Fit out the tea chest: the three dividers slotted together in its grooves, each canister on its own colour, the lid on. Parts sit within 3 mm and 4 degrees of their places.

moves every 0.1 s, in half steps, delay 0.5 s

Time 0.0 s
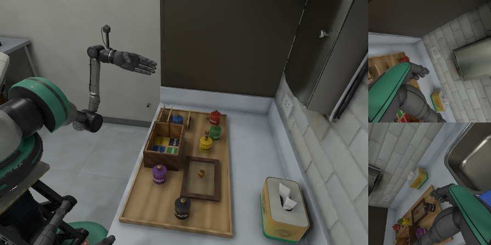C536 R455612316540509591582541460096t515488623i521606624m504606625r487607622l472604602e366668278 L461591474564495424426469440096t515512623i521394624m504394625r487393622l472396602e394667475

hold
R500494500 L499494501
R497480500e492476494 L497480500e503484497
R496464501499500499500e483456491 L496464501e503468494
R496448501e482440493 L494450500500500497500e501454496
R496444501e489438491 L496446501e503450500
R500446500e490440493 L500448500e501450501
R501454499e489446497 L500454500e500452500
R501460499e486452500 L501460499e499458496
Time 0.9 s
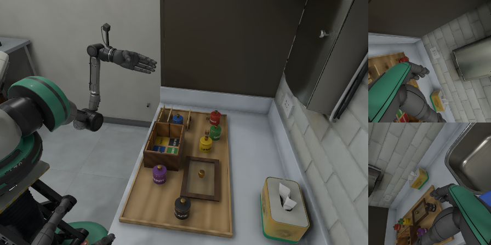C536 R455609316540509591582541460096t515488623i521606624m504606625r487607622l472604602e366666278 L461588474564495424426469440096t515512623i521394624m504394625r487393622l472396602e395665475

R500460500e487452501 L500458500e500458497
R501462499e489452500 L500460500e499458496
R501462499e489452500 L500460500e499458496
R501464499e487452498 L504462499e500458494
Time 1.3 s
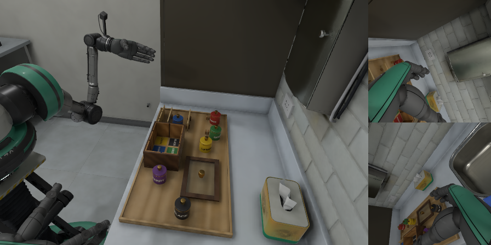C536 R454597316540509591582540460096t515488623i521606624m504606625r487607622l472604602e363653276 L460577474564494423426469440096t515512623i521394624m504394625r487393622l472396602e395655475

R501472499501500501500e483456500 L504470499501500501500e499464490
R503484500e483468500 L503484500e499476484
R503496500 L501496499e500492489
hold
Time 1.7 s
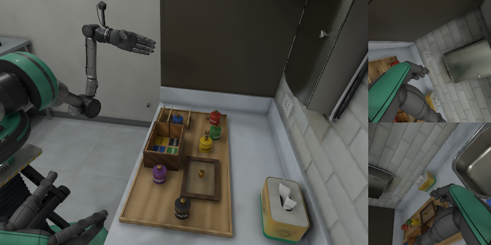C536 R454589316540509591582540460096t515488623i521606624m504606625r487607622l472604602e361642276 L460568474564494423426469440096t515512623i521394624m504394625r487393622l472396602e395646475

hold
hold
R497496500
L500504492503502500500
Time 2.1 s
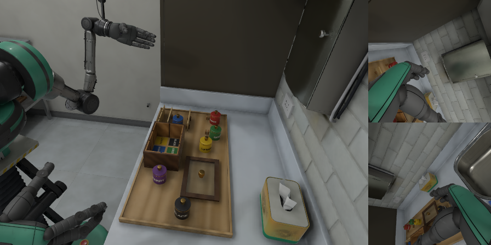C536 R455584316540509591582541460096t515488623i521606624m504606625r487607622l472604602e358633276 L461563474564495423426469440096t515512623i521394624m504394625r487393622l472396602e395638473

L503518477510506502500
L512538458518510504500
L518556441527514505500
L521566429532516505500
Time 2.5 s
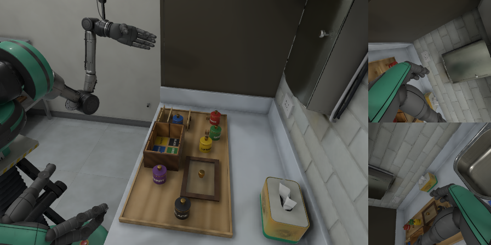C536 R455584316540509591582541460096t515488623i521606624m504606625r487607622l472604602e358633276 L462563474564495423426469440096t515512623i521394624m504394625r487393622l472396602e395638472

L519568425532518505500
R500498500 L519568422534520506500
L519568422534520506500
L521570424534518506500
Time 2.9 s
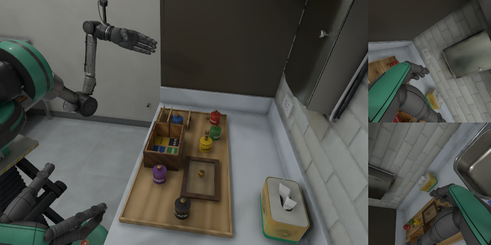C536 R454584316540509591582541460096t515488623i521606624m504606625r487607622l472604602e357633276 L463569468560504420424473441096t515512623i521394624m504394625r487393622l472396602e394640471

L521570424532518505500
L519570422532518505500
L519568422534518506500
L519568422535518505500
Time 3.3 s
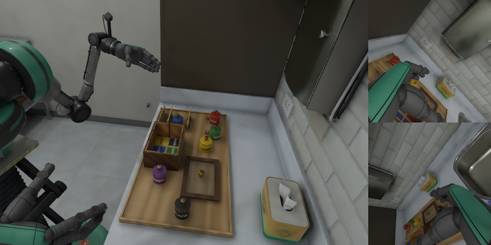C536 R455584316540508591582541460096t515488623i521606624m504606625r487607622l472604602e358633276 L467584451548526416417484447096t515512623i521394624m504394625r487393622l472396602e387645466

L521568424534518506500
L521566429530516505500
L516558439527514505500
L510544456521512502500
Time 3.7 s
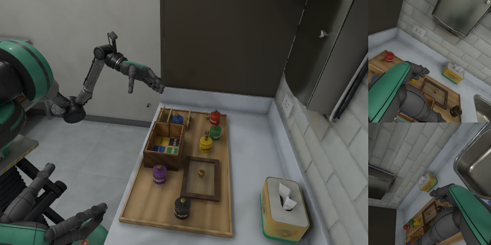C536 R455584316540508591582541460096t515488623i521606624m504606625r487607622l472604602e358633276 L472602433534551421410493457096t515512623i521394624m504394625r487393622l472396602e382645467

L506532475516508502500
L504520487508504500500
hold
L500500500500500500500
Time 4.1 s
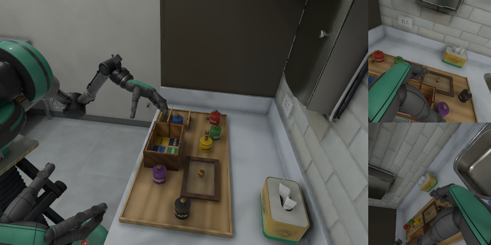C536 R455584316540509591582541460096t515488623i521606624m504606625r487607622l472604602e358633276 L475615420524567430406498466096t515512623i521394624m504394625r487393622l472396602e383643471

hold
hold
hold
hold
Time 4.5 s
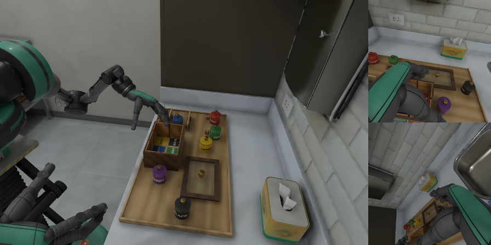C536 R455584316540508591582541460096t515488623i521606624m504606625r487607622l472604602e358633276 L477622415520574436404500471096t515512623i521394624m504394625r487393622l472396602e386641473

L500498500
L500496500
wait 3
B500502501
L500500500 B499509504
B497518509
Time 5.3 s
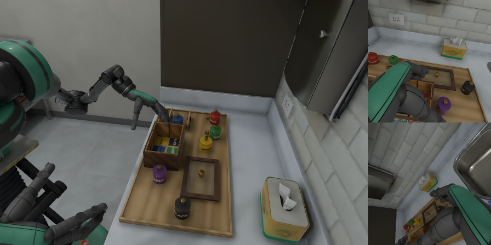C536 R455584316540508591582541460096t515488623i521606624m504606625r487607622l472604602e358633276 L476621415520574435404500471096t515512623i521394624m504394625r487393622l472396602e386641473

B496528514
B495536518
B494543521
B492547524
B492550525
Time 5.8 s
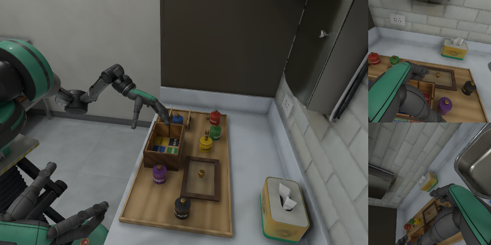C536 R455584318539508592583541461096t515488623i521606624m504606625r487607622l472604602e358633277 L476621417520574436404500470096t515512623i521394624m504394625r487393622l472396602e386641474

B492551526
B492550525
B493547524
B494542521
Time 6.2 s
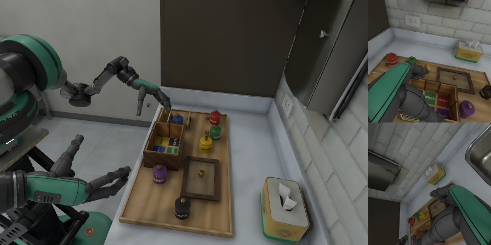C536 R462584344533508594585541466096t515488623i521606624m504606625r487607622l472604602e368633297 L477622445524574437407500464096t515512623i521394624m504394625r487393622l472396602e382641496

B495536518
B496528514
B497519510
B498509505
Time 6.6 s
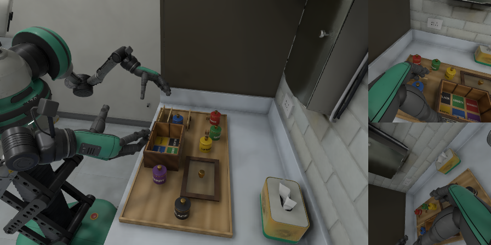C536 R467584371527509596587541472096t515488623i521606624m504606625r487607622l472604602e376633315 L475622472528574439409500458096t515512623i521394624m504394625r487393622l472396602e378641514

hold
hold
hold
hold
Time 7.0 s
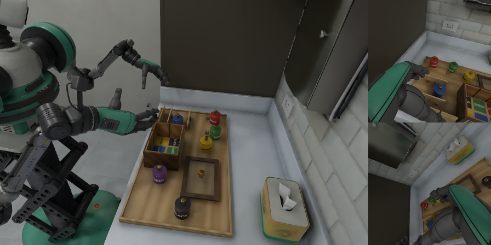C536 R470584392522509597588541476096t515488623i521606624m504606625r487607622l472604602e382633334 L473622494531574440411500454096t515512623i521394624m504394625r487393622l472396602e373641532

hold
hold
hold
hold
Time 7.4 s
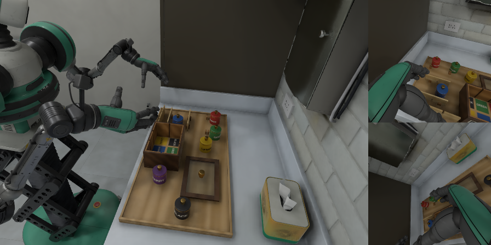C536 R470584392522508597588541477096t515488623i521606624m504606625r487607622l472604602e382633334 L472621493531574440411500453096t515512623i521394624m504394625r487393622l472396602e372641533

hold
Lr500504501
Li501500500m501500500r500524499l501512505
Li502500500m502500500r501558481l504543504
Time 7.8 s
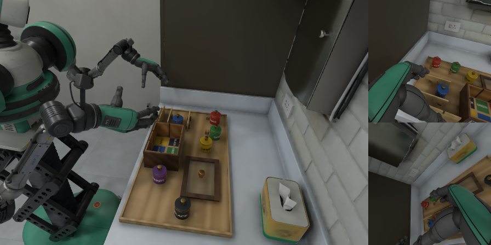C536 R470584392522509597588541476096t515488623i521606624m504606625r487607622l472604602e382633334 L473622494532574440412500453096t515512623i521394624m504394625r487393622l472396602e372641533

Lr502560455l507563481
Li502500500r503540449l506551456
Ll503524456
Ll501502474
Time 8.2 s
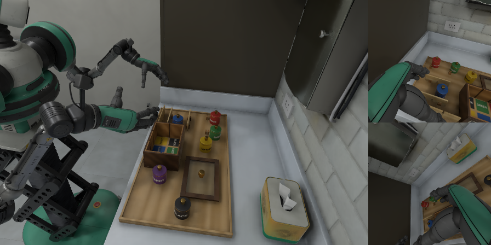C536 R470584392522508597588541477096t515488623i521606624m504606625r487607622l472604602e382633334 L473621494531574440412500453096t515512623i521394624m504394625r487395622l472396602e372641533

Ll500500494
R499502496497500500500 L500502497503502500500t500497501i500507501m500504500r500499496l500499497
R493512484492502500500 L502508490507506501500t500491501i500512501m500509500l500500498
R486524469483506500500 L503514483513510502500t500489501i500514501m500512500
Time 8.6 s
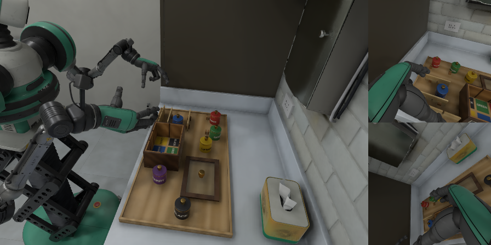C536 R470584392522508597588541477096t515488623i521606624m504606625r487607622l472604602e382633334 L473621494532574440412500453096t515512623i523395624m506394625r490460576l479462576e372641533

R478536452475510500500 L505522473520516503500t500489500i500512500m500512500
R471544439469512500500 L507528468525520503500t500489500i500511500m500512500
R470548435465512501500 L507532465527522505500t500487500i500511500m500512500
R470550435465512501500 L506532463527522505500t500486500i500511500m500512500
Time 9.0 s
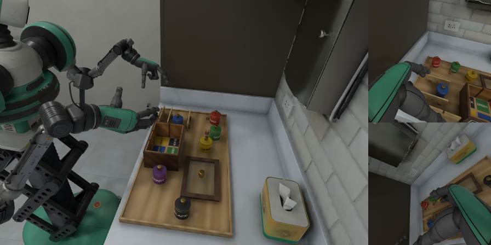C536 R470585392522510597588540476096t515488623i521606624m504606625r487607622l472604602e382633334 L473622493531575441411501454096t515511623i524399625m506396625r490460568l478461561e373641533

R471550436465512501500 L506534463530522505500t500488500i500512500m501512500
R471550436465512501500 L506534463530522505500t500489500i500512500m501512500
R471550436465512501500 L506534463530522505500t500490500i500513500m500512500
R471552436465512501500 L506534463527522505500t500491500i500506500m500512500
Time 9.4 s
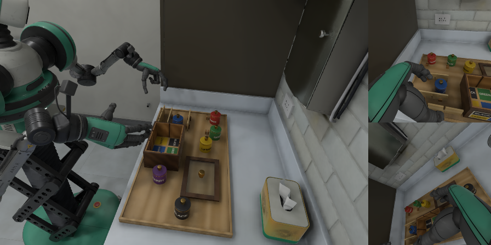C536 R465593381529528591586534462096t515488623i521606624m504606625r487607622l472604602e373632329 L474627488522584450406504466068t515497624i524415626m506411625r490460566l479461560e376637537

R471552439465512501500 L506534463527522505500t500490500i500506500m500505500
R475550443465512501500 L506534463528522503500t500495500m500505500
R478544452470510501500 L507532465528522503500t500496500
R483538463476508501500 L506532466527522505500i500502499m500502499
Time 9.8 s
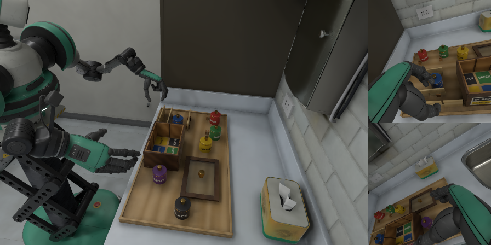C536 R459605367537550578582522447096t515488623i521606624m504606625r487607622l472604602e360631324 L475635481512593466402506483039t515482624i524429626m507426625r490460566l479461560e384633540

R489528477482506501500 L505530473523518503500t501491498i499505498m500505498r500500499l500500498
R494520489489504500500 L503526483517514503500t500498500i500499500m500501500r500501500l500500499
L500524492510510502500t500495499i500502500m500503500r500500499
L500520497t499503501i500497501m500498501r500500501l500500501
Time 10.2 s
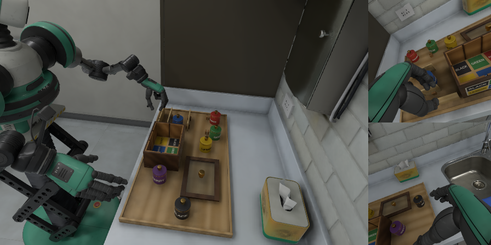C536 R454616353543568560577508436096t515488623i521606624m504606625r487607622l472604602e348631324 L476642473505599485400505500021t515472624i524437626m506435625r490460566l479461560e393631538

L500510500
L500502500500500500500
Lt500501500
hold
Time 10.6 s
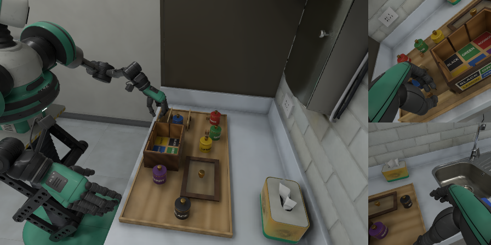C536 R452622348545574550574501433096t515488623i521606624m504606625r487607622l472604602e341632326 L477648469501600500401501513014t516467624i523439625m506438625r490460566l478461559e400631534

L500504500
L500518500
L500530500501498501500
L501536499
L501536499
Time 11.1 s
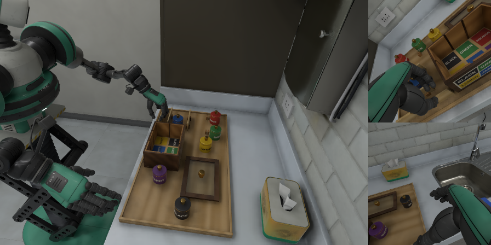C536 R452622349545574550574501433096t515488623i521606624m504606625r487607622l472604602e341632326 L477651469501600501401501514018t515470624i523437625m506437625r490460566l478461560e400631534

L500528500
L499520501
L500510500
hold
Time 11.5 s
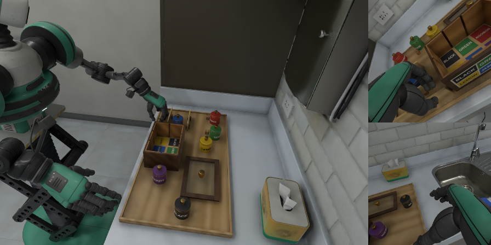C536 R452622349545574550574501433096t515488623i521606624m504606625r487607622l472604602e341632326 L477656469500600502401500513018t515469624i523437625m506437625r490460566l478461560e399632533

hold
Lt500499500i500501500m500501500
Lt500495500i500505500m500505500
hold
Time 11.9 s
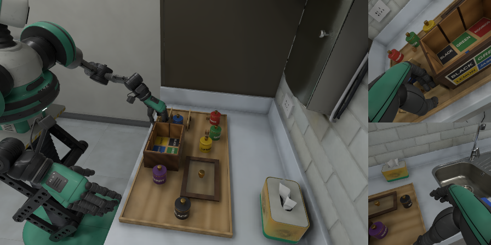C536 R452622349545574550574501433096t515488623i521606624m504606625r487607622l472604602e341632326 L477661469500600502401500513018t515469624i523437625m506437625r490460566l478461560e397633533

Li500505500m500505500
Lt500496500i500505500m500505500
Lt500496500i500505500m500505500
Lt500496500i500506500m500505500
Lt500499500
Lt501493497i499503498m500503498r500500499l501500499
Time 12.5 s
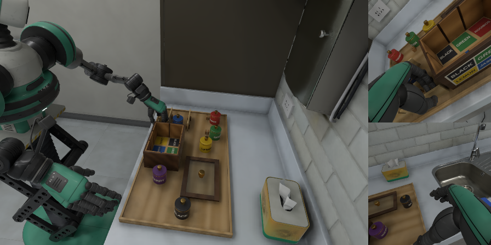C536 R452622349545574550574501433096t515488623i521606624m504606625r487607622l472604602e341632326 L477661469500600502401500513011t515466624i523440626m506440625r490460566l478461560e397633533

Lt501486495i499505497m499505497r500500497l501500497
Lt502481493i498506497m499506496
Lt502484494i498507497m499507496r500500497
Lt502484494i498508497m499508496r500500497l501499497
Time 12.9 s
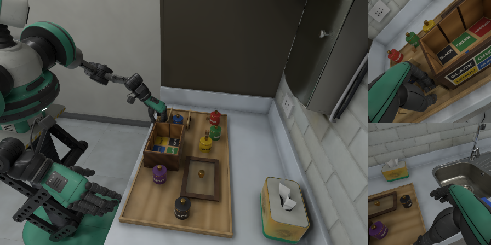C536 R452622349545574550574501433096t515488623i521606624m504606625r487607622l472604602e341632326 L477660469500600502401500513002t515463625i524446626m507446626r490460566l478461560e397633533

Lr500500497
Lr500500497
Lm500508496r500500497l500500498
hold
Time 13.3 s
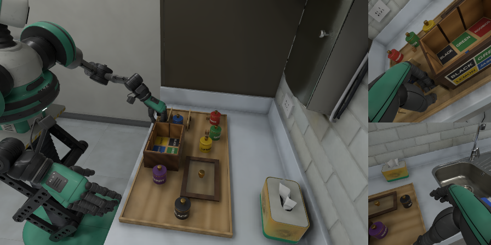C536 R452622349545574550574501433096t515488623i521606624m504606625r487607622l472604602e341632326 L477661469500600502401500513000t515461624i524446625m506446625r490460564l479461557e397633533

Lr500499497l500500498
hold
L500486500
L500464500r499499499l500499499
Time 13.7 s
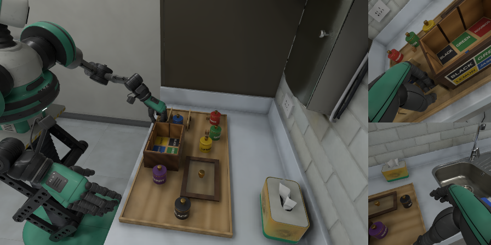C536 R452622349545574550574501433096t515488623i521606624m504606625r487607622l472604602e341632326 L477661469500600502401500513000t515461624i523446625m505446625r490460560l479460554e397633533

L500436500
L500414500499500499500
L501400496500500497500r500499499l500499499e541476493
L503398489e551476484
L507418462501498499500e561484462
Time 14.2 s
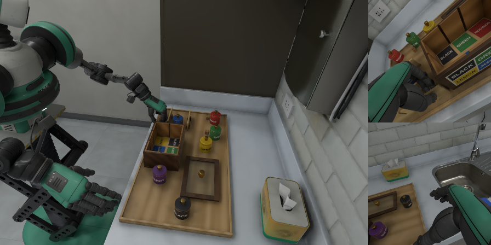C536 R452622349545574550574501433096t515488623i521606624m504606625r487607622l472604602e341632326 L477657469500600501401500513000t515461624i523446625m506446625r490459557l479460552e398633533

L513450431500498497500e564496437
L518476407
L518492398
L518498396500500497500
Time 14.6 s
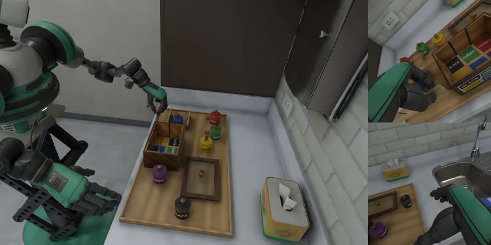C536 R452622349545574550574501433096t515488623i521606624m504606625r487607622l472604602e341632326 L477640468502600501401502513000t515461624i523446625m506446625r490458556l478459551e403630532

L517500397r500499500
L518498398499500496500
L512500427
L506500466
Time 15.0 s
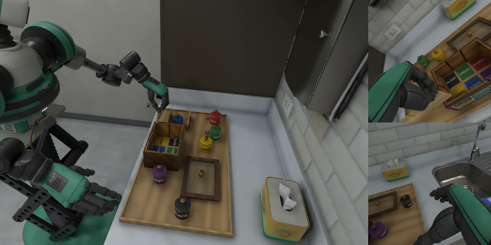C536 R452622349545574550574501433096t515488623i521606624m504606625r487607622l472604602e341632326 L480631453503600501401503512000t516456622i523448625m506450623r490458556l478458551e416628521

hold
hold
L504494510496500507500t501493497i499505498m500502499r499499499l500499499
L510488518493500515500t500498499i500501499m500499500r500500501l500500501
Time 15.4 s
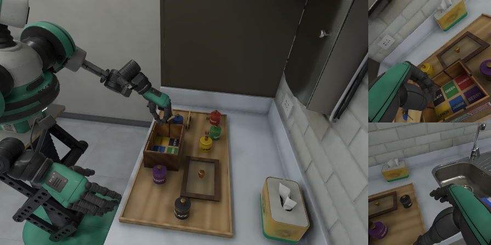C536 R452622348545574550574501433096t515488623i521606624m504606625r487607622l472604602e341632326 L484631430504600501401504512000t516456622i523448625m506450623r490457556l478458551e426627500

L517490534487500524500t500508501i501493501m500491502r500503503l500501503
L524496550484500530500t499515502i502487501m500486502r500501507l501503507
L528502563483500534500t499515502i501487501m500487502r500502506l501502505
L530506568483500534500t500510501i500492500
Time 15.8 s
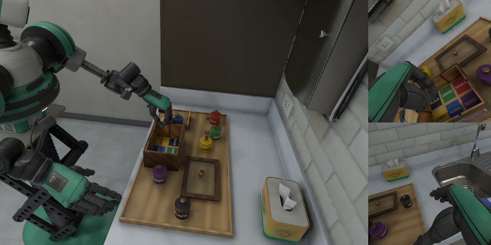C536 R452622349545574550574501433096t515488623i521606624m504606625r487607622l472604602e341632326 L485631430504600501401504512000t516456622i523448625m506450623r490457556l478458551e426627499

L532510570480500534500m500497500r500500502l500500502
L530510568480500534500r500500502
L530512568483500534500r500500502l500500502
L530514568483500534500r500500502
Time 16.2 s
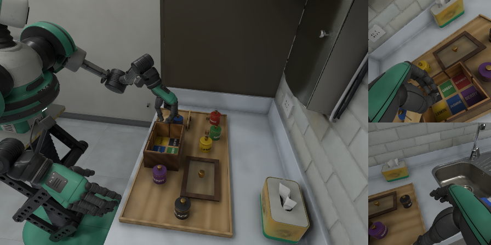C536 R452622349545574550574501433096t515488623i521606624m504606625r487607622l472604602e341632326 L488629439483598489402484513016t515468624i525437625m506437625r490459562l478460556e426625502

L529516567483500534500r500500502
L528520563483500534500l501500501
L525526554484498532500r500501501
L521534544484498532500
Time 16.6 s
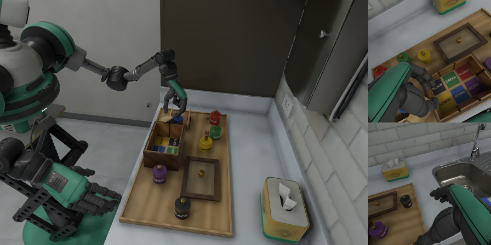C536 R452622349545574550574501433096t515488623i521606624m504606625r487607622l472604602e341632326 L493631451462590477408465516022t515472624i524435625m506434625r490459564l478460558e427624505

L514542528486500528500
L507546513487500524500
L501540504493500515500
L499530501496500507500
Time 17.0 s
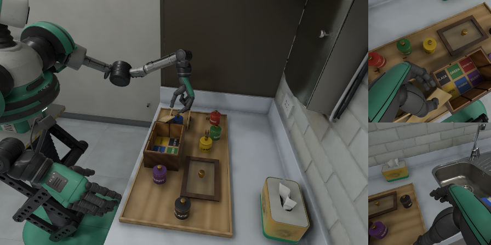C536 R452622349545574550574501433096t515488623i521606624m504606625r487607622l472604602e341632326 L498635465439571465421443524023t515472624i524435625m506434625r490459566l479461559e431616505

L499516501
L499506501500498500500
hold
hold
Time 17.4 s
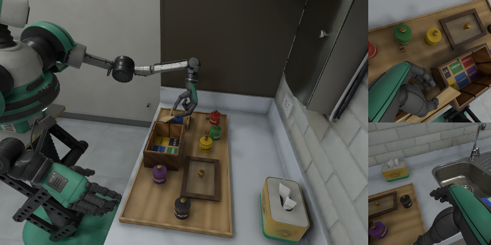C536 R452622349545574550574501433096t515488623i521606624m504606625r487607622l472604602e341632326 L500643469427555459432433530023t515472624i524435625m506434625r490460566l479461559e435610502

L492502494
L482504487499502501500
L476506484
L476504484
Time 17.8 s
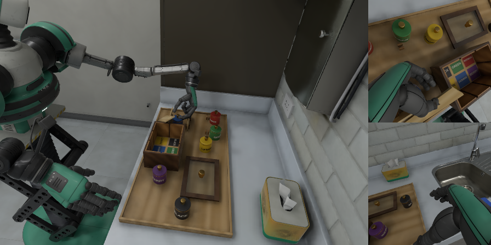C536 R452622349545574550574501433096t515488623i521606624m504606625r487607622l472604602e341632326 L499645469427554458433433530023t515472624i524435625m506434625r490460566l479461559e435610502

L478504486499500501500
L480504488
L487504493
hold
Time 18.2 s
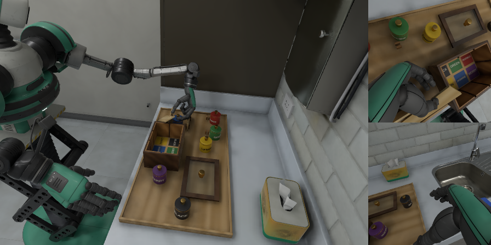C536 R452622349545574550574501433096t515488623i521606624m504606625r487607622l472604602e341632326 L497646467426554459433432531023t515472624i524435625m506434625r490460566l479461559e433615503

hold
hold
Lt500496500i500505500m500505500
hold
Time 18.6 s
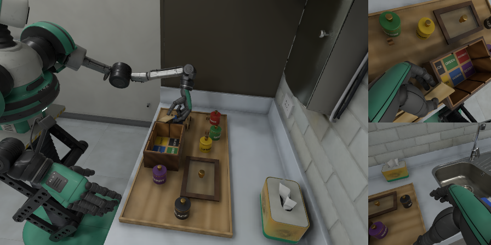C536 R452622349545574550574501433096t515488623i521606624m504606625r487607622l472604602e341632326 L493647464426553458433432531023t515472624i524435625m506434625r490460566l479461559e430620503

Lt500496500m500505500
Lt500497500i500505500m500505500
Lt500497500i500505500m500505500
Lt500497500i500505500m500505500
Lt500496500i500505500m500506500
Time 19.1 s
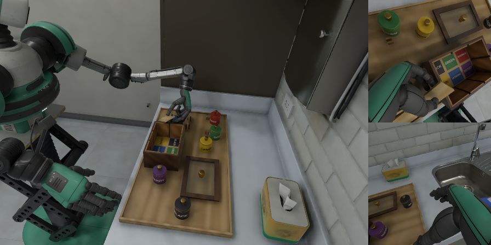C536 R452622349545574550574501433096t515488623i521606624m504606625r487607622l472604602e341632326 L493647464426553458434432531019t515471624i524437625m506436626r490460566l479461559e430620503

Li500505500m500505500
Lt500496501i500505500m500505500
Lt500498500i499502500m500502499
Lt501491497i498503498m500504497r500500498l500500499
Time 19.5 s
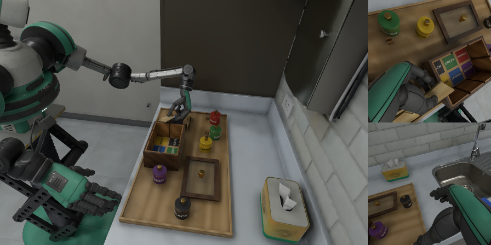C536 R452622349545574550574501433096t515488623i521606624m504606625r487607622l472604602e341632326 L493647464426553458434432531009t515467624i524443625m506443626r490460566l479461559e430620503

Lt501484494i498506497m500507496r500500497l500500497
Lt502483493i498507496m499508495
Lt501483494i498509497m499509496r500500497
Lr500500497l501499498
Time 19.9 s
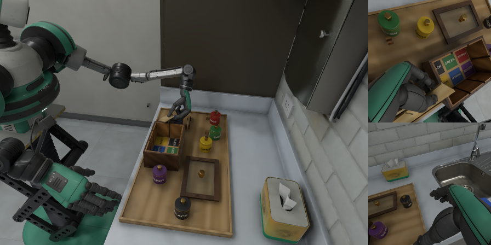C536 R452622349545574550574501433096t515488623i521606624m504606625r487607622l472604602e341632326 L493647464426553458434432531002t515465625i525447626m506447626r490460566l479461559e430620503

Ll501499498
Lr500500497l501499498
Lr500500497l500500498
hold
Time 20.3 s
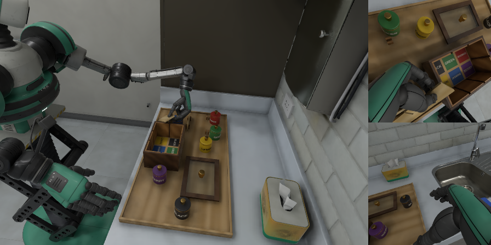C536 R452622349545574550574501433096t515488623i521606624m504606625r487607622l472604602e341632326 L493647464426553458434432532000t515462624i523447625m506447625r490460564l479460557e430620503

Lr500499497l500500498
L500494500
L500488500
L500480500r499499499l500499499
L500474500e506488509
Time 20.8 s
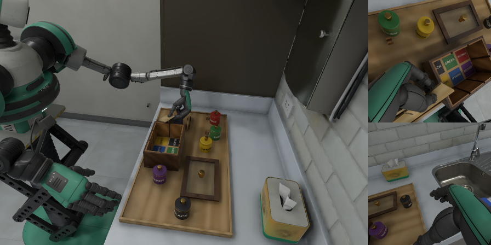C536 R452622349545574550574501433096t515488623i521606624m504606625r487607622l472604602e341632326 L493647464426553458434432532000t515463624i523448626m506448626r490460560l479459554e430620503

L500468500e507482513
L500464500i499507497r500498499e507480516
L499466501e508484514
L499474501e506488511
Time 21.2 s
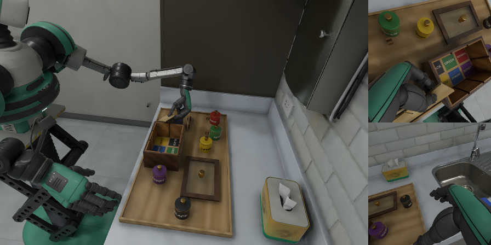C536 R452622349545574550574501433096t515488623i521606624m504606625r487607622l472604602e341632326 L493646464426553458433432531000t515463624i523448625m506448626r490459557l479459552e430619503

L500482500e504490507
L500490500499500501500
hold
hold
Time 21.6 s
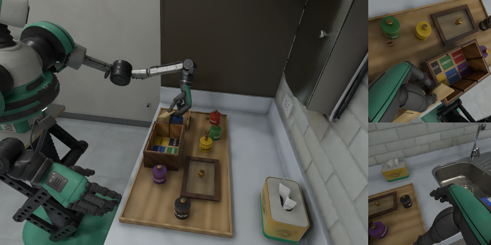C536 R452622349545574550574501433096t515488623i521606624m504606625r487607622l472604602e341632326 L493640464426553458433432531000t515463624i523448625m506448626r490458557l478458552e431616506

hold
hold
hold
hold
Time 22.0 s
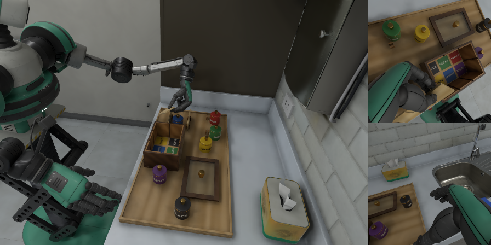C536 R452622349545574550574501433096t515488623i521606624m504606625r487607622l472604602e341632326 L493636464426553458434432532000t515463624i524448625m506448626r490457556l478458551e432614507

hold
L499488496504500493500t502483493l500500499e498498513
L497476491510500485500e496494524
L493468479514500478500e493492532
L492468466517500472500e491494528
L489474455519500468500
L488478448519500465500
L486486440519500468500
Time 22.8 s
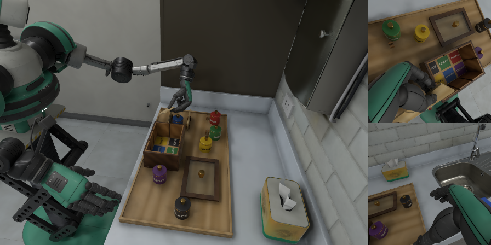C536 R452622349545574550574501433096t515488623i521606624m504606625r487607622l472604602e341632326 L493635464427554459433433531000t515463624i524448625m506448626r490457556l478458551e431614508

L487490435519500468500
L487492432519500468500
L485494431519500465500
L485496433519500465500
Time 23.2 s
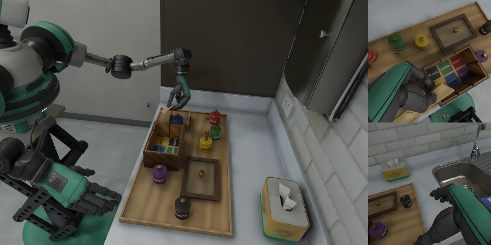C536 R452622349545574550574501433096t515488623i521606624m504606625r487607622l472604602e341632326 L492630458440572466420444523000t515463624i524448625m506448626r490457556l478458551e430613513

L485496431519500468500
L487498432519500468500
L485500433520500466500
L485504436519498465500
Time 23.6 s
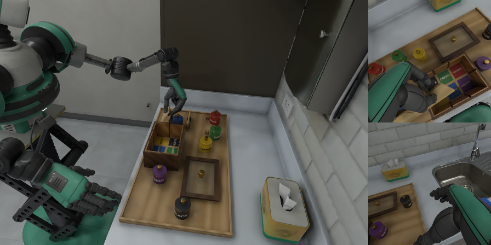C536 R452622349545574550574501433096t515488623i521606624m504606625r487607622l472604602e341632326 L490628445460589478409462516000t515463624i524448625m506448626r490457556l478458551e430615511

L486506440517498466500
L489514455516500470500
L492520472514500478500e504496482
L494522486510500485500
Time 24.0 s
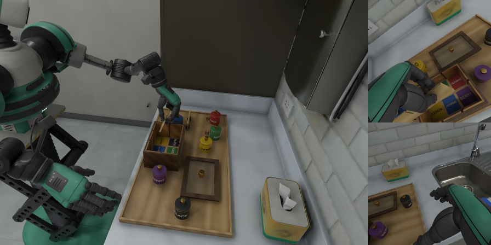C536 R452622349545574550574501433096t515488623i521606624m504606625r487607622l472604602e341632326 L489628431483598492402484512000t515463624i524448625m506448626r490457556l478458551e433614504

L499522496504500490500
L499514501501500496500
L499506501501500499500
hold
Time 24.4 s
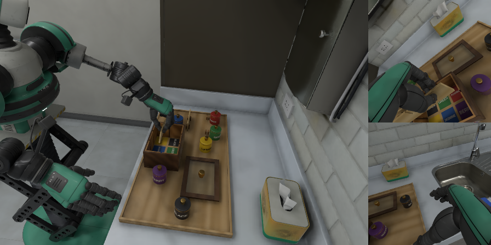C536 R452622348545574550574501433096t515488623i521606624m504606625r487607622l472604602e341632326 L487629420507600505401506510000t515463624i524448625m506448626r490457556l478458551e434614496

hold
L504502501501502499500
L506506503503502497500
L506512503
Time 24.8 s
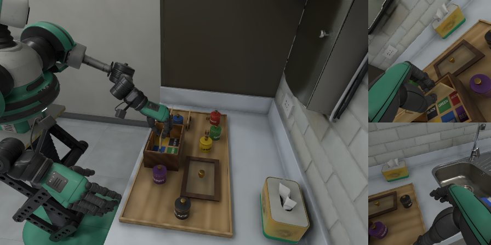C536 R452622349545574550574501433096t515488623i521606624m504606625r487607622l472604602e341632326 L487634418515598510402514511000t515463624i524448625m506448626r490457556l478458551e434614496

L501516501501500499500
hold
hold
hold
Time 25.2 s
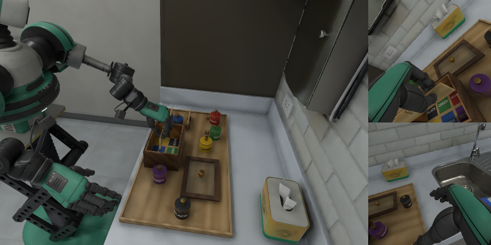C536 R452622349545574550574501433096t515488623i521606624m504606625r487607622l472604602e341632326 L487634418516598511402514511000t515463624i524448625m506448626r490457556l478458551e434614496

L500500500
hold
L500502500
L500506500501502499500t503483494m499509495
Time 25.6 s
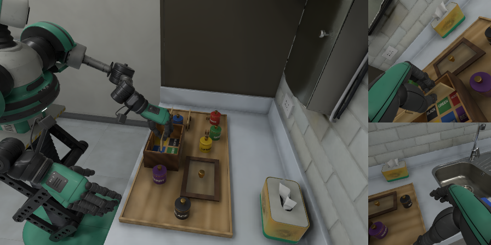C536 R452622349545574550574501433096t515488623i521606624m504606625r487607622l472604602e341632326 L488637419517598512402515512000t515463624i524448625m506448626r490457556l478458551e434615496

L500508500
L499506501500500500500
hold
L500500500
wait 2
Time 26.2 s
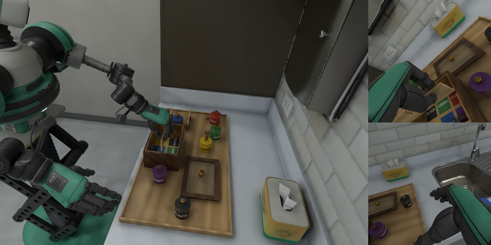C536 R452622349545574550574501433096t515488623i521606624m504606625r487607622l472604602e341632326 L488637419517598512402516513000t516463624i524448625m506448625r490457556l478458551e433616497

hold
L500498500499502501500
hold
L500498500499504501500
L500500500499504501500
L499502501497502503500
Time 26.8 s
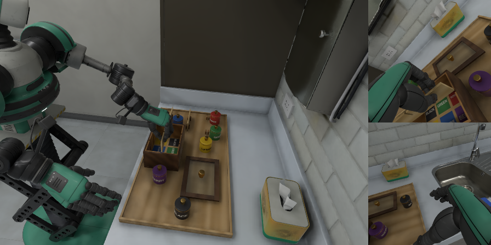C536 R452622349545574550574501433096t515488623i521606624m504606625r487607622l472604602e341632326 L488638419517598512402516512000t516463624i524448625m506448625r490457556l478458551e433616497

hold
hold
hold
L501500501501500499500
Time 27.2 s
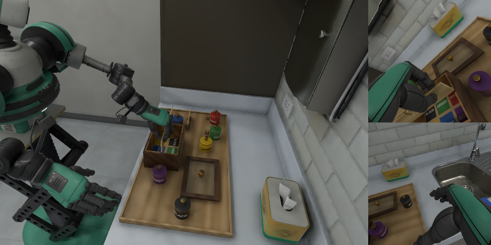C536 R452622349545574550574501433096t515488623i521606624m504606625r487607622l472604602e341632326 L488638418517598511402515514000t516463624i524448625m506448625r490457556l478458551e433616497

L501500501503500500500
L501502501503500500500
L500504500503500500500
L500508500
L499508499503500500500
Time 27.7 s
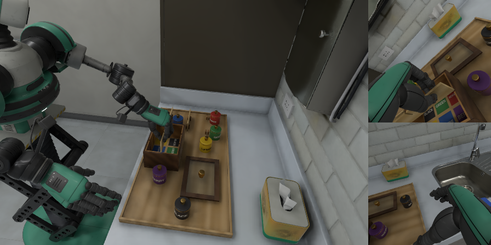C536 R452622349545574550574501433096t515488623i521606624m504606625r487607622l472604602e341632326 L488638419515598510402514515000t516463624i524448625m506448625r490457556l478458551e433616498

hold
hold
Lt501482493m500508496
hold
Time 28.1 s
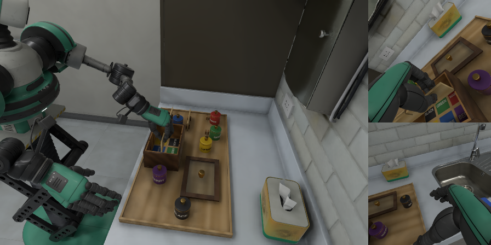C536 R452622349545574550574501433096t515488623i521606624m504606625r487607622l472604602e341632326 L488639419516598512402514515000t516463624i524448625m506448625r490457556l478458551e433616497

L500500500
L500508500
L499520499500502500500
L499530499
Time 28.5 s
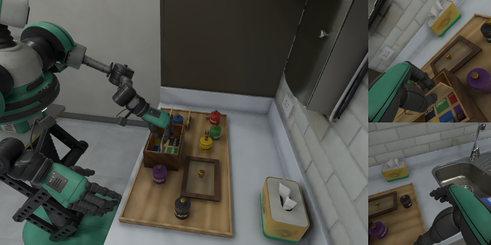C536 R452622349545574550574501433096t515488623i521606624m504606625r487607622l472604602e341632326 L488640419516598513402514515000t516463624i524448625m506448625r490457556l478458551e433616497

L499536499
L499534499
L499526499
L499514499
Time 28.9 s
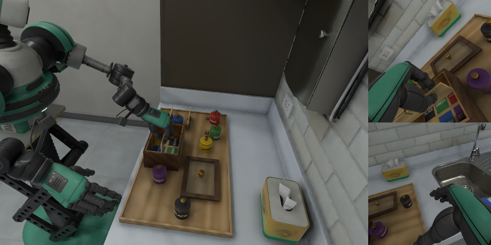C536 R452622349545574550574501433096t515488623i521606624m504606625r487607622l472604602e341632326 L488641419516598513402514515000t516463624i524448625m507448625r490457556l478458551e433617497

hold
hold
hold
L500510497
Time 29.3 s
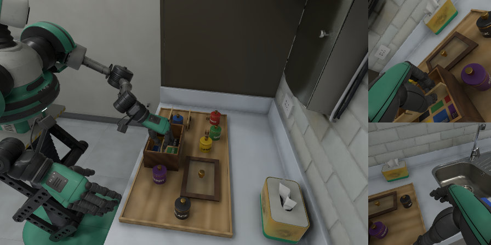C536 R452622349545574550574501433096t515488623i521606624m504606625r487607622l472604602e341632326 L488648418516598513402514516000t516463624i524448625m507448625r490457556l478458551e431619497

L500522497497498500500e497502503
L500532497
L500536497500500500500
L500532497
L499522499t503482494i498506498
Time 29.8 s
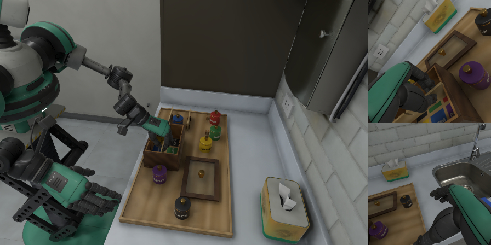C536 R452622349545574550574501433096t515488623i521606624m504606625r487607622l472604602e341632326 L488649418516598513402514516000t516463624i524448625m507448625r490457556l478458551e431620498

L499512499
hold
hold
L500500500
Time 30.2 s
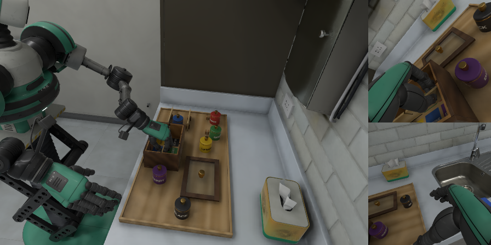C536 R452622349545574550574501433096t515488623i521606624m504606625r487607622l472604602e341632326 L488656418516598512402514515000t515463624i524448625m507448625r490457556l478458551e429622498

hold
hold
hold
Lt502489496i499504498m499506497
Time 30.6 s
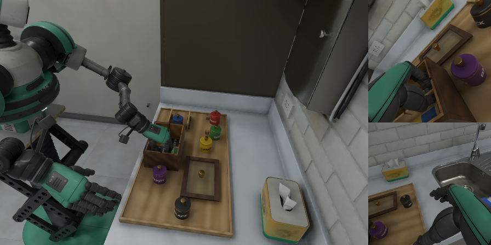C536 R452622349545574550574501433096t515488623i521606624m504606625r487607622l472604602e341632326 L488658418516598512402514515000t515462624i524447626m507448626r490457556l478458551e429622498

Lt500498500i500501500m500501500
Lt500501500i500499500m500499500
Lt500501500i500498500m500498500
Lt500502500i500498500
Lt500502500i500497500m500497500
Lt500507500i500492500m500491500r500501502l500501502
Lr500503504l500501503
Lt500503500m499494500r500502506l501502506
Lr500501504l500500504
Lr500500502l500500502
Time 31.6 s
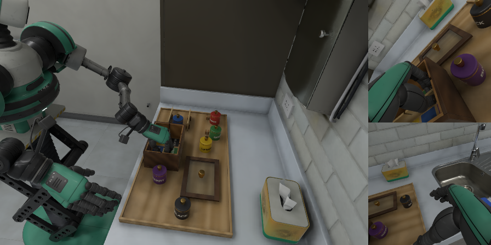C536 R452622349545574550574501433096t515488623i521606624m504606625r487607622l472604602e341632326 L488658418516598512402514515004t515465625i524445626m507446626r490457556l478458551e429622498

Lr500500502l500500502
L500492500
L500472500r500500502
L501446501501500501500r500500502l501500502
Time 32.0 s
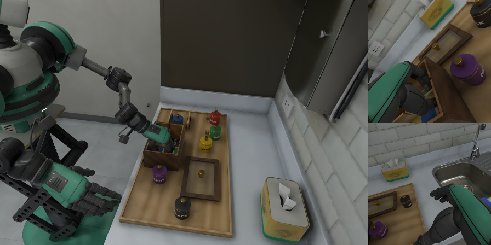C536 R452622349545574550574501433096t515488623i521606624m504606625r487607622l472604602e341632326 L488658418516598512402514515018t515471625i524438626m507437626r490459560l478460554e429622498

L501420507504500501500r500500502
L503412525506500503500r500500502
L504434561507498504500l500501501
L508466591507496504500e498480566
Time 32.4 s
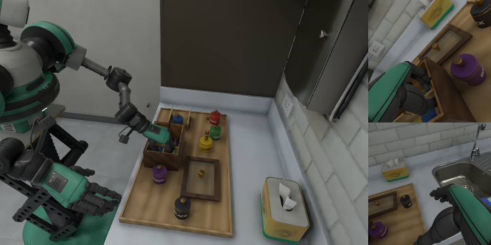C536 R452622349545574550574501433096t515488623i521606624m504606625r487607622l472604602e341632326 L488657418516598512402514515018t515470625i524437626m507437626r490459563l478460557e429622498

L507494605507498504500e485486582
L507510608506498506500
L507516608506498506500
L506520606506498506500
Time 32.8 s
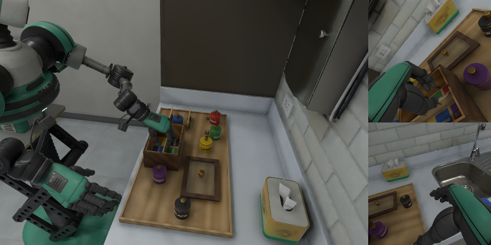C536 R452622348545574550574501433096t515488623i521606624m504606625r487607622l472604602e341632326 L488643420515598514402512515018t515470625i524437626m507437626r490459565l479460559e432618498

L506520606507498504500
L507520608506498503500
L507520608506498503500e455476572
L507518608507498504500
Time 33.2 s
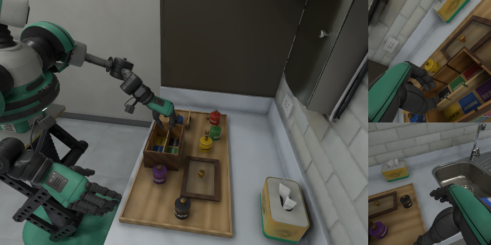C536 R452622349545574550574501433096t515488623i521606624m504606625r487607622l472604602e341632326 L489640441511598519401509514018t515470625i524437626m507437626r490460566l478461560e429615514

L507518605506498506500
L506520598504498504500
L506520584506498503500
L505522562
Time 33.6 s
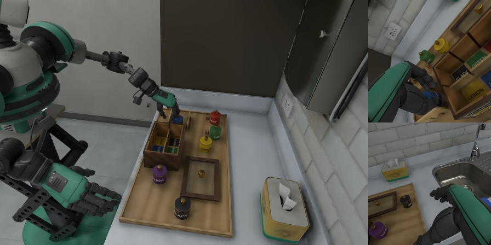C536 R452622349545574550574501433096t515488623i521606624m504606625r487607622l472604602e341632326 L490644464508597523401505513018t515470625i524437626m507437626r490460566l478461560e420613530

L502524534501500501500
L500524511
hold
L500504497
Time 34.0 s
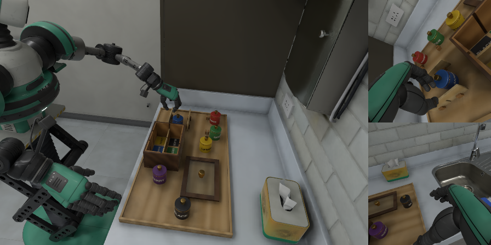C536 R452622349545574550574501433096t515488623i521606624m504606625r487607622l472604602e341632327 L492648486505596527401502512018t515470625i524437626m507437626r490460566l478461560e411608543

hold
hold
L499512501
L497524503500498500500
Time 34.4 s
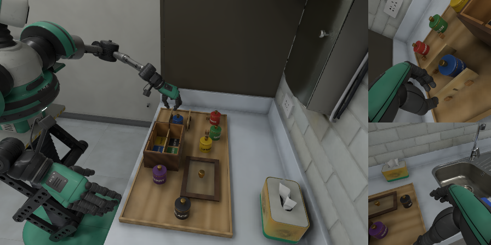C536 R452622349545574550574501433096t515488623i521606624m504606625r487607622l472604602e341632327 L492654495504596528401500512018t515470625i524437626m507437626r490460566l478461560e407607546

L497528503
L500524500
L500514500
hold
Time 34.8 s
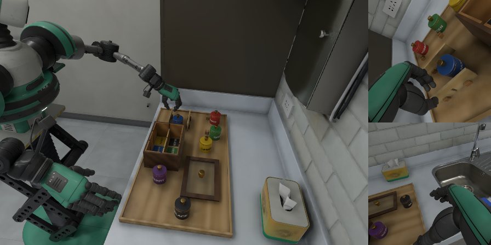C536 R452622349545574550574501433096t515488623i521606624m504606625r487607622l472604602e341632327 L492654495504596528401500512018t515470625i524437626m507437626r490460566l478461560e407607546

hold
hold
Lt500494500i500507500m500506500
L500500500
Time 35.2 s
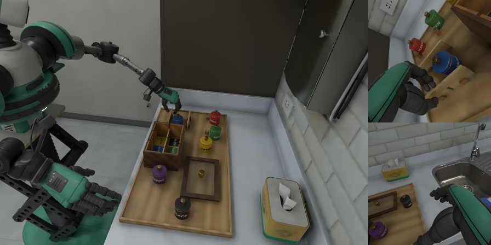C536 R452622349545574550574501433096t515488623i521606624m504606625r487607622l472604602e341632327 L492659495503596528401500511018t515470625i524437626m507437626r490460566l478461560e406609546

Lt500494499i500507499m500506499
Lt500494499i500507499m500507499
Lt500495500i500506500
Lt500501500i500502500m500505500
Lt500497499i499502499m500501499
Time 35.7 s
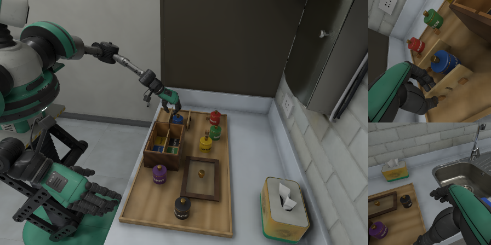C536 R452622349545574550574501433096t515488623i521606624m504606625r487607622l472604602e341632327 L492659495503596528401500511010t515466625i524442626m507441626r490460566l478461560e406608546

Lt501492497i498503498m499502498r500500498l501499498
Lt501486495i498505498m499503498r500500497
Lm499504497l501499497
Lt501487496i499507498m500506498r500500497
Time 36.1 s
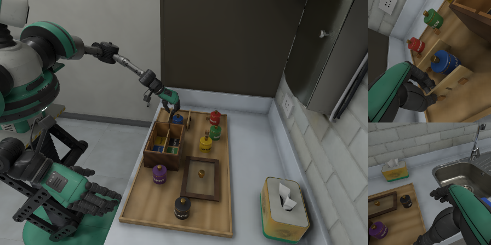C536 R452622349545574550574501433096t515488623i521606624m504606625r487607622l472604602e341632327 L492659495504596528401500511002t515463625i525446627m507446626r490460566l478461560e406608546

Li499507497m500506497r500500497l500500498
Ll500500498
Lr500500497l500500498
hold
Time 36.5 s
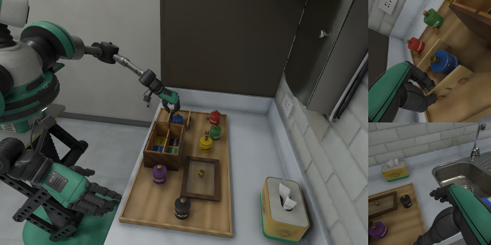C536 R452622349545574550574501433096t515488623i521606624m504606625r487607622l472604602e341632327 L492660495503596528401500511001t515462624i523446626m506446625r490459563l479460558e406609546

Lr500499497l500499498
L500488500
L500470500500502500500
L500454500501510499500r500499498l500499498
L499444499501522499500
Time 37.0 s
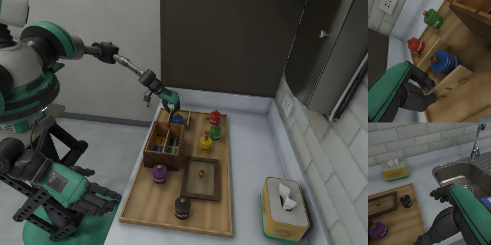C536 R452622349545574550574501433096t515488623i521606624m504606625r487607622l472604602e341632327 L492660495503596528401500511000t515462624i524447625m507446625r490460560l479460555e406609546

L499442493499532499500
L497446489499536499500r499499499
L499452482499538499500
L500456477500536497500
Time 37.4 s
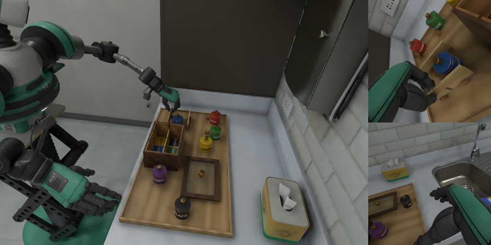C536 R452622349545574550574501433096t515488623i521606624m504606625r487607622l472604602e341632327 L492654495504596529401501514000t515462624i524447625m507446625r490459557l478459553e406607547

L502462470499536499500e501484504
L502466465499536499500e507484501
L502472459499536499500e510496496
L502478453499536499500e516504490
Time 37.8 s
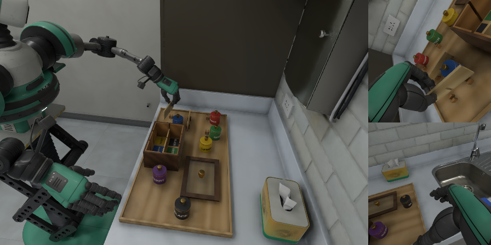C536 R452622349545574550574501433096t515488623i521606624m504606625r487607622l472604602e341632327 L492643492513596527408502538000t515462624i524447625m507446625r490458556l478458551e404601550

L502482448499536499500
L503488443499536499500
L503488438499538499500
L503490438500538497500
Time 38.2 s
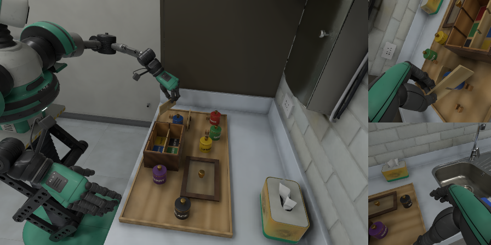C536 R452622349545574550574501433096t515488623i521606624m504606625r487607622l472604602e341632326 L492637486520595523419503558000t515462624i524447625m507446625r490457556l478458551e404599550

L502490439499536496500
L503490441497536497500
L505490439499536499500
L505490439499536499500
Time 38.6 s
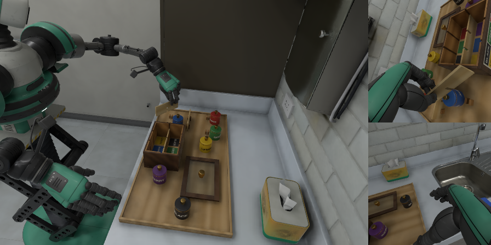C536 R452622349545574550574501433096t515488623i521606624m504606625r487607622l472604602e341632326 L493633475526595516437504578000t515462624i524447625m507446625r490457556l478458551e409600547

L502492439499536499500
L503492441500536497500
L503494443500536497500
L503498446499536499500
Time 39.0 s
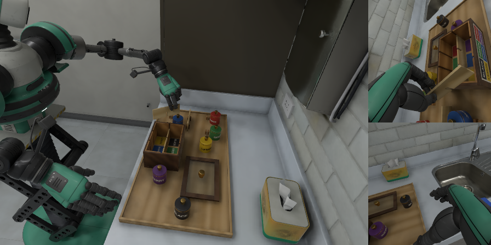C536 R452622349545574550574501433096t515488623i521606624m504606625r487607622l472604602e341632326 L494631461531595508461505592000t515462624i524447625m507446625r490457556l478458551e415603541

L505504456497532497500
L503512472499528499500
L502518487499520499500
L499520496499512499500
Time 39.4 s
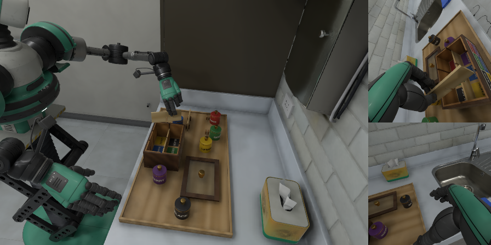C536 R452622349545574550574501433096t515488623i521606624m504606625r487607622l472604602e341632326 L495630447533594499489505599000t515462624i524447625m507446625r490457556l478458551e424605531

L499518501501506499500
hold
hold
hold
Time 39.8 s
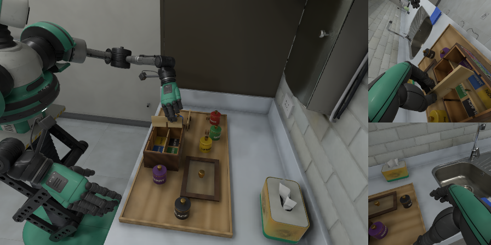C536 R452622349545574550574501433096t515488623i521606624m504606625r487607622l472604602e341632326 L496631440533594491509506599000t515462624i524447625m507446625r490457556l478458551e427607525

L501506499501498501500
L503512497504496501500
L500514497
L500510497
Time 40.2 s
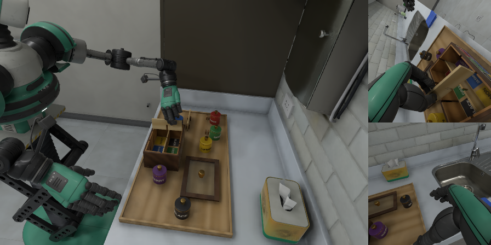C536 R452622349545574550574501433096t515488623i521606624m504606625r487607622l472604602e341632326 L496634440533594490513505599000t515462624i524447625m507446625r490457556l478458551e427608524

L500510500e500496503
L500508500
hold
hold
hold
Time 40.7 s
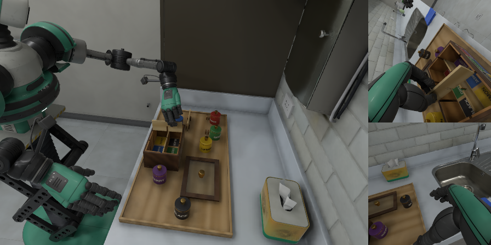C536 R452622349545574550574501433096t515488623i521606624m504606625r487607622l472604602e341632326 L496637439533594493511504599000t515462624i524447625m507446625r490457556l478458551e428609523

L499502501501500501500
L499504501
L500508500501500504500
L500510500
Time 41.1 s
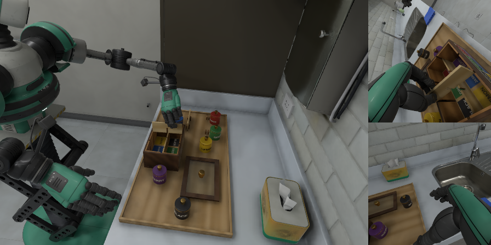C536 R452622349545574550574501433096t515488623i521606624m504606625r487607622l472604602e341632326 L496638439533594493511504599000t515462624i524447625m507446625r490457556l478458551e428608524

L500506500500500503500
hold
hold
L503508500
L506520500501498501500
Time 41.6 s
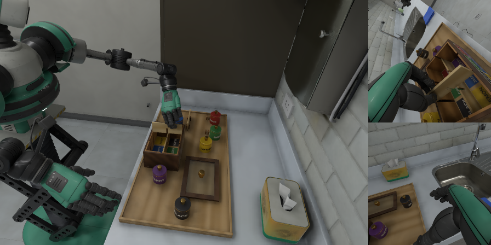C536 R452622349545574550574501433096t515488623i521606624m504606625r487607622l472604602e341632326 L496639439531595494511503599000t515462624i524447625m507446625r490457556l478458551e428608523

L504532499
L501538499499500501500
L501542499
L501540499500500500500
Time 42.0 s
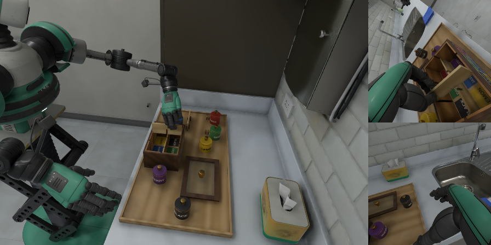C536 R452622349545574550574501433096t515488623i521606624m504606625r487607622l472604602e341632326 L496640439530595494511503599000t515462624i524447625m507446625r490457556l478458551e428609523

L501532499
L501526499
Lt502487495m499505498
hold
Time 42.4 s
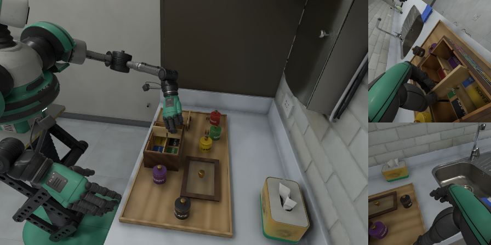C536 R452622349545574550574501433096t515488623i521606624m504606625r487607622l472604602e341632326 L497646439529595494511503599000t515462624i524447625m507446625r490457556l478458551e427611522

hold
L503508497
L504514496500500497500
L503520497501500499500
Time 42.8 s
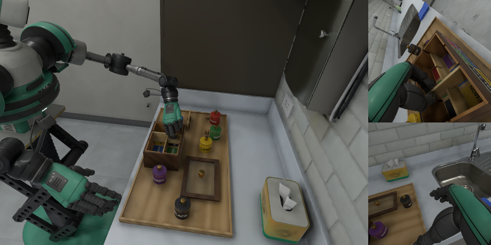C536 R452622349545574550574501433096t515488623i521606624m504606625r487607622l472604602e341632326 L497653439529595494510503599000t515462624i524447625m507446625r490457556l478458551e426613521

L503522497
L503520497
L501514499499500501500
Lt500487496m500504498
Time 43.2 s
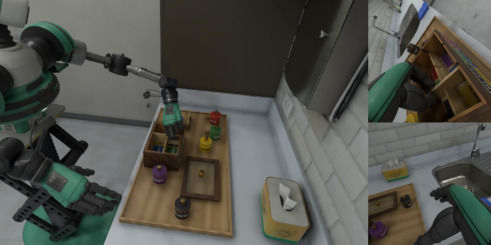C536 R452622349545574550574500433096t515488623i521606624m504606625r487607622l472604602e341632326 L497654439529595494510503599000t516462624i524447625m506447625r490457556l478458551e426614521

hold
hold
L501500499
hold
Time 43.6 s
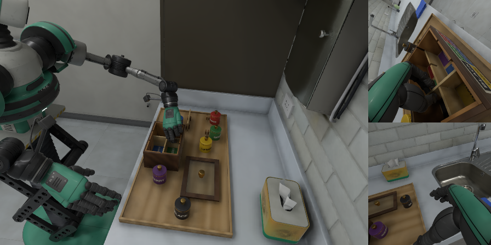C536 R452622349545574550574501433096t515488623i521606624m504606625r487607622l472604602e341632326 L497658439530595495511502599000t516462624i524447625m506447625r490457556l478458551e426615520

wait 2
Lt500492497i499503499m500502499
Lt500499500i500501500m500501500
Lt500501500i500499500m500499500
Lt500501500i500498500m500498500
Lt500502500i500497500m500497500
Lt500502500i500497500m500497500
Lt500506500i500492500m500493500r500501502l500501502
Lm500493500r500501504l501502503
Lt500503500r501503505l501502506
Lr500501506
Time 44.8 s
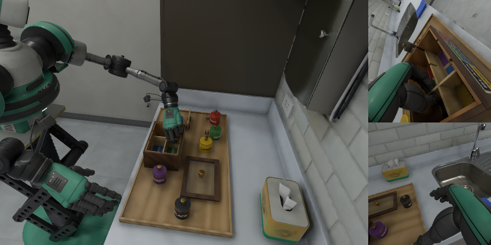C536 R452622349545574550574501433096t515488623i521606624m504606625r487607622l472604602e341632326 L497658439529595494511503599004t516465625i524446625m506446625r490457556l478458551e426615520

L500492500t499499500l500500503
L500474500r500499503l500500502
L500454500500496500500r500500502l500500502
L500440503500488500500r500500502
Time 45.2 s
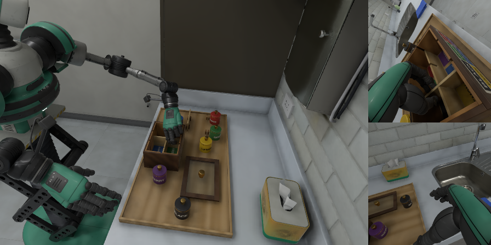C536 R452622349545574550574501433096t515488623i521606624m504606625r487607622l472604602e341632326 L497658439529595494511503599017t516470625i524438625m506438625r490459559l478460554e426615520

L503442509501480501500
L507456518501470501500r500500501
L510472527501464501500
L512484535500464500500
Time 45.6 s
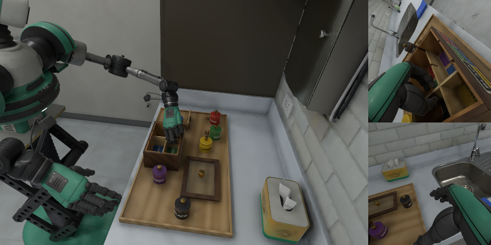C536 R452622349545574550574501433096t515488623i521606624m504606625r487607622l472604602e341632326 L497656439529595494511503599017t515470625i524437625m506437625r490459564l478460558e426615520

L514492540500464500500
L515498544501462501500
L518500547501462501500
L518502550501464501500
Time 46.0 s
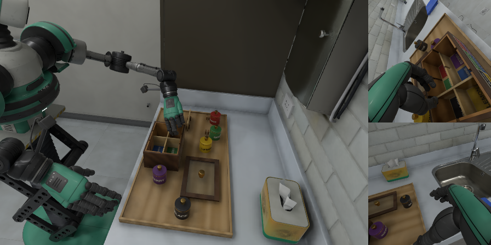C536 R452622349545574550574501433096t515488623i521606624m504606625r487607622l472604602e341632326 L498645441529596499497502600017t515469625i524437625m506437625r490460565l478461559e427611523

L518504553501464501500
L519506554501462501500
L519506551500462500500e490490518
L518506553501462501500
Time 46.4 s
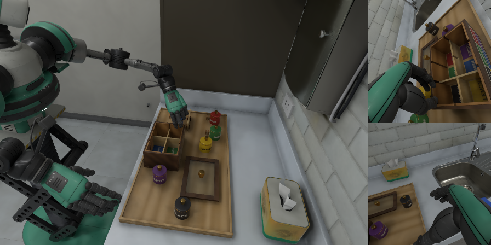C536 R452622349545574550574501433096t515488623i521606624m504606625r487607622l472604602e341632326 L501643449528596507470502595017t515469625i524437625m506437625r490460566l478461559e424609528

L519506554501464501500
L519506554501464501500
L521506553503464500500
L521506553503462500500
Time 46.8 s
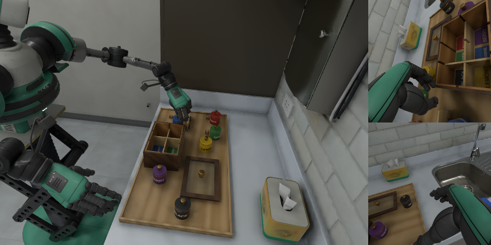C536 R452622349545574550574501433096t515488623i521606624m504606625r487607622l472604602e341632326 L505643460524596514445501583017t515469625i524437625m506437625r490460566l478461559e421609532

L521508553501462501500
L519508551500462500500
L518508550500464500500
L517512545501464501500
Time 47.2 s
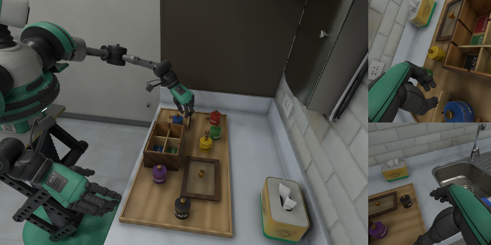C536 R452622349545574550574501433096t515488623i521606624m504606625r487607622l472604602e341632326 L509645473518596521422500563017t515469625i524437625m506437625r490460566l478461559e419607535

L515516538503466500500
L510522524503470500500
L504526513501478501500
L501526504500486500500
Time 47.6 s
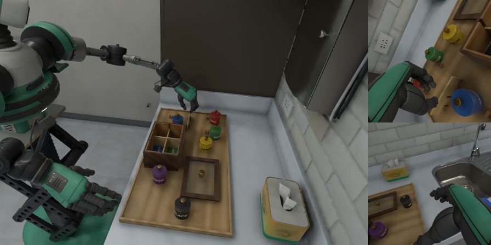C536 R452622349545574550574501433096t515488623i521606624m504606625r487607622l472604602e341632326 L512646483512596525409500542017t515469625i524437625m506437625r490460566l478461559e419607535

L500520500
L500510500
hold
L500500500
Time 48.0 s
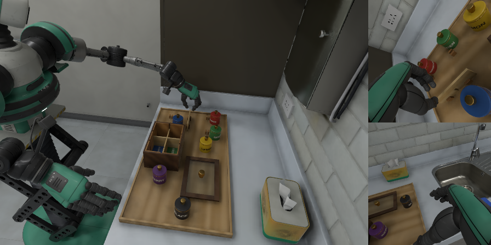C536 R452622349545574550574501433096t515488623i521606624m504606625r487607622l472604602e341632326 L515650492505596528402499519017t515469625i524437625m506437625r490460566l478461559e420609534

hold
L499504501
L496516501501498499500
L496524501
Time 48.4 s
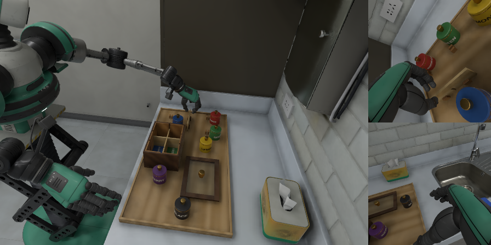C536 R452622349545574550574501433096t515488623i521606624m504606625r487607622l472604602e341632326 L515654492503596528401499513017t515469625i524437625m506437625r490460566l478461559e420610532

L497526500
L500520500
hold
hold
hold
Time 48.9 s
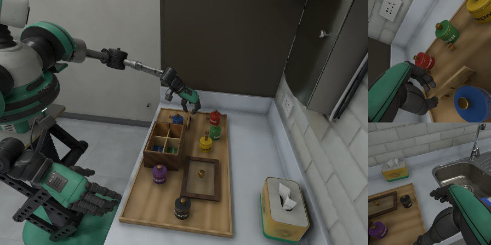C536 R452622349545574550574501433096t515488623i521606624m504606625r487607622l472604602e341632326 L515657492503596529401500512017t515469625i524437625m506437625r490460566l478461559e420612532

hold
Lt500497500i500501500m500501500
Lt500494500i500505500m500505500
hold
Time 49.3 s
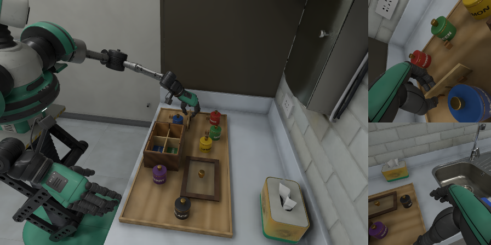C536 R452622349545574550574501433096t515488623i521606624m504606625r487607622l472604602e341632326 L515660492503596529401500512017t515469625i524437625m506437625r490460566l478461559e420612532

Lt500494500i500505500m500505500
Lt500495500i500505500m500505500
Lt500495500i500505500m500505500
Lt500495500i500506500m500505500
Lt500496498i499502499m500501499
Lt501490496i498503498m500502498r500500499l501500499
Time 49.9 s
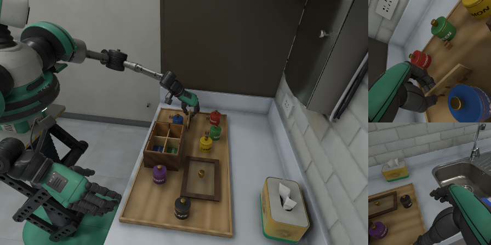C536 R452622349545574550574501433096t515488623i521606624m504606625r487607622l472604602e341632326 L515660492503596529401500512008t515464625i524442625m506441625r490460566l478461559e420612532

Lt502485494i498505497m499504497r500500497l501500497
Lt502485495i498507497m499506497
Lr500500497
Lr500500497l501500498
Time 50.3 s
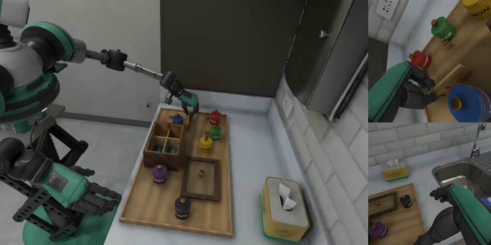C536 R452622349545574550574501433096t515488623i521606624m504606625r487607622l472604602e341632326 L515660492503596529401500512002t515462626i525445626m507445626r490460566l478461559e420612532

Lt502487495l501499498
Lr500500497l500500498
Lr500500497l500500498
L499498501
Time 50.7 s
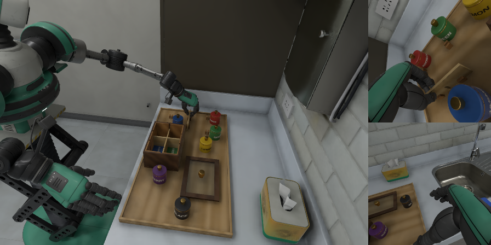C536 R452622349545574550574501433096t515488623i521606624m504606625r487607622l472604602e341632326 L515660492503596529401500512000t515460624i523444625m506444625r490460562l479460556e420612532

L499484501t501488496r500499498l500499498
L500464500500502500500
L500442500500512500500e501474516
L499430501499526499500r499499499l500499499e494466525
L497426497500534497500
L496428493500536497500
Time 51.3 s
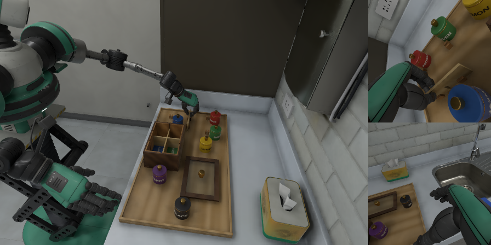C536 R452622349545574550574501433096t515488623i521606624m504606625r487607622l472604602e341632326 L515660492503596529401500512000t515460624i523444625m506444625r490460559l479460553e419612532

L493440484499536499500r500499499
L490446476499536499500
L488458467499536499500
L485466459499536499500
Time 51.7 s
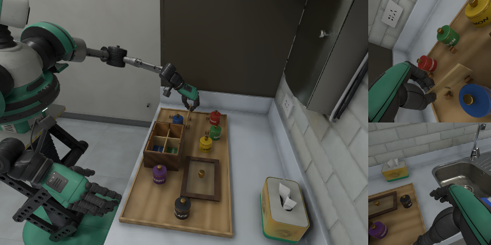C536 R452622349545574550574501433096t515488623i521606624m504606625r487607622l472604602e341632326 L515647492507596528403501524000t514460624i523445625m506444625r490459557l478459552e419606536

L482476450499536499500
L479484442499538499500
L477494433499538499500
L477498428499536499500
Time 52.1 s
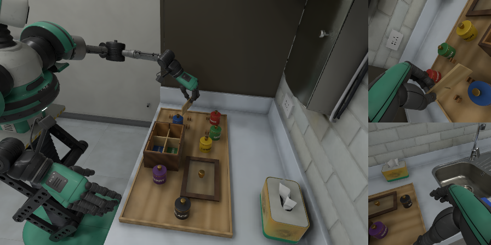C536 R452622349545574550574501433096t515488623i521606624m504606625r487607622l472604602e341632326 L513635488516596525413502549000t514460624i523445625m506444625r490458556l478458551e418603539

L475502426500536500500
L475500426499536499500
L475500429499536499500
L475502429499536499500e519502476
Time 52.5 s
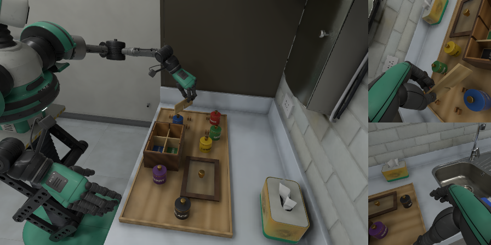C536 R452622349545574550574501433096t515488623i521606624m504606625r487607622l472604602e341632326 L510631477523595519429503571000t514460624i523445625m506444625r490458556l478458551e419603538

L477500428499536499500
L477500428500536497500
L475500426499536499500
L475500426499536499500
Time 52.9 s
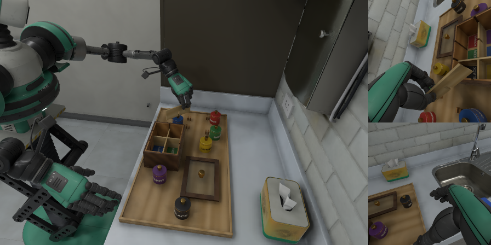C536 R452622349545574550574501433096t515488623i521606624m504606625r487607622l472604602e341632326 L505631461528595512450504587000t514460624i523445625m506444625r490458556l478458551e422605533

L477500430499536499500
L478502432499536499500
L481504440499532499500
L485506453499526499500
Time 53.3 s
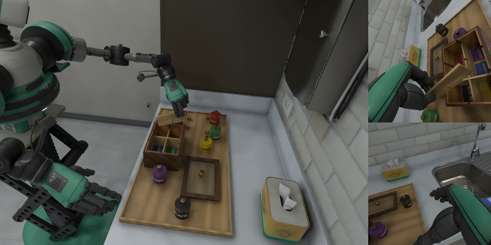C536 R452622349545574550574501433096t515488623i521606624m504606625r487607622l472604602e341632326 L501631447532595505472504596000t514460624i523445625m506444625r490458556l478458551e426605528

L492510472499518499500
L496514487499510499500
L499512499
L499506501500502500500
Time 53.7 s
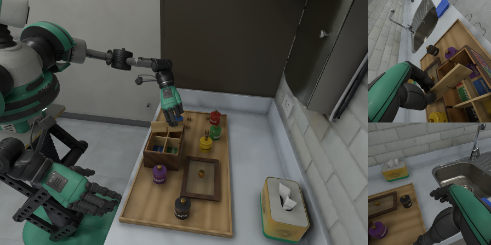C536 R452622349545574550574501433096t515488623i521606624m504606625r487607622l472604602e341632326 L496631432533594496498505600000t514460624i523445625m506444625r490458556l478458551e430607520

hold
hold
L501504499503498500500
L504512499506498500500
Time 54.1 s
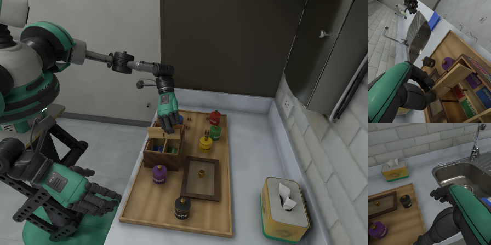C536 R452622348545574550574501433096t515488623i521606624m504606625r487607622l472604602e341632326 L494634425533594491512505599000t514460624i523445625m506444625r490458556l478458551e432609515

L504514499
L501512499503500503500
L500510500501500501500
L500508500
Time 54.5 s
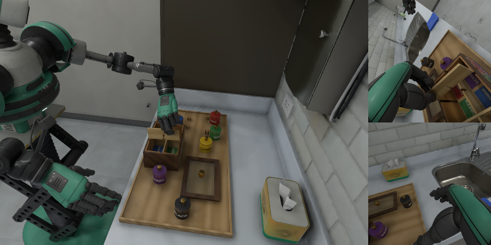C536 R452622349545574550574501433096t515488623i521606624m504606625r487607622l472604602e341632326 L494635425533594490513505599000t514460624i523445625m506444625r490458556l478458551e432609515

hold
hold
hold
L500502500
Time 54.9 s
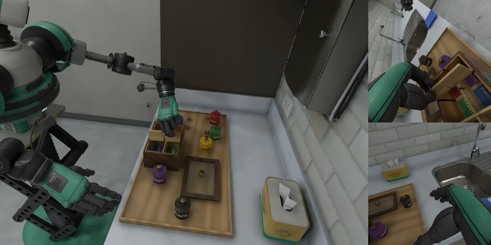C536 R452622349545574550574501433096t515488623i521606624m504606625r487607622l472604602e341632326 L494637424532595493513503599000t514460624i523445625m506444625r490458556l478458551e432609513

L500504503500500503500
L501508501501500504500
L500508500501500504500
L500506500
L500502500
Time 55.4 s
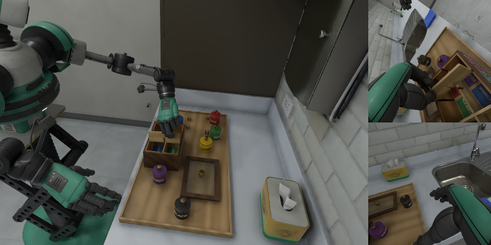C536 R452622349545574550574501433096t515488623i521606624m504606625r487607622l472604602e341632326 L495638424532595494513502599000t514460624i523445625m506444625r490458556l478458551e432610513

hold
hold
L501510499499500501500
L501520499500500503500
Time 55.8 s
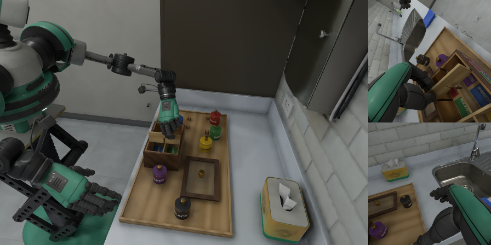C536 R452622349545574550574501433096t515488623i521606624m504606625r487607622l472604602e341632326 L495640425530595494513502599000t514460624i523445625m506444625r490458556l478458551e432610512

L501532499500500503500
L501538499
L501542499e496510501
L501538499
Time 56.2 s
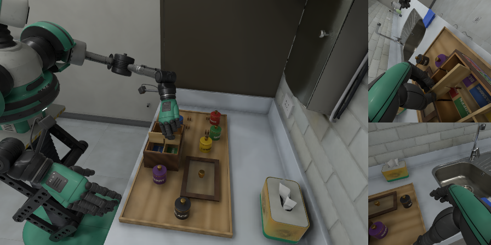C536 R452622349545574550574501433096t515488623i521606624m504606625r487607622l472604602e341632326 L495641425529595494513502599000t514460624i523445625m506444625r490458556l478458551e432610512

L501532499
L500524500
L500514500
hold
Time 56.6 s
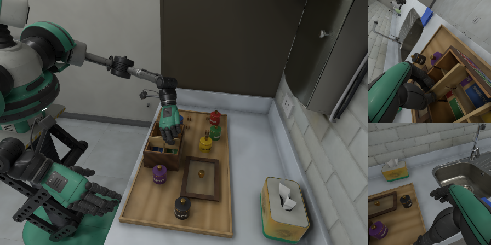C536 R452622349545574550574501433096t515488623i521606624m504606625r487607622l472604602e341632326 L495647424528596494513503599000t514460624i523445625m506445625r490458556l478458551e431612511

hold
L501510499
L503520497
L503524497t500487495i499506498r500499499l500500499
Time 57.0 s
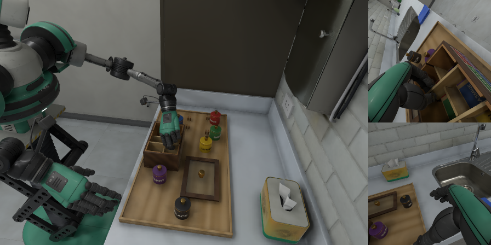C536 R452622349545574550574501433096t515488623i521606624m504606625r487607622l472604602e341632326 L495654424528596494513503599000t514460624i523445625m506445625r490458556l478458551e430614511

L503520497
L501512499
hold
hold
hold
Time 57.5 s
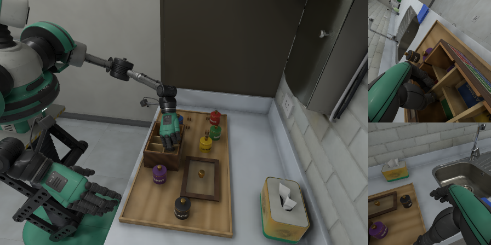C536 R452622349545574550574500433096t515488623i521606624m504606625r487607622l472604602e341632326 L495656424528596494513503599000t515460624i523445625m506445625r490458556l478458551e430615511

L500500500
hold
hold
hold
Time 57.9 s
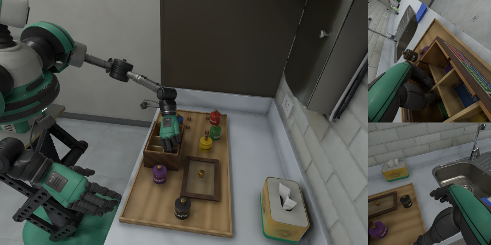C536 R452622349545574550574501433096t515488623i521606624m504606625r487607622l472604602e341632326 L495658424528596494513503599000t514460624i523445625m506445625r490457555l478458550e430616511

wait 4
Lt500491497i499504498m500504498
Lt500497499i500501499m500501499
L500500500t500501500i500499500m500499500
Lt500501500i500499500m500499500
Lt500502500i500498500m500498500
Lt500502500i500497500m500497500
Lt500507500i500494500m500494500r500501502l500501501
Lr500502504l500501503
Lt501505500r500502507l501502506
Lr500500505l501500504
L500494500r500501503l501500502
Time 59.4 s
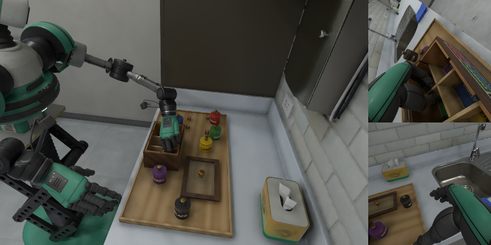C536 R452622349545574550574501433096t515488623i521606624m504606625r487607622l472604602e341632326 L495658424528596494513503599005t514463624i524443625m506443625r490457555l478458550e430616511

L501474499r500500502l500500502
L501454496500500503500r500500502
L500442492498494510500r500500502
L499442484498488518500r500500502l500500502
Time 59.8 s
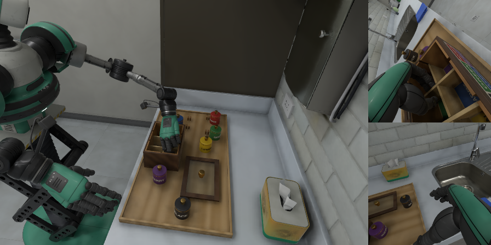C536 R452622349545574550574501433096t515488623i521606624m504606625r487607622l472604602e341632326 L495658424528596494513503599016t514469624i524437625m506437625r490459561l478460555e430616511

L497452475498484527500
L495466466497482531500r500500502
L492474460498482533500r500501501l501500501
L491476456498480533500
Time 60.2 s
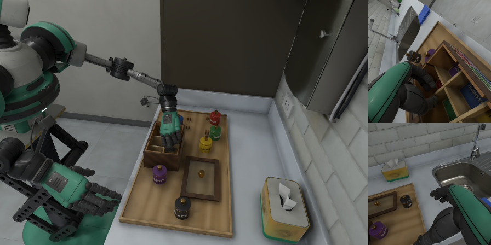C536 R452622349545574550574501433096t515488623i521606624m504606625r487607622l472604602e341632326 L495652424527596494512503599017t515469624i524437625m506437625r490459564l478460557e431614511

L489478455497480534500l501501501
L491478456497480534500
L491480456498480533500
L492480455497480531500
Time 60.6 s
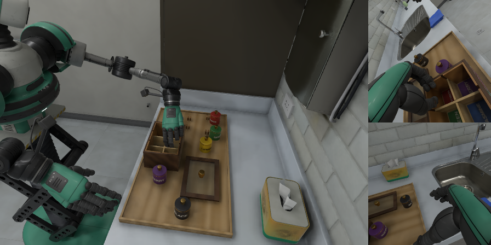C536 R452622349545574550574501433096t515488623i521606624m504606625r487607622l472604602e341632326 L494643418508599494499506600017t515469624i524437625m506437625r490459566l478460559e434610505

L491484456495480532500
L492484460497482531500
L492488466498484527500
L495494474497486523500
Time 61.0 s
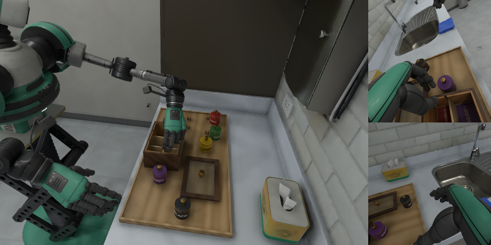C536 R452622349545574550574501433096t515488623i521606624m504606625r487607622l472604602e341632326 L491638408484598491483506598017t515469624i524437625m506437625r490460566l479461560e437608495

L497500486498490516500
L499504493500494511500
L500504497500496506500
hold
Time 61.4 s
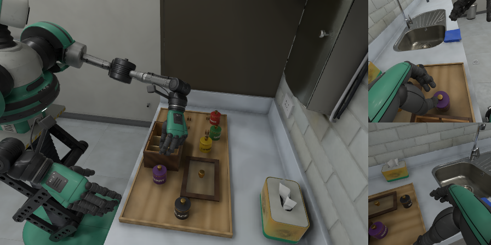C536 R452622349545574550574501433096t515488623i521606624m504606625r487607622l472604602e341632326 L487635398462591485468502595017t515469624i524437625m506437625r490460566l479461560e438605483

hold
hold
Lt500502500i500497501m500501500
Lt500512502i499486503m499508494
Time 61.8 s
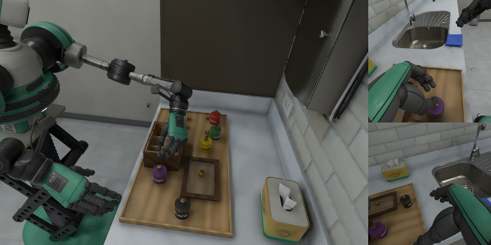C536 R452622349545574550574501433096t515488623i521606624m504606625r487607622l472604602e341632326 L487635396454587482463499593017t515469624i524437625m506437625r490460566l479461560e438604481

Lt499527502i496471502m499518475
Lt500536499i493464498m500519458
Lt500532497i493471496m501509461
Li495484496m501502478
Lm501501492
Lm500500495
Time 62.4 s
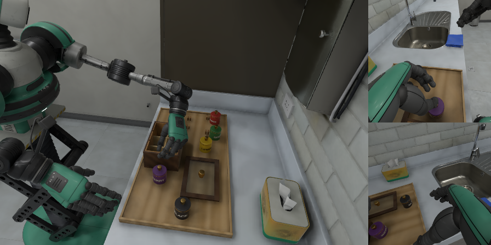C536 R452622349545574550574501433096t515488623i521606624m504606625r487607622l472604602e341632326 L487635396454587482463500593025t515475626i523429628m506442622r490460566l479461560e438605481

Lt501498501i500501500
L499502501t501490501i500506501m500499497
L497508503t500485501i500511501
L497528503i500514501
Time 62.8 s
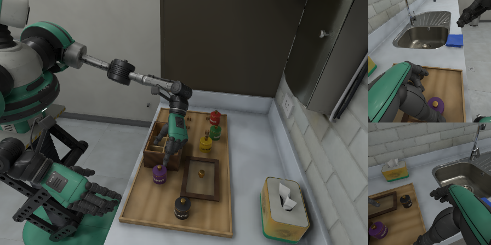C536 R452622349545574550574501433096t515488623i521606624m504606625r487607622l472604602e341632326 L487635396454587482463500593068t515510624i516396624m506456580r490460566l479461560e438605481

L499552501i500514500e493516504
L499556501i500513500
L500544500t500499498i500513500
L499526499499500499500t500493499i500513500
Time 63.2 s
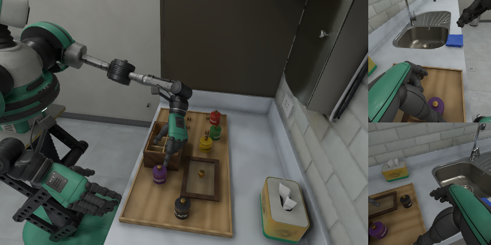C536 R452622349545574550574501433096t515488623i521606624m504606625r487607622l472604602e341632326 L487635396454587482463500593068t515510624i515397624m506456575r490460566l479461560e438605481

Lt500489500i500512500
Lt500488500i500512500
Lt500489500i500504500
Lt500490500i500504500
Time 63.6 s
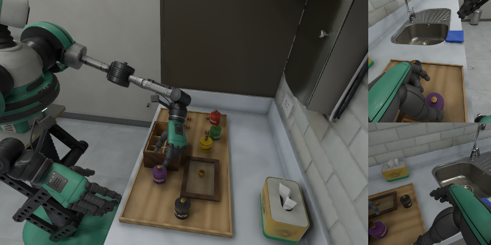C536 R452622349545574550574501433096t515488623i521606624m504606625r487607622l472604602e341632326 L486645396454587482463500593044t515496625i515416625m506457575r490460566l479461560e437608481

Lt500490500i499503500
Lt501500500i500502500
Lt501496499i501508498m500500498r500499499l500500499
Lt500499500i500501500m500499500r500499500l500499500
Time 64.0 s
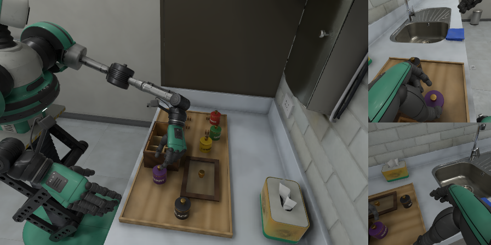C536 R452622349545574550574501433096t515488623i521606624m504606625r487607622l472604602e341632326 L486647396455587481463500593028t515486624i515429625m506457574r490460566l479461560e436609481

Lt500496500l500499500
Lt499496500m500500501r500500501l500500501
Lt500496499i500503499r500501500l500501500
Lt500499500i500499500
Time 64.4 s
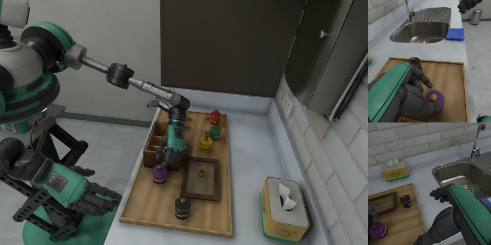C536 R452622349545574550574501433096t515488623i521606624m504606625r487607622l472604602e341632326 L486647396455587481463500593016t515476624i515434625m506457574r490460566l479461560e436609481

Lt500499500i500499500
L500502500t500500501
L499514501
L496528501501498501500
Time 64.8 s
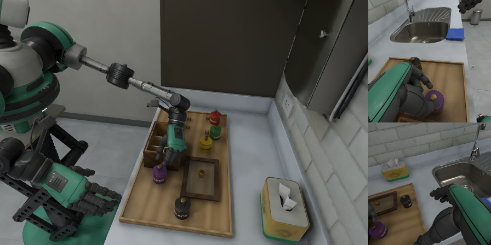C536 R452622349545574550574501433096t515488623i521606624m504606625r487607622l472604602e341632326 L486647396455587481463500593013t515474624i515435625m506456574r490459566l479460560e436609481

L496532501
L499526501500500500500
L500514500
hold
hold
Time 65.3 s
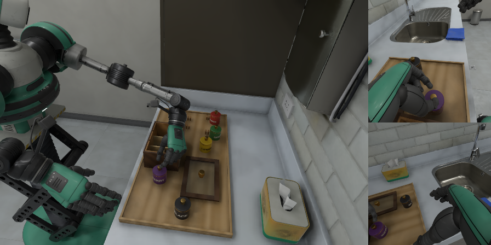C536 R452622349545574550574501433096t515488623i521606624m504606625r487607622l472604602e341632326 L486648396455587481463500593011t515472624i515435625m506457574r490460566l479461560e436610481

hold
Lt500494500i500504500
hold
Lt500494500i500504500
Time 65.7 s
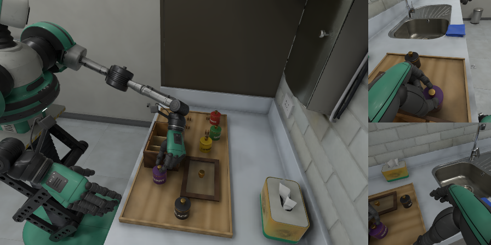C536 R452622349545574550574501433096t515488623i521606624m504606625r487607622l472604602e341632326 L486654396454587481462500593011t515472625i515435625m506457574r490460566l479461560e435612481

Lt500495500i500504500
Lt500499499i500503500
Lt500495498i500504499m500500499
Lt500492497i501507497m500500497r500500497l501499498
hold
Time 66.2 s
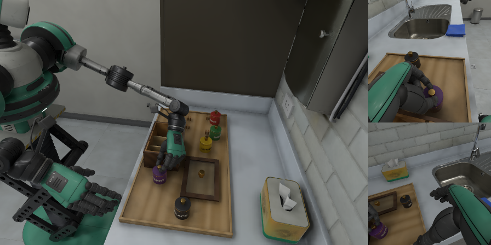C536 R452622349545574550574501433096t515488623i521606624m504606625r487607622l472604602e341632326 L486654396455587481462500593005t515467625i515438625m507457574r490460566l479461560e435612481

Lt501491498i501507498m500500497r500500497l501500497
Lm500500497r500500497l500500497
Lm500500497r500500497
Li501508498m500500497r500500497l500500498
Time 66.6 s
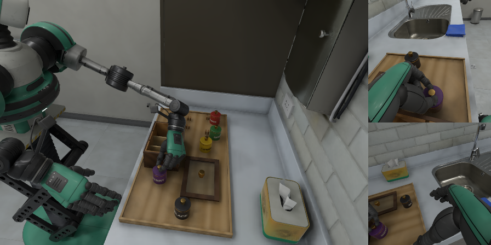C536 R452622349545574550574501433096t515488623i521606624m504606625r487607622l472604602e341632326 L486654396455587481462500593003t515466624i515439626m507456574r490460566l479461560e435612481

L500488500500498500500m500500497r500500497l501499498
L500468500500494500500i501509497m500500497l501499498
L499440501500490500500m500500497r500499498l500499498
L500414503500484500500
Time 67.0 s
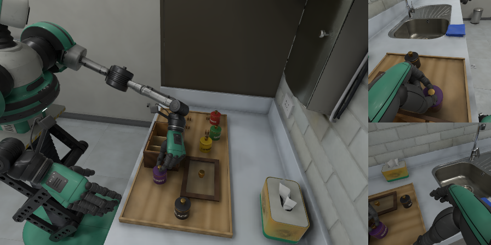C536 R452622349545574550574501433096t515488623i521606624m504606625r487607622l472604602e341632326 L486654396455587481462500593002t515465624i515439625m507456570r490460562l479461556e435612481

L496402513500478500500t501491497m500500497r499499498l500499498e511478554
L491404528500472500500e506480569
L482430554499472501500e496492588
L477462579499474501500i501508498m500499499r500498499l500499499
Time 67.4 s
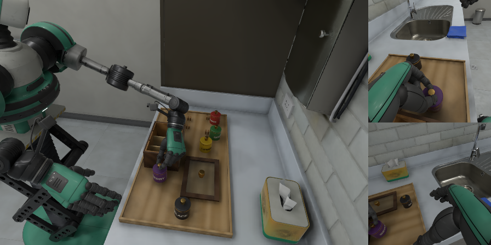C536 R452622349545574550574501433096t515488623i521606624m504606625r487607622l472604602e341632326 L486650396455587480459500591002t515465624i515439625m507456566r491460559l479460553e436612482

L472492589500478503500
L475502580500482503500
L482510556500486503500
L491518531501492501500
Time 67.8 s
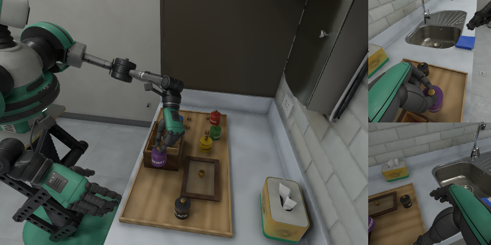C536 R452622348545574550574501433096t515488623i521606624m504606625r487607622l472604602e341632326 L485630400460588473444500583002t515465624i515439625m507456563r490459557l479459551e437608493

L497516511500496500500
hold
L500502500
hold
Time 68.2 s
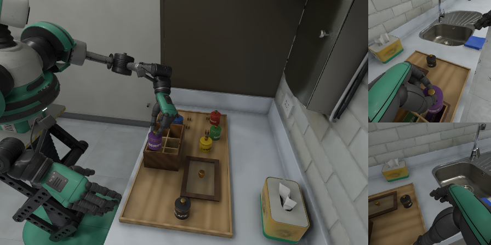C536 R452622349545574550574501433096t515488623i521606624m504606625r487607622l472604602e341632326 L480628417464587466432500573002t515465624i515439625m507455562r490458556l478458551e432610514

hold
L500502500499500499500
L500506500496500496500
L500520500496500496500
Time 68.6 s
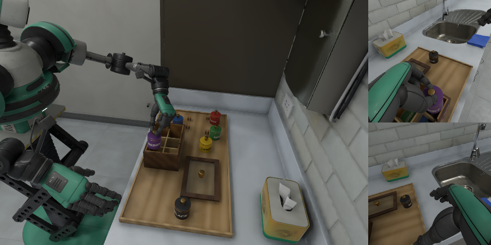C536 R452622348545574550574501433096t515488623i521606624m504606625r487607622l472604602e341632326 L480631419465587465429500571002t515464624i515439625m507455562r490458556l478458551e429611518

L500534500497500497500
L499540501
L499536501
L499538499
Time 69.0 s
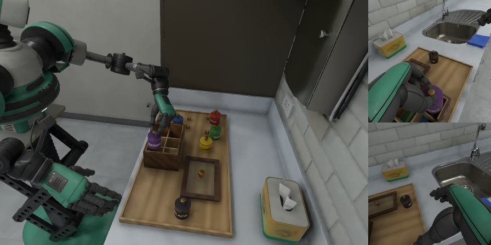C536 R452622349545574550574501433096t515488623i521606624m504606625r487607622l472604602e341632326 L480632419466587464430502571002t515464624i515439625m507455562r490458556l478458551e428612519

L499542499
L499546499t501493498i501509497r500499500
L500544500
L499536501
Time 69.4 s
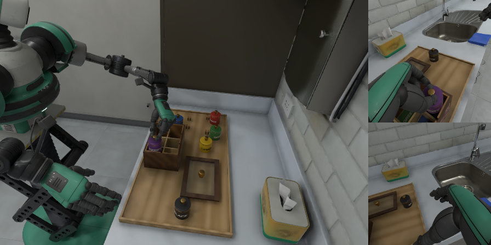C536 R452622349545574550574501433096t515488623i521606624m504606625r487607622l472604602e341632326 L480638419467587463430504571002t515464624i515439625m507455562r490458556l478458551e427615519

L500524500
L500510500
hold
hold
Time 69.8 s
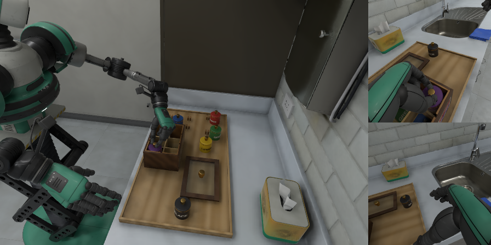C536 R452622349545574550574501433096t515488623i521606624m504606625r487607622l472604602e341632326 L480647419467587463430504571002t515465624i515439625m507455562r490457556l478458551e425618519

Lt501496499i501504499
Lt500499500i500500501
Lt500501500i500499500
Lt500502500i500499500
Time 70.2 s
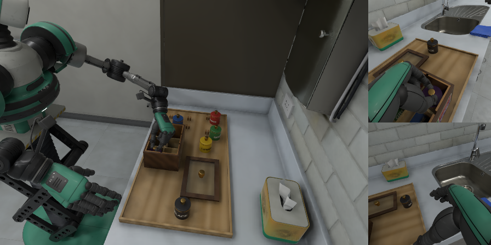C536 R452622349545574550574501433096t515488623i521606624m504606625r487607622l472604602e341632326 L480652419467587463430504571003t515465624i515439625m507455562r490457556l478458551e424620518

Lt500503500i500499499
Lt500503500i500498500
L500500500t500503500i500497500
hold
Lt500503500i500499500m500501503r500502502l500501502
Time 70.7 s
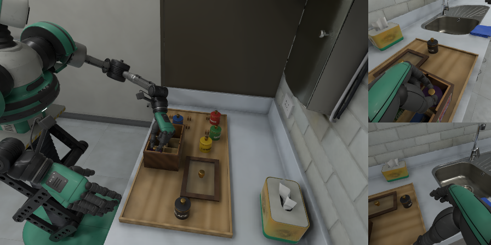C536 R452622349545574550574501433096t515488623i521606624m504606625r487607622l472604602e341632326 L480652419467587463430504571004t515466624i515437626m507455562r490457556l478458551e424620518

Lm500501506r500503504l500501503
Lr500502506l501502506
Lm499500504l500501504
L500488500r500500503
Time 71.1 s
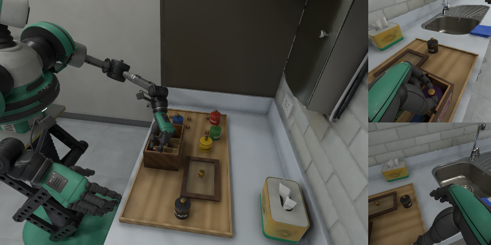C536 R452622349545574550574501433096t515488623i521606624m504606625r487607622l472604602e341632326 L480652419467587463430504571009t515469624i515435626m507455563r490457556l478458551e424620518

L500470500499498499500m500500502r500500502l500500502
L507460510499490499500m500500502r500500502
L521466527497478500500m500500502r500500502e494482528
L535478544494470500500m500500502r500500502l500500501e488486537
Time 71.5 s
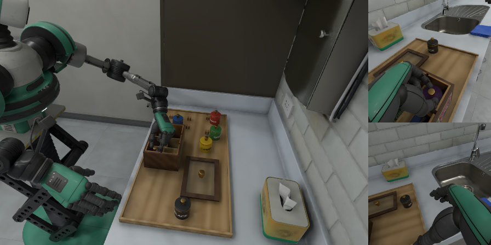C536 R452622349545574550574501433096t515488623i521606624m504606625r487607622l472604602e341632326 L480652419467587463430504571011t515472624i516434626m507456568r490460561l479460555e424620518

L545488554493466501500m500500502r500500502
L548494557493464501500m500500502l500500501
L552494559493462501500m500500502
L550498560494464500500m500500502l501501501
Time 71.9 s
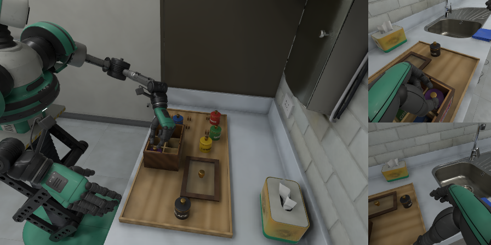C536 R452622348545574550574501433096t515488623i521606624m504606625r487607622l472604602e341632326 L481646420470587461426505567011t515472624i516434626m506456570r490459564l478460558e424619520

L552496559494464500500
L552498559494464500500
L552498559494464500500
L550498560494464500500
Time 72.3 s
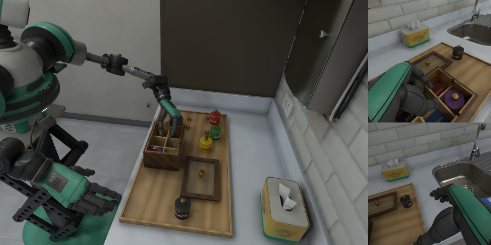C536 R452622349545574550574501433096t515488623i521606624m504606625r487607622l472604602e341632326 L492643433482584449410507543011t515472624i516434626m506457573r490460566l478460559e420616529

L550498560493464501500
L552498559494464500500
L552498559494464500500e497498503
L552498559494464500500e500498500
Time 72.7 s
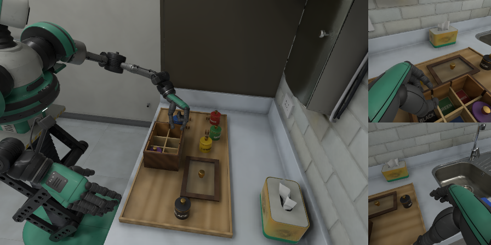C536 R452622349545574550574501433096t515488623i521606624m504606625r487607622l472604602e341632326 L502643444495582443403508521011t515472624i516434626m506457574r490460566l479461559e417616532

L550496557494464500500e503500497
L550498554494464500500
L553498557494462500500
L553498557494462500500
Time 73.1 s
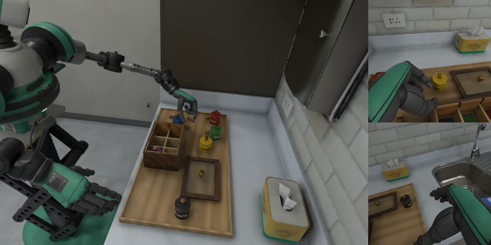C536 R452622349545574550574501433096t515488623i521606624m504606625r487607622l472604602e341632326 L515642458512579440401508491011t515472624i516434626m506457574r490460566l479461559e415616534

L550498557494464500500
L552496556494464500500
L552498556494464500500
L550498554494464500500
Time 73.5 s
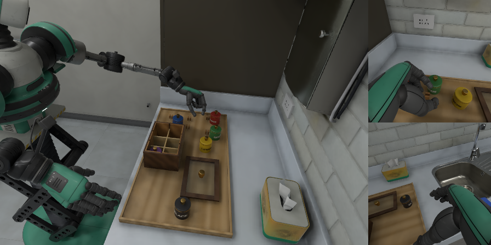C536 R452622349545574550574501433096t515488623i521606624m504606625r487607622l472604602e341632326 L526641470527576441406507465011t515472624i516434626m506457574r490460566l479461559e416617533

L546502550494464500500
L539508540494466500500e520498472
L525520526497470500500
L513526516497478500500
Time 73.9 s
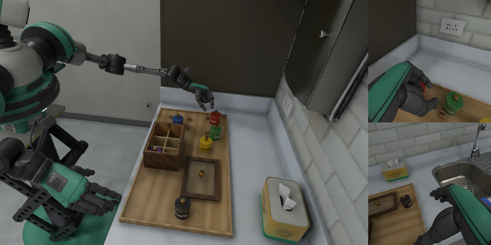C536 R452622349545574550574501433096t515488623i521606624m504606625r487607622l472604602e341632326 L536641481540574446417504445011t515472624i516434626m506457574r490460566l479461559e418618530

L504526504
L501520501500496500500
L499510499
hold
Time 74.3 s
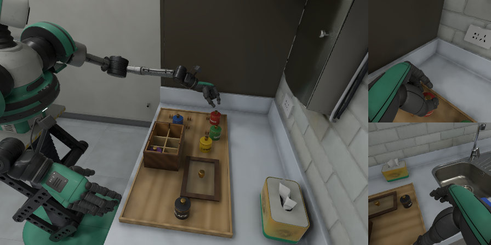C536 R452622349545574550574501433096t515488623i521606624m504606625r487607622l472604602e341632326 L546642491552572454433501426011t515472624i516434626m506457574r490460566l479461559e422618524

hold
hold
L499516499500498500500
L497532500499498499500
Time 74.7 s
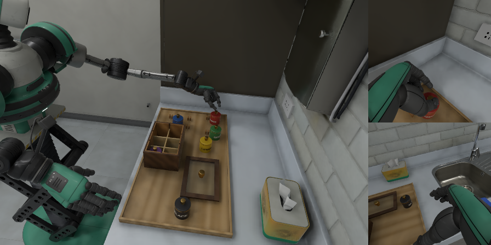C536 R452622349545574550574501433096t515488623i521606624m504606625r487607622l472604602e341632326 L547647492555571457439500421011t515472624i516434626m506457574r490460566l479461559e423619520

L497536500
L500526500
L499514499
hold
L500498500
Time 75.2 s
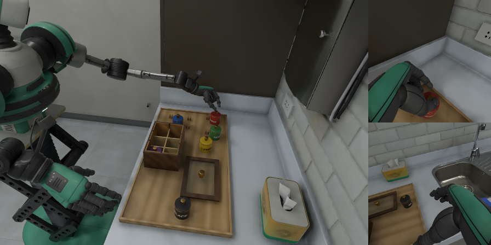C536 R452622349545574550574501433096t515488623i521606624m504606625r487607622l472604602e341632326 L547648492556572458439501421011t515472624i516434626m506457574r490460566l479461559e423620520

hold
Lt500497500i500503500
L500500500t500495500i500505500
Li500506500
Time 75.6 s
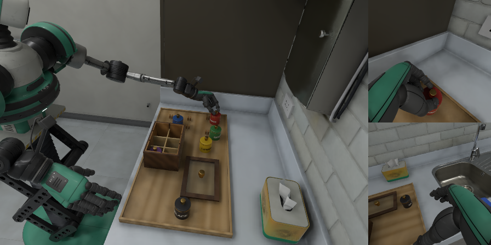C536 R452622349545574550574501433096t515488623i521606624m504606625r487607622l472604602e341632326 L546654492556571458440500420011t515472624i516434626m506457574r490460566l479461559e422622519

Lt500495500i500506500
Lt500495500i501506500
Lt500497499i501504499
Lt500493497i501508497m500500498r500500498l500500498
Lt500491497i501509496m500500497r500500497
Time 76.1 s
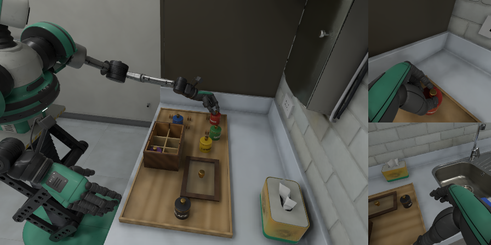C536 R452622349545574550574501433096t515488623i521606624m504606625r487607622l472604602e341632326 L546654492556571458440500420006t515469624i516437626m506457574r490460566l479461559e422622519

Lt500490497i501510497l501500497
Lt501490497m500500497r500500497
Lm500500497r500500497l501499497
Lm500500497
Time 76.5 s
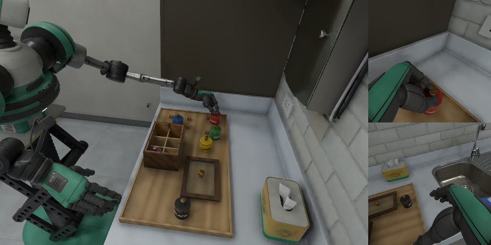C536 R452622349545574550574501433096t515488623i521606624m504606625r487607622l472604602e341632326 L546654492556571458440500420004t515467625i516440626m506457574r490460566l479461559e422622519

L500496500t501491498m500500497r500500497l500500498
L500478500m500500497l500500498
L497452497500502500500m500500497r499500497l500500498
L490426487500504500500e503478520
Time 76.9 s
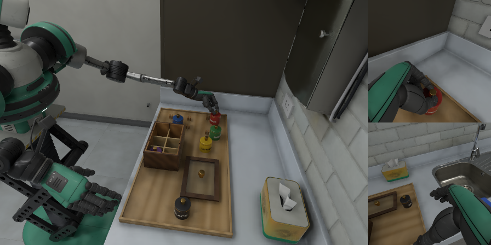C536 R452622349545574550574501433096t515488623i521606624m504606625r487607622l472604602e341632326 L546654492556571458440500420003t515467624i516441626m507456569r491460561l479460555e422622519

L479412473500508500500t501490497m500500497r500499498l500499498e503476523
L464420452500510500500e497484520
L450440432500510500500e494498511
L441466417501508501500m500499499r499499499l500499499e493508504
L437482413499508501500e494514497
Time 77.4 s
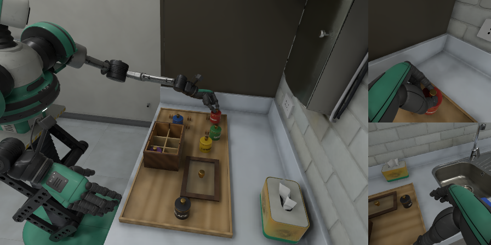C536 R452622349545574550574501433096t515488623i521606624m504606625r487607622l472604602e341632326 L546650492556571457439500421003t515467625i516441626m507456566r490460559l479460553e423621520

L434488410499508501500e494516491
L434488410500508500500r500498499e497516486
L434490410500508500500e502514482
L434490410500508500500
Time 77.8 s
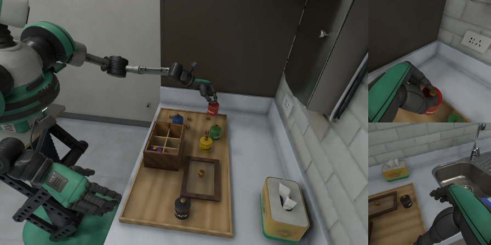C536 R452622349545574550574501433096t515488623i521606624m504606625r487607622l472604602e341632326 L539634482554571454435501424003t515467624i516441626m507456564r491459557l479459551e422618524

L436490409499508501500
L437490410499508501500
L436490412500508500500e509510463
L436488412500508500500e512508461
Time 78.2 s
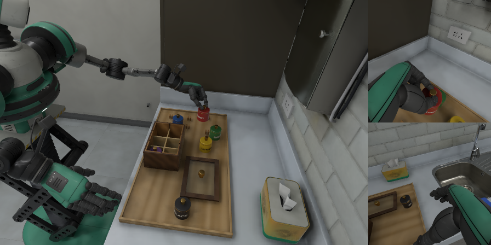C536 R452622349545574550574501433096t515488623i521606624m504606625r487607622l472604602e341632326 L526631464551571452431501428004t515467624i516441626m507455563r490458556l478458551e421621523

L436488412500508500500e512508455
L439494415500508500500e510510451
L448500427500508500500
L460510444500506500500
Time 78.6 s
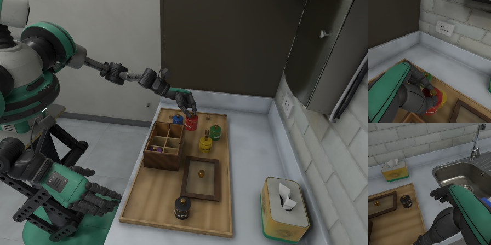C536 R452622349545574550574501433096t515488623i521606624m504606625r487607622l472604602e341632326 L511628442548571448427500432004t515467624i516441626m507455563r490457556l478458551e422625514

L475520469499504501500
L490526490499504501500
L500518500
L501506501
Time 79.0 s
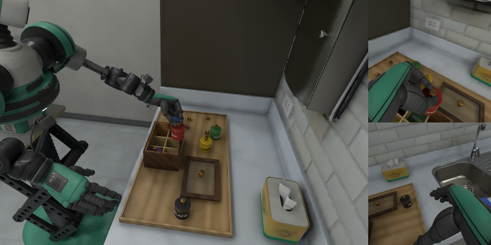C536 R452622349545574550574501433096t515488623i521606624m504606625r487607622l472604602e341632326 L499627426546571446424501435004t515467624i516441626m507455563r490457556l478458551e424627507

hold
hold
L501510501500500497500
L503522500
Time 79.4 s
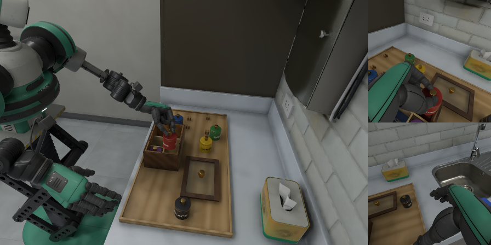C536 R452622348545574550574501433096t515488623i521606624m504606625r487607622l472604602e341632326 L493631418544571445421500438004t515467624i516441626m507455563r490457556l478458551e423629503

L503532500500500497500
L500536500e491508508
L499536501e494506508
L499532501
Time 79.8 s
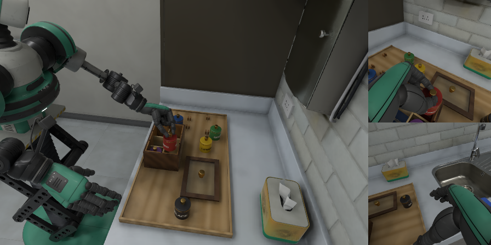C536 R452622349545574550574501433096t515488623i521606624m504606625r487607622l472604602e341632326 L494631418543571444421500439004t515467624i516441626m507455563r490457556l478458551e423629503

L500534500
L500540500
L499544501
L499540501
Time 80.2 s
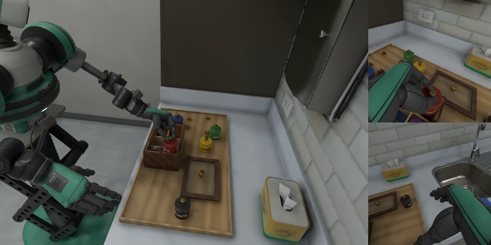C536 R452622349545574550574501433096t515488623i521606624m504606625r487607622l472604602e341632326 L494639418545570444421502439004t515467624i516441626m507455563r490457556l478458551e421631505

L499530499
L500518500
L500510500
hold
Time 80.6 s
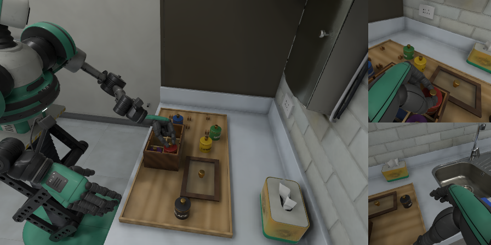C536 R452622349545574550574501433096t515488623i521606624m504606625r487607622l472604602e341632326 L494645418545570444421502439004t515467624i516441626m507455563r490457556l478458551e419633505

hold
hold
Lt501495499i501505499
Lt499500500i500501500
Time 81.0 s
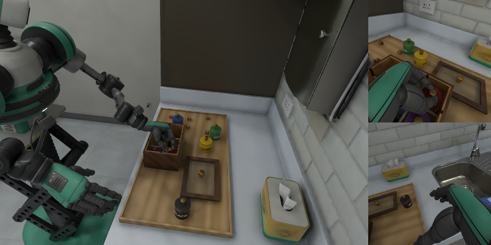C536 R452622349545574550574501433096t515488623i521606624m504606625r487607622l472604602e341632326 L494652418545570445421502439004t515467624i516441626m507455563r490457556l478458551e417635505

Lt500501500i500499500
Lt500502500i500499500
Lt500502500i500498500
Lt500503500i500497500
Lt500504500i499494499m500502503r500502504l500501503
Lt499504500i499496499m500502505
Lt500503500m500501508r500502507l501502506
Lr500500504l500501503
Lm499500504r500500504
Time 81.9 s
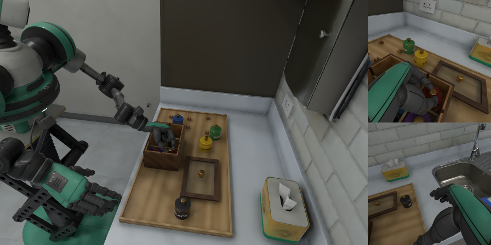C536 R452622349545574550574501433096t515488623i521606624m504606625r487607622l472604602e341632326 L494653418545570445421502438007t515469625i516439626m507455563r490457556l478458551e417635506

Lt500499500i500501500m499500502r500500502l500500502
L500488500m500500502r500500502e507492501
L500470500m500500502r500500502e511488500
L510454510500498500500l500500502e514484503
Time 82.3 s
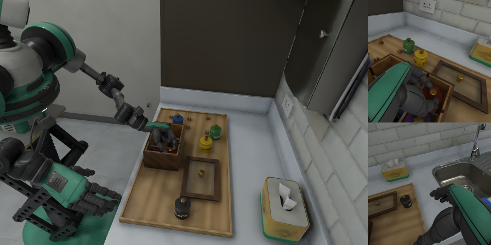C536 R452622349545574550574501433096t515488623i521606624m504606625r487607622l472604602e341632326 L494653418545570445421502438012t515473625i515434625m507457568r490459560l478460554e417635506

L529444527500496500500m500499502r500501501e518480507
L550454546501494501500r500501501e518476516
L567474557500494500500l501500501e513476521
L576492566499494501500e507478524
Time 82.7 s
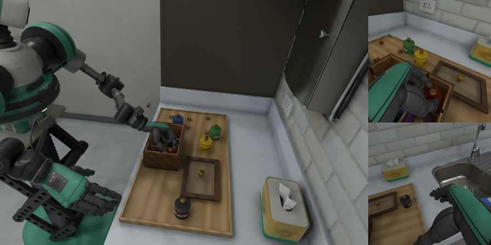C536 R452622349545574550574501433096t515488623i521606624m504606625r487607622l472604602e341632326 L494652418545570445421502438012t515473625i515434625m506457572r490459564l478460557e417635506

L577500567499494501500e507482524
L574504567500494500500e508484520
L574506567e508482514
L577504567500496500500e510480510
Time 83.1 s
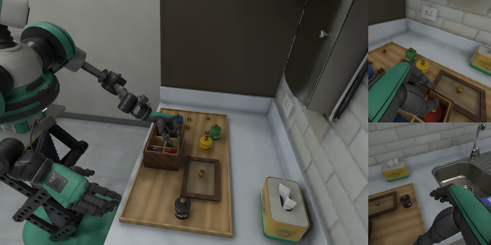C536 R452622349545574550574501433096t515488623i521606624m504606625r487607622l472604602e341632326 L500642423546570446423502436012t515472625i515434625m507457574r490460566l478460559e421631507

L576504569500494500500e513480504
L574506567500494500500e514482500
L573504566500494500500e516480496
L566506559500494500500
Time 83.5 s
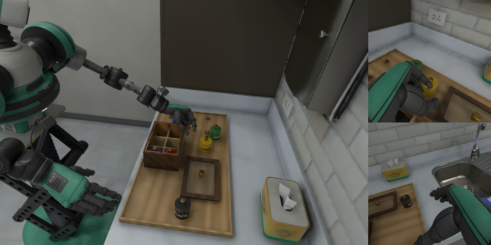C536 R452622349545574550574501433096t515488623i521606624m504606625r487607622l472604602e341632326 L516642437548571447425501433012t515472625i515434625m507456574r490460566l479461560e422627512

L553510549
L536514531501496499500
L517520514
L504518501
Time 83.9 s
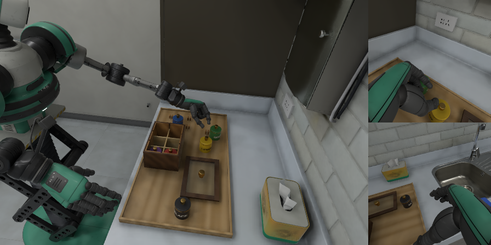C536 R452622349545574550574501433096t515488623i521606624m504606625r487607622l472604602e341632326 L532643452549571449428500431012t515472625i515434625m507456574r490460566l479461560e425623513

L499510499
hold
hold
L499514501501502501500
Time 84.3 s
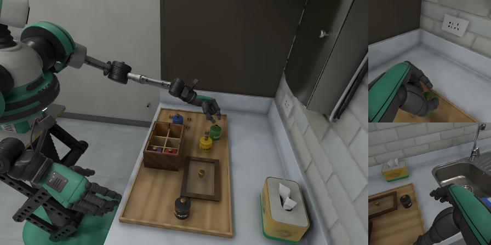C536 R452622349545574550574501433096t515488623i521606624m504606625r487607622l472604602e341632326 L543645462550571450430500429012t515472625i515434625m507456574r490460566l479461560e427620511

L496528501
L496530501
L497524500
L500514500
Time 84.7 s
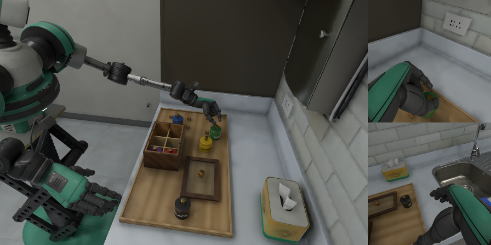C536 R452622349545574550574501433096t515488623i521606624m504606625r487607622l472604602e341632326 L544647462551571451430501429012t515472625i515434625m507456574r490460566l479461560e427620511

hold
hold
hold
hold
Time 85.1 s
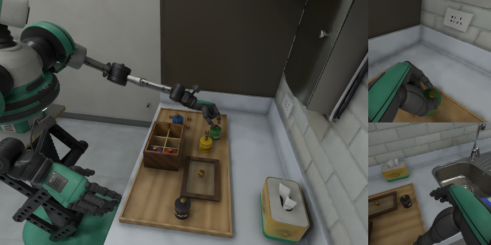C536 R452622349545574550574501433096t515488623i521606624m504606625r487607622l472604602e341632326 L543652462550571451429501429012t515472625i515434625m507456574r490460566l479461560e426622510

Lt499497500i500503500
Lt500494500i501505500
hold
Lt500495500i500505500
Lt500495500i500505500
Lt500497499i500503499
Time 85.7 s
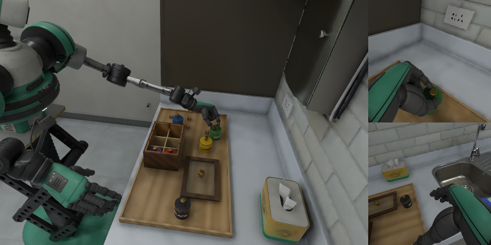C536 R452622349545574550574501433096t515488623i521606624m504606625r487607622l472604602e341632326 L543654462550571451429501429012t515472625i515434625m507456574r490460566l479461560e426622510

Lt501493498i501506498m500500498r500500498l500500498
Lt501491497i502508497m500500497r500500497
Ll501500497
Lt500490497i501509497m500500497r500500497
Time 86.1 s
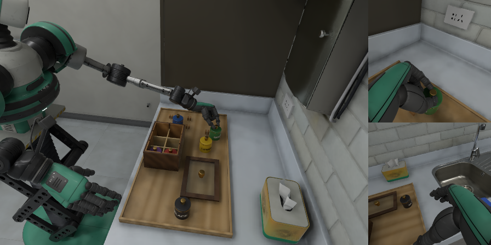C536 R452622349545574550574501433096t515488623i521606624m504606625r487607622l472604602e341632326 L543654462550571451429501429004t515467625i515439626m507456575r490460566l479461560e426622510

Lm500500497r500500497l501500498
Lt501491497m500500497l500500498
Lm500500497r500500497l500500498
hold
L500496500m500500497r500499497l500499498
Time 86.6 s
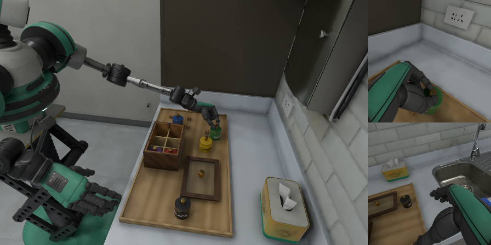C536 R452622349545574550574501433096t515488623i521606624m504606625r487607622l472604602e341632326 L543654462550571451429501429002t515466624i516440625m507456572r490460563l479460557e426622510

L499476499
L496452499m500500497r500499498l500499498
L486426491e507478521
L470412484m500500497r499499498l500499498
L447418468
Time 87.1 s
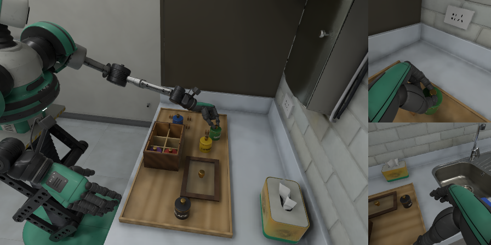C536 R452622349545574550574501433096t515488623i521606624m504606625r487607622l472604602e341632326 L543654462550571451429501429003t515466624i516440625m507456567r490460559l479460554e426622510

L427434457
L413458448499502501500m500499499r500498499
L407474445
L403484441e489512503
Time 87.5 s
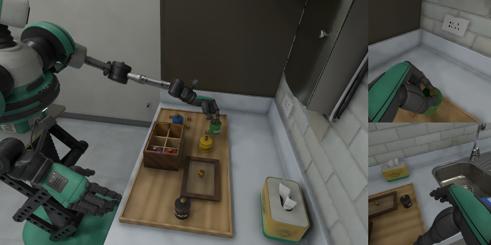C536 R452622349545574550574501433096t515488623i521606624m504606625r487607622l472604602e341632326 L541642461550571451430501429003t515466624i516440625m507456565r490459558l479459552e427620512

L403484441e494510497
L403484441e496514490
L406488444e497518483
L418496451e497516480
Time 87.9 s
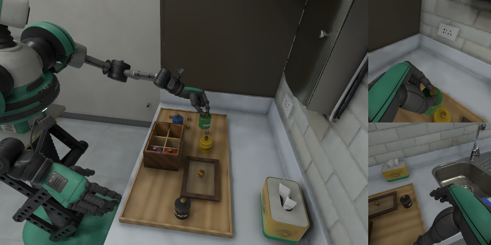C536 R452622349545574550574501433096t515488623i521606624m504606625r487607622l472604602e341632326 L523630451550571450429500429003t515466624i516440625m507455562r490457556l478458551e425621516

L437510461e495516483
L463520477e493512490
L486526491
L497520500
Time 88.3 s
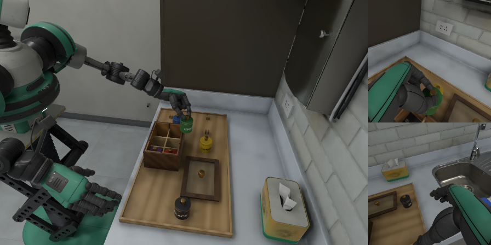C536 R452622349545574550574501433096t515488623i521606624m504606625r487607622l472604602e341632326 L506627440550571450429500429003t515466624i516440625m507455562r490457556l478458551e423623516

hold
hold
hold
L501506499501500499500
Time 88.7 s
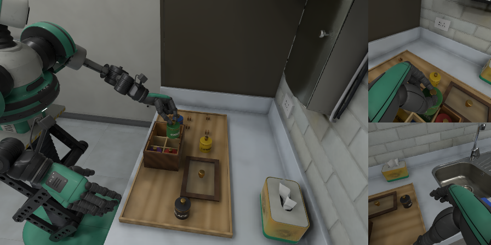C536 R452622349545574550574501433096t515488623i521606624m504606625r487607622l472604602e341632326 L495630433550571450429500429003t515466624i516440625m507455562r490457556l478458551e422626513

L501518499503500497500
L501530499
L500538500
L500536500
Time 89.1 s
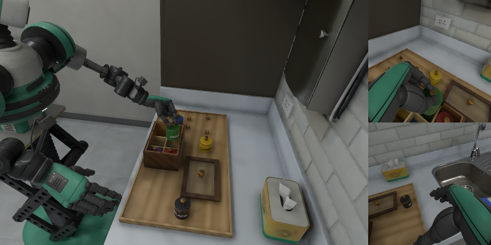C536 R452622349545574550574501433096t515488623i521606624m504606625r487607622l472604602e341632326 L495631433550571450429500429003t515466624i516440625m507455562r490457556l478458551e421627513

L500530500
L499534501
L499542501e490508507
L500544500e491506506
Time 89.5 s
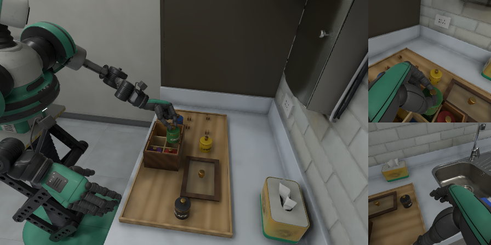C536 R452622349545574550574501433096t515488623i521606624m504606625r487607622l472604602e341632326 L495635433551571451429502429003t515466624i516440625m507455562r490457556l478458551e421628513

L500540500
L497530500
L497518500
L500508500
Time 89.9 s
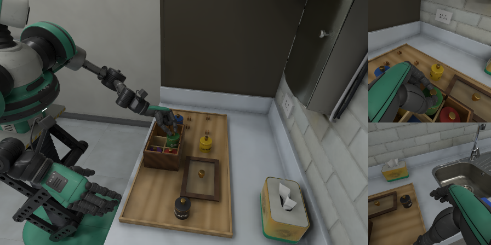C536 R452622349545574550574501433096t515488623i521606624m504606625r487607622l472604602e341632326 L495643433551571451429502429003t515466624i516440625m507455562r490457556l478458551e418630514

L500504500
hold
hold
Lt500493498i501507498
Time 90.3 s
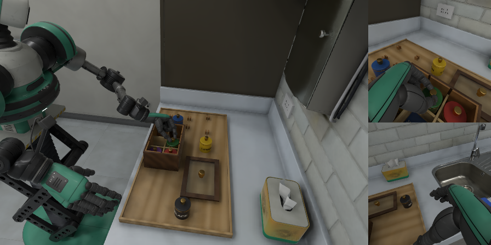C536 R452622349545574550574501433096t515488623i521606624m504606625r487607622l472604602e341632326 L495651433551571451429502429003t515466624i516440625m507455562r490457556l478458551e416632515

Lt500498499i500502499
Lt500501500i500499500
Lt500501500i500499500
Lt500502500i500498500
Lt500502500i500498500
Lt500504500i499496500
Lm500500502r500501502l500501501
Lt500503500i500498500m500503504r500503503l501503503
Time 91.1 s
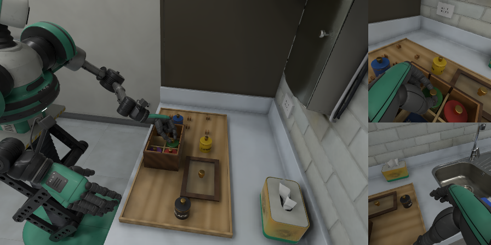C536 R452622349545574550574501433096t515488623i521606624m504606625r487607622l472604602e341632326 L495652433551571451429502429005t515467624i515438625m507455562r490457556l478458551e416632515

Lm500501505r500502506l501502505
Lm499501508r500501504
Lr500500503l500500502
L500496500r500500502l500499503
L500480500m500500502r500500502
L500462506m500500502r500500502l500500503
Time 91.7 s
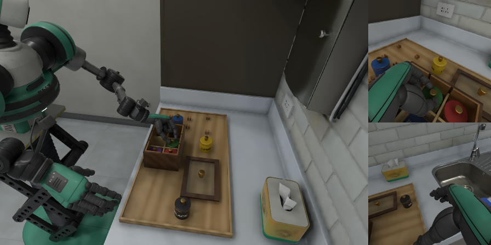C536 R452622349545574550574501433096t515488623i521606624m504606625r487607622l472604602e341632326 L495652433551571451429502429011t515471624i515434625m507456565r490459558l479460553e416632515

L505460534500506500500m500500502r500500502
L508468568500512500500r500500502e485468573
L510482593499514501500r500500502e469458597
L510492602497514500500l501500501e458454600
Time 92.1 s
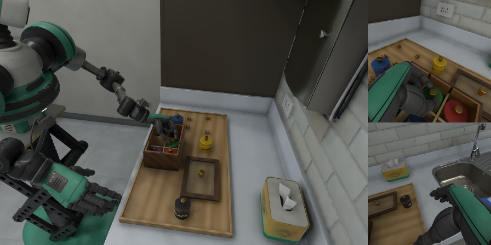C536 R452622349545574550574501433096t515488623i521606624m504606625r487607622l472604602e341632326 L495652433551571451429502429011t515472624i515434625m506457572r490459562l478461556e416632515

L510498605499516501500e450448594
L512500603499516501500e448442587
L512498601500514500500e450434577
L509500598500512500500
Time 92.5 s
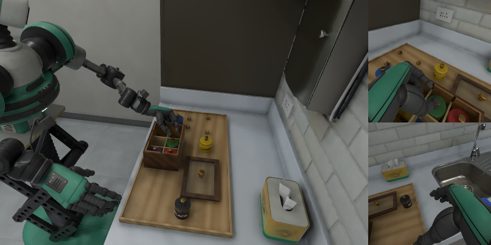C536 R452622348545574550574501433096t515488623i521606624m504606625r487607622l472604602e341632326 L496644440549571449426502432011t515472624i515434625m506457574r490459564l478461559e415629522

L510500585500512500500
L506510567499510501500
L505516537
L501522513500502500500
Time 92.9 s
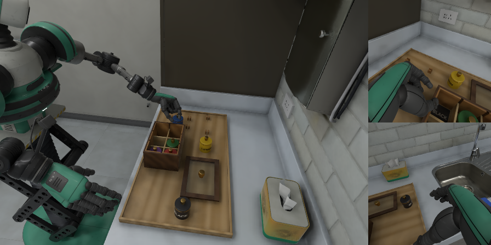C536 R452622349545574550574501433096t515488623i521606624m504606625r487607622l472604602e341632326 L498643461542571443419501441011t515472624i515434625m506457574r490459566l479461560e405618541

L500516500
hold
L500500500
hold
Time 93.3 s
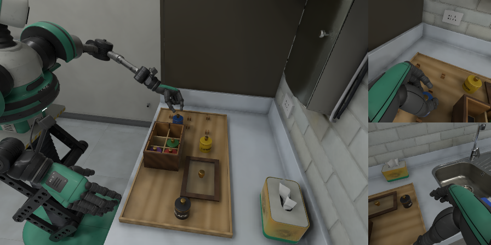C536 R452622349545574550574501433096t515488623i521606624m504606625r487607622l472604602e341632326 L500644479537571440414501448011t515472624i515434625m506457574r490459566l479461560e397606552

L499502499
L500514500
L500526500
L500528500501500501500
L500524500
L500514500
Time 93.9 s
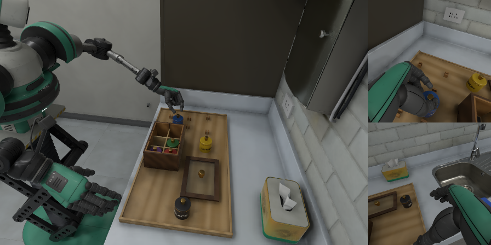C536 R452622349545574550574501433096t515488623i521606624m504606625r487607622l472604602e341632326 L500647481536571439414501449011t515472624i515434625m506457574r490459566l479461560e396606552

hold
hold
Lt500497500i500503500
Lt500495500i500505500
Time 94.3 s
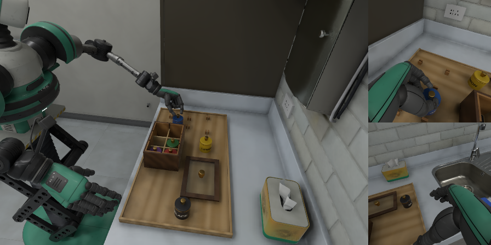C536 R452622349545574550574501433096t515488623i521606624m504606625r487607622l472604602e341632326 L500652481536571440414501449011t515472624i515434625m506457574r490459566l479461560e396609551

Li500505500
Lt500496500i500506500
Lt500496500i500506500
Lt501500500i500502500
Lt501495498i501505498r500500499l500500499
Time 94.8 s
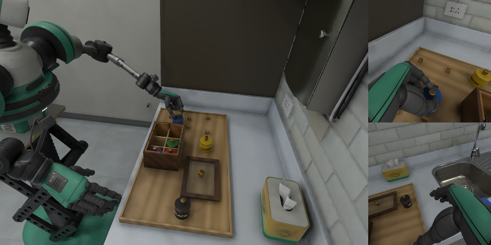C536 R452622349545574550574501433096t515488623i521606624m504606625r487607622l472604602e341632326 L500653480536571440414501449009t515471624i516435626m506457574r490459566l479461560e396609551

Lt501491497i502509496m500500497r500500497l500500497
Li501508497
Lt500490498i501509498m500500497r500500497
Li501508498m500500497r500500497l501499498
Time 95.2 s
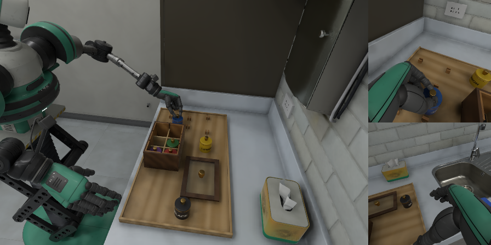C536 R452622349545574550574501433096t515488623i521606624m504606625r487607622l472604602e341632326 L500653481536571440414501449004t515467625i515440626m506457574r490459566l479461560e396609551

Lm500500497l501499498
Lt501491497m500500497r500500497l501499498
Li501509497m500500497r500500497l500500498
L500496500500502500500
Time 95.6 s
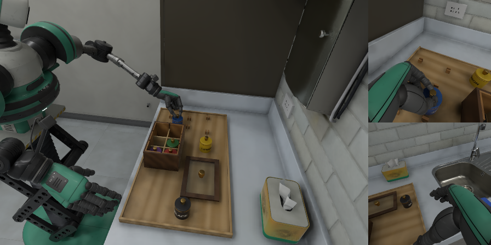C536 R452622349545574550574501433096t515488623i521606624m504606625r487607622l472604602e341632326 L500653481536571440414501449003t515467624i516441625m506456571r490459563l479461557e396609551

L500480500501506499500t501492498m500500497r500499497l500500498
L501460501499514499500
L503438500500524500500m500500497l500499498
L503424500500532500500
L499424493500538500500t501491497m500499498r499499499
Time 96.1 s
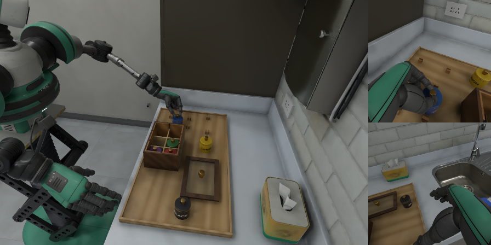C536 R452622349545574550574501433096t515488623i521606624m504606625r487607622l472604602e341632326 L500653481536571440414501449003t515466624i516440626m506456568r490459560l479460554e396609551

L496430484499540499500
L493442470499540499500
L489456460500538500500
L482468447500540500500
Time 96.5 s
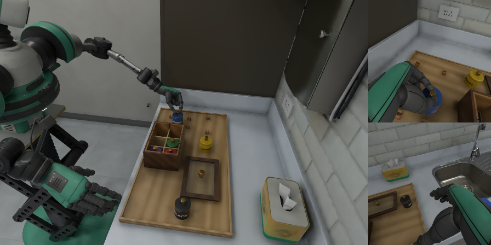C536 R452622349545574550574501433096t515488623i521606624m504606625r487607622l472604602e341632326 L500646480530571437409501458003t515467624i516441626m506456565r490459557l479459552e396604553

L478478438499540499500
L474488428499540499500
L471496422500540500500
L470500418500540500500e543524464
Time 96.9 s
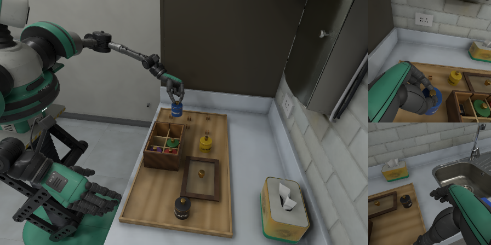C536 R452622349545574550574501433096t515488623i521606624m504606625r487607622l472604602e341632326 L498631476509571431401501488004t515467624i516441626m506455563r490458556l478459552e399598553

L470502418500538500500e544522459
L470500418500538500500e546524455
L471500422500538500500e544524451
L475502432500534500500e539520454
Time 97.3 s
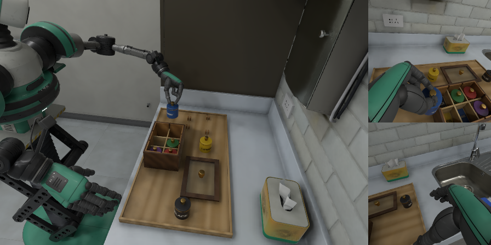C536 R452622349545574550574501433096t515488623i521606624m504606625r487607622l472604602e341632326 L493627464492571430401502513004t515467624i516441626m506455563r490458556l478459552e404601550

L482504445499528499500
L489512466500518500500
L494516486500510500500
L499512499
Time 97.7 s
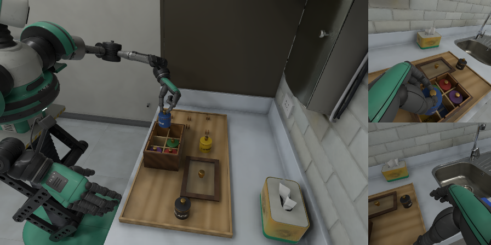C536 R452622349545574550574501433096t515488623i521606624m504606625r487607622l472604602e341632326 L487627447473572436409502541004t515467624i516441626m506455563r490458556l478459552e413607542

hold
hold
hold
L501510499
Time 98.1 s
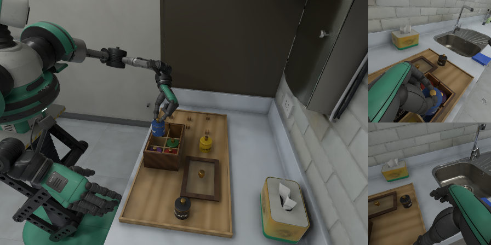C536 R452622348545574550574501433096t515488623i521606624m504606625r487607622l472604602e341632326 L482629435459572443420501559004t515467624i516441626m506455563r490458556l478459552e420611532

L501522499503500500500
L500534497
L499538499
L500534500
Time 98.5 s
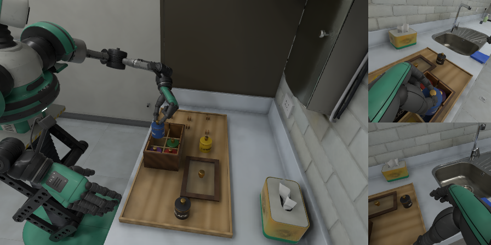C536 R452622349545574550574501433096t515488623i521606624m504606625r487607622l472604602e341632326 L482630435459572444420502560004t515467624i516441626m506455563r490458556l478459552e420611532

L500528500
L500534500
L500542500
L500544500
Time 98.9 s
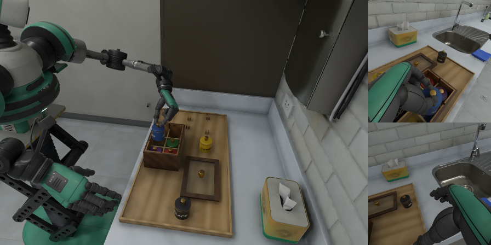C536 R452622349545574550574501433096t515488623i521606624m504606625r487607622l472604602e341632326 L482635435459572445420501560004t515467624i516441626m506455563r490458556l478459552e420612532

L500538500
L500530500
L499520501501500499500
hold
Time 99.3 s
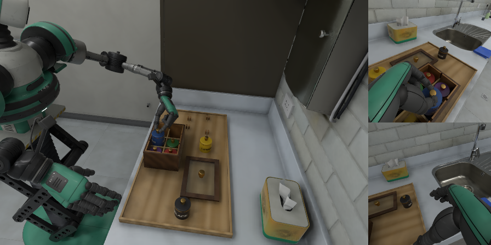C536 R452622349545574550574501433096t515488623i521606624m504606625r487607622l472604602e341632326 L482643435459572444420501560004t515467624i516441626m506455563r490458556l478459552e418616531

L500502500
hold
hold
hold
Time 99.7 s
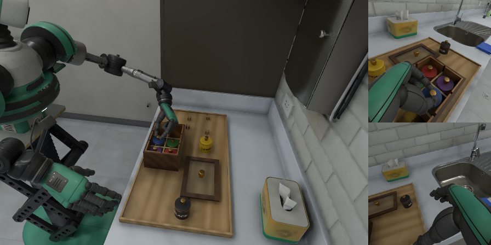C536 R452622349545574550574501433096t515488623i521606624m504606625r487607622l472604602e341632326 L482651434459572444420501560004t515467624i516441626m506455563r490458556l478459552e417619530

Ri499500500m500493500r500499500
Ri497500500m500467494r500480501l501492504
Ri495500500m501444473r501448487l503463506
Ri495500500m502448456r502437457l507439486
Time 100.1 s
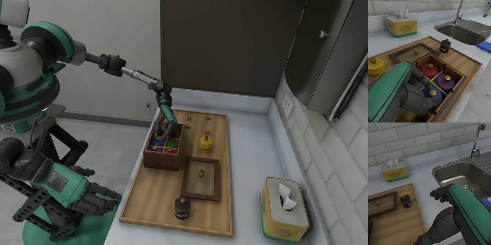C536 R452622349545574550574501433096t515488623i521606624m504606625r487607622l472604602e341632326 L482652435459573445420501560004t515467624i516441626m506455563r490458556l478459552e417619530

Rm502470460r502456447l506444457 Lt502491498r500499499l500499499
Rm501491477r502484459l505472452
Rm501498492r501498486l501496470
Rm500500494r500500498l500501493
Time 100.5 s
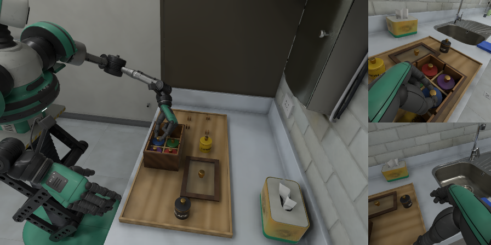C536 R452622349545574550574501433093t515488623i519606624m504586623r487595623l472600605e341632326 L482652434459573445420501560004t515467624i516441626m506455563r490458556l478459552e417619530

Rr500500498l500500498
Rm500500497r500500498
Rr500500498l500500498
Rt500502501i500494502r500500498 Lt501492498i501507498
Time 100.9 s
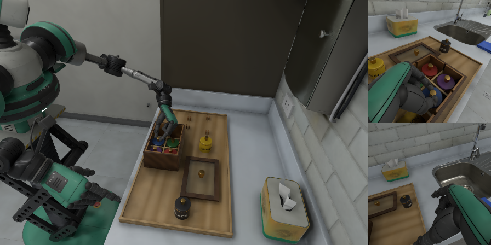C536 R452622349545574550574501433072t515488623i515605624m506544579r490540570l479538565e341632326 L482652435459573445420501560004t515467624i516441626m506455563r490457556l478458551e417619530

R514498503500502500500t500507502i500487502 Lt500497499i500503499
R535498507500504500500t500512501i500484501 Lt500501500i500499500
R562508515501506499500t500513501i500488500 Li500499500
R583522519500508497500t500510500i500491500 Lt500502500i500498500
R595532522500510497500i500489500 L500482500t500502500
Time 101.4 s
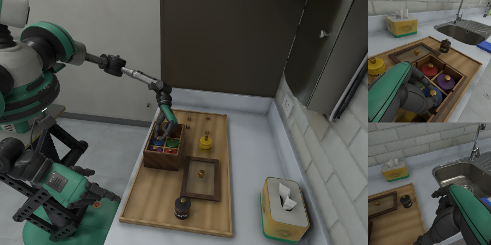C536 R452622349545574550574501433072t515488623i515605624m506544574r490540568l478539560e341632326 L482652435459573445420501560004t515467624i516441626m506455563r490457555l478458551e417619530

R597538522501510496500t500503498i500488500 L500462503500498500500t500505500i499495500m500500501r500500501e504480513
R597540522503510497500t500508499i500489499 L496452521500486500500t500503500m500500502r500501502l500501501
R596540524503508497500t500511500i500488500 L490454544500472500500m500501507r500502506l500502503
R596538526500508497500t500512500i500489500 L485458562500464500500m500501504r500501504l500502505
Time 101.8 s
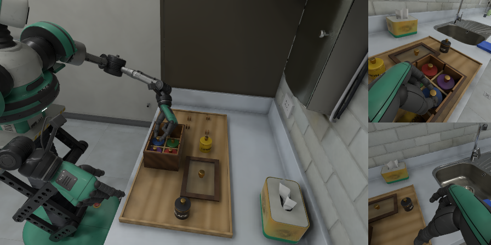C536 R461623351546574549572501431050t515501626i515588625m506544574r490540566l479539560e352630323 L482652435459573445420501560006t515468625i516439626m506455563r490457555l478458551e417619530

R593538526500508497500t500511500i500496500 L485462571501462501500m500501507r500501507
R583536522500508497500t500510500i500496500 L484466575501462501500m500500505l501501505
R568534518501508496500t500510500 L484468575501462501500m500500505r500501505l501501504
R542532512t500501499i500496499 L484468575501464501500r500500502
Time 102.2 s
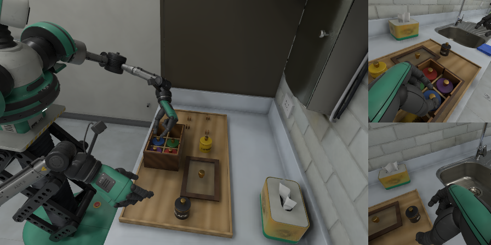C536 R479630354550572547568501426039t515506624i515576625m506544574r490540566l479539560e365633326 L482646436462573443418501557012t515472625i515435626m506455564r490457556l478458551e417615533

R517530506t501514497i502483495m500500498r500501498l500501498 L484468575501464501500m500500502r500500501
R503518500t500502500i499500500m499500500r500501500l500501500 L484466575500462500500
R497508500500502500500t500502501m500500501 L482468573500462500500l500500501
Rt500503500i500501501m500500501r500499500 L484468572501462501500
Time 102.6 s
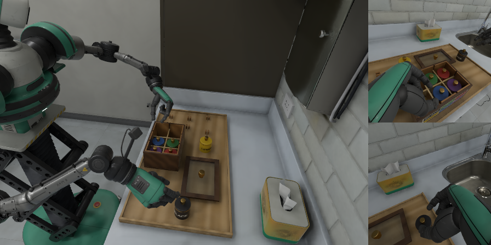C536 R501639360554571545563500423019t515521624i515567625m506544574r490540566l479539560e383637338 L480637452481574435404501529012t515472625i515434626m507457572r490459564l478460557e402603551

Rt500500501i500504501l500499500 L485470573500462503500
L485470573500462503500
L485472571501464501500
Rt500499500r500501501 L487476561501466501500
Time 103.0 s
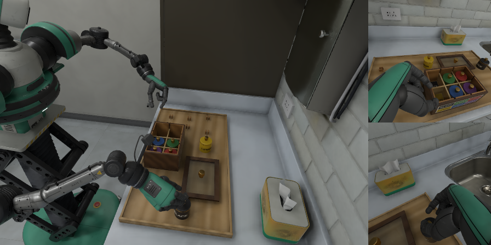C536 R504644360556571544562500422007t515529623i516559624m506544573r490541566l478540559e383638341 L477630468500574433400501501012t515472625i515434626m507457574r490460566l479461559e388588559

L491484551500472500500
L494494534500478500500
L496500518501486501500
L499502507501492501500
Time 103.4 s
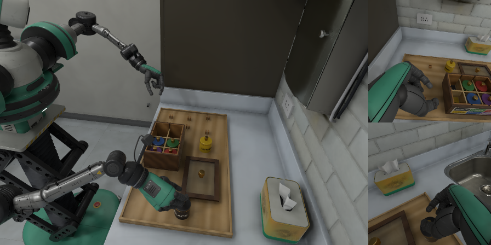C536 R504644361556571544562500421010t515529624i516564625m506544574r490540566l478539559e383638341 L474624482515574435403500477012t515472625i515434626m507457574r490460566l478461560e378575561

hold
hold
R500516500 L500500500
R501532501
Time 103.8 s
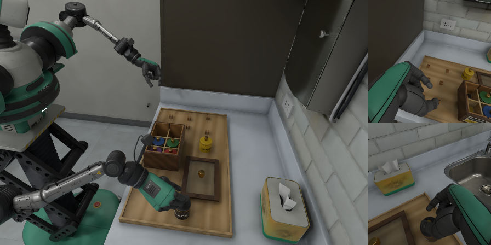C536 R504644361556571544562500421011t515528624i516565626m506544574r490540566l478539559e383638341 L473621493529574440410501457012t515472625i515434626m507457574r490460566l478461560e369567560

R500540503e490506501
R501538501
R500534500
R499524501
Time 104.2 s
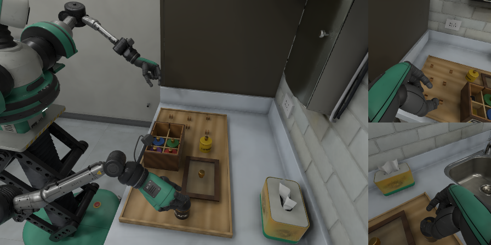C536 R504644361556571544562500421011t515528624i516565626m506544574r490540566l478539559e383638341 L473621494531575441411501454012t515472625i515434626m507457574r490460566l478461560e369567560

R500512500
hold
hold
hold
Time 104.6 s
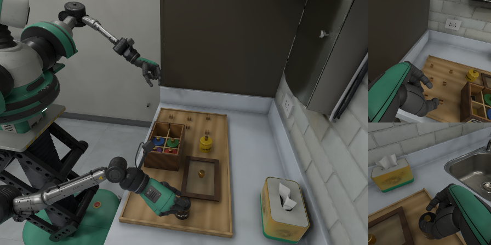C536 R505652361556571544561500421011t515528624i516565626m506544574r490540566l478539559e382639341 L473621494531575441411500454012t515472625i515434626m507457574r490460566l478461560e369567560

hold
hold
hold
R500498500
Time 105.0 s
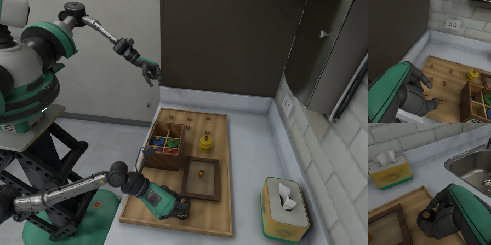C536 R505655361556571544561500421011t515528624i516565626m506544574r490540566l478539559e381640342 L473621494531575441411500454012t515472625i515434626m507457574r490460566l478461560e369567560

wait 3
Rt500506500i500495500
hold
Ri500494500
Rt500505500i501494500
Rt500502499i500497499
Rt500506498i501494498m500500499r500500498l501501499
Rt500509497i501491497m500500497r500500497l501501497
hold
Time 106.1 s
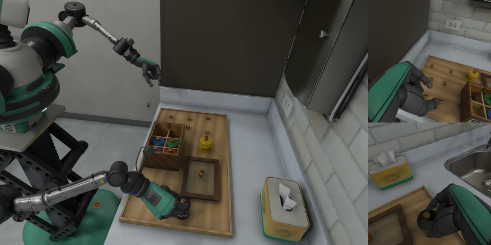C536 R505655361556571544561500421005t515532625i516562626m506544574r490540566l478539559e381640342 L473621494531575441411500454012t515472625i515434626m507457574r490460566l478461560e369567560

Rt501509497i501491497m500500497r500500497
Rm500500497r500500497l500500498
Rm500500497l500500498
Rt501509498m500500497r500500497l500501498
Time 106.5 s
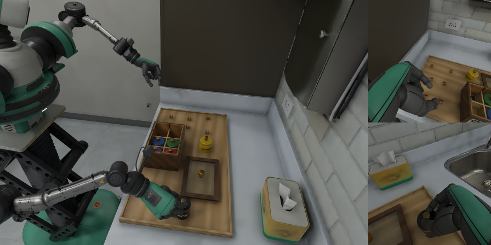C536 R505655361556571544561500421004t515533624i516560626m506544574r490540566l479539559e381640342 L473621494531575441411500454012t515472625i515434626m507457574r490460566l478461560e369567560

R500488500
R497466500m500500497r500500497l500501498
R499438501
R499414504m500500497r500501497l500501498
R497404523e531478495
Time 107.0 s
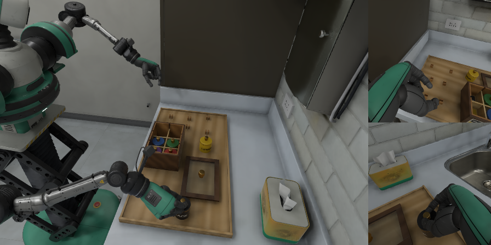C536 R505655361556571544561500421003t515533624i516559625m506544569r490540561l479540555e381640342 L473621494531575441411500454012t515472625i515434626m507457574r490460566l478461560e369567560

R495408547m500500497l500501498e537482506
R494432573e538492522
R492460595m500501498r499501499e534502537
R490482607e528508546
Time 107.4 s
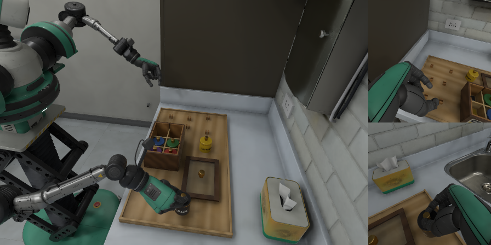C536 R504646361556570544561500421003t515533624i516559625m507544566r490540558l478541553e382639341 L473621494531575441411500454012t515472625i515434626m507457574r490460566l478461560e369567560

R490492610e526510550
R489498609e525510554
R489500609e525508557
R489498609e523504558
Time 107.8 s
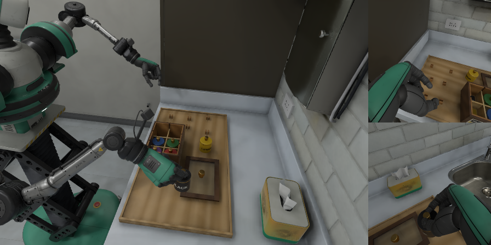C536 R503630372556571544561500421003t515533624i516559625m507544563r490541557l478542551e390636343 L473621494531575441411500454012t515472625i515434626m507457574r490460566l478461560e369567560

R489500609e529494547
R489498609e539476529
R490500607e548462517
R490500605500500497500e545462529
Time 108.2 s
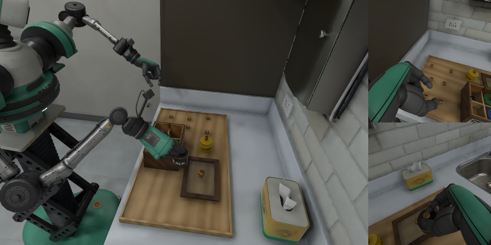C536 R501628398556571544561500421004t515533624i516559625m507545562r490542556l478542551e397638356 L473621494531575441411500454012t515472625i515434626m507457574r490460566l478461560e369567560

R490500605e533476551
R489500597e523486564
R489502586e515490561
R492506561
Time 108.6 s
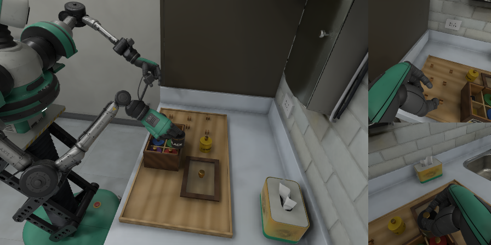C536 R499628418556571544561500421004t515533624i516559625m507545562r490542556l478542551e402636363 L473621494531575441411500454012t515472625i515434626m507457574r490460566l478461560e369567560

R495516532
R498516510
hold
hold
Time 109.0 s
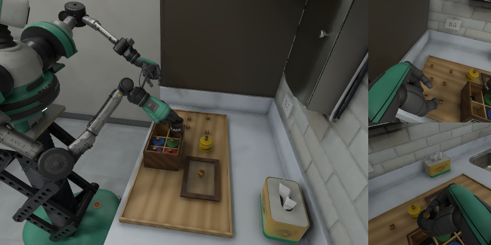C536 R496629442556570544561500421004t515533624i516559625m507545562r490542556l478542551e411629376 L473621494531575441411500454012t515472625i515434626m507457574r490460566l478461560e369567560

R500500500
hold
R499504499500500503500
R499512499501500504500
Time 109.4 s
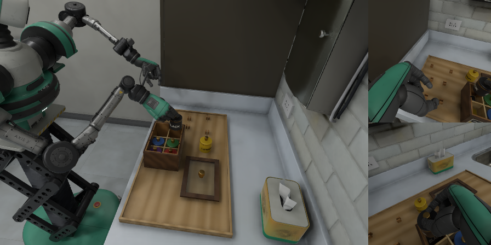C536 R496631446556570544561500421004t515533624i516559625m507545562r490542556l478542551e410630379 L473621494531575441411500454012t515472625i515434626m507457574r490460566l478461560e369567560

R499524499503500503500
R499536499
R499538499
R500534500
R500534500
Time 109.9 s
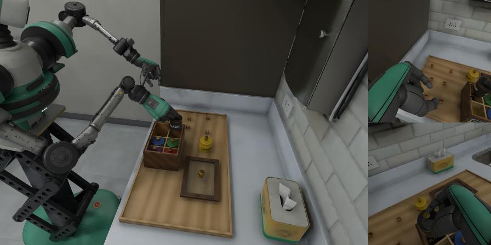C536 R496632446555571544561501421004t515533624i516559625m507545562r490542556l478542551e410630379 L473621494531575441411500454012t515472625i515434626m507457574r490460566l478461560e369567560

R500540500e494508494
R500542500
R500542500
R499538499
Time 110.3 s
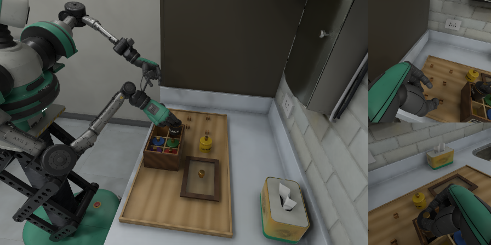C536 R496639446555571545561502421004t515533624i516559625m507545562r490542556l478542551e408632378 L473621494531575441411500454012t515472625i515434626m507457574r490460566l478461560e369567560

R499528499t502510497i501492498r500501500
R500516500
R500506500
hold
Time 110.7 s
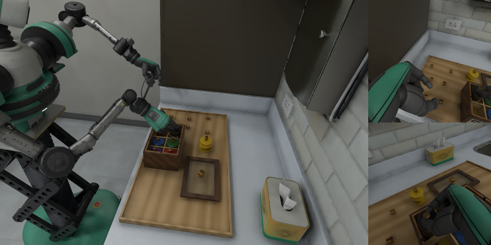C536 R496647446555571545561502421004t515533624i516559625m507545562r490542556l478542551e406634378 L473621494531575441411500454012t515472625i515434626m507457574r490460566l478461560e369567560

hold
hold
Rt501504499i501496499
Rt499500500i500500501
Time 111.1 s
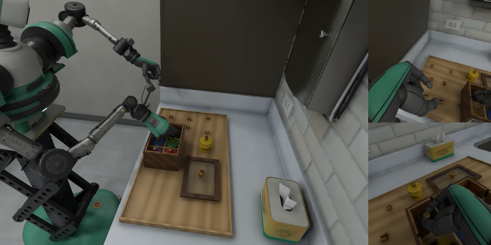C536 R496653446555571545561502421004t515534624i516560626m507545562r490543556l478542551e405636378 L473621494531575441411501454012t515472625i515434626m507457574r490460566l478461560e369567560

Rt500499500i500501500
Rt500499500i500502500
Rt500498500i500502499
Rt500497500i499503500
Rt500495500i499505500m500499504r500499502l500498503
Rt500497500i500503500r500498506l500499503
Rm500499508r500499505l501498506
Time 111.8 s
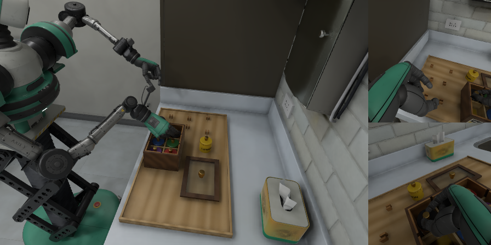C536 R496653446555571545561502421006t516532625i516561626m507545562r490543556l478542551e404636378 L473621494531575441411500454012t515472625i515434626m507457574r490460566l478461560e369567560

Rm500500505r500499503l501500504
Rr500500502l500500503
Rm500500502r500500502l500500502
R500488500m500500502r500500503
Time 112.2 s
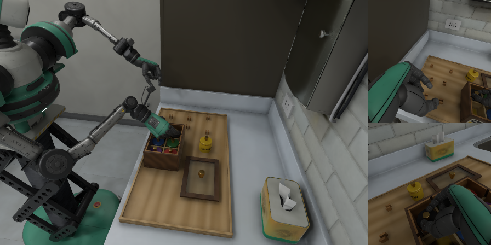C536 R496653446555571545561502421011t516528625i515565626m507544564r490542557l478541552e404636378 L473621494531575441411500454012t515472625i515434626m507457574r490460566l478461560e369567560

R500466500500498500500
R518458496499490501500m499500502r500500502l501500501
R548466489496476504500m499500502e528468480
R575480480494466506500r500499501e536458473
R591488475494462506500m500500502r500499501l500499501e537454478
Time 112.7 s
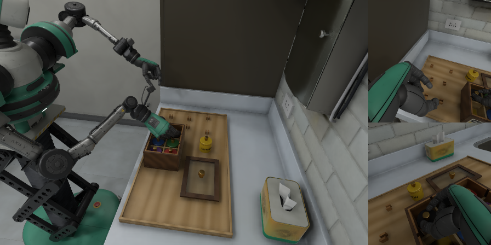C536 R496653446555571545561502421012t515528625i516566626m507544570r490541562l478540557e404636378 L473621494531575441411500454012t515472625i515434626m507457574r490460566l478461560e369567560

R596494476496462504500e537450489
R596496476496462504500m500500501e541442502
R588498478494466503500
R574500481496470501500
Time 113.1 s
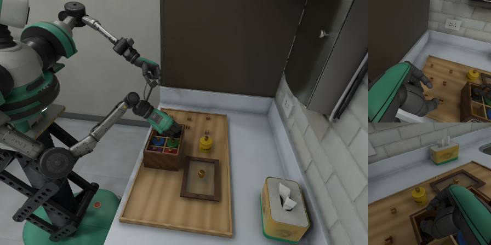C536 R502646445548572549570502429012t515528625i516566626m506544573r490541565l479540559e410630375 L472621494531575441411501454012t515472625i515434626m507457574r490460566l478461560e369567560

R550508488499478501500
R523518492500488500500
R507520496
hold
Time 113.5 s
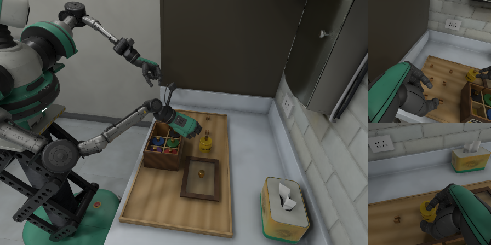C536 R519645442533575557585502447012t515528625i516566626m506544574r490540566l478539559e416622374 L473621494531575441411501454012t515472625i515434626m507457574r490460566l478461560e369567560

hold
hold
hold
hold
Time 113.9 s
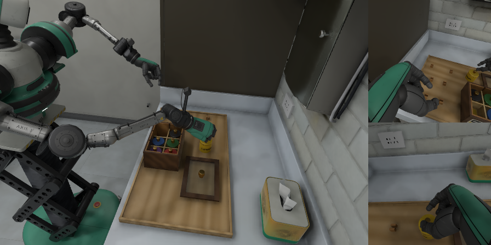C536 R530648439522577560593502462012t515528625i516566626m506544574r490540566l478539559e421614379 L473621494531575441411500454012t515472625i515434626m507457574r490460566l478461560e369567560

R500502500
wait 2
R497500500
hold
R500502500
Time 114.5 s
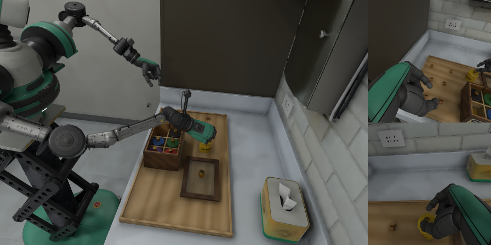C536 R530649439523577560593502462012t515528625i516566626m506544574r490540566l478539559e421614379 L473621494531575441411500454012t515472625i515434626m507457574r490460566l478461560e369567560

R501512501500498500500e503494497
R500524503499498499500e504492496
R500530500e501496499
R499524499e500498500
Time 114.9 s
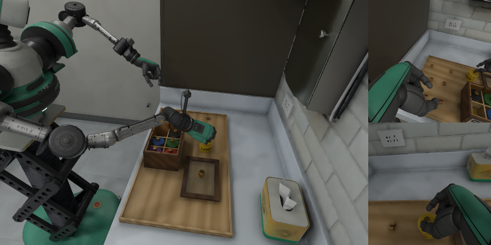C536 R529649439523577560593502462012t515528625i516566626m506544574r490540566l478539559e420614379 L473621494531575441411500454012t515472625i515434626m507457574r490460566l478461560e369567560

R499514499
hold
hold
hold
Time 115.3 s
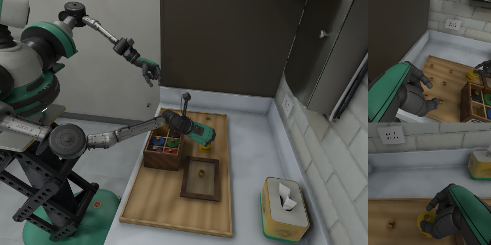C536 R530654439523577560593501463012t515528625i516566626m506544574r490540566l478539559e421613379 L473621494531575441411501454012t515472625i515434626m507457574r490460566l478461560e369567560

hold
hold
R500498500
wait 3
Rt500506500i500493500
hold
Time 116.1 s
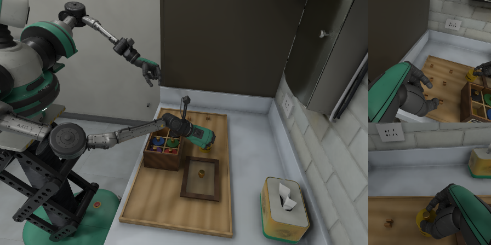C536 R529655439523577560593501463012t515528625i516566626m506544574r490540566l478539559e421613379 L473621494531575441411500454012t515472625i515434626m507457574r490460566l478461560e369567560

Ri500493500
Rt499505500i500494500
Rt500504499i501494498m500500499
Rt501508497i502490496m500500497r500501498l501500498
Rt501510497i502490496r500500497
Rt501512497i502489497m500500497l501500497
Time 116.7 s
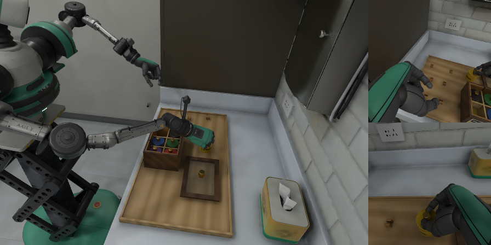C536 R529655439523577560593501463005t516532625i516561626m506544575r490540566l478539559e421613379 L473621494531575441411500454012t515472625i515434626m507457574r490460566l478461560e369567560

Ri501490497m500500497r500500497
Rt500510497m500500497r500500497l501500497
R500486500500498500500
R500466500500492500500t501510497m500500497r500500497l500500498
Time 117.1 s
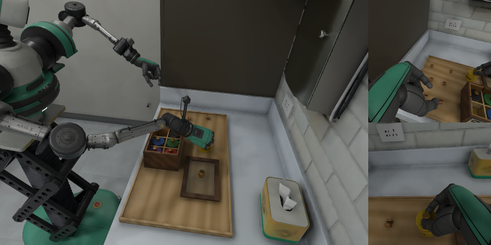C536 R529655439523577560593501463004t515532625i516558626m506544573r490540565l479539559e421613379 L473621494531575441411500454012t515472625i515434626m507457574r490460566l478461560e369567560

R500438500500484500500m500500497l500500498
R496414499500474500500
R484406501501468501500m500500497r500501498l500501498
R466414508501464501500
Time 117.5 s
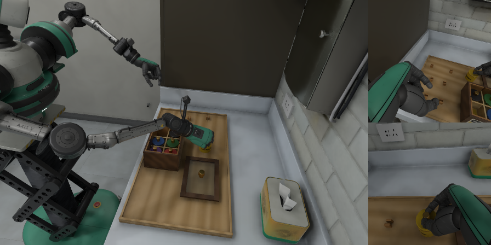C536 R529655439523577560593502463003t515533625i516559626m506544569r490540561l479539555e421613379 L473621494531575441411500454012t515472625i515434626m507457574r490460566l478461560e369567560

R443436514501462501500
R422460515500462500500m500501498r500501498l500501499e489512446
R406480519500464500500e481522443
R398496522500464503500e475530449
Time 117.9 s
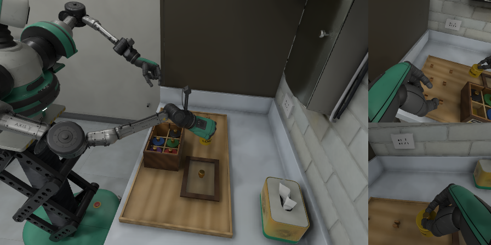C536 R528639439512577563598501479004t515533625i516559626m506544566r490540559l479539553e423608374 L473621494531575441411500454012t515472625i515434626m507457574r490460566l478461560e369567560

R395500522500466503500m500500499r499502499l500501499e475530457
R397504520500466503500e474530462
R405504520501468501500e476524467
R416508518501472501500
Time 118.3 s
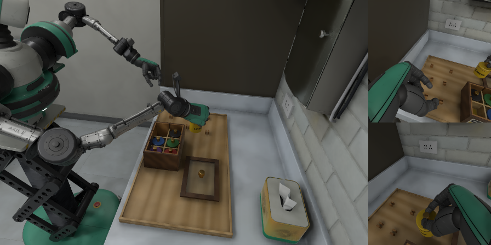C536 R512629443496577564600501505004t515533625i516559626m506545564r490541557l478541552e421609364 L473621494531575441411500454012t515472625i515434626m507457574r490460566l478461560e369567560

R440512514500478503500
R467518507500486503500
R487518504
R496510501501498501500
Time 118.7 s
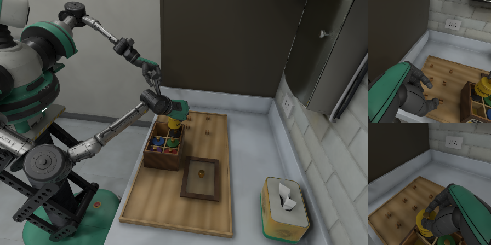C536 R491629447481577561596501529004t515533625i516559626m506545563r490543556l478542551e416615355 L473621494531575441411500454012t515472625i515434626m507457574r490460566l478461560e369567560

hold
hold
R500508497500500497500
R501520496
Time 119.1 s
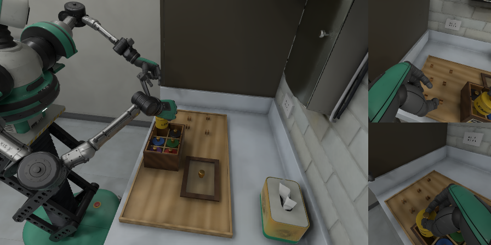C536 R482632448474577558592502539004t515533625i516559626m506545563r490543556l478542551e414617354 L473621494531575441411501454012t515472625i515434626m507457574r490460566l478461560e369567560

R501532496500500497500
R500536497
R500534500
R499530501
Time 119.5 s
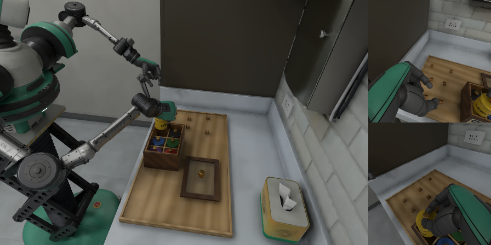C536 R482632448474576559592502539004t515533625i516559626m506545563r490543556l478542551e413618354 L473621494531575441411501454012t515472625i515434626m507457574r490460566l478461560e369567560

R499534501
R499542499
R499544499
R500540500
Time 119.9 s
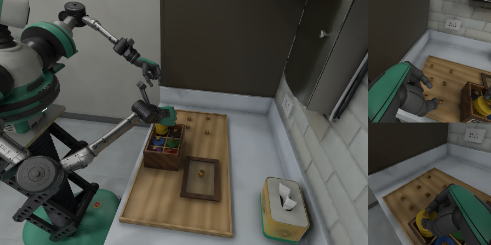C536 R482639448475577559592500539004t515533625i516559626m506545563r490543556l478542551e411621353 L473621494531575441411500454012t515472625i515434626m507457574r490460566l478461560e369567560

R500528500
R500518500
R500508500
hold
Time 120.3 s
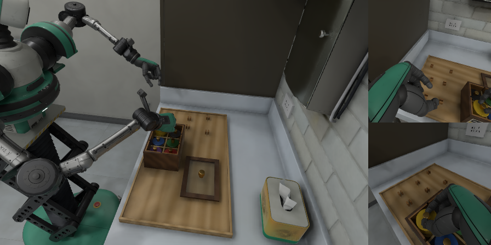C536 R482647448475577559592500539004t515533625i516559626m506545563r490543556l478542551e410624354 L473621494531575441411500454012t515472625i515434626m507457574r490460566l478461560e369567560

hold
Rt501505499i501495499
Rt499500500i500499500
Rt500499500i500501500
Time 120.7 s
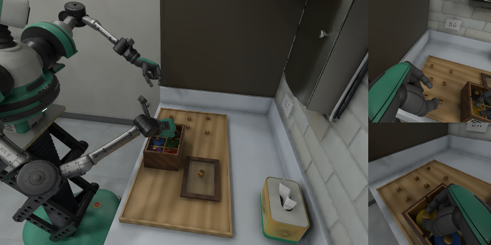C536 R482653448475577559592500539004t515533625i516559626m506545563r490543556l478542551e408626355 L473621494531575441411500454012t515472625i515434626m507457574r490460566l478461560e369567560

Rt500498500i500501500
Rt500498500i500502500
Rt500497500i499503500
Rt500495500i499507499m500498503r500499504l500499503
Rt500498500i499505499m500499504
Ri500503499m500499508r500498507l501498506
Rm500501505r500500504l501499504
Ri500499500m500500503r500501503l500500503
Rm500500502r500500502l500500502
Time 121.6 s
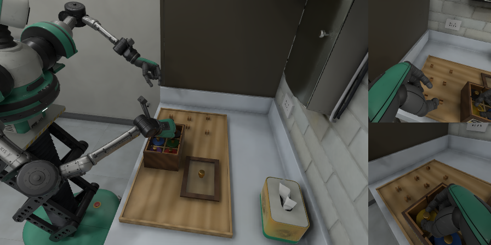C536 R482653448475577559592500539008t515530625i516561626m506545563r490543556l478542551e408626355 L473621494531575441411500454012t515472625i515434626m507457574r490460566l478461560e369567560

R499488499m500500502r500500502
R500468500m500500502
R510460487500508500500m500500502r500499501l501500501
R524466465503522500500m500500502r500499501
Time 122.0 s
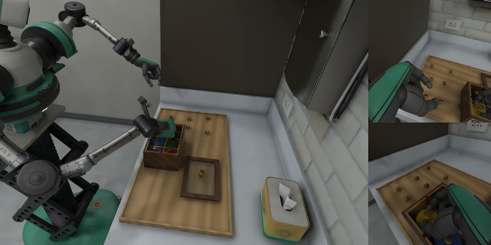C536 R482653448475577559592500539012t515528625i515566625m506544570r490541562l478540556e408626355 L473621494531575441411500454012t515472625i515434626m507457574r490460566l478461560e369567560

R537480444503532500500m500500502e489492469
R549490433504536499500r500499501l500499501e488494470
R554494427504536499500e489496474
R556500426504536499500
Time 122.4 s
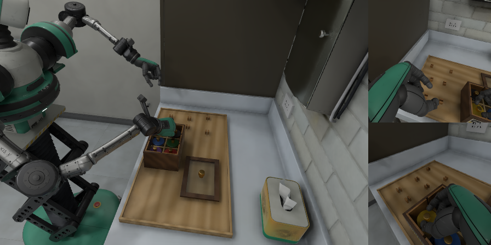C536 R482649448475577559592500539012t515528625i515566625m506544572r490542564l478540558e409625354 L473621494531575441411500454012t515472625i515434626m507457574r490460566l478461560e369567560

R556500426503536500500
R556500426503538500500
R556500426504538499500
R555500424504538499500
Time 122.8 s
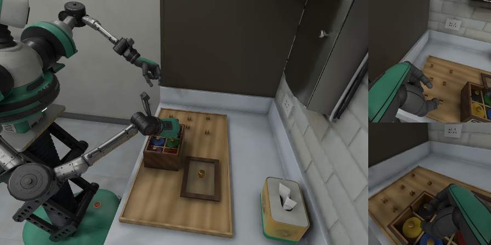C536 R490645438488576564598499520012t515528625i515566625m507543574r490540565l479540559e407624349 L473621494531575441411501454012t515472625i515434626m507457574r490460566l478461560e369567560

R554502427503536500500
R554504430503536500500
R549508435504536499500
R543516444503536497500
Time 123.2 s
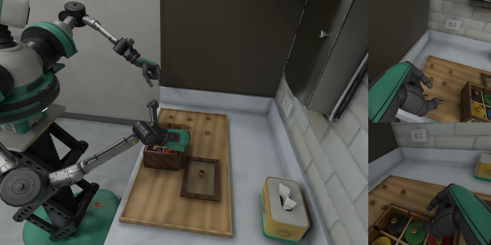C536 R503645422505574567600499494012t515528625i515566625m507543574r490540566l478539560e405624346 L473621494531575441411500454012t515472625i515434626m507457574r490460566l478461560e369567560

R530530459501534499500
R516544479501530499500
R503546494501520499500
R499540501500512500500e494512511
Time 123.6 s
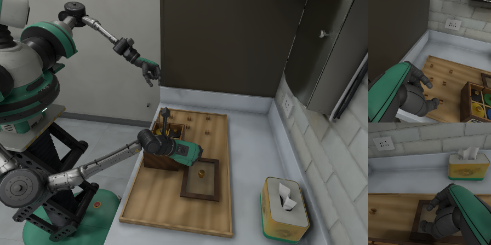C536 R515645407522572565595500468012t515528625i515566625m507543574r490540566l478539560e405624346 L473621494531575441411501454012t515472625i515434626m507457574r490460566l478461560e369567560

R499524501
hold
hold
hold
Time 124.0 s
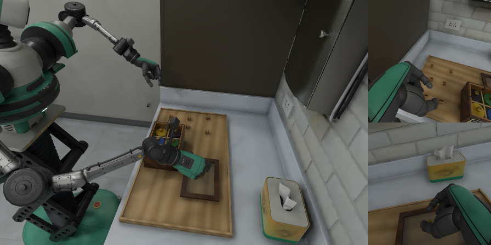C536 R523651398538571560584500446012t515528625i515566625m507543574r490540566l478539560e405627350 L473621494531575441411501454012t515472625i515434626m507457574r490460566l478461560e369567560

Rt500498500i500502500
Rt500495500i500505500
hold
Ri500503500
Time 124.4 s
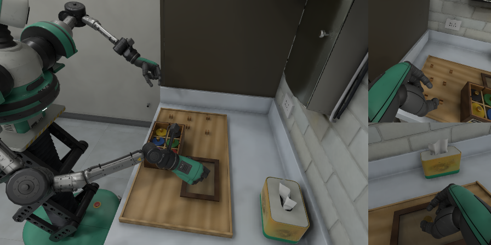C536 R523657397541571558581500442012t515528625i515566625m507543574r490540566l478539560e404628351 L473621494531575441411501454012t515472625i515434626m507457574r490460566l478461560e369567560

hold
R500500500
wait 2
R500502500
R499514501501502501500
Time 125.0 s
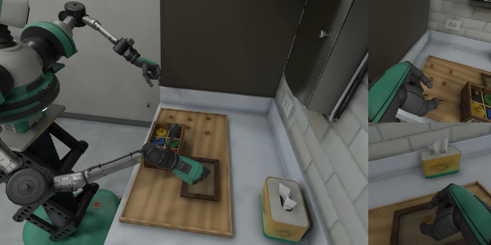C536 R523657398541571558581500442019t515523625i515570625m506544574r490540566l478539560e404628351 L473621494531575441411500454012t515472625i515434626m507457574r490460566l478461560e369567560

R499526501
R499530501
R499524501
R499514501
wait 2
Rt500505500i500497500
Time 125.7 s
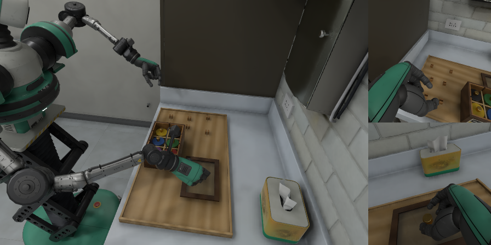C536 R522660398541571558581501441019t515523625i515570625m506544574r490540566l478539560e404629352 L473621494531575441411501454012t515472625i515434626m507457574r490460566l478461560e369567560

Rt500508500i500495500
Ri500495500
Rt500506500i500495500
Rt500506500i500494500
Rt500503499i500497499
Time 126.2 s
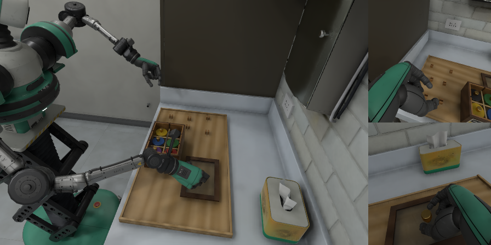C536 R522663398541570558581501441019t515523625i515570625m506544574r490540566l478539560e403630353 L473621494531575441411500454012t515472625i515434626m507457574r490460566l478461560e369567560

Rt501507498i501493498m500500498r500501498l501501498
Rt501509497i501491497m500500497r500500497
Rl501501497
Rt501510497i501490497m500500497r500500497
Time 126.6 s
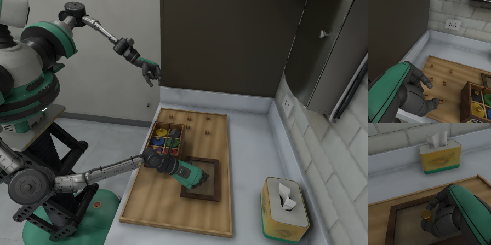C536 R522663398541570558581501441010t515530625i515566626m506543574r490540566l478539560e403630353 L473621494531575441411500454012t515472625i515434626m507457574r490460566l478461560e369567560

Rm500500497r500500497l500500498
Rm500500497l500500498
Rm500500497r500500497l500500498
hold
R500494500m500500497r500501497l500501498
R500476500
R501452499m500500497r500501498l500501498
R501422499
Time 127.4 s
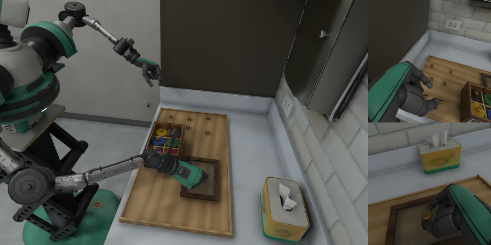C536 R522663398541571558581501441008t515531625i515564625m507544568r490540561l479540555e403630353 L473621494531575441411500454012t515472625i515434626m507457574r490460566l478461560e369567560

R497400503
R481398515m500501499r500501499l500501499e510478482
R466412534e504486484
R444446555e492506494
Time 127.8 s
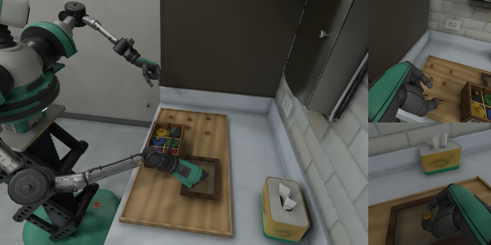C536 R522660398541571558581501441008t515531625i515564625m507544565r490541558l478541553e404630353 L473621494531575441411500454012t515472625i515434626m507457574r490460566l478461560e369567560

R430476569501500499500r499501499e483522503
R421496577e477528508
R419500580e480528514
R419500580e484526518
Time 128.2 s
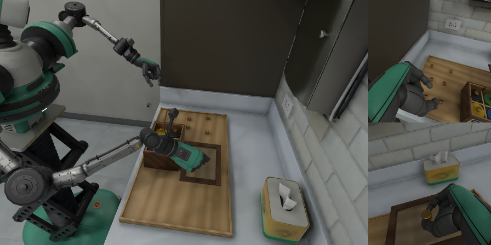C536 R520641400541571558581501441008t515531625i515564625m507544563r490542557l478542552e406626350 L473621494531575441411500454012t515472625i515434626m507457574r490460566l478461560e369567560

R421502577e486526522
R430502569e490522524
R443504556e491518523
R464514535e491514514
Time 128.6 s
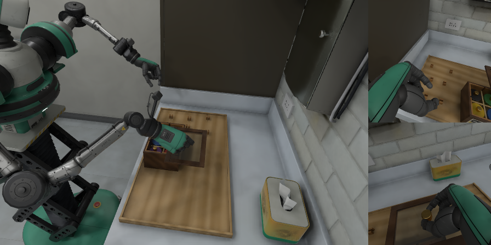C536 R503636416542570558580501441009t515531625i515564625m507545563r489543556l478542551e402630350 L473621494531575441411501454012t515472625i515434626m507457574r490460566l478461560e369567560

R483518517e491510506
R493514504e494506500
Re499502499
hold
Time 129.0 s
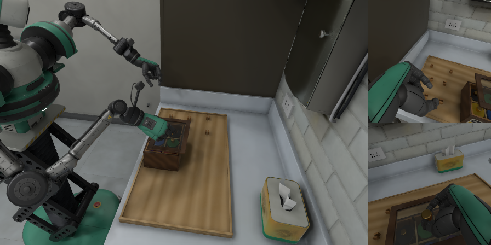C536 R489637430542570558580501441009t515531625i515564625m507545563r489543556l478542551e399635355 L473621494531575441411500454012t515472625i515434626m507457574r490460566l478461560e369567560

R500498500
hold
R500500500501500496500
R500500500503500494500
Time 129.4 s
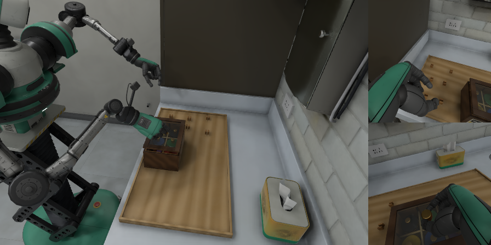C536 R486639432542570558581501441009t515531625i515564625m507545563r489543556l478542551e398637356 L473621494531575441411500454012t515472625i515434626m507457574r490460566l478461560e369567560

R499500501504500493500
R499500501503500492500
R499504501503500492500
R500508500
R497508497
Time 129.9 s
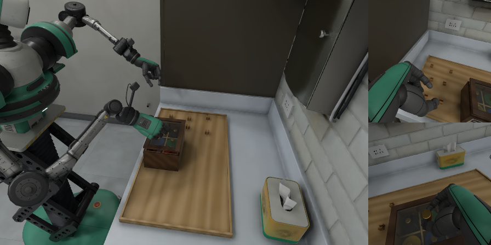C536 R486639432543569558581500441009t515531625i515564625m507545563r489543556l478542551e398637355 L473621494531575441411500454012t515472625i515434626m507457574r490460566l478461560e369567560

R494508494
R492504494
R492502494500500503500
R496500496499500504500
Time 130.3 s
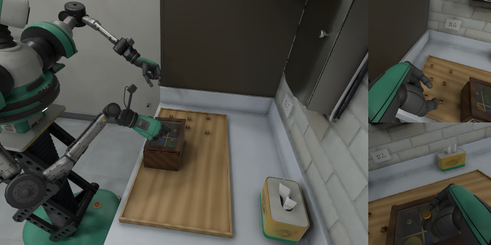C536 R487640432546565560581497441009t515531625i515564625m507545563r489543556l478542551e396638355 L473621494531575441411500454012t515472625i515434626m507457574r490460566l478461560e369567560

R499502499499500504500
R500504500499500504500
R500504500497500506500
R500502500
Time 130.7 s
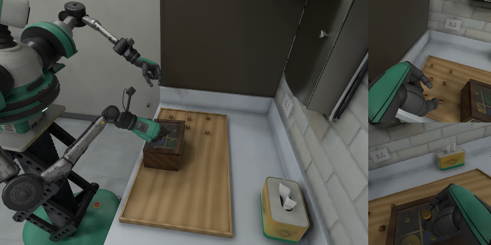C536 R485641431546565560580497441009t515531625i515564625m507545563r489543556l478542551e394639354 L473621494531575441411500454012t515472625i515434626m507457574r490460566l478461560e369567560

R500502500499500504500
R501504501497500506500
R504504501
hold
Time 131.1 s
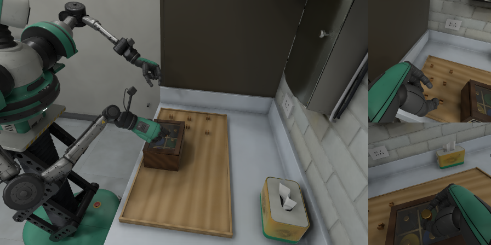C536 R486642431544568559581500441008t515531624i515565625m507545563r489543556l478542551e395639354 L473621494531575441411500454012t515472625i515434626m507457574r490460566l478461560e369567560

hold
hold
Rt500507498i501493498
R500500500t500503500i500498500
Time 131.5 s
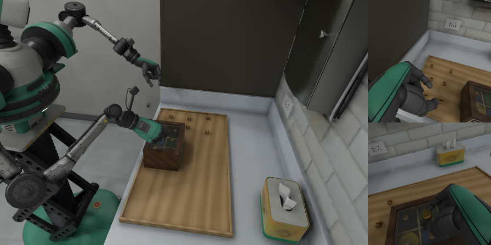C536 R486643432542570558581501441008t515531624i515565625m507545563r489543556l478542551e396638355 L473621494531575441411500454012t515472625i515434626m507457574r490460566l478461560e369567560

Rt500499500i500501500
Rt500499500i500501500
Rt500498500i500502500
Rt500498500i500502500
Rt500493500i500506500m500500502r500499501l500499501
Rt500488500i500511500m500499505r501497503l500500503
Ri500509500m500500506r500498506l500499504
Ri500505500m499500506r500499504l501498506
Rm499500506r500500503
Rr500500502l501499502
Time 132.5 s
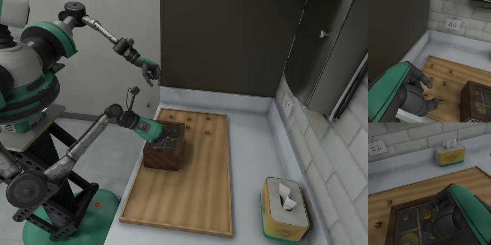C536 R486644432542570558581501441012t515529625i515567625m507545563r489543556l478542551e396638355 L473621494531575441411500454012t515472625i515434626m507457574r490460566l478461560e369567560

Rm500499503r500500502l500500502
Rr500500502
R500496500r500500502
R500478500r500500502l501499501
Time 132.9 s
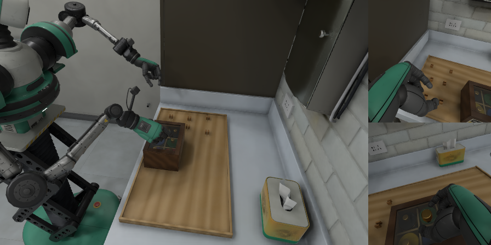C536 R486643432542570558581501441028t515517625i515577625m506544570r490540561l478540556e396638355 L473621494531575441411500454012t515472625i515434626m507457574r490460566l478461560e369567560

R496456499r500500502e516486499
R475436486e510484485
R451428473e499486473
R434428464e490490467
R430434460e488492465
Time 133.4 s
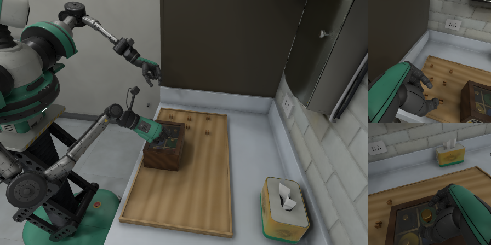C536 R486643432542570558581501441029t515517625i515577625m506543574r490540564l478540559e396638355 L473621494531575441411500454012t515472625i515434626m507457574r490460566l478461560e369567560

R435446463e488492470
R447458471e489492477
R461474480
R475488486
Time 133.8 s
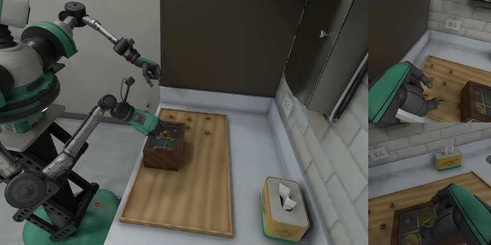C536 R481632429542570558581501441029t515517625i515577625m506543574r490540566l479539560e398636352 L473621494531575441411500454012t515472625i515434626m507457574r490460566l478461560e369567560

R487498493
hold
R500500500
hold
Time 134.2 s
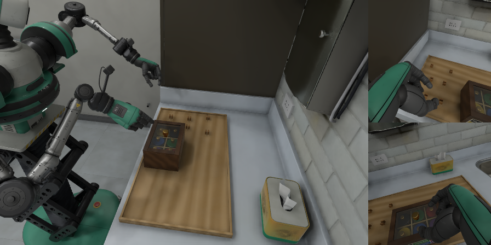C536 R468620421542570558581501441029t515517625i515577625m506543574r490540566l479539560e395634346 L473621494531575441411501454012t515472625i515434626m507457574r490460566l478461560e369567560

hold
hold
hold
hold
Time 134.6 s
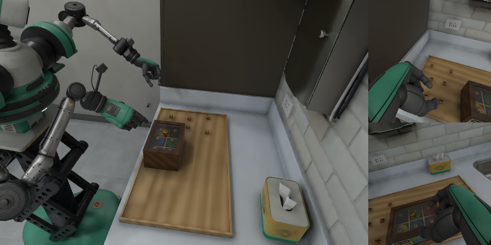C536 R464618419542570558581501441029t515517625i515577625m506543574r490540566l479539560e393634344 L473621494531575441411500454012t515472625i515434626m507457574r490460566l478461560e369567560

hold
hold
hold
hold
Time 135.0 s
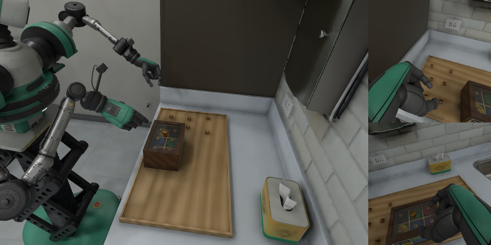C536 R465618419542570558581501441029t515517625i515577625m506543574r490540566l479539560e393634344 L473621494531575441411500454012t515472625i515434626m507457574r490460566l478461560e369567560

hold
hold
hold
hold
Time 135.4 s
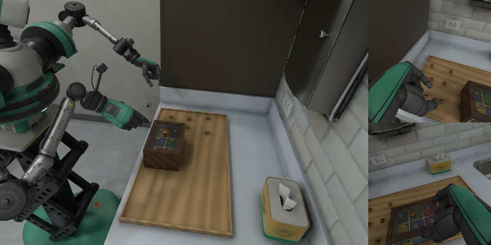C536 R465618419542570558581501441029t515517625i515577625m506543574r490540566l479539560e393634344 L473621494531575441411500454012t515472625i515434626m507457574r490460566l478461560e369567560

done
